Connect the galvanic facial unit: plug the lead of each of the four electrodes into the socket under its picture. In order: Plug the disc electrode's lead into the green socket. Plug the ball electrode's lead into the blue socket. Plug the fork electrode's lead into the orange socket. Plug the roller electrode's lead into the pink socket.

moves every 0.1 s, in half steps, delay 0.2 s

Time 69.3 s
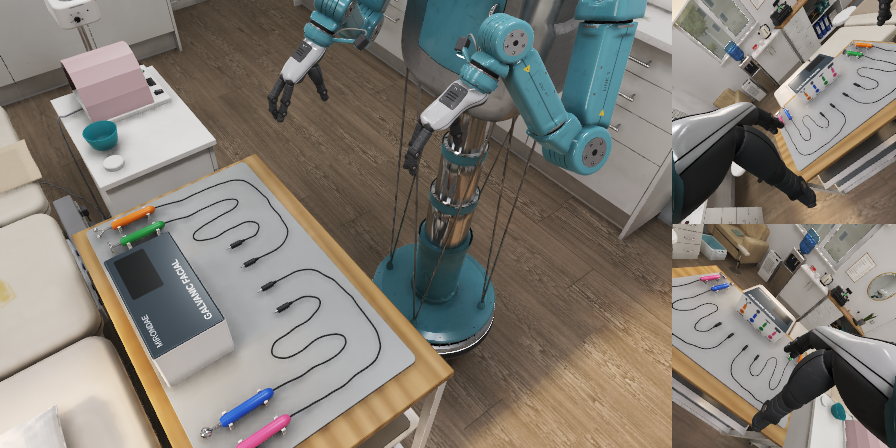C549 R479668482500600500419500442096t515488623i521606624m504606625e513660555 L542655429500600500581500558096t515512623i521394624m504394625e611660438

hold
B502503499
B506510498
B511519496
B517529493
B523538491
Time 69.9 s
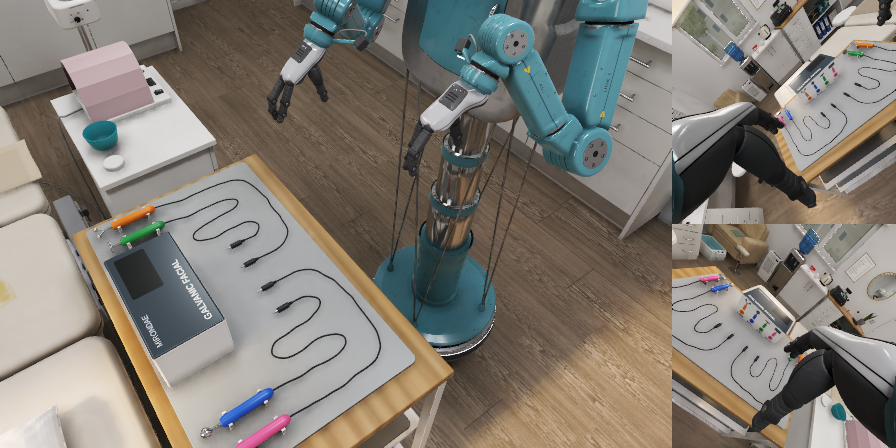C549 R479667479500600500418500442096t515488623i521606624m504606625e514660551 L542655425500600500582500558096t515512623i521394624m504394625e610660433

B527544489
B530549488
B532553487
B534555487
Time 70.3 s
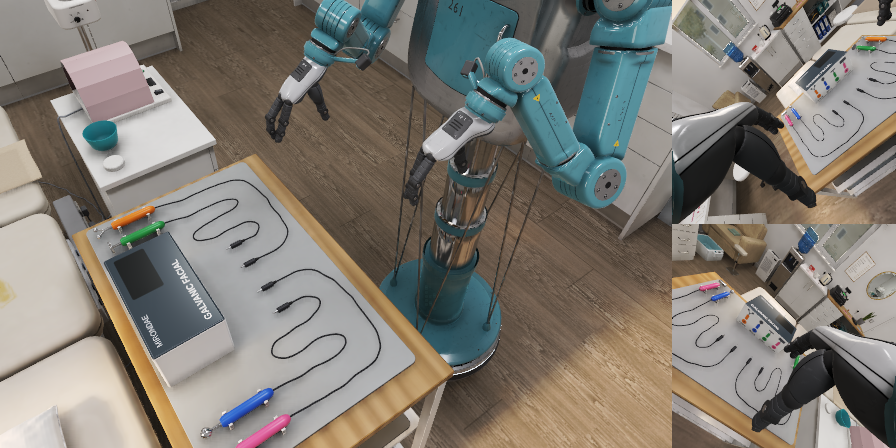C549 R480668457500600500416500445096t515488623i521606624m504606625e516660531 L540655401500600500584500555096t515512623i521394624m504394625e609660410

B534554487
B532553487
B530550488
B527544489
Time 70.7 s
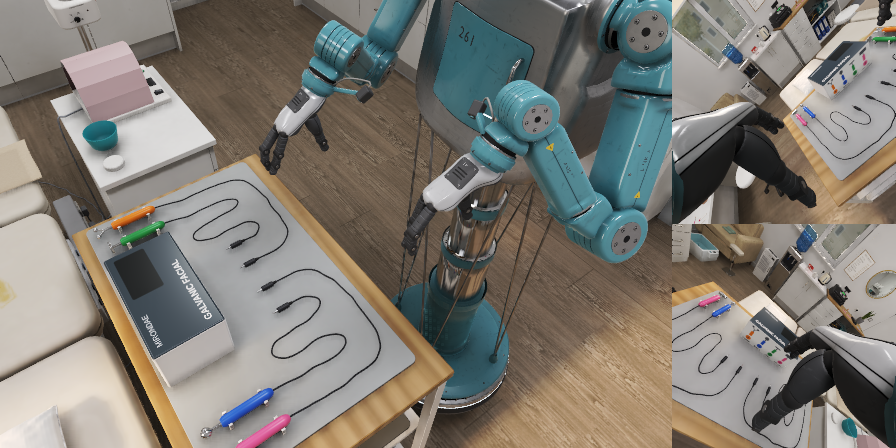C549 R479668432500600500414500449096t515488623i521606624m504606625e518660506 L537655374500600500586500551096t515512623i521394624m504394625e606660381

B523538491
B518530493
B513522495
B508512497
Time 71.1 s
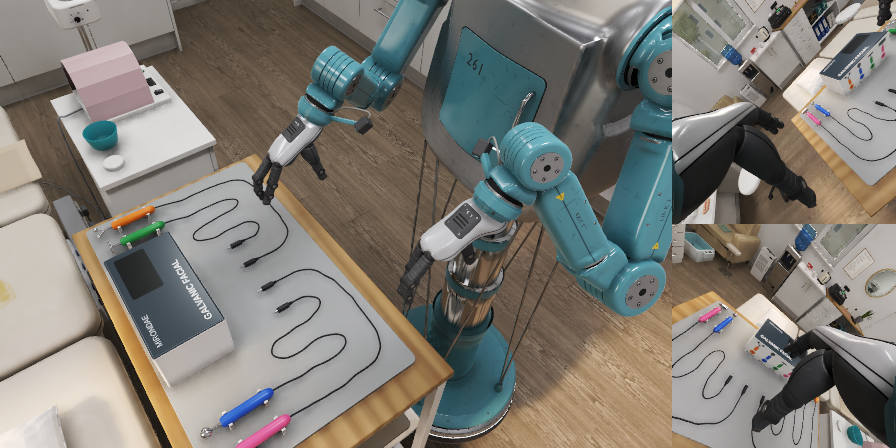C549 R478668416500600500413500451096t515488623i521606624m504606625e519660487 L535655356500600500587500549096t515512623i521394624m504394625e604660360

hold
hold
hold
hold
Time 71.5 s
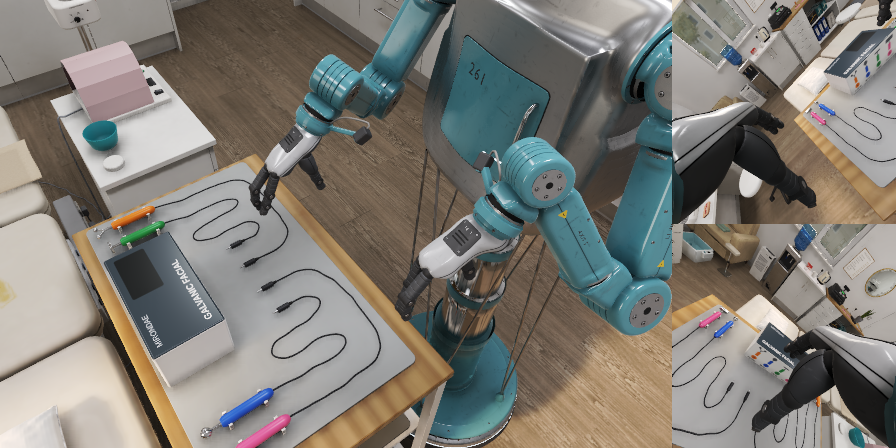C549 R477668415500600500413500451096t515488623i521606624m504606625e519660484 L534655355500600500587500549096t515512623i521394624m504394625e603660356

hold
hold
hold
hold
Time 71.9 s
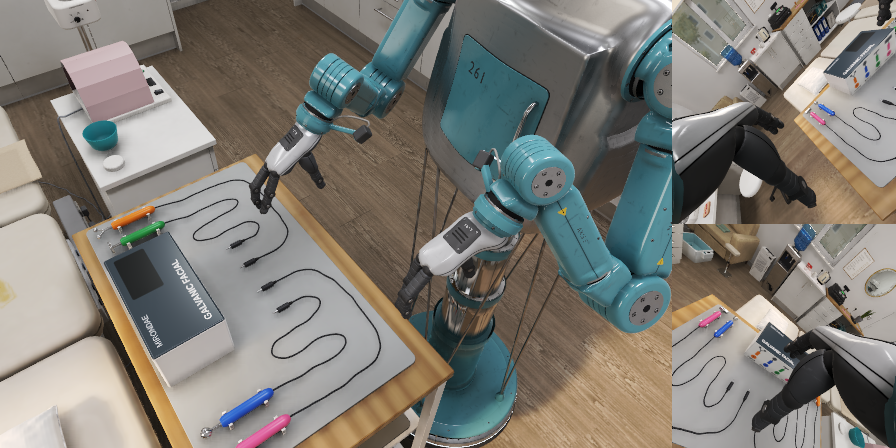C549 R478668415500600500413500451096t515488623i521606624m504606625e519660484 L534655355500600500587500549096t515512623i521394624m504394625e603660356

hold
hold
R500502500 L500502500
R500508500e503510497 L500508500e500508500
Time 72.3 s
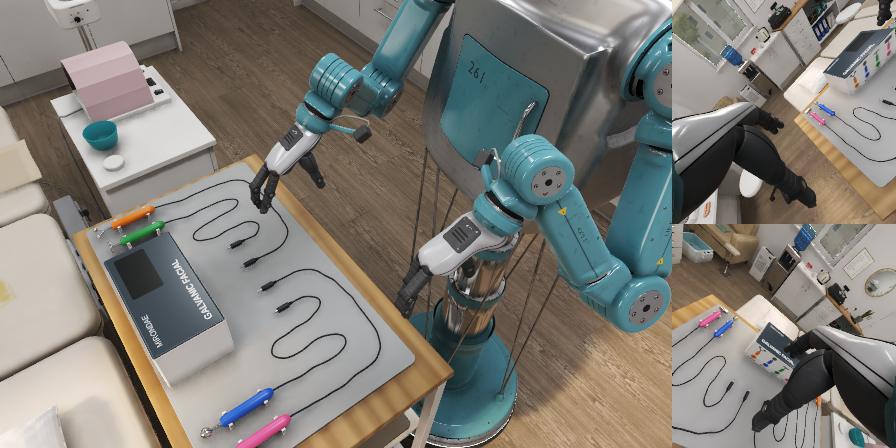C549 R478668415500600500413500451096t515488623i521606624m504606625e519660484 L534655355500600500587500549096t515512623i521394624m504394625e603660356

R500518500e507522494 L500518500e497520501
R500528500e507534492 L498528499e497530501
R500538500e507540494 L498538499e496540505
R500548500e508546496 L498548499e500546506
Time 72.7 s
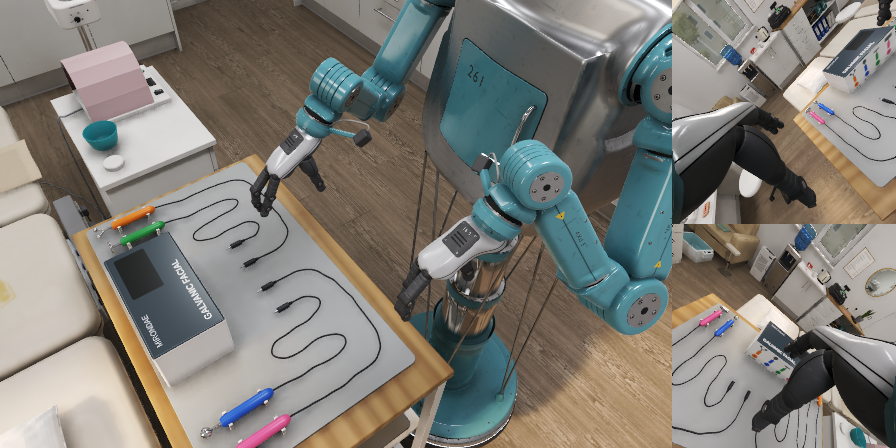C549 R478672415500600500413500451096t515488623i521606624m504606625e521664483 L534660355500600500587500549096t515512623i521394624m504394625e603664356

R500556500e511550500 L498558499e508550507
R500552500e510548497 L498556499501500498500e507548505
R500546500e506546496 L500548500e502544501
R498542499e503544497 L500544500e500542500
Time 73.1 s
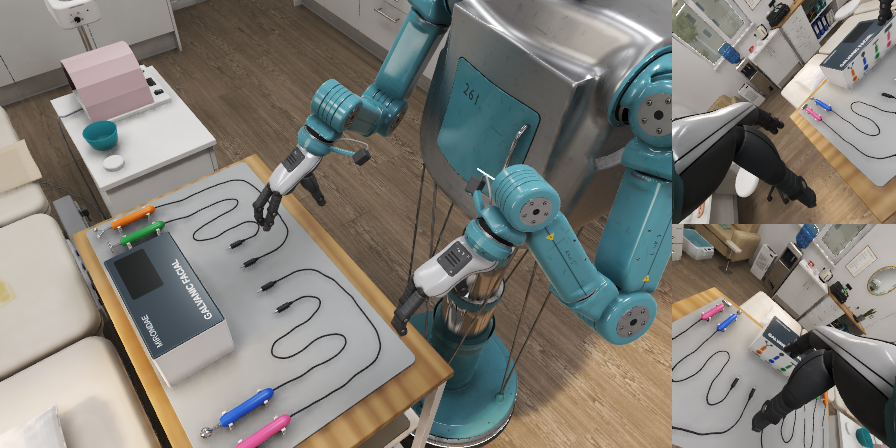C549 R478683415500600500413500451096t515488623i521606624m504606625e523674483 L534671355501600500587499549096t515512623i521394624m504394625e604674358

R500540500e501544496 L498542499e498542499
R500540500e501544496 L498544499501500498500e498542499
R500540500e501544496 L500544500e498542499
R500542500e501544496 L500546500e500544500
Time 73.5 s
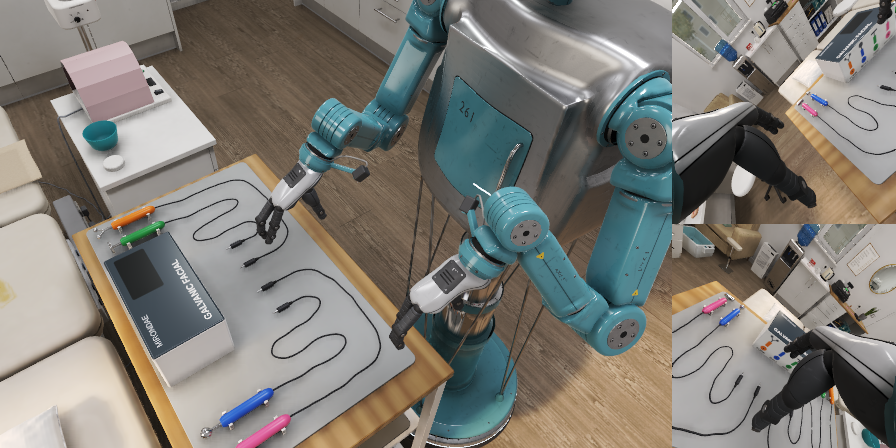C549 R477692415500600500413500451096t515488623i521606624m504606625e523683482 L534681355501600501587498549096t515512623i521394624m504394625e604683358

R500542500e502544494 L498546499e498544499
R500542500e502546494 L498548499501500498500e498544499
R500542500e502546494 L499548497e498544499
R500544500e501546496 L499548497501500498500e498544499
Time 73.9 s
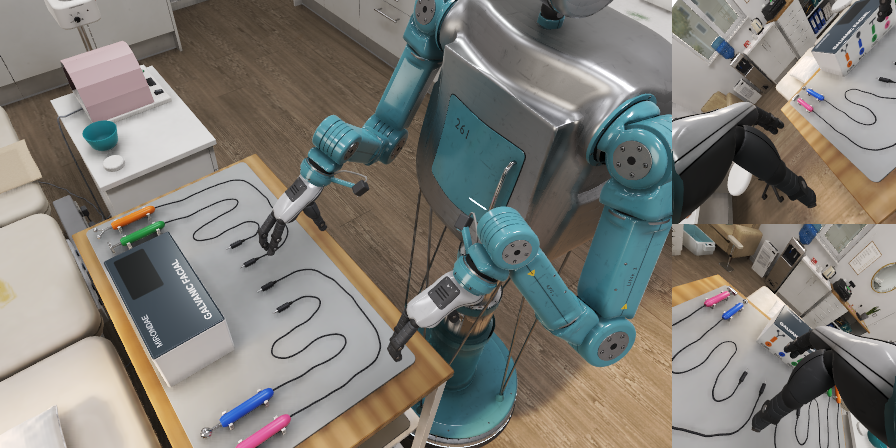C549 R477701415500600500413500451096t515488623i521606624m504606625e524693481 L533691355502600501587497549096t515512623i521394624m504394625e604692357

R500544500e501546496 L498548499501500498500e498544499
R500540500e502544494 L498546499503500499500e496544499
R500540500e502546494 L498548499503500499500e496544499
R500544500e502546494 L498550499501500498500e498544499
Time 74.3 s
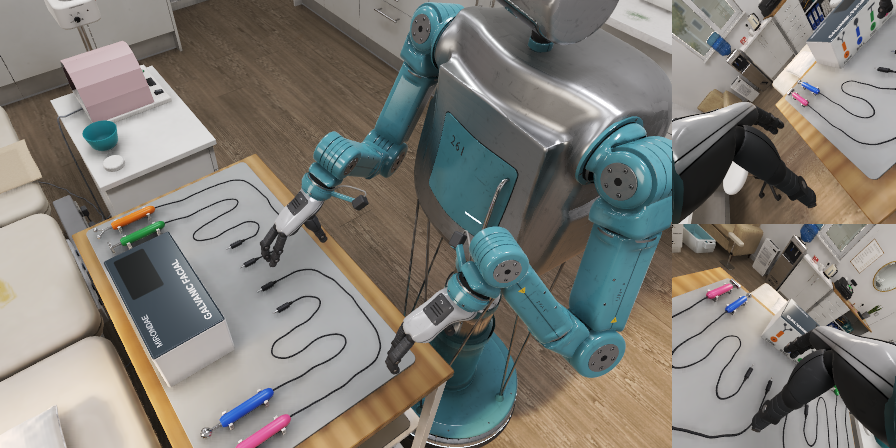C549 R477710415500600500413500451096t515488623i521606624m504606625e524703481 L533701354503600502587496549096t515512623i521394624m504394625e603702357

R500544500e502546494 L498550499501500498500e498544499
R500542500e503546493 L498550499501500496500e496544499
R500536500e502546490 L498546499e493544497
R500528500e499542487 L498534499e487542495
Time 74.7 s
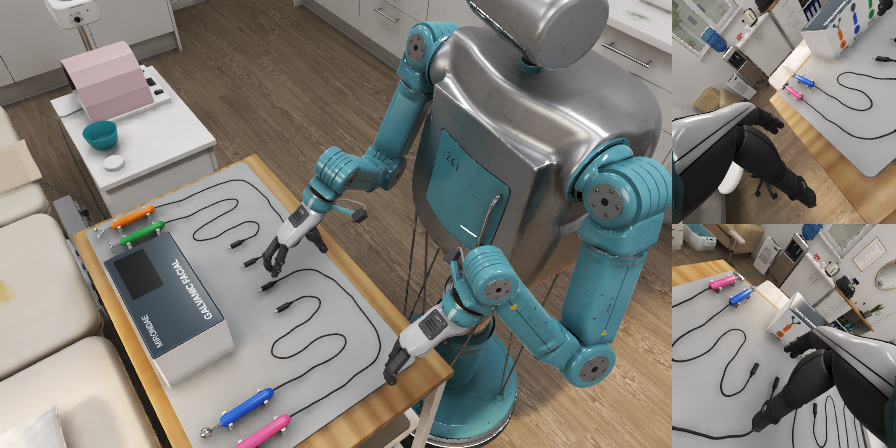C549 R477718415500600500413500451096t515488623i521606624m504606625e525712479 L533710354505600503587494549096t515512623i521394624m504394625e603711357

R500516500e500528489 L498520499e491528496
Re505512493
L500504500
hold
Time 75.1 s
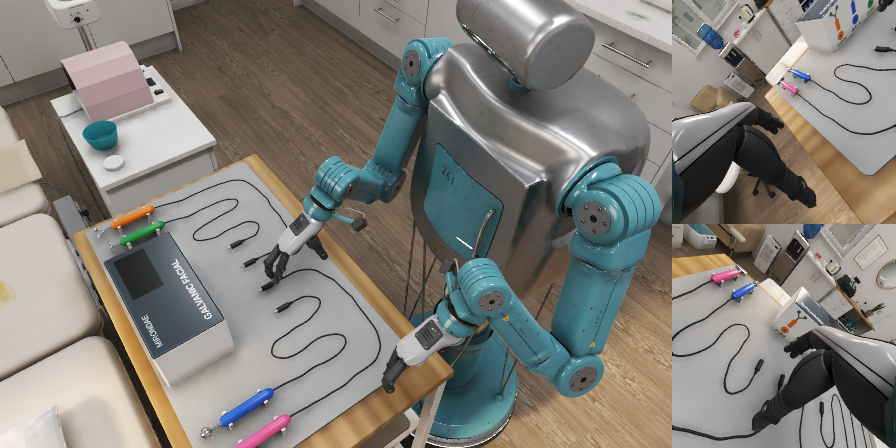C549 R477722415500600500413500451096t515488623i521606624m504606625e525719477 L532715354505600503587494549096t515512623i521394624m504394625e601717356

hold
hold
hold
Rm500499500
Ri498500500m500485500
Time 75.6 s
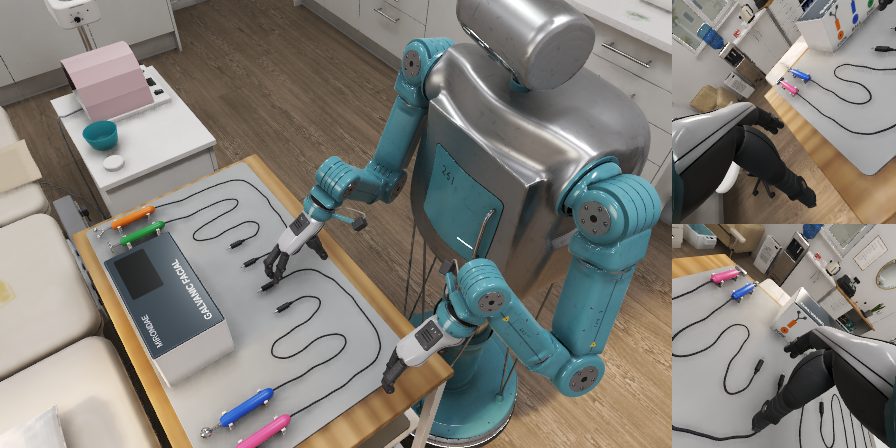C549 R477722415500600500413500451096t515488623i521606624m504606625e525718477 L533716354506600503587494549096t515512623i521394624m504394625e601717357

R500502500i496500500m500453485 L500500500
Ri495500500m501444465
Ri496500500m502456453
Rm502480462
hold
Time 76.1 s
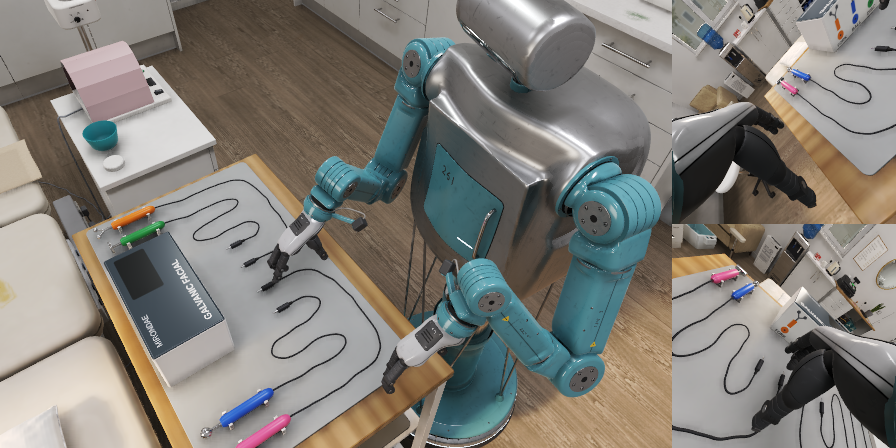C549 R477722415500600500413500451077t515488623i517605624m505555603e526719477 L533716354506600503587494549096t515512623i521394624m504394625e601717356

hold
hold
R495502507496506500500t500505501i500490501e500502511
R490502515492514504500t500511502i500484501e500504523
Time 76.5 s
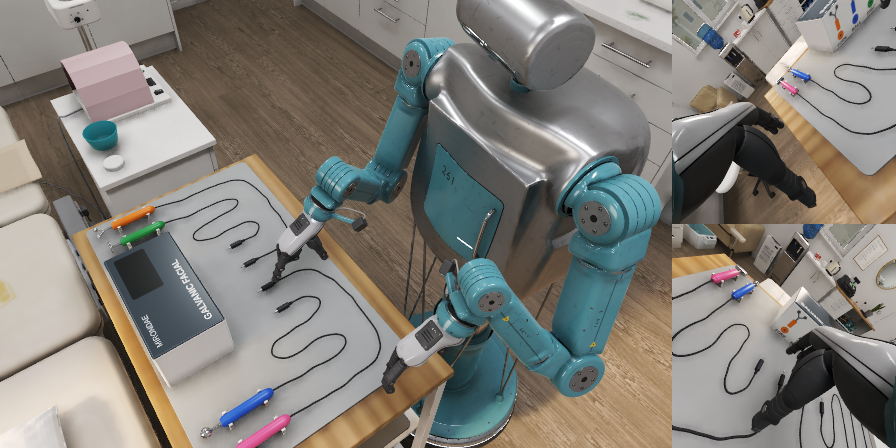C549 R477722415500600500413500451072t515488623i516605624m506543575e526719477 L532716354506600503587494549096t515512623i521394624m504394625e601717356

R482504525488522504500t500512501i500484497e500504539
R478508530483528504500t500511499i500487489e499504549
R475508533479532505500t500510494i500488483e496504556
R475508533479534505500t500511488i501490486e495502558
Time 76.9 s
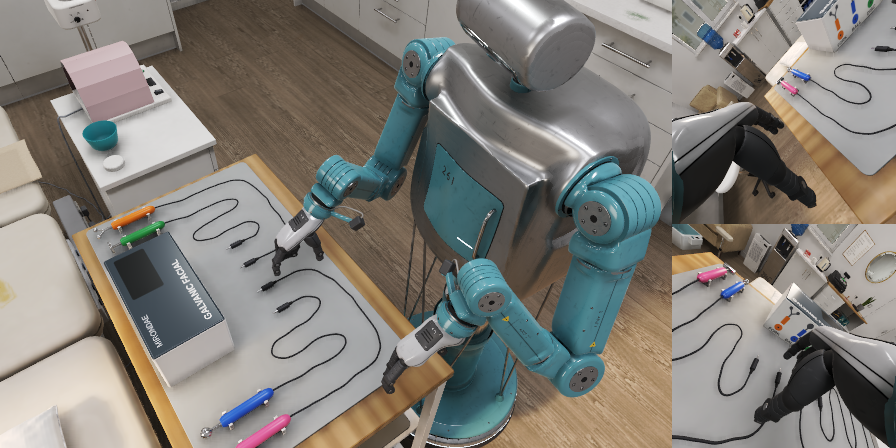C549 R475723419498600493408495462052t515499625i516588623m506543574e525719484 L532715354505600503587494549096t515512623i521394624m504394625e601717357

R475508533481534506500t500512484i501490493e508502546
R477508534481532506500t500510487i501490498
R476508536481532506500t501512492i500495500
R475510533480532507500t501510497i500495500e527506525
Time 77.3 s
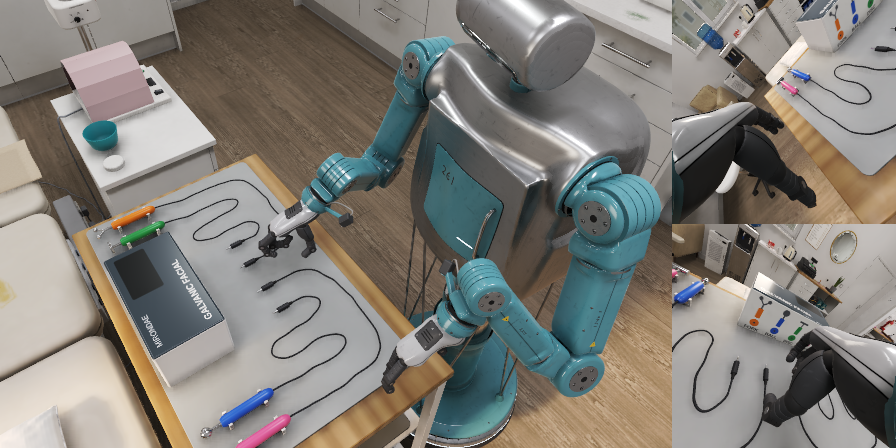C549 R469724425490597480402488487031t516513612i517574608m506543574e527720494 L532716354506600503587494549096t515512623i521394624m504394625e601717357

R475510533480534507500t501506499i500497500e517502530
R475508533481534506500t500502500e516500525
R477508534481534506500e525502514
R477510534481532506500t500502500i500499500e532506506
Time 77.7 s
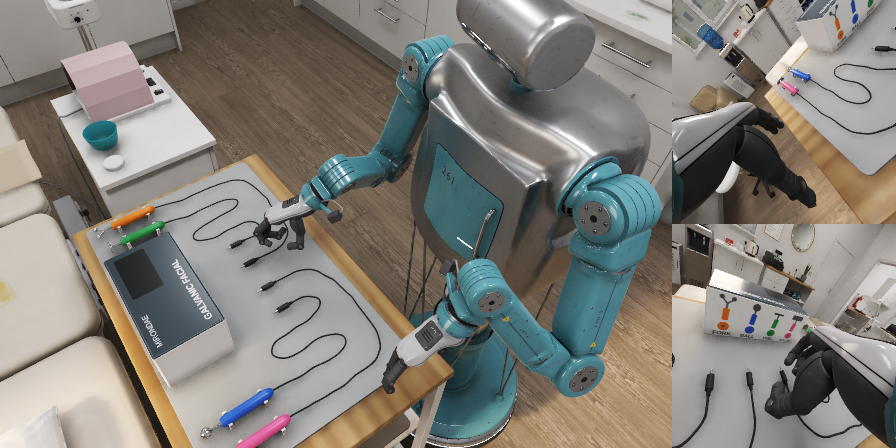C549 R463726433479592468403483516017t517524607i517568608m506543574e532721499 L532715354506600503587494549096t515512623i521394624m504394625e601717356

R477510532481532506500t501503500e526504505
R475510531481532506500t500502499i500497499e510500514
R475508533480534507500t501507497i502491496m500500497e509500510
R475510533478534507500t500501499i500498499m500501500e517502500
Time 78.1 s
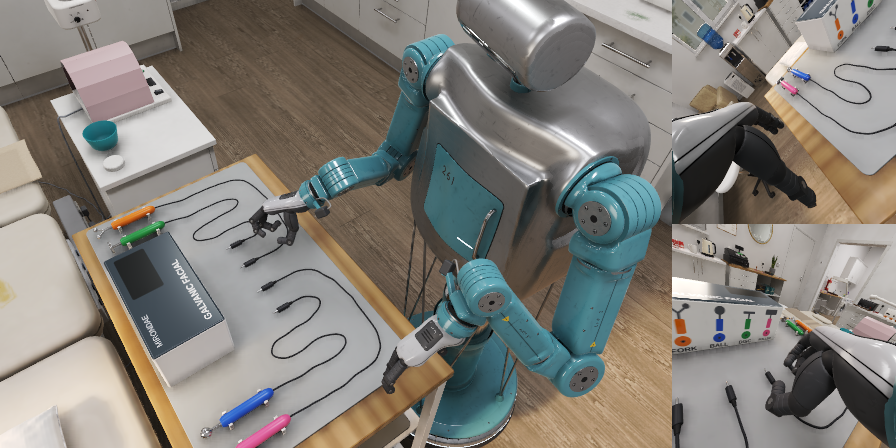C549 R457728439467586462410484541014t517526607i517567608m506543574e536721501 L533716354506600503587494549096t515512623i521394624m504394625e601717356

R477510532479534505500t500500501i499502501m500500501e507500505
R478508530481532506500i499505502m500500502e500498504
R475508531481532506500t500499501e500500500
R475510531481534506500e495500502
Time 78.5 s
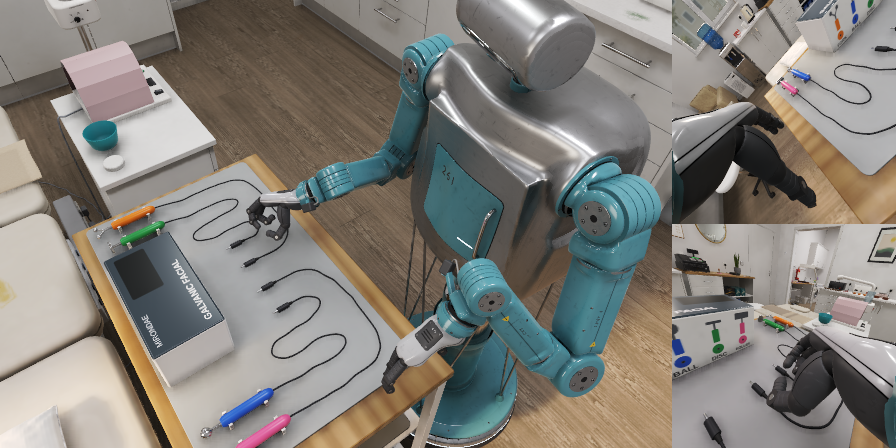C549 R452729445455579459422487561011t517528606i518565607m506543574e538721502 L533716354505600503587494549096t515512623i521394624m504394625e601717356

R476514529481534506500e497500497
R476516529481532506500e494500498
R482526525483526504500e492498504
R484536520488522504500e497500503
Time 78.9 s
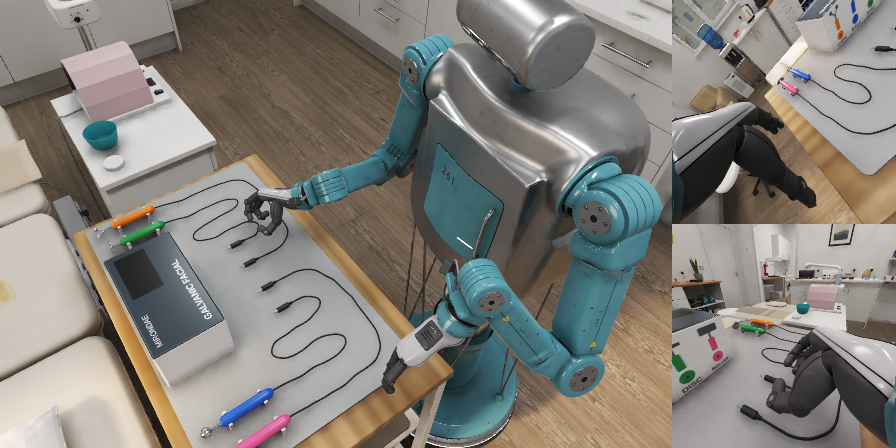C549 R447731452442571461440495580013t517527607i517566608m506543574e537721502 L532716354506600503587494549096t515512623i521394624m504394625e601717357

R491536512493512502500
R497528503
hold
R500504500
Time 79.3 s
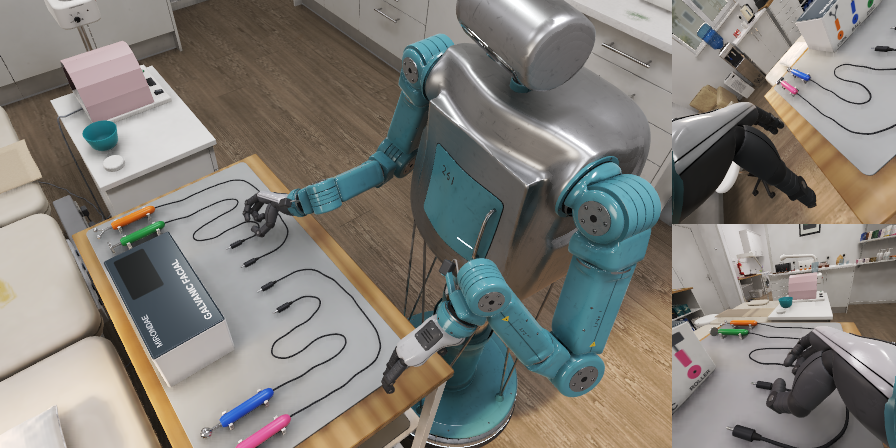C549 R444739456436567463450500587013t517527606i517566608m506543574e537721502 L532716354506600503587494549096t515512623i521394624m504394625e601717356

hold
hold
hold
R484512492500498500500
R465526485500492500500
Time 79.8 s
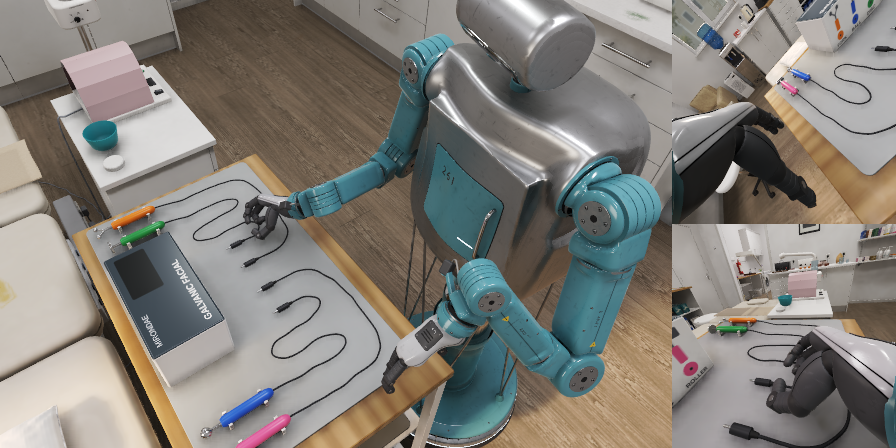C549 R443739456436567463450500587013t517527606i517566608m506543574e538721502 L533716354506600503587494549096t515512623i521394624m504394625e601717356

R453538478499490502500
R455544479499490502500t500503500i500497500
R470536484500492500500t501505500i501495500
R486526493
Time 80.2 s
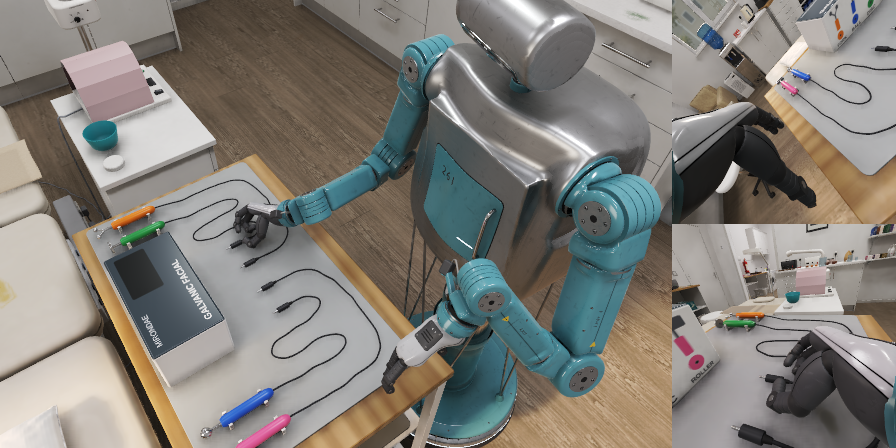C549 R434747451438567458444500583011t517528607i517565608m506543574e532721500 L532716354506600503587494549096t515512623i521394624m504394625e601717356

R496514499t500503500i500495500
Rt500498500i500495500
R501504498t499497500i500495500
Ri501495500
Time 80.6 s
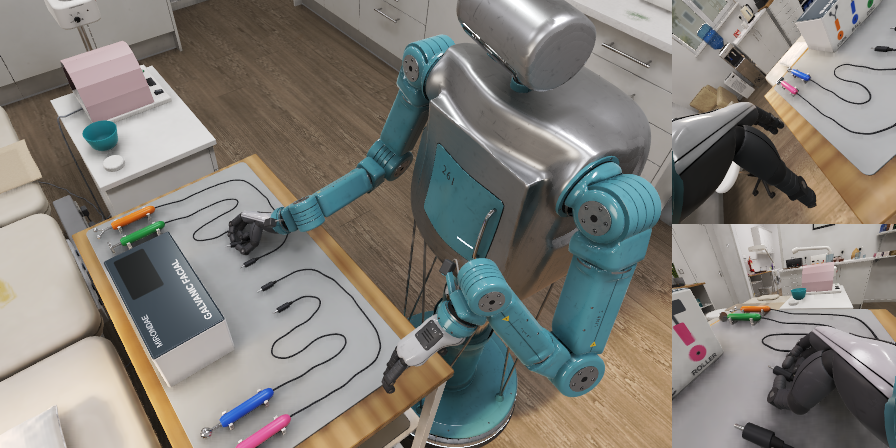C549 R433749451438567458443500583006t518531607i518560608m506543574e531720499 L533716354505600503587494549096t515512623i521394624m504394625e601717356

Ri501495500
Ri501495500
Ri501495500
Rt500502500i500498499
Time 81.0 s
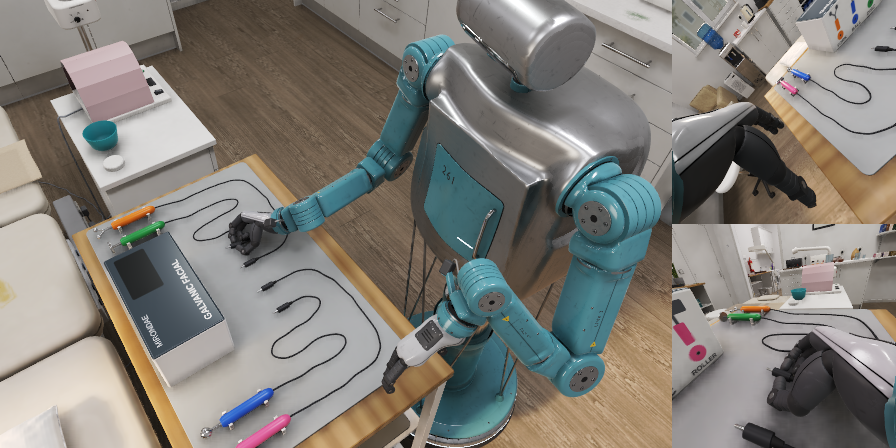C549 R433749451438567458444500583005t518530606i519555608m506543574e531720499 L533716354506600503587494549096t515512623i521394624m504394625e601717356

Rt500506498i500496497m500500497
Rt501510496i501493494
R502490501t501510496i502491494e495498507
R504472501m500500497e495498509
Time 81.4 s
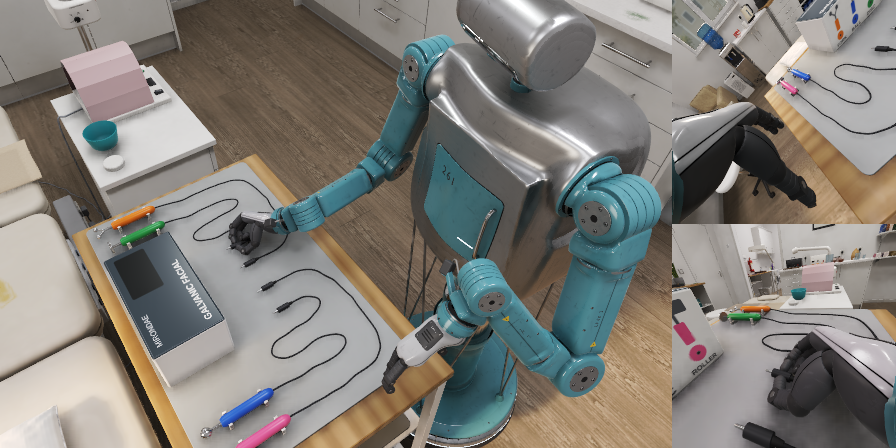C549 R433749451439567458443500583002t519533606i519555608m506544573e531720499 L533716354506600503587494549096t515512623i521394624m504394625e601717356

R504450489503500497500t499505497i501492495m500500497e489498494
R506436468505502491500t499503497i499493495m500500497e478498468
R506450438510504485500t500501498i499495496m500500497e450490445
R503478413515504478500t500500499m500500497e423478433
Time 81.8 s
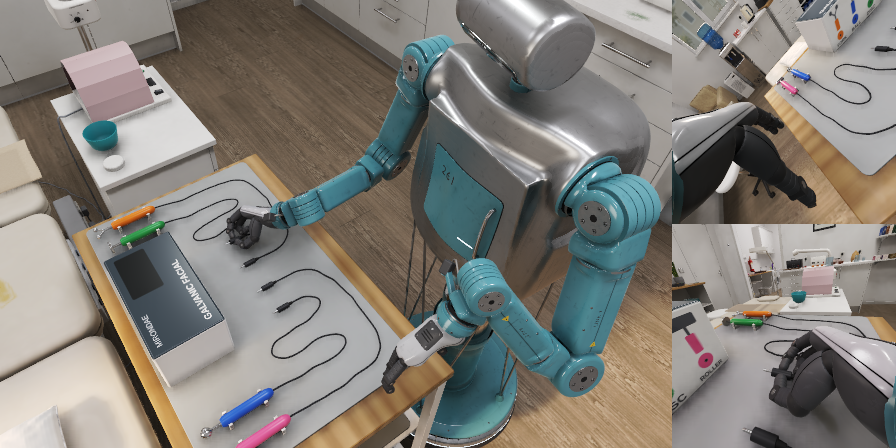C549 R434740448440569460444500583001t518534606i519555608m506544570e528720497 L533715354506600503587494549096t515512623i521394624m504394625e601717356

R493500404515504476500t500500499i501495497m500500497e410464426
R481512409512504479500t500501499m500500497e424460418
R468520432509502488500t500503498i501494496m500500497e450466428
R462524454504500495500t500504498i501493496m500500497
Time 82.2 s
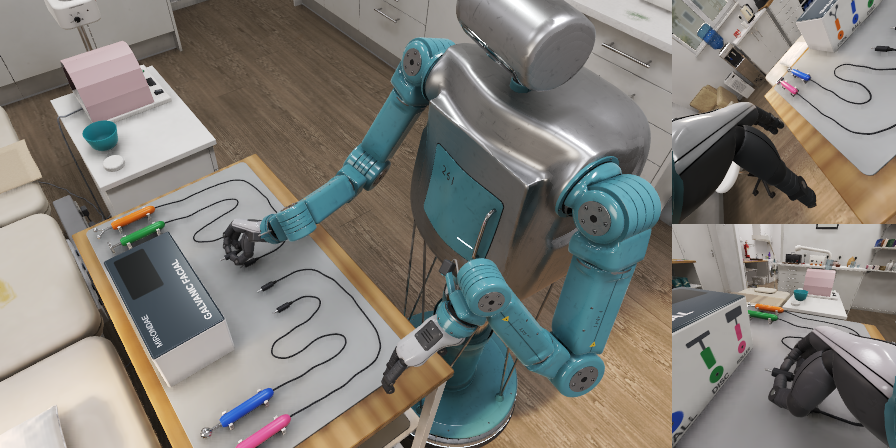C549 R433739430451581469447500585002t518533606i519555608m506544566e512714482 L532716354506600503587494549096t515512623i521394624m504394625e601717356

R466518472t500505497i502492495m500501498
R476508485498500499500t500506496i502490494
R488502491m500501499
Rt500502498i501493496
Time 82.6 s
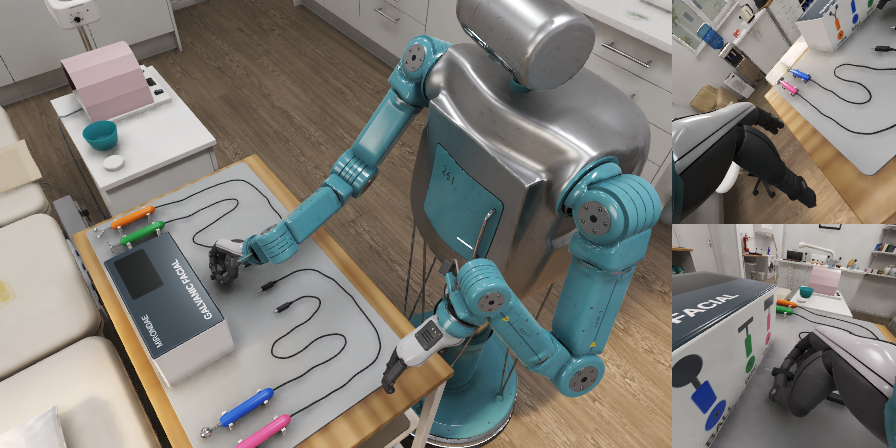C549 R426743423453583471447500585001t518534606i519555608m506545563e507709473 L532716354506600503587494549096t515512623i521394624m504394625e601717356

Rt499500499i501495497
hold
hold
hold
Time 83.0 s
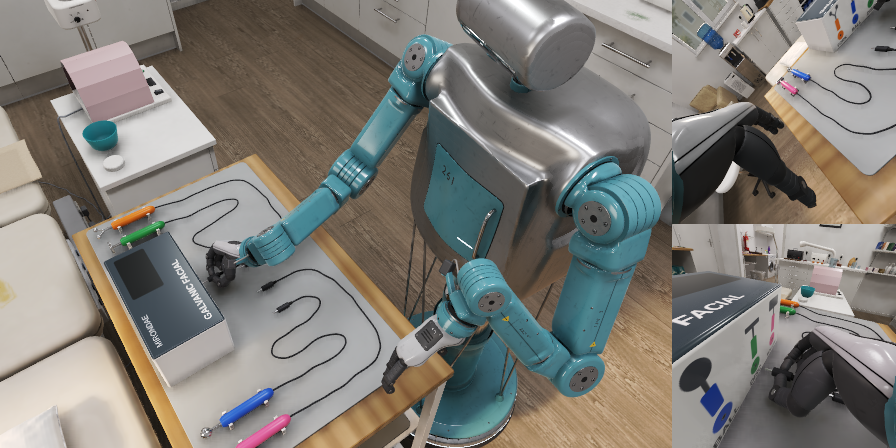C549 R426743422453583470447500585002t518533606i519555608m506545562e507709472 L532716354506600503587494549096t515512623i521394624m504394625e601717356

hold
R494498498496494505500
R491498495492490510500
R491498495491488512500
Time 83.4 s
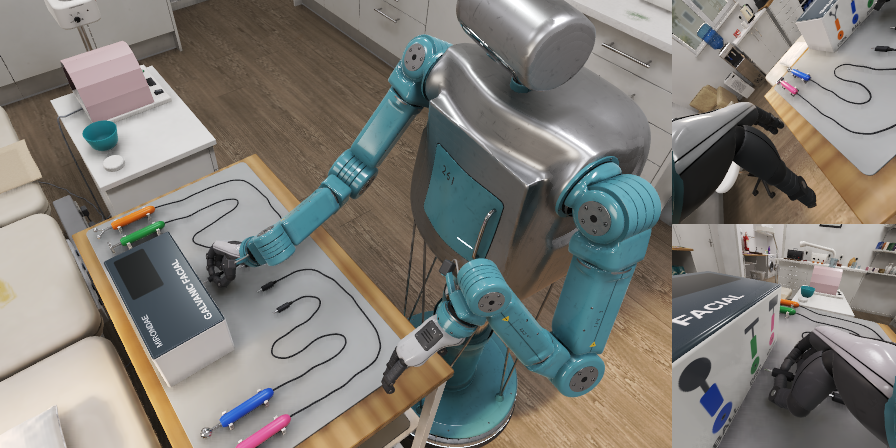C549 R426743422452582469446500584002t518533606i519555608m506545562e507709473 L532716354506600503587494549096t515512623i521394624m504394625e601717356

R493498495494490511500
R493500495
R493500495
R491498495497500501500
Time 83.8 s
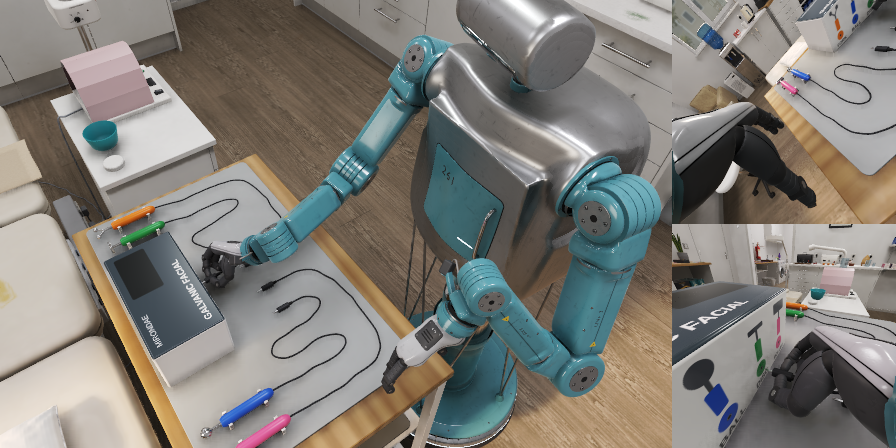C549 R424743420449577462440500580002t518533606i519555608m506545562e508710476 L533716354506600503587494549096t515512623i521394624m504394625e601717356

R493500495
R497500497500500500500
hold
hold
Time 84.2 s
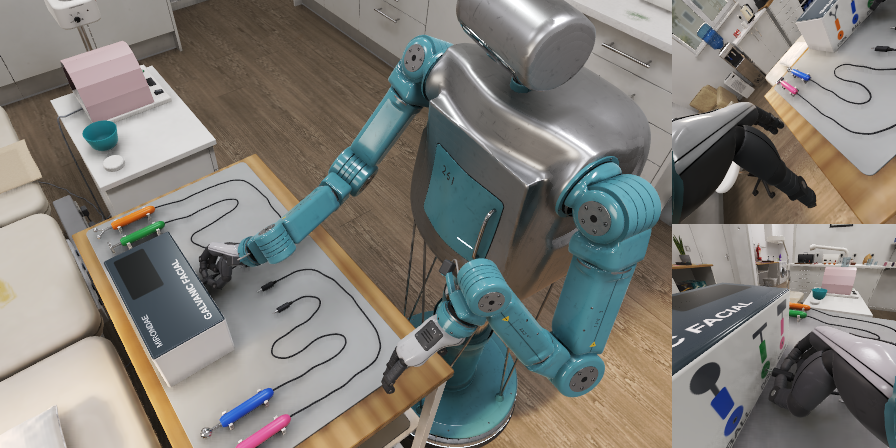C549 R423742420449577462440500580002t518533606i519555608m506545562e507710475 L533716354506600503587494549096t515512623i521394624m504394625e601717356

R495500496
R490500492t500505497i501492495m500500501
R487500489t501510495i503488492
R488500487t502514492i504484489
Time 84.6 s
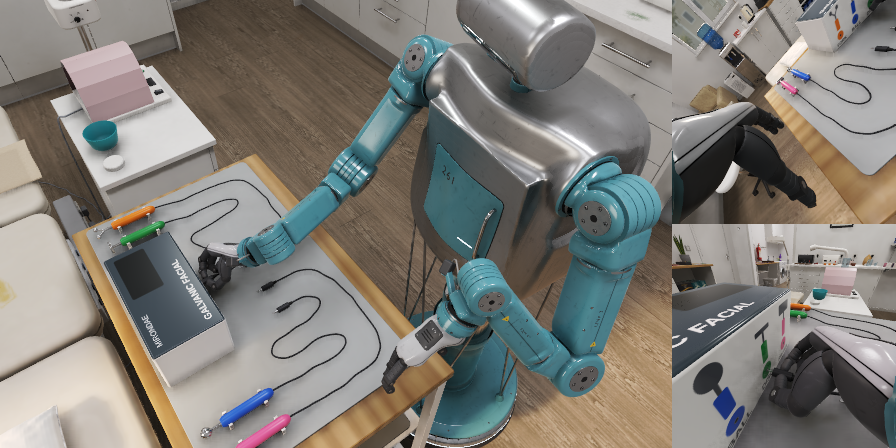C549 R422742419449577462440500580002t517533606i519555608m506545563e506709474 L533716354506600503587494549096t515512623i521394624m504394625e601717356

R490498488t502516491i504481487
R490498488t503518488i505479484
R490498488t503521486i506477481
R492498488t503523483i506475478m500500499
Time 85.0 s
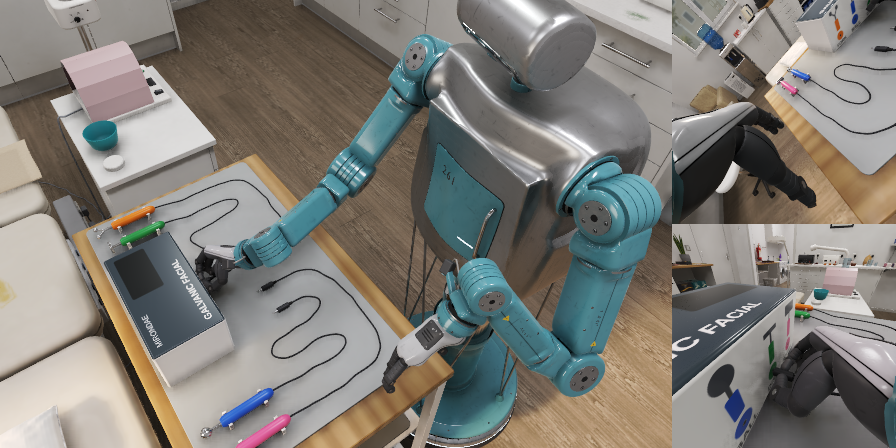C549 R420743417449577462441500580001t517534606i519555608m506545563e505708472 L533715354506600503587494549096t515512623i521394624m504394625e601717357

Rt504524482i507474477
hold
hold
R496498494t502514493i504484490
R501498496t500499500i500499500
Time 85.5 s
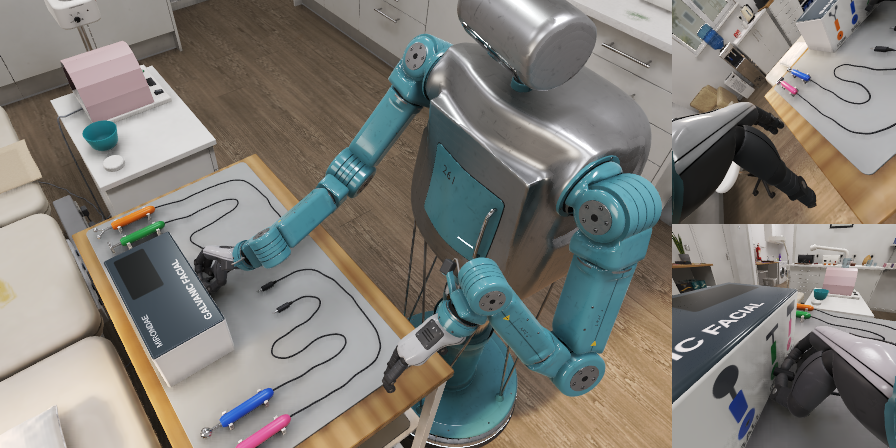C549 R420742417449577462441500580001t517535606i519556608m506545562e505708472 L533715354505600503587494549096t515512623i521394624m504394625e601717357

R501500496i500501500
R503498499t500497500
R512486507t500497500i500502499e499504515
R526472516t500497500i500502499e496506533
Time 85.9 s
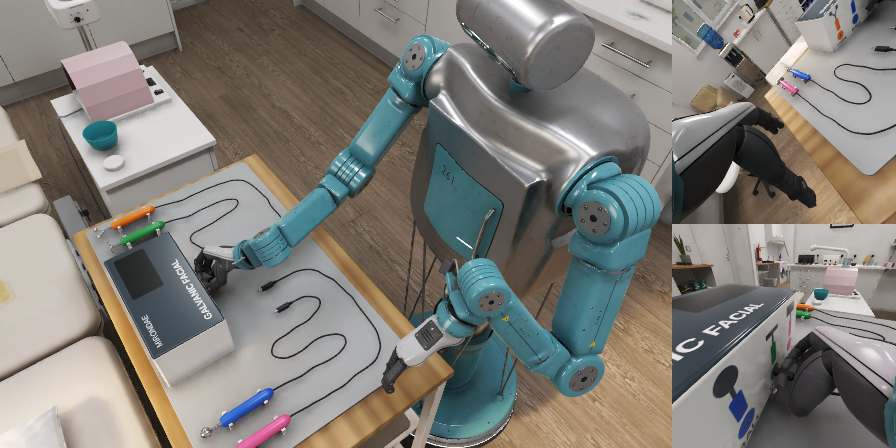C549 R421742417449577462440500580003t517534606i518558609m506545562e506708472 L533716354506600503587494549096t515512623i521394624m504394625e601717356

R556464517500502500500t500492501i499510499m500499504e506514541
R583466512499504502500t500495500i499508500m500498507e526522533
R600480495498506506500t500497500m500498508e544528514
R607496478495508507500m500499507e555528497
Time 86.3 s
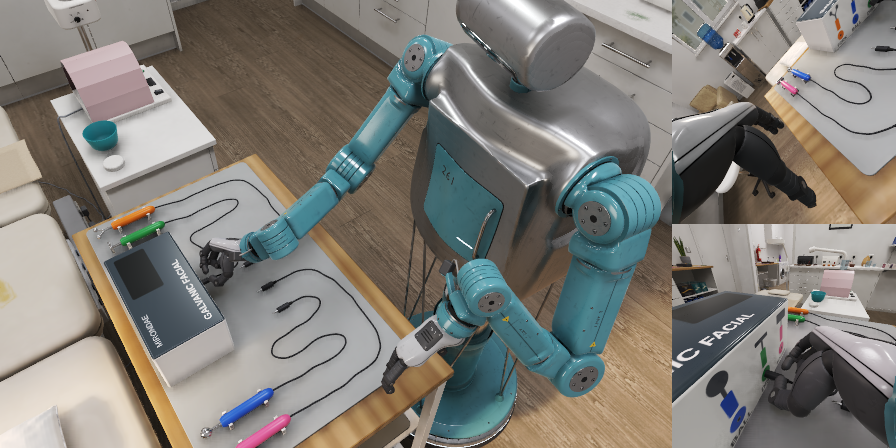C549 R431735420448576462441500581013t517527607i518565608m506544566e508711480 L532716354506600503587494549096t515512623i521394624m504394625e601717356

R610506469495508509500m500500505e559526486
R610508469495508509500e560524482
R609508471495508509500m500501502e563520479
R605510471495508507500e569518477
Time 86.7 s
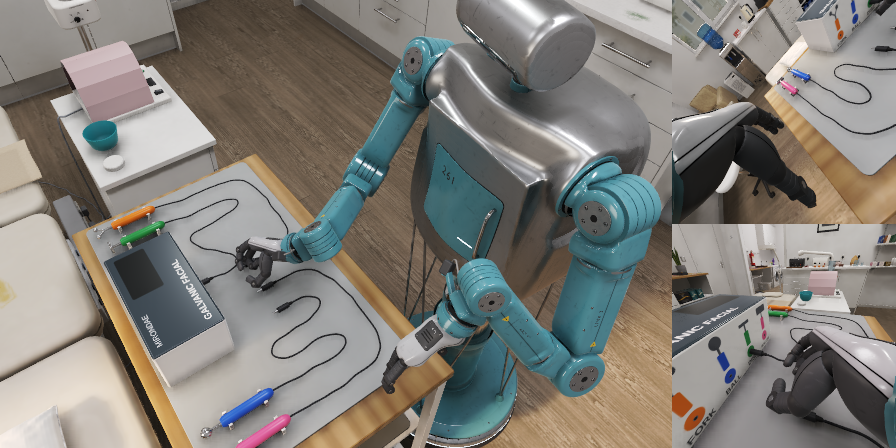C549 R454735415441571462446500584013t517527606i517567608m506543573e520717478 L533716354506600503587494549096t515512623i521394624m504394625e601717357

R584524476496506505500
R558538483497504503500
R529538492
R510528497
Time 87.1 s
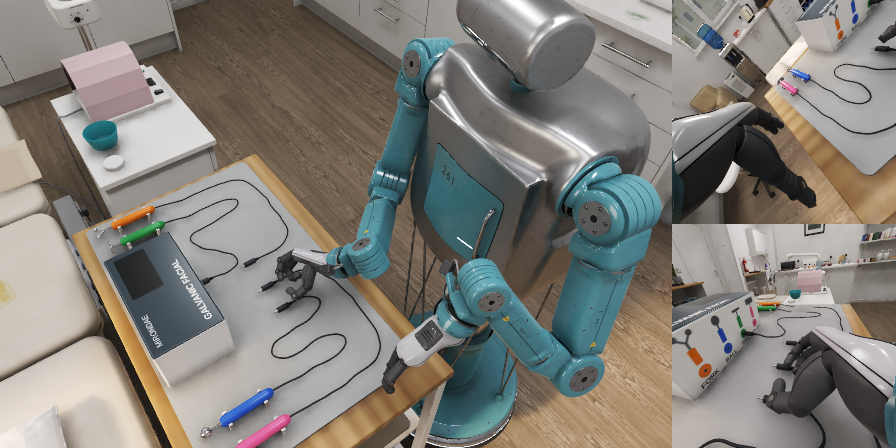C549 R471739410437568463449500586013t517527606i517567608m506544574e532720474 L533716354506600503587494549096t515512623i521394624m504394625e601717356

R500516500500500500500
hold
hold
hold
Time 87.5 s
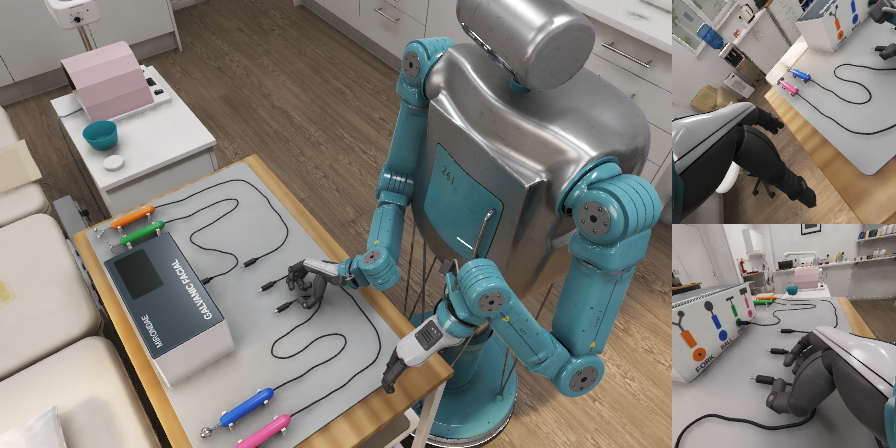C549 R473743410436567463450500587013t517527606i517567608m506544574e533720474 L532716354506600503587494549096t515512623i521394624m504394625e601717356

hold
R486506493500496500500
R472512483499492502500
R467520479499488502500
R468526482500490500500t500503500i500497500
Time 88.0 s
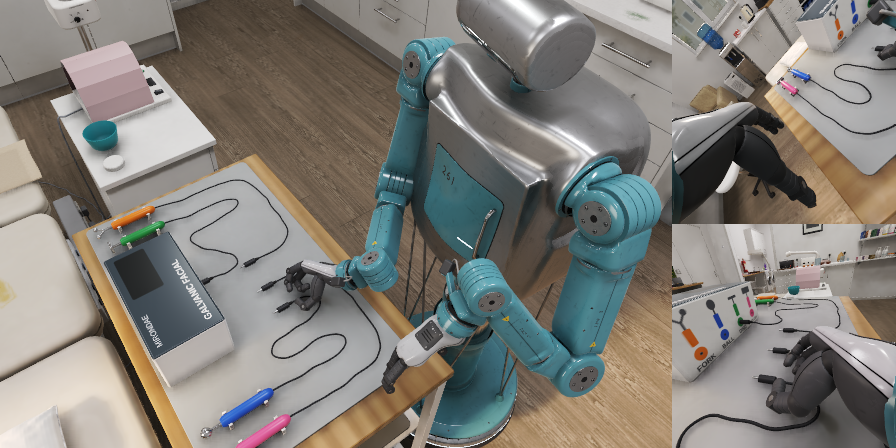C549 R470745408437567461448500585013t517527606i517567608m506544574e532720474 L533716354506600503587494549096t515512623i521394624m504394625e601717356

R479524488500494500500t500505500i500495500
R491520495
Ri501495500
Rt500502500i500495500
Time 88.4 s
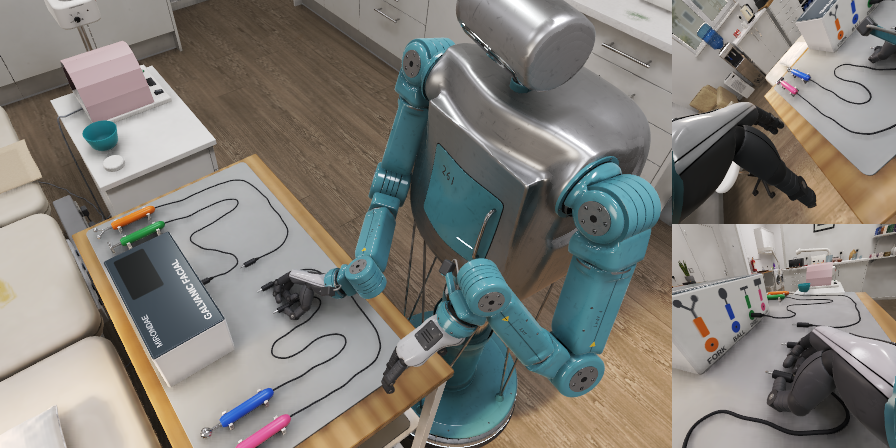C549 R465749405438567458444500583008t517531606i518563608m506544574e529719473 L533716354506600503587494549096t515512623i521394624m504394625e601717356

R501504498i501495500
Rt500497500i501495500
Ri501495500
Ri501495500
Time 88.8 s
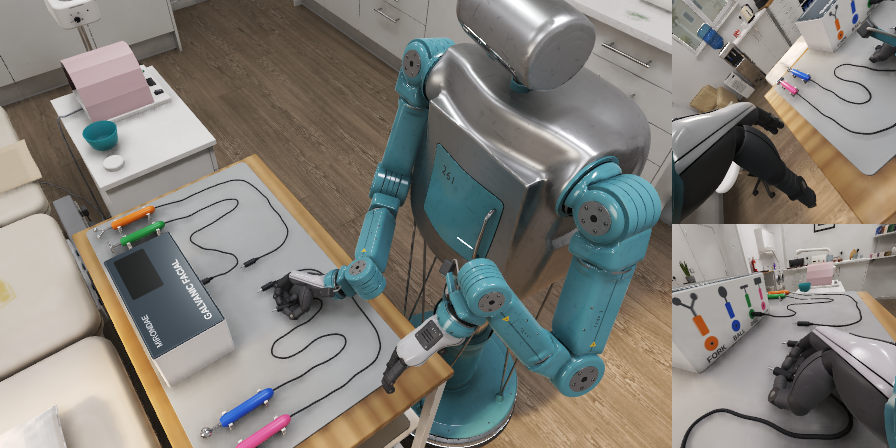C549 R465749405438567458443500582005t518531606i519558608m506544574e529719473 L533716354506600503587494549096t515512623i521394624m504394625e601717356

Ri500495499
Rt500502499i500498498
Rt500507498i500495497m500500498
R500494500t501511496i502493495m500500497
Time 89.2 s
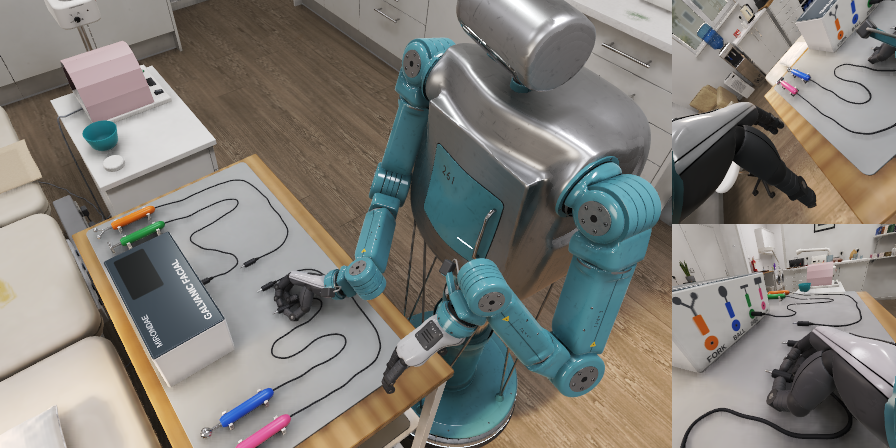C549 R466749405439567458443500582004t518530606i519554608m506544574e529719473 L533716354506600503587494549096t515512623i521394624m504394625e601717356

R502476501t501510496i502492495
R493452506501500498500i502490494m500500497e486498508
R477436517505500493500t500506497i500491495m500500497e474494507
R450444526509500488500m500500497e462488505
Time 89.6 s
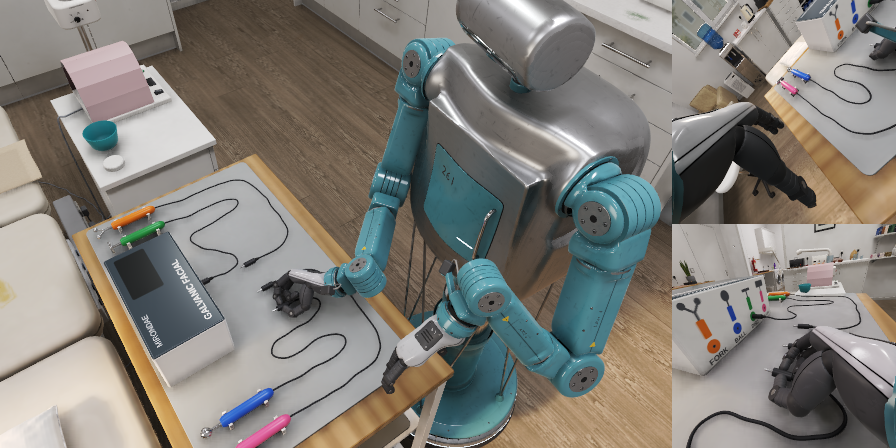C549 R465743406440568458443500582001t518533606i520555609m506544571e528719473 L533716354506600503587494549096t515512623i521394624m504394625e601717356

R425472534511502483500t500503498i500493496m500500497e452484501
R412496531511502483500m500500497e446480497
R407510521512502485500m500500497
R418516503509500488500t500504497m500500497
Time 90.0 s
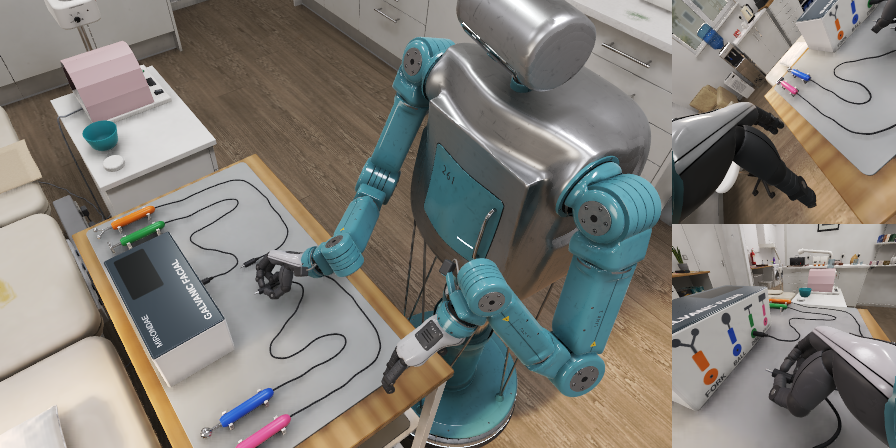C549 R449738412448577464444500583002t518533607i519555609m506544567e519716474 L532716354506600503587494549096t515512623i521394624m504394625e601717357

R438522483t500505496i502492495m500500497
R458520476501500498500t500506496i502491495
R473510481t500507495i502490494m500501498
R485502488t500508495i502489493
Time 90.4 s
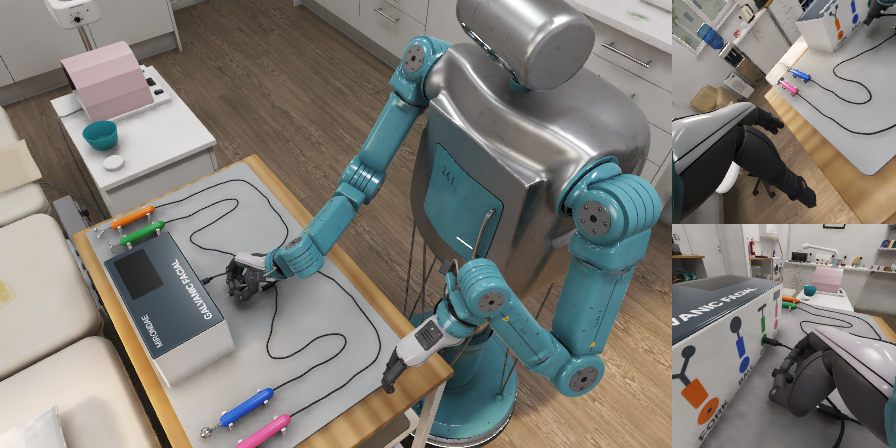C549 R438742410451581467444500583001t518533607i519555609m506544564e512710468 L532716354506600503587494549096t515512623i521394624m504394625e601717356

Rt500505496i501492495
R498500499t499503497i501493496
hold
hold
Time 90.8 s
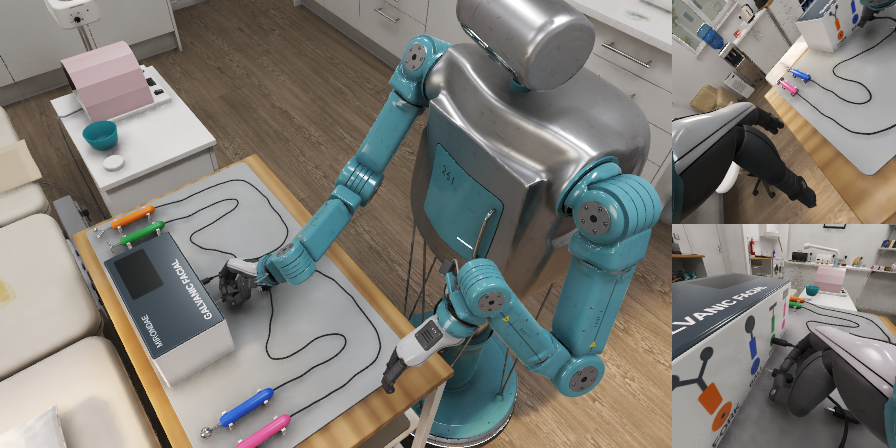C549 R436742408451581467444500583002t518533607i519555609m506545563e511709466 L533716354506600503587494549096t515512623i521394624m504394625e601717356

hold
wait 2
R497498497499496502500
R492496493499490502500
R492496493499490502500
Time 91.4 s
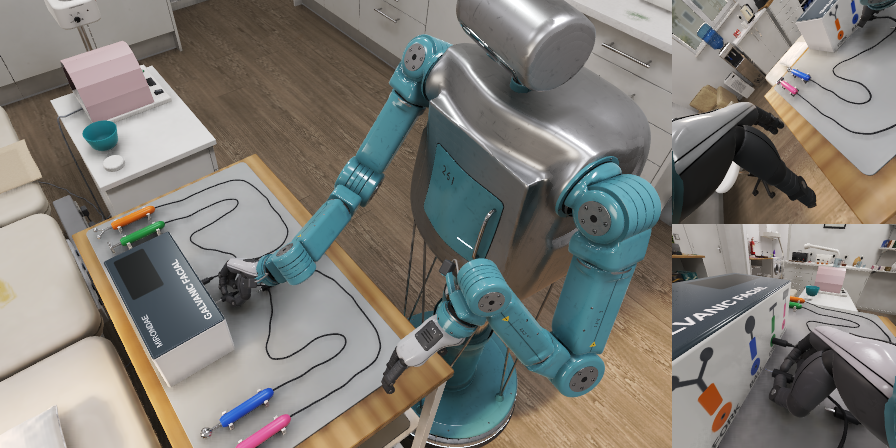C549 R435742408451580467444500583002t518533607i519555609m506545563e510709466 L533716354506600503587494549096t515512623i521394624m504394625e601717356

R491496495499492502500
R493498495500494500500
R493498495
R491500495
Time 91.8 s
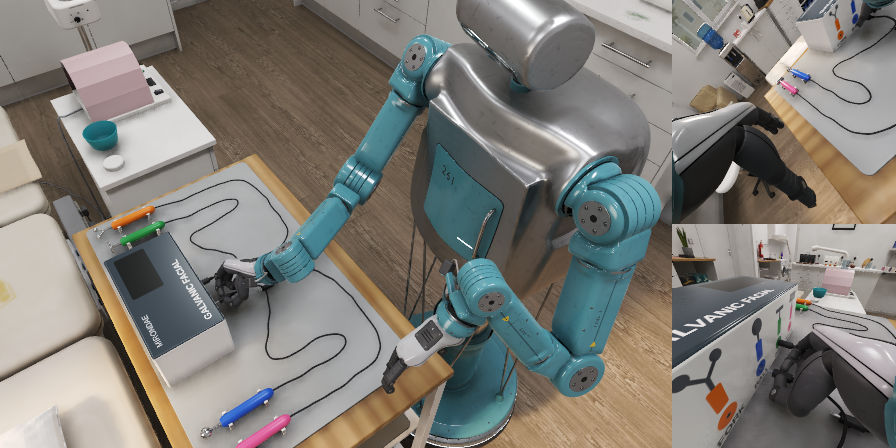C549 R434742407452580463439499579002t518533607i519555609m506545563e509709467 L532716354506600503587494549096t515512623i521394624m504394625e601717356

R492500493
hold
hold
hold
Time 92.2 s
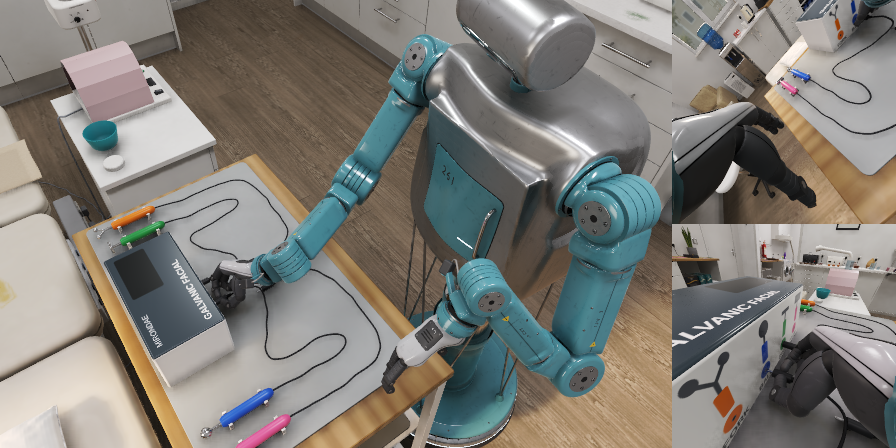C549 R432742406453580463438500578002t518533607i519555609m506545563e509708466 L533716354506600503587494549096t515512623i521394624m504394625e601717356

R495500496t500505496i502492495
R490500492t500509494i503488493m500499501
R489500489t501514491i504484489
R490498488t501518488i504481486
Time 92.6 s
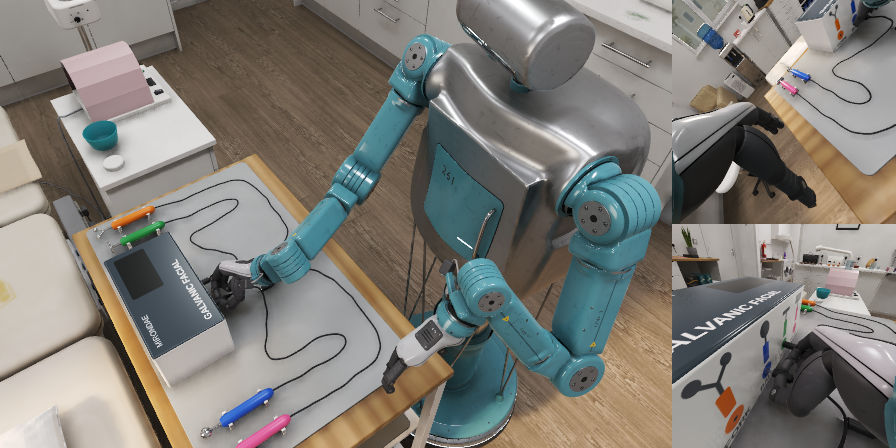C549 R432742406453580463438500578002t518533607i519555609m506545563e508707465 L533716354506600503587494549096t515512623i521394624m504394625e601717356

R490498488t502520486i505479484
R489498485t503523483i506477481m500501499
R490498486t504525481i506474479
R492500486t505528478i507473476
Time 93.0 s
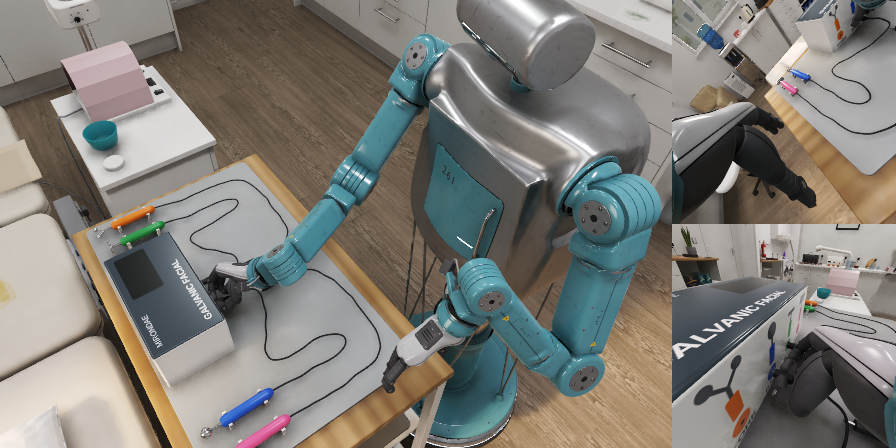C549 R430742404452580463438499579001t516534607i519555609m506545563e507706463 L533715354505600503587494549096t515512623i521394624m504394625e601717357

hold
Rt505527478i507472475
Ri507472476
R493500489
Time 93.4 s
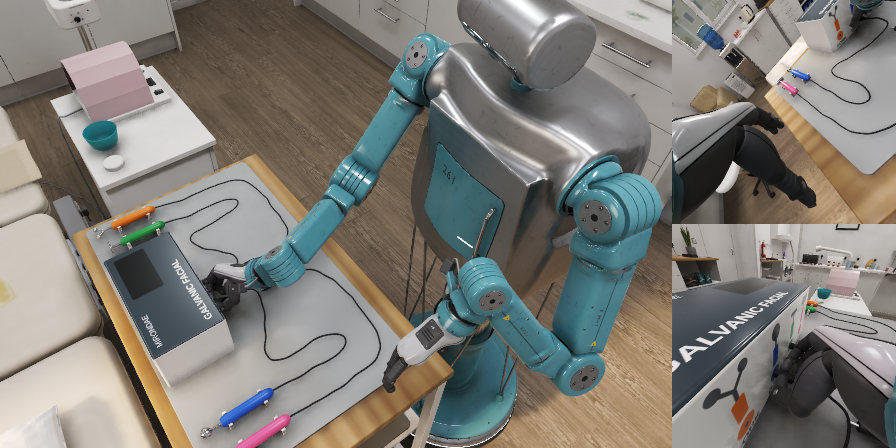C549 R430742404452580463438499579001t516535607i519556609m506545563e507705462 L533715354505600503587494549096t515512623i521394624m504394625e601717357

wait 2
R498500493t503515491i504484490
R504500495t500499500i500499500
R504500495i500501500
R505498498t500498500i500502500
R514486507t500497500i500502499
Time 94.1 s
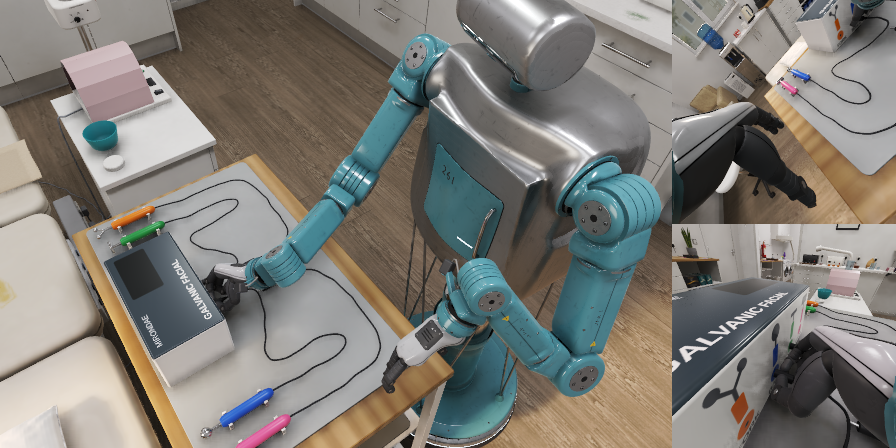C549 R430741404452580463438499579002t516534607i518557609m506545563e507706463 L532716354506600503587494549096t515512623i521394624m504394625e601717356

R524474522500502500500t500496500i500502499e504514529
R540466547499504504500t500493500i499508499m500499504
R551466570496506505500t501495500i499509499m500498507
R552484590495510509500t501497499i499507499m500499508
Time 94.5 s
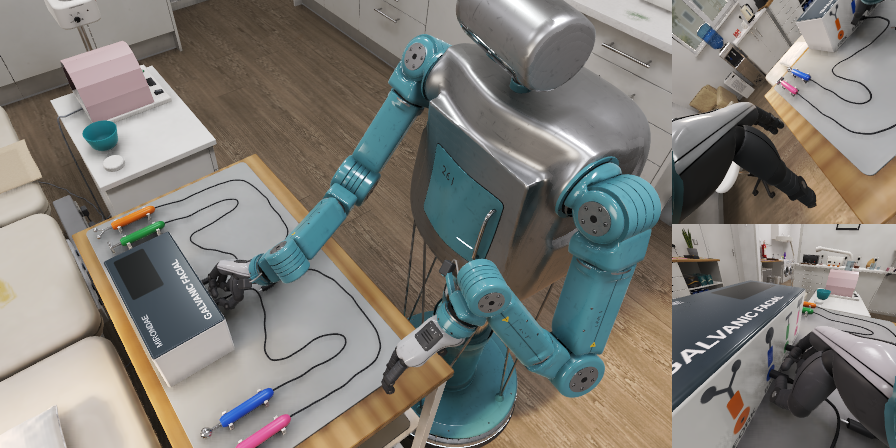C549 R435736408451579463439499579008t516530607i518560609m506545563e509709469 L532716354506600503587494549096t515512623i521394624m504394625e601717356

R548502599491512514500i500502499m500499507
R547512603490514515500m500500505e549530602
R546516600491514514500e547520597
R536528580494510511500
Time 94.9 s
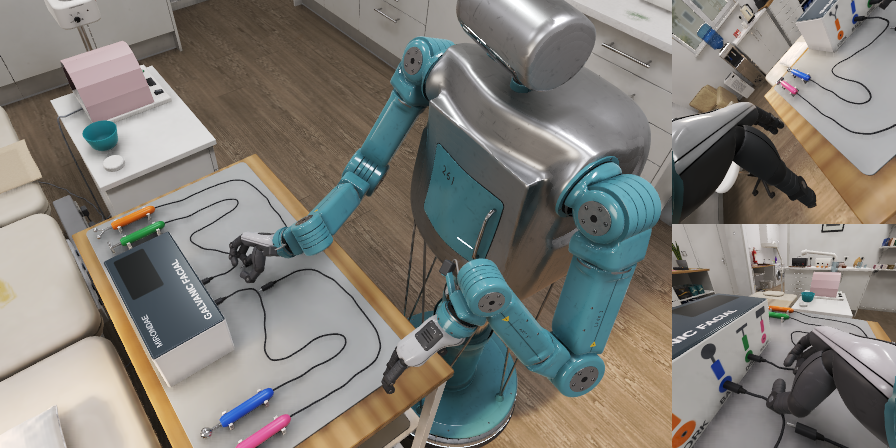C549 R444735425444573462444500583013t517527606i517567607m506543572e519717488 L532716354506600503587494549096t515512623i521394624m504394625e601717357

R525540554495506509500m500500501
R512538526
R505530510
R500516500
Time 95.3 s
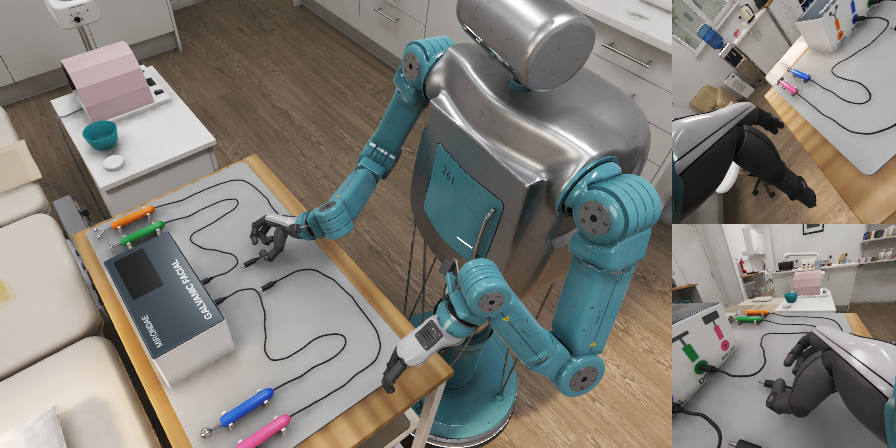C549 R451741440436567462449500586013t517527606i518567607m506543574e527719501 L533716354506600503587494549096t515512623i521394624m504394625e601717356

R500508500
hold
R500500500
hold
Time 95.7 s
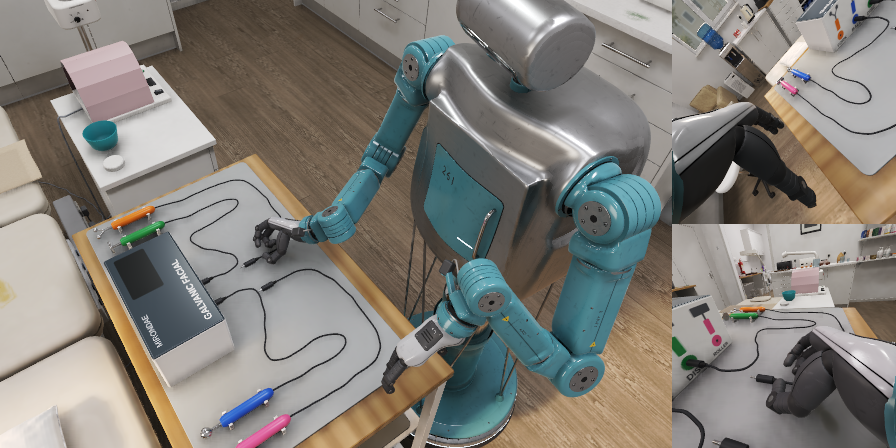C549 R451744441436567463450500586013t517527606i518567607m506543574e527719501 L532716354506600503587494549096t515512623i521394624m504394625e601717356

hold
R486504491500498500500
R472510483500492500500
R465520480500490500500
R466524483500490500500t500503500i500498500e476494495
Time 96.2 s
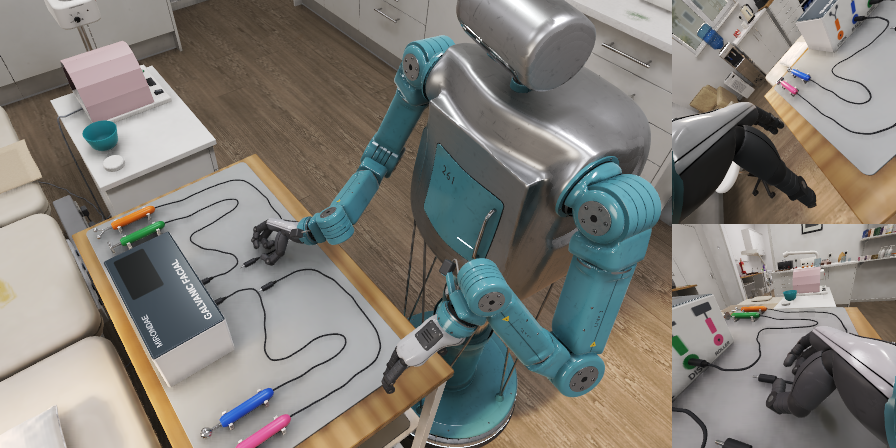C549 R447745438437567460447500585013t517527606i518567607m506543574e526719500 L533716354506600503587494549096t515512623i521394624m504394625e601717356

R479524488t500505500i500495500e484494496
R491518495e494498498
R501512498i500495500
Rt500502500i500495500
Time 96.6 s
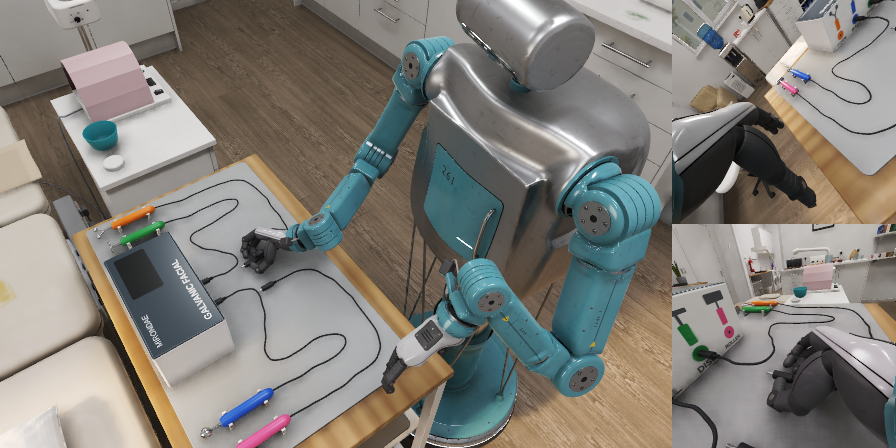C549 R443749436438567458444500583007t517531606i518562608m507543573e522718498 L533716354506600503587494549096t515512623i521394624m504394625e601717357

R501504498t500497500i501495500
Ri501495500
Ri501495500
Ri500495500
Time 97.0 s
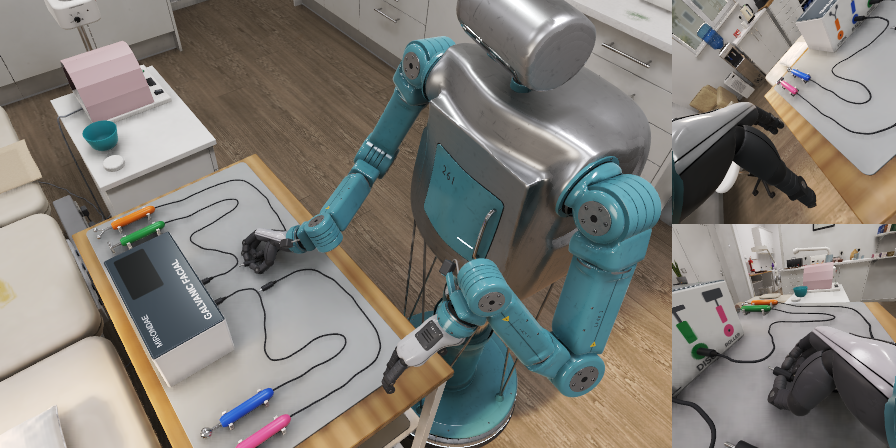C549 R443749436439567458444500583006t518529606i519557608m506543574e522718498 L533716354506600503587494549096t515512623i521394624m504394625e601717356

Ri500495500
Rt500502500i500499499
Rt500506498i501496497m500500498
R501498498t501510496i502493494m500500497
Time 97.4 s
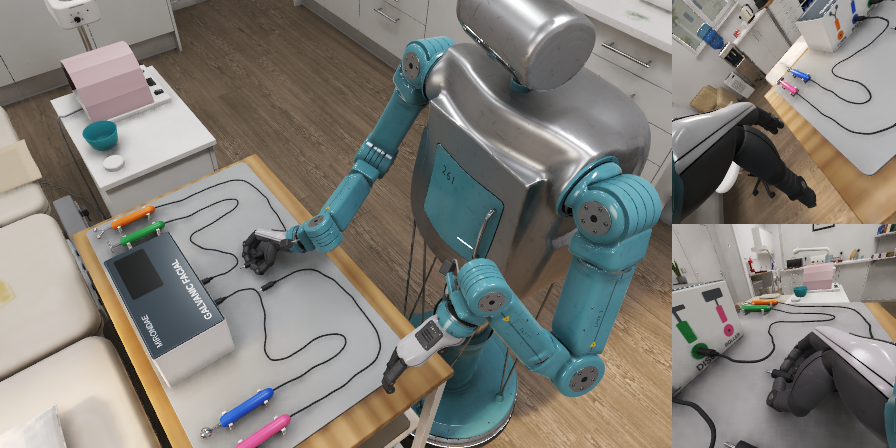C549 R443749436438567459444500583004t518529606i519554608m506543574e522718498 L533716354506600503587494549096t515512623i521394624m504394625e601717356

R501490498t501510496i502491494
R509484505t500506497i501492495m500500497
R524486515t500503498i500493496m500500497
R535474522m500500497
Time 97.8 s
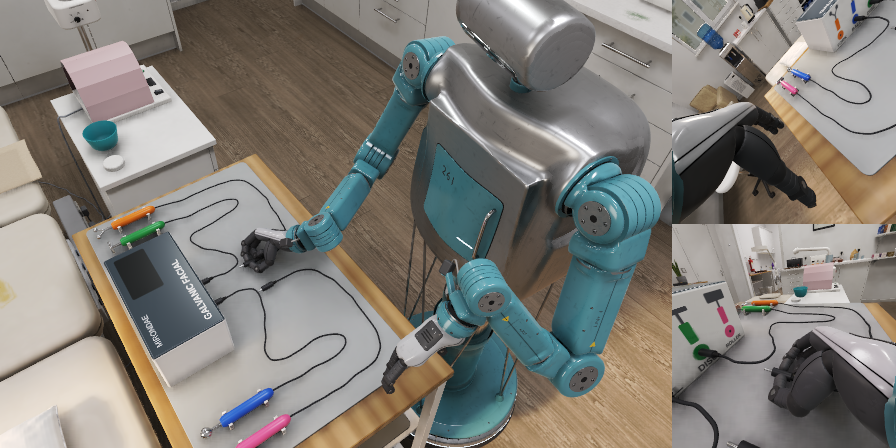C549 R444748436439567458444500583001t518533606i520555608m506544571e523718499 L532716354506600503587494549096t515512623i521394624m504394625e601717356

R533446519t499501498i501494496m500500497
R524438492501500496500t499500499i501495497m500500497e494498498
R515456448505498493500t499501498i501494496m500500497e479500447
R508478411508498490500t500503498i501493496m500500497e476502410
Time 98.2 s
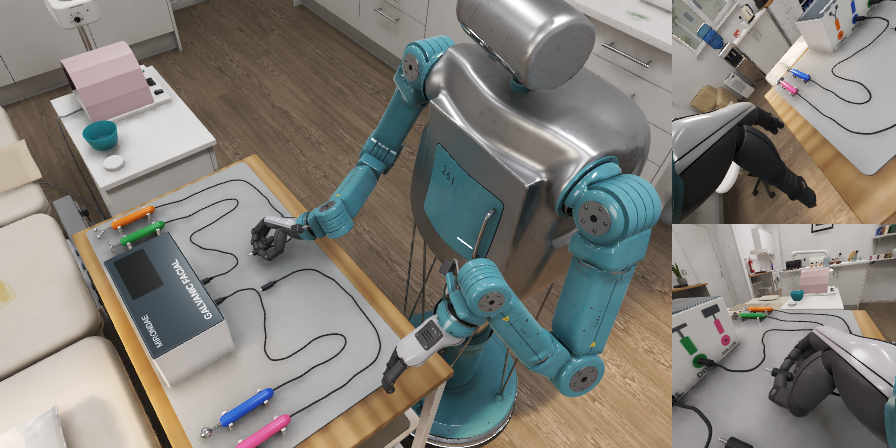C549 R451737438440568459444500583002t518533606i519555608m507544567e525718502 L533715354505600503587494549096t515512623i521394624m504394625e601717357

R506494398509498488500t500504497i501492495m500500497e480496394
R507500396509498488500t500500499i501495497m500500497e482488393
R506502398509498488500m500501498e486480394
R500506402507498488500t500501498i501494496e487474399
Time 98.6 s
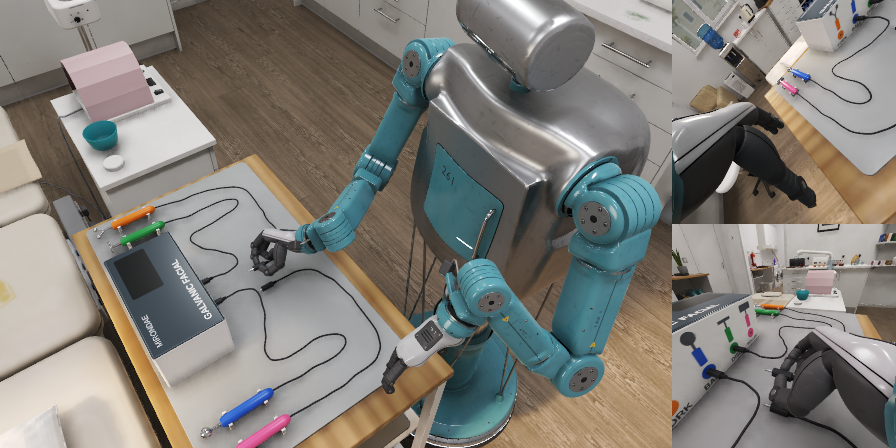C549 R452736419445575462443500582001t518533606i519555608m507544564e520717482 L532716354506600503587494549096t515512623i521394624m504394625e601717356

R490514407506498489500t500503498i501494496e474464411
R476520421t500505498i501493496e455456432
R463524445501500496500t500506497i502492495e449456455
R462520471i502491494e459464474
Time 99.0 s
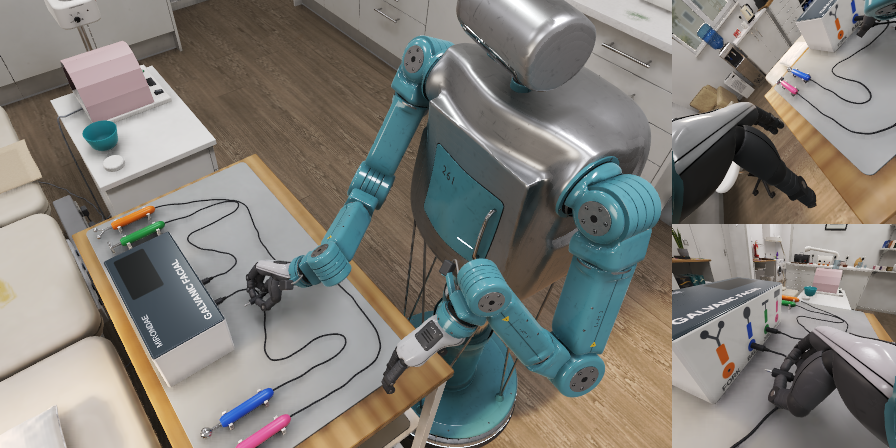C549 R451739400451580465442500581002t518533606i519555608m507545563e515710463 L533716354506600503587494549096t515512623i521394624m504394625e601717356

R472512483t500506496i502489493e471474485
R484502492e483484494
Rt500504497i501491494
Rt500500498i498494496
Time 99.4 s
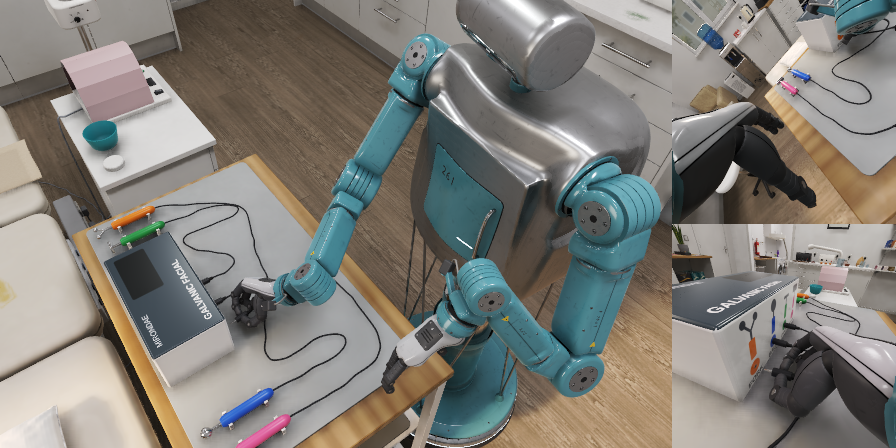C549 R445742395452580465442500581001t518534606i522555608m507545563e508704458 L532716354506600503587494549096t515512623i521394624m504394625e601717356

Rt501499499
hold
Ri501495497
Rt500501499
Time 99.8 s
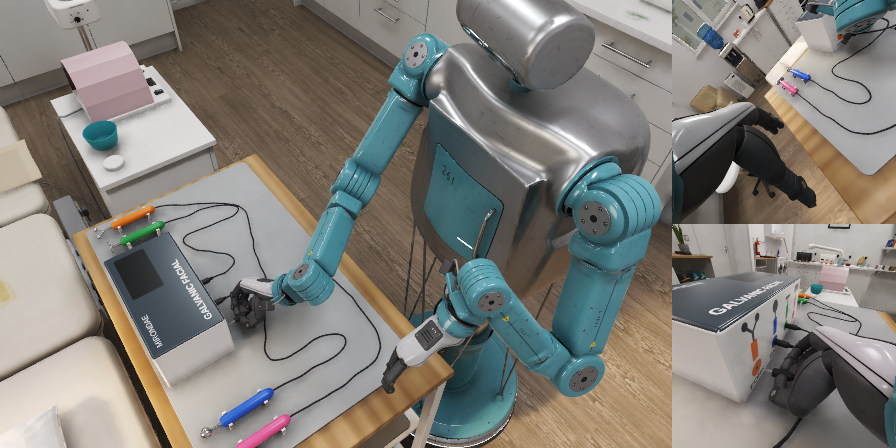C549 R444742395452580465442500581003t518532606i519554608m507545563e508704459 L533716354506600503587494549096t515512623i521394624m504394625e601717356

hold
hold
hold
hold
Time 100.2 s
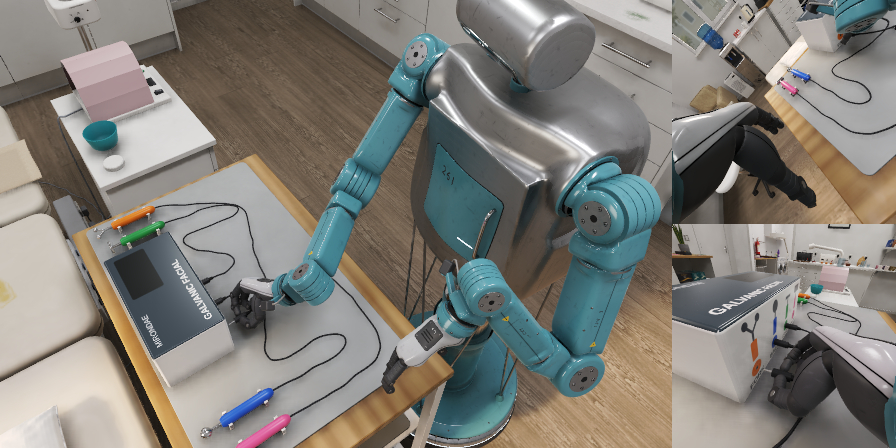C549 R444742395452580465442500581003t518532606i519554607m507545563e508704459 L532716354506600503587494549096t515512623i521394624m504394625e601717356

hold
R497502497499500504500
R494502493495498507500e494498504
R494502493495498507500e489496507
R493502495496498505500e490494505
R493500495e494494500
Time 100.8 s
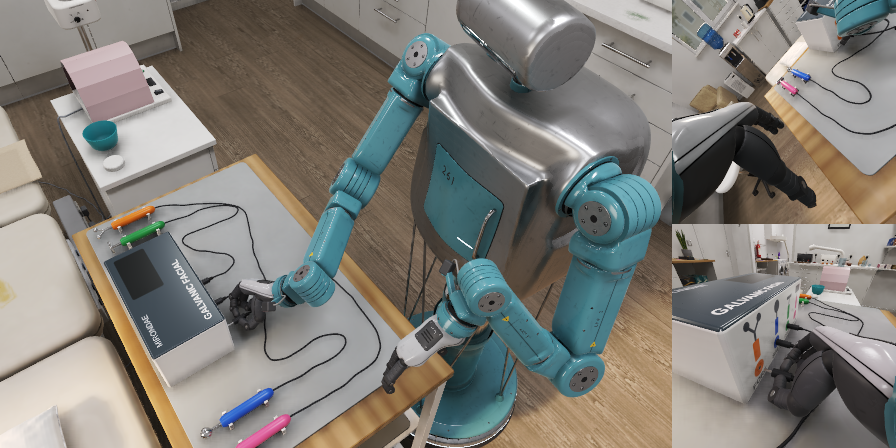C549 R443742394449578463441500581003t518532606i519554607m507545563e507704459 L533716354506600503587494549096t515512623i521394624m504394625e601717356

R493498495
R493500495
R493500495
hold
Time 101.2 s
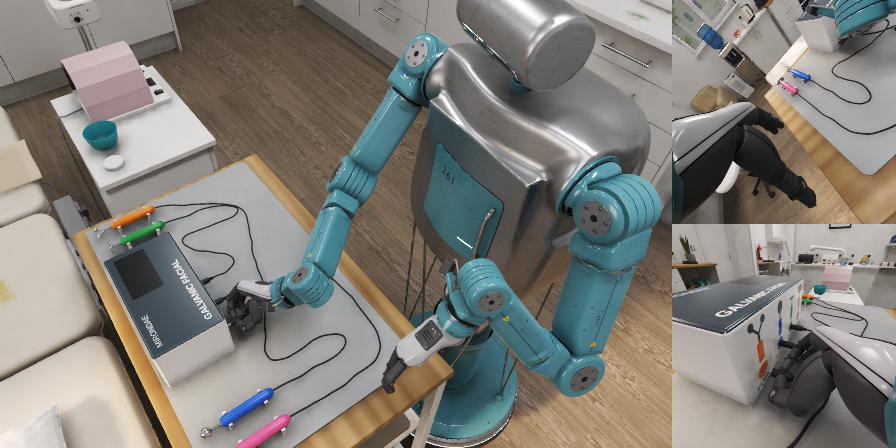C549 R442742393449577462441500581003t518532606i519554607m507545563e506702459 L533716354506600503587494549096t515512623i521394624m504394625e601717357

R499500497
hold
hold
R496500494t500503498
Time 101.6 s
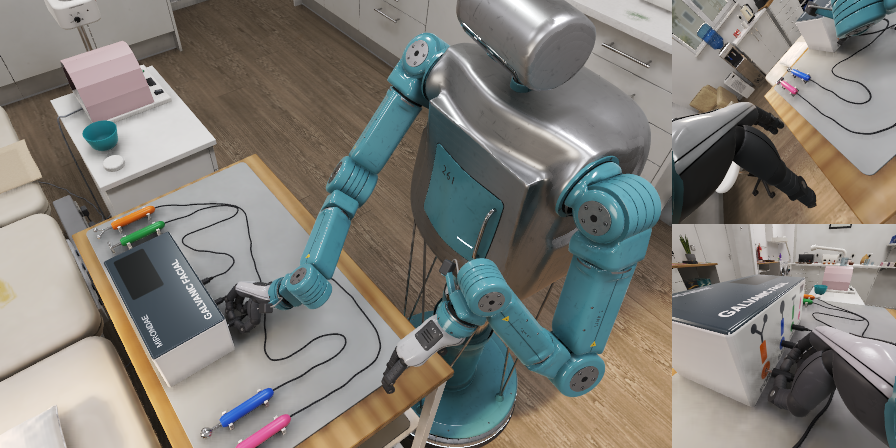C549 R442742393449577462441500581003t518532606i519554607m507545563e506702458 L533716354506600503587494549096t515512623i521394624m504394625e601717357

R491500490t500508496i501491495m500500501e491488490
R487498489t501513493i503487491e487484489
R487498489t502515491i504483488e487482489
R488498487t502517489i505480486e490482488
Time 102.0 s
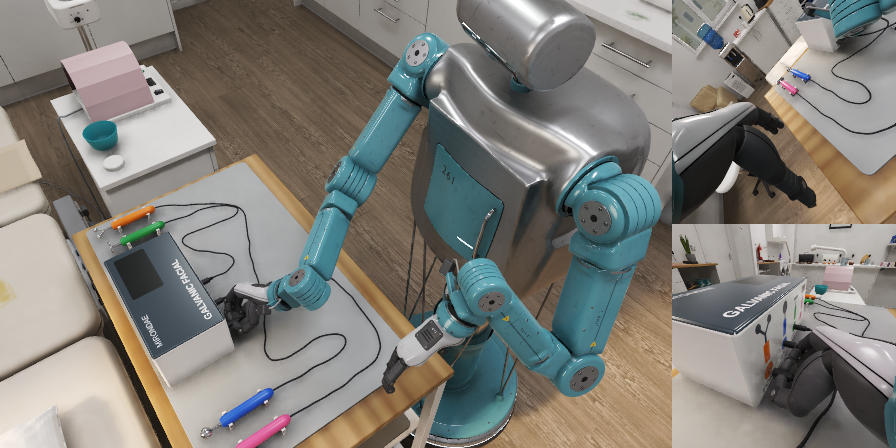C549 R440742391449577462441500581002t518533606i519555608m507545563e504700457 L533716354506600503587494549096t515512623i521394624m504394625e601717356

R488498487t503520487i506478483m500500499e490482486
R490498488t503522484i506476480e492484488
R490498488t504525482i507474477e492486488
Re495488490
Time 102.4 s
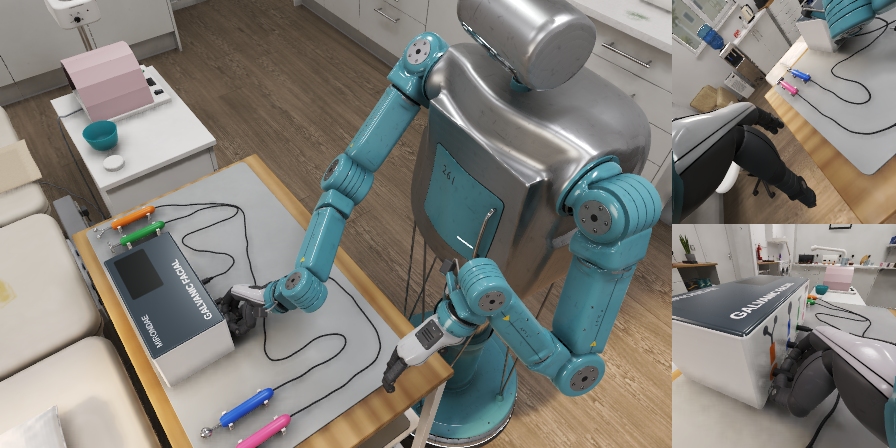C549 R439742391449577463441500581001t517534606i519555608m507545563e503698455 L533715354505600503587494549096t515512623i521394624m504394625e601717357

Rt504525481
hold
R489500489
hold
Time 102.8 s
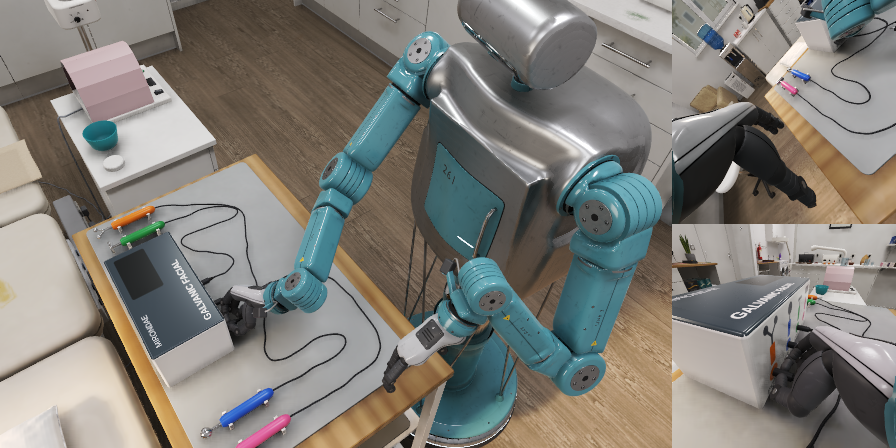C549 R439742390449577462441500581001t517535607i519556608m507545563e502697455 L533715354505600503587494549096t515512623i521394624m504394625e601717357

R492500493499500502500
hold
hold
hold
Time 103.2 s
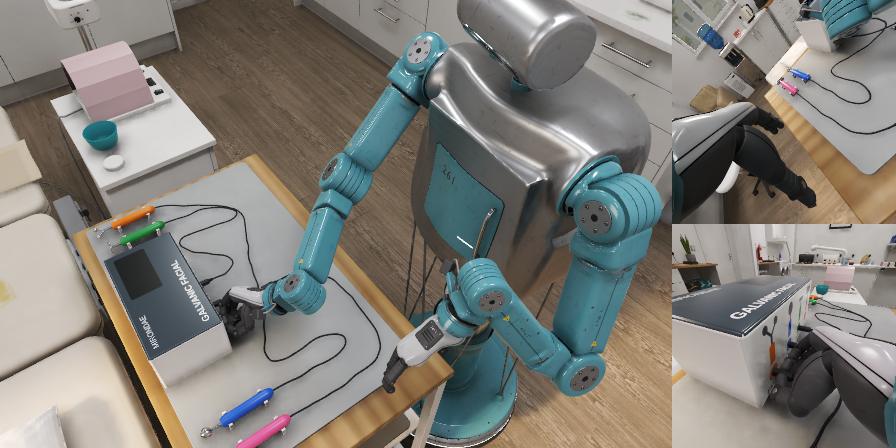C549 R439742389448577462441500581001t518535607i519556608m507545563e502696454 L533716354506600503587494549096t515512623i521394624m504394625e601717357

hold
R500500500t503519487i505480485
R503500503t500506497i501493497e492500510
Rt500499500i500501500
R505498504t500498500
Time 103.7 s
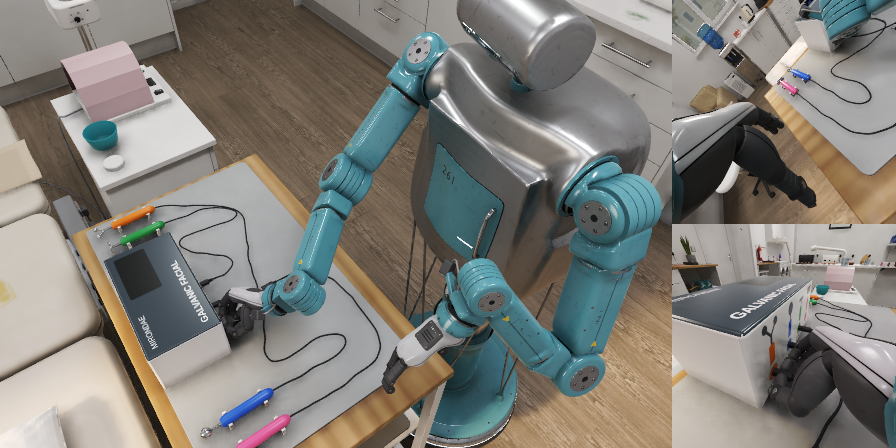C549 R438742389448576462441500581001t518535607i518555609m507545563e502696454 L532716354506600503587494549096t515512623i521394624m504394625e601717357

R514486509t500498500i500502500
R526474521t500497499i500503499
R541464543499500502500t500494500i499508499m500499502
R555464565496502505500t500493500i499510499m500499506
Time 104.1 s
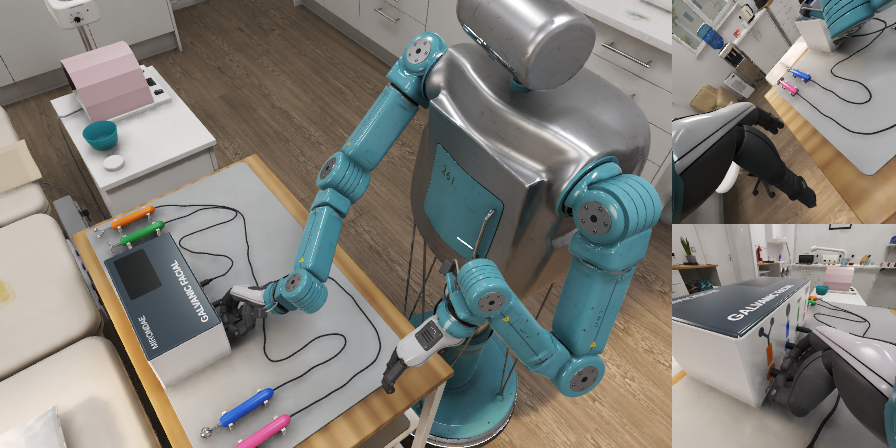C549 R441740390448577462441500581003t518533607i518557609m507545563e501698458 L532716354506600503587494549096t515512623i521394624m504394625e601717357

R558482584495502507500t500496500i499507500e499538594
R557500592495502509500m500500506e517542598
R557512594494502511500t500501500m500500506e544552598
R555516591492502510500m500500505e567554594
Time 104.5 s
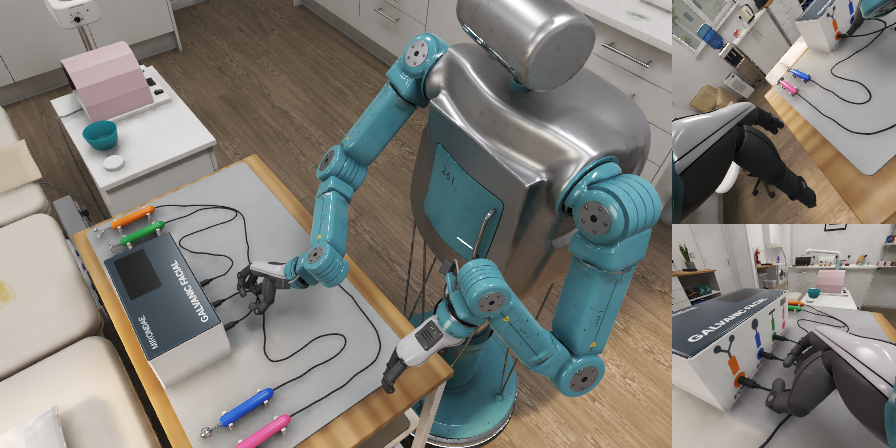C549 R452734405445574460441500581014t518526607i517566608m507544568e501706477 L533716354506600503587494549096t515512623i521394624m504394625e601717357

R543528574495502509500e574546575
R528538551497502507500m500500502e568534551
R514538526e550522525
R505530510e531514507
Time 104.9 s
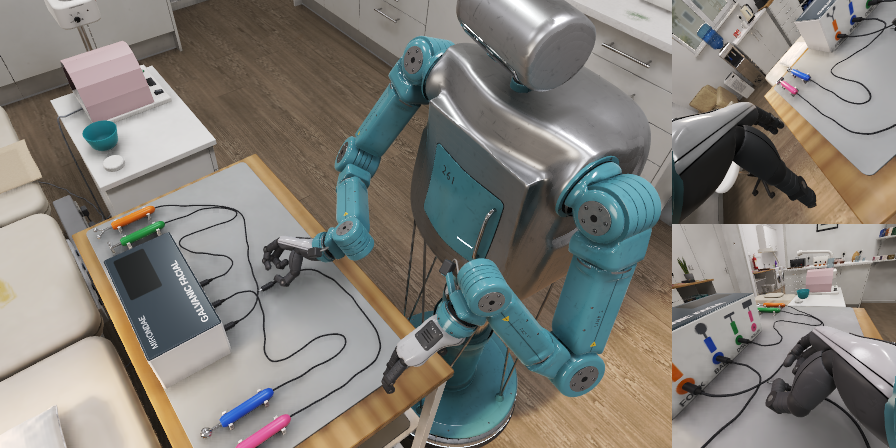C549 R462739422440568457442500582013t518527607i517566608m507544573e516716493 L533715354505600503587494549096t515512623i521394624m504394625e601717357

R502516501
R501506498
hold
hold
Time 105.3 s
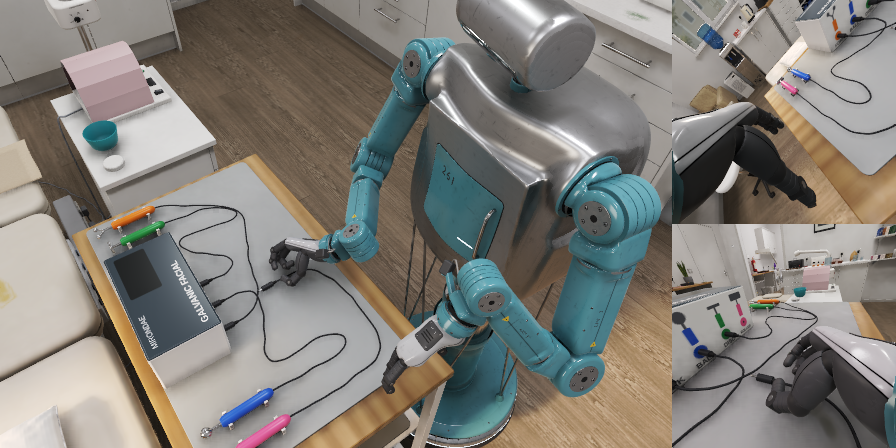C549 R463744424439567458443500582013t518527607i517566608m507543574e520718494 L533716354506600503587494549096t515512623i521394624m504394625e601717356

hold
R486504491
R475512482
R468520477497502501500
R470524478t500503500i500497500
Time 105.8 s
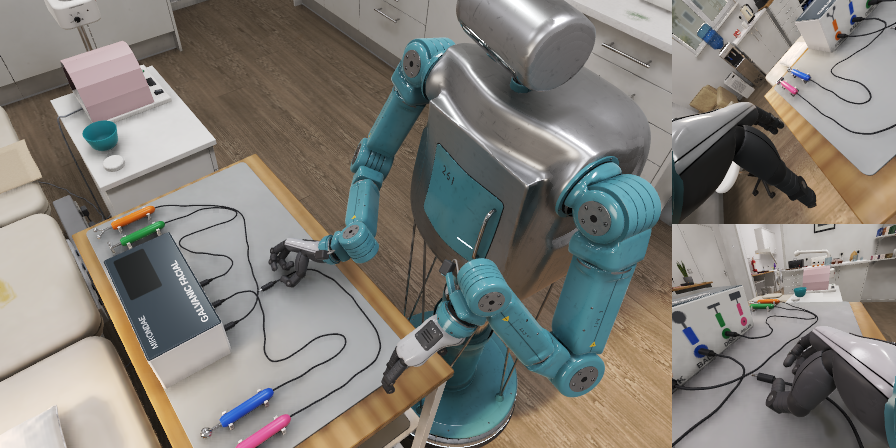C549 R461744423439567458443500582013t518527607i517566608m507543574e519717492 L533716354506600503587494549096t515512623i521394624m504394625e601717356

R480524486t500505500i501495500
R491518495i501495500
R498510499i501495500
Ri501495500
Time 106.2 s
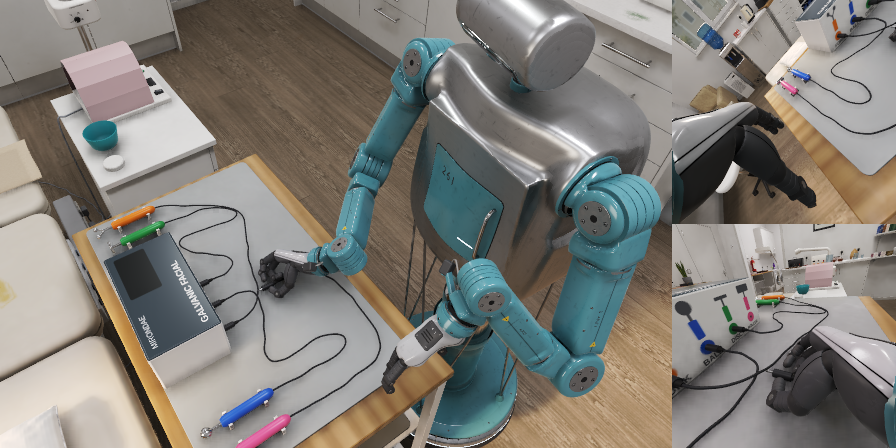C549 R456749419438566458444500583008t518530607i518563608m507544574e518717488 L533716354506600503587494549096t515512623i521394624m504394625e601717357

Rt499497500i500495500
Ri500495499
Ri500495500
Rt500498500i501495500
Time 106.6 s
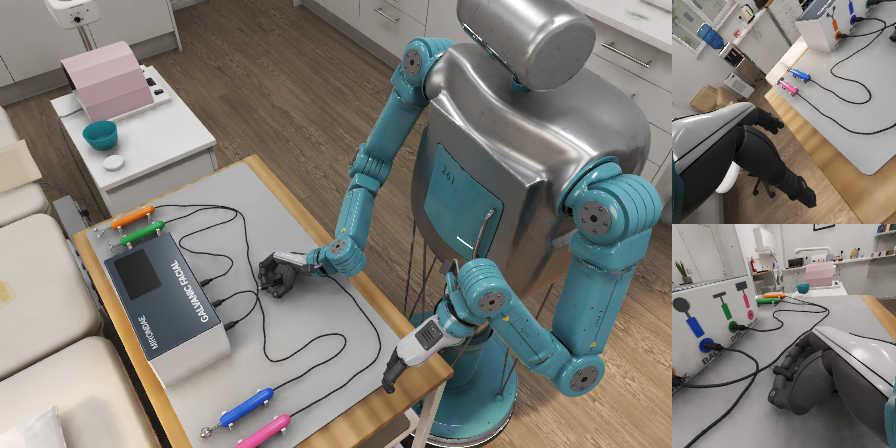C549 R456749419438566458443500582005t518530607i518557608m507544574e518717488 L533716354506600503587494549096t515512623i521394624m504394625e601717357

Rt500500499i500497500
Rt500504498i500497497m500500499
Rt501509496i501495495m500500497
R500500500t501512496i502492494
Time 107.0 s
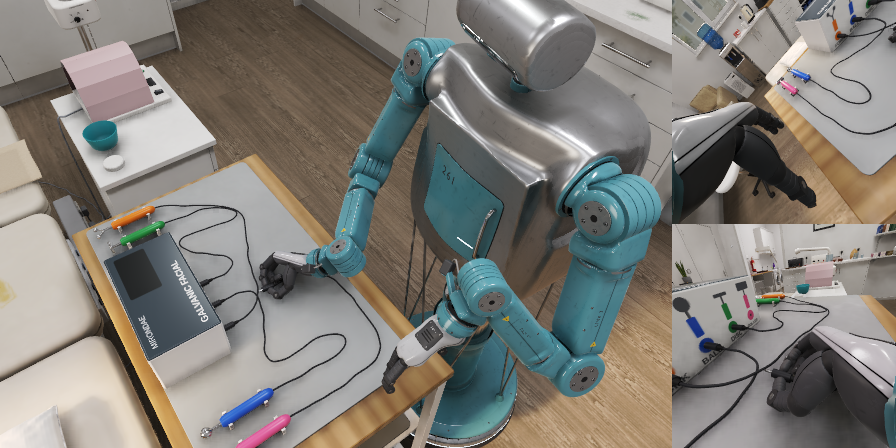C549 R456749419438567458444500583004t517529606i519553608m507544574e518717488 L533716354506600503587494549096t515512623i521394624m504394625e601717356

R501492498t501509496m500500497
R509486505t500509496i502489494m500500497
R523486517t500505497i500491495m500500497e503500520
R531474525m500500497e507502528
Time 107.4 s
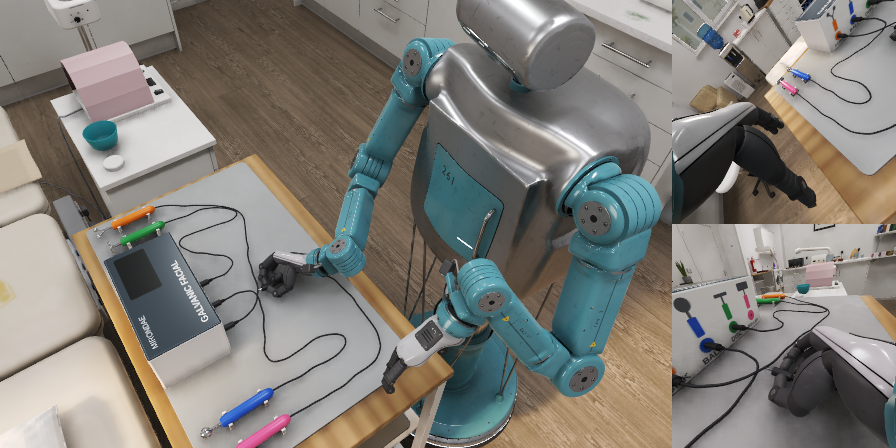C549 R456748419439567458443500582001t518534606i520555608m507544571e518717488 L532716354506600503587494549096t515512623i521394624m504394625e601717356

R529444524m500500497e519508522
R500436528503500497500t500502498i501493496m500500497e509504516
R455454534505500493500t500503498m500500497e481492516
R419480540505500491500t500504498i502491495m500500497e459482519
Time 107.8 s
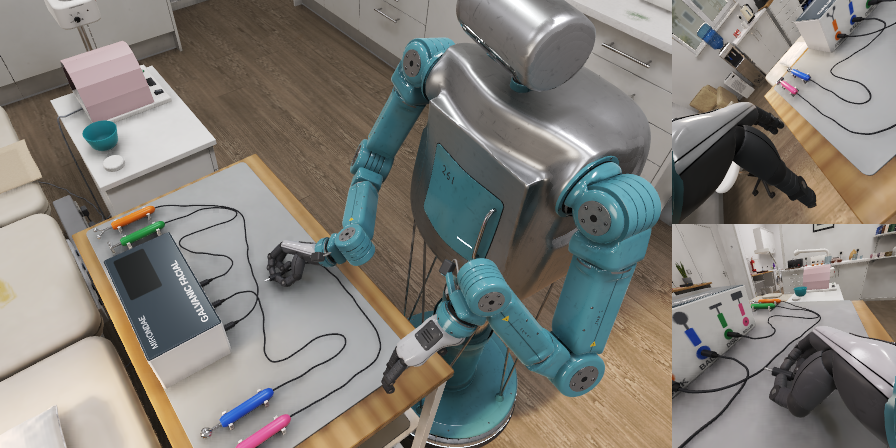C549 R461739425439567458443500582001t518534606i519555608m507544567e520718493 L533716354506600503587494549096t515512623i521394624m504394625e601717356

R407494544508500490500t500503498i502492495m500500497e454476521
R405500543508500490500t500502499i501493496e455474517
R407502542508500490500t500503498i501492495m500501498e456474515
R408508536506498489500t500504498i501491495
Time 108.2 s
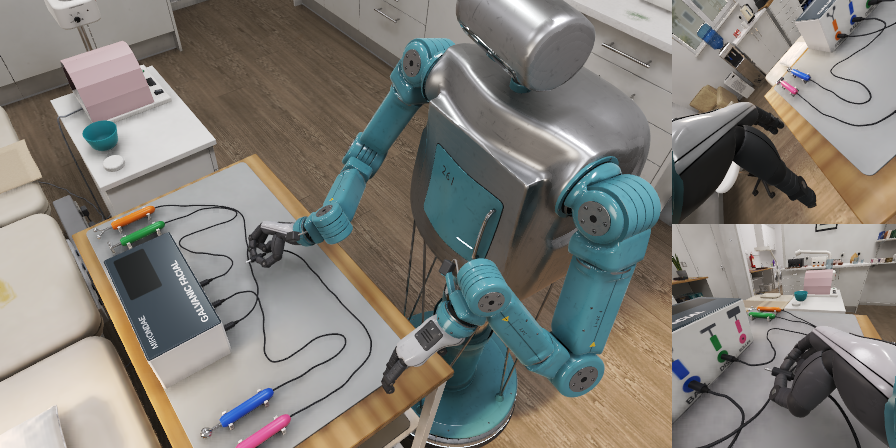C549 R445736432444573461443500582001t518534606i519555609m507544564e511713497 L532715354506600503587494549096t515512623i521394624m504394625e601717357

R407514525505498491500t500505497i502490494
R419518506504500495500t500506496i502489493
R437522485t501507496
R456520475t501508496i502488492
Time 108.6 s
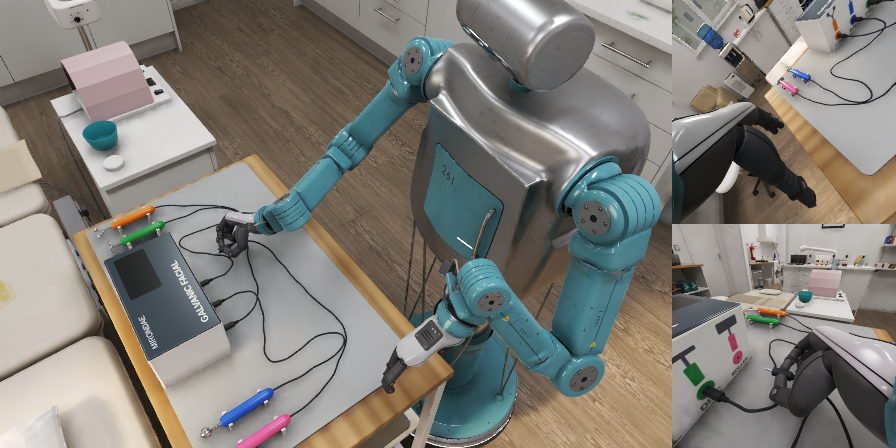C549 R426739439449578464443500582001t518534606i519555609m507545562e503708496 L532716354506600503587494549096t515512623i521394624m504394625e601717357

R472512479500500500500
R485504488
Rt501504497i500491494
R501500498t501502498i501493496
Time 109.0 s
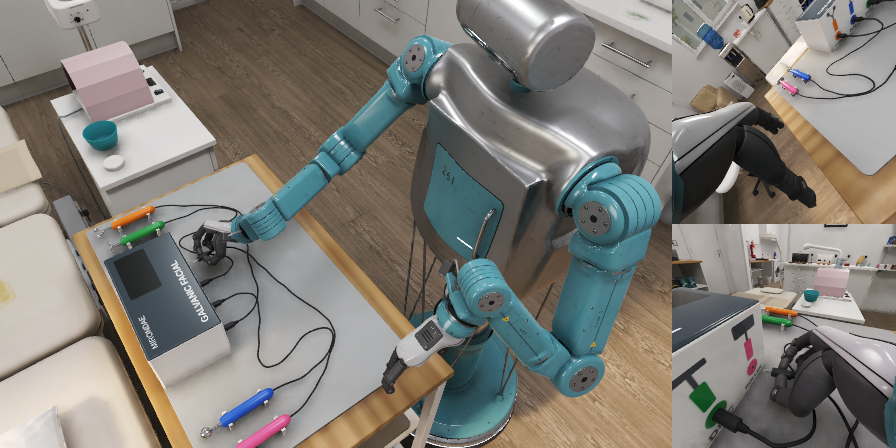C549 R417742435449579464443500582001t517534607i519555609m507545562e500707489 L532716354506600503587494549096t515512623i521394624m504394625e601717356

hold
hold
hold
hold
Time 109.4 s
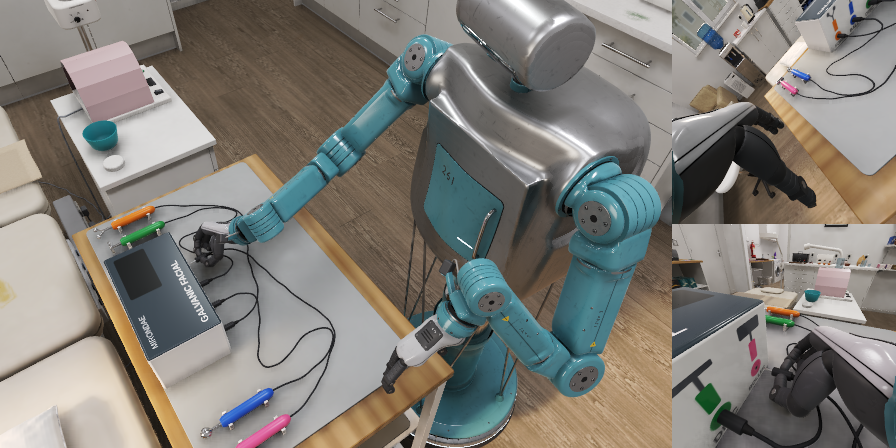C549 R417742435449578464443500582002t518534606i519555609m507545562e500707489 L532716354506600503587494549096t515512623i521394624m504394625e601717357

hold
R497502497
R492504493499502502500
R493504491
R494504493499502502500
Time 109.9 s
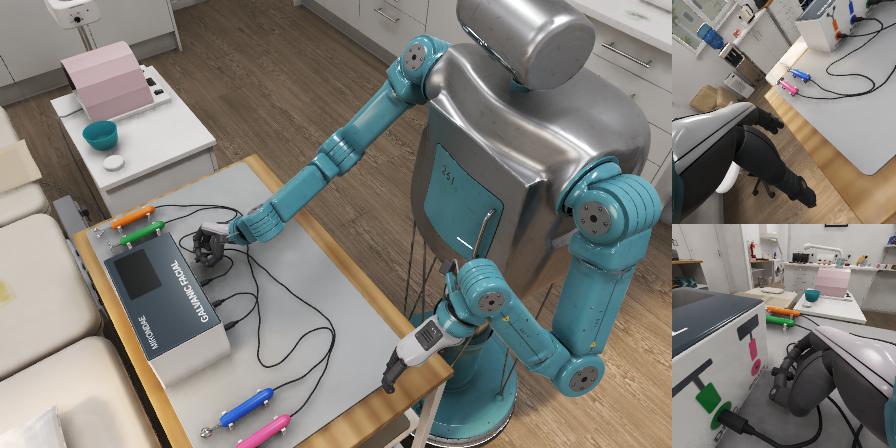C549 R416742434449578465443500582002t518534606i519555609m507545562e500706488 L533716354506600503587494549096t515512623i521394624m504394625e601717357

R493500495
R493500495
R491500495
R493500495
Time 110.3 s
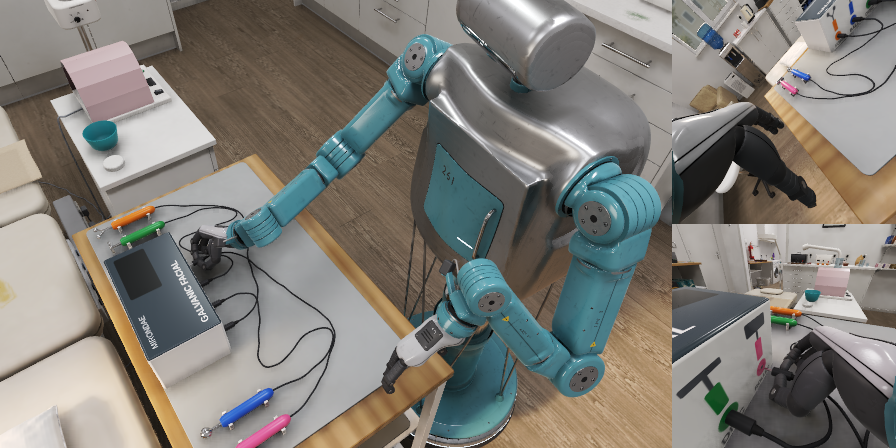C549 R414743433448578465444500583002t518534606i519555609m507545562e499706486 L532716354506600503587494549096t515512623i521394624m504394625e601717357

hold
R498500499
R498500499
hold
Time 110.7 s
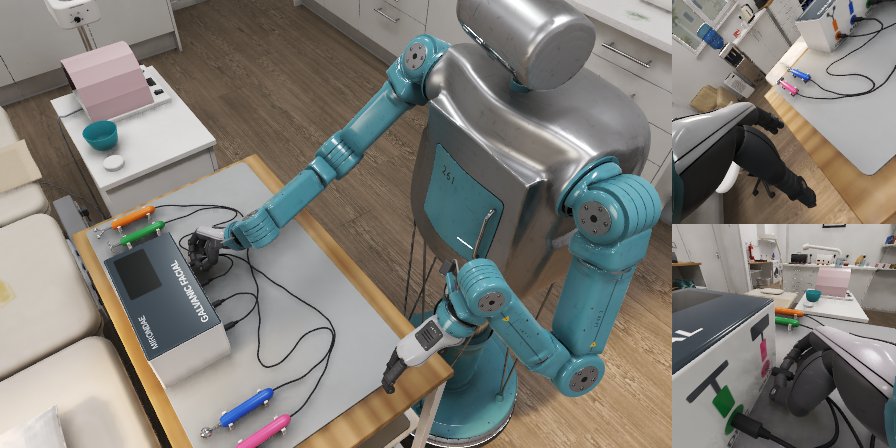C549 R414743432448578465444500583001t518534606i519555609m507545562e499705485 L533716354506600503587494549096t515512623i521394624m504394625e601717357

hold
R493500495
R490500492t500505497i502490493m500499501
R487500489t501510495i503485490m500499502
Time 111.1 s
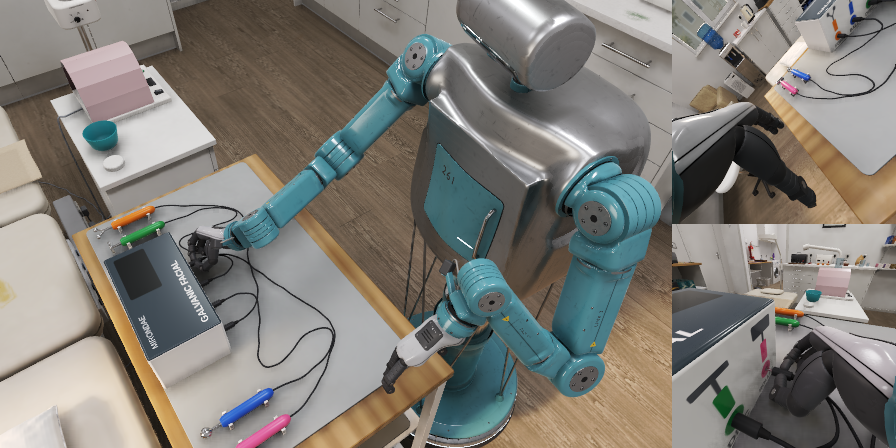C549 R414743432448578465444500583001t518534606i519555609m507545562e499705484 L533716354506600503587494549096t515512623i521394624m504394625e601717357

R488500487t502516491i504481485m500500501
R490500488t503519489i505479483
R489500485t504521486i506477480
R489500485t504524484i507475477m500500499
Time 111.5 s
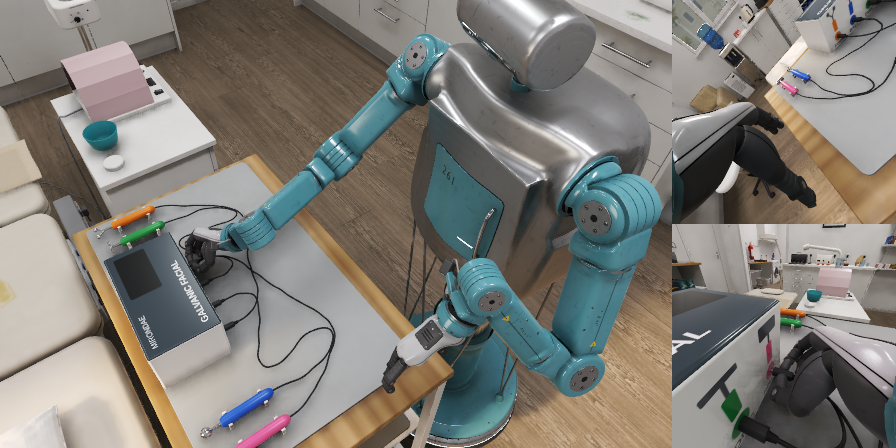C549 R412743431448578465444500583001t517534606i519555608m507545564e498704482 L533715354505600503587494549096t515512623i521394624m504394625e601717357

R490500488t504526482i507473475
R490500488
hold
Rt504526480i507473476
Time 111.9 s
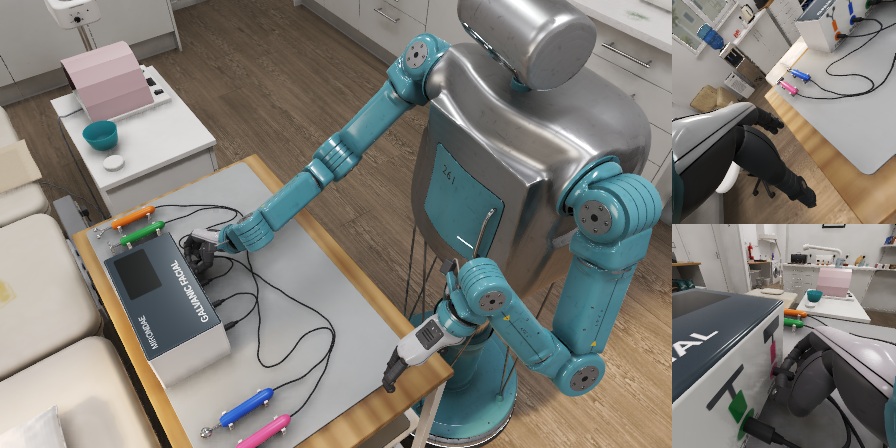C549 R411743430448578465445500583001t517535606i519555608m507545563e498704481 L533715354505600503587494549096t515512623i521394624m504394625e601717357

R490500488
hold
hold
R496500492t502514492i503484490e495496502
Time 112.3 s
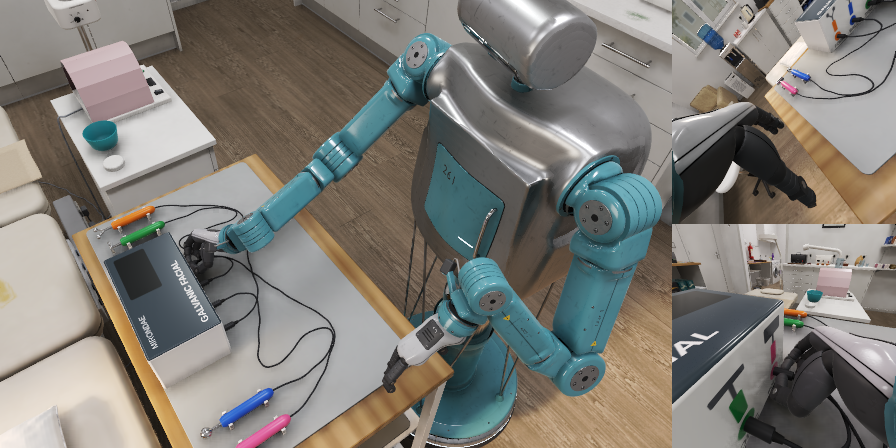C549 R411743430448578465445500583000t517535606i518556608m507545563e498704481 L533715354505600503587494549096t515512623i521394624m504394625e601717357

R503500497t500499500i500499500e496500509
R503500497i500501500
R503498497t500498500
R511488504t500497500i500501499
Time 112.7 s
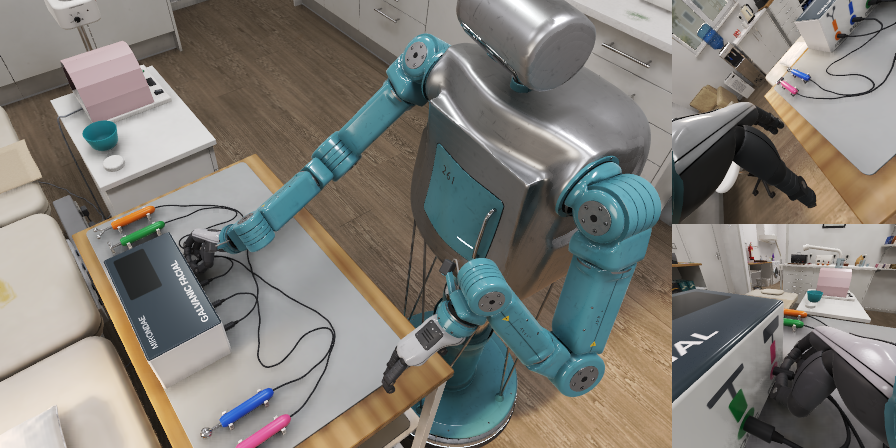C549 R412742430447577465444500583002t517535606i518557609m507545563e497704482 L532716354506600503587494549096t515512623i521394624m504394625e601717356

R522474515t500496500i500501499
R538456529499502502500t500492500i499509498m500499504
R552444539497502503500t499488502i498515499m500499506
R563444547495502509500t498485502i498518499m500500507
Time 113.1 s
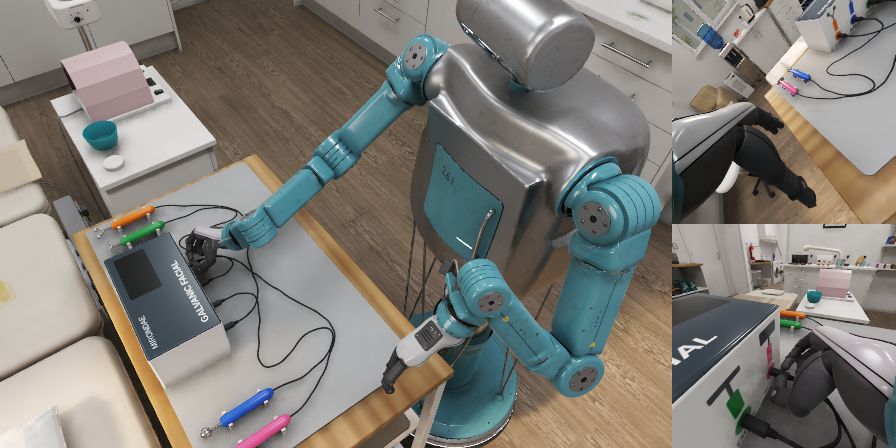C549 R416737433447577465444500583007t517530606i518560608m507545563e499706487 L532716354506600503587494549096t515512623i521394624m504394625e601717356

R568452547493502512500t498487503i498514501m500500506e531516576
R561460542491502512500t499493501m500500506
R551470534492500510500
R536480524495500509500
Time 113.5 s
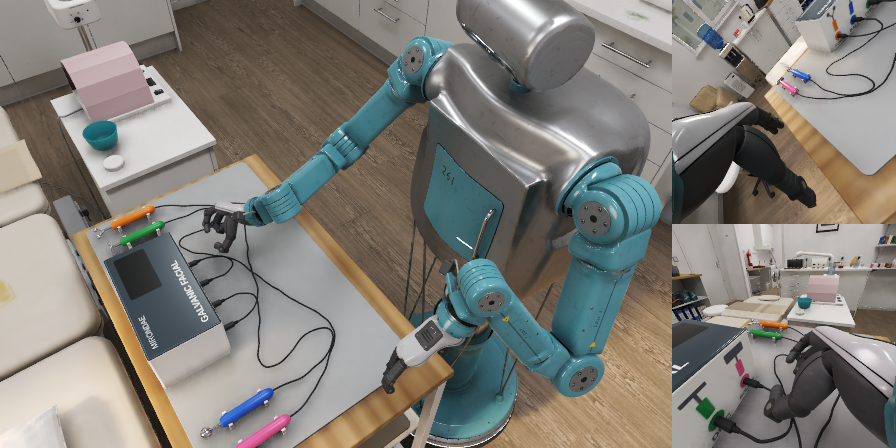C549 R428727441442572462445500583031t515515609i516578608m507544571e505709502 L533716354506600503587494549096t515512623i521394624m504394625e601717356

R522488515498500506500
R509494505
hold
hold
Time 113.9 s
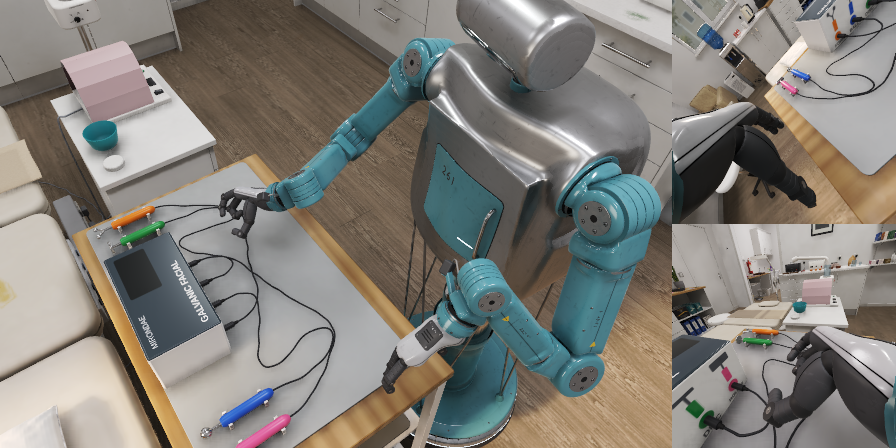C549 R435723446439568459445500583032t516514608i516580609m507544574e508710507 L533716354506600503587494549096t515512623i521394624m504394625e601717356

R500500500
hold
hold
hold
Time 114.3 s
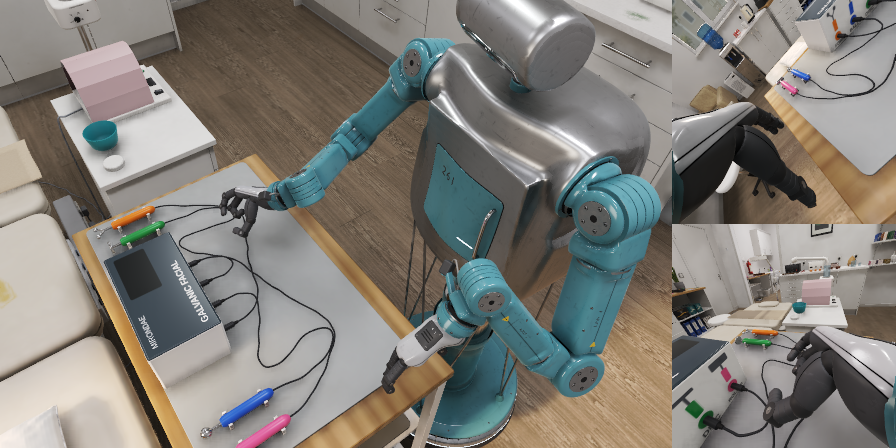C549 R435723446439568459445500583032t516514608i516580609m507544574e508710507 L533716354506600503587494549096t515512623i521394624m504394625e601717356

hold
hold
hold
hold
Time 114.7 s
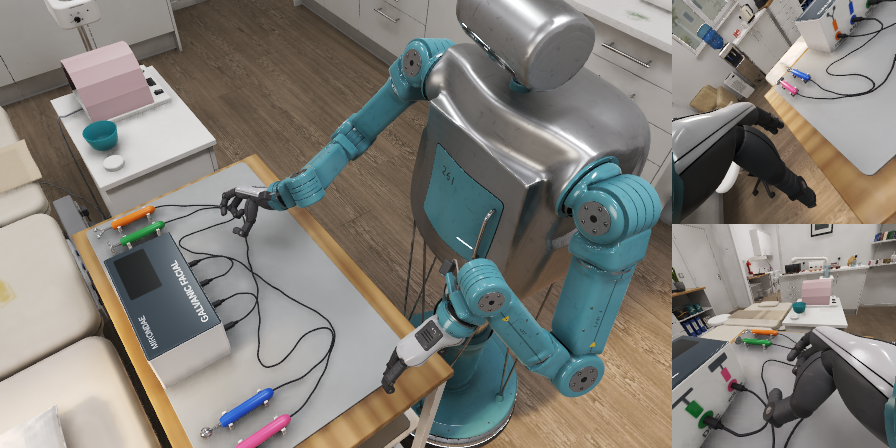C549 R435723446439568459445500583032t516514608i516580609m507544574e508710507 L532716354506600503587494549096t515512623i521394624m504394625e601717356

done
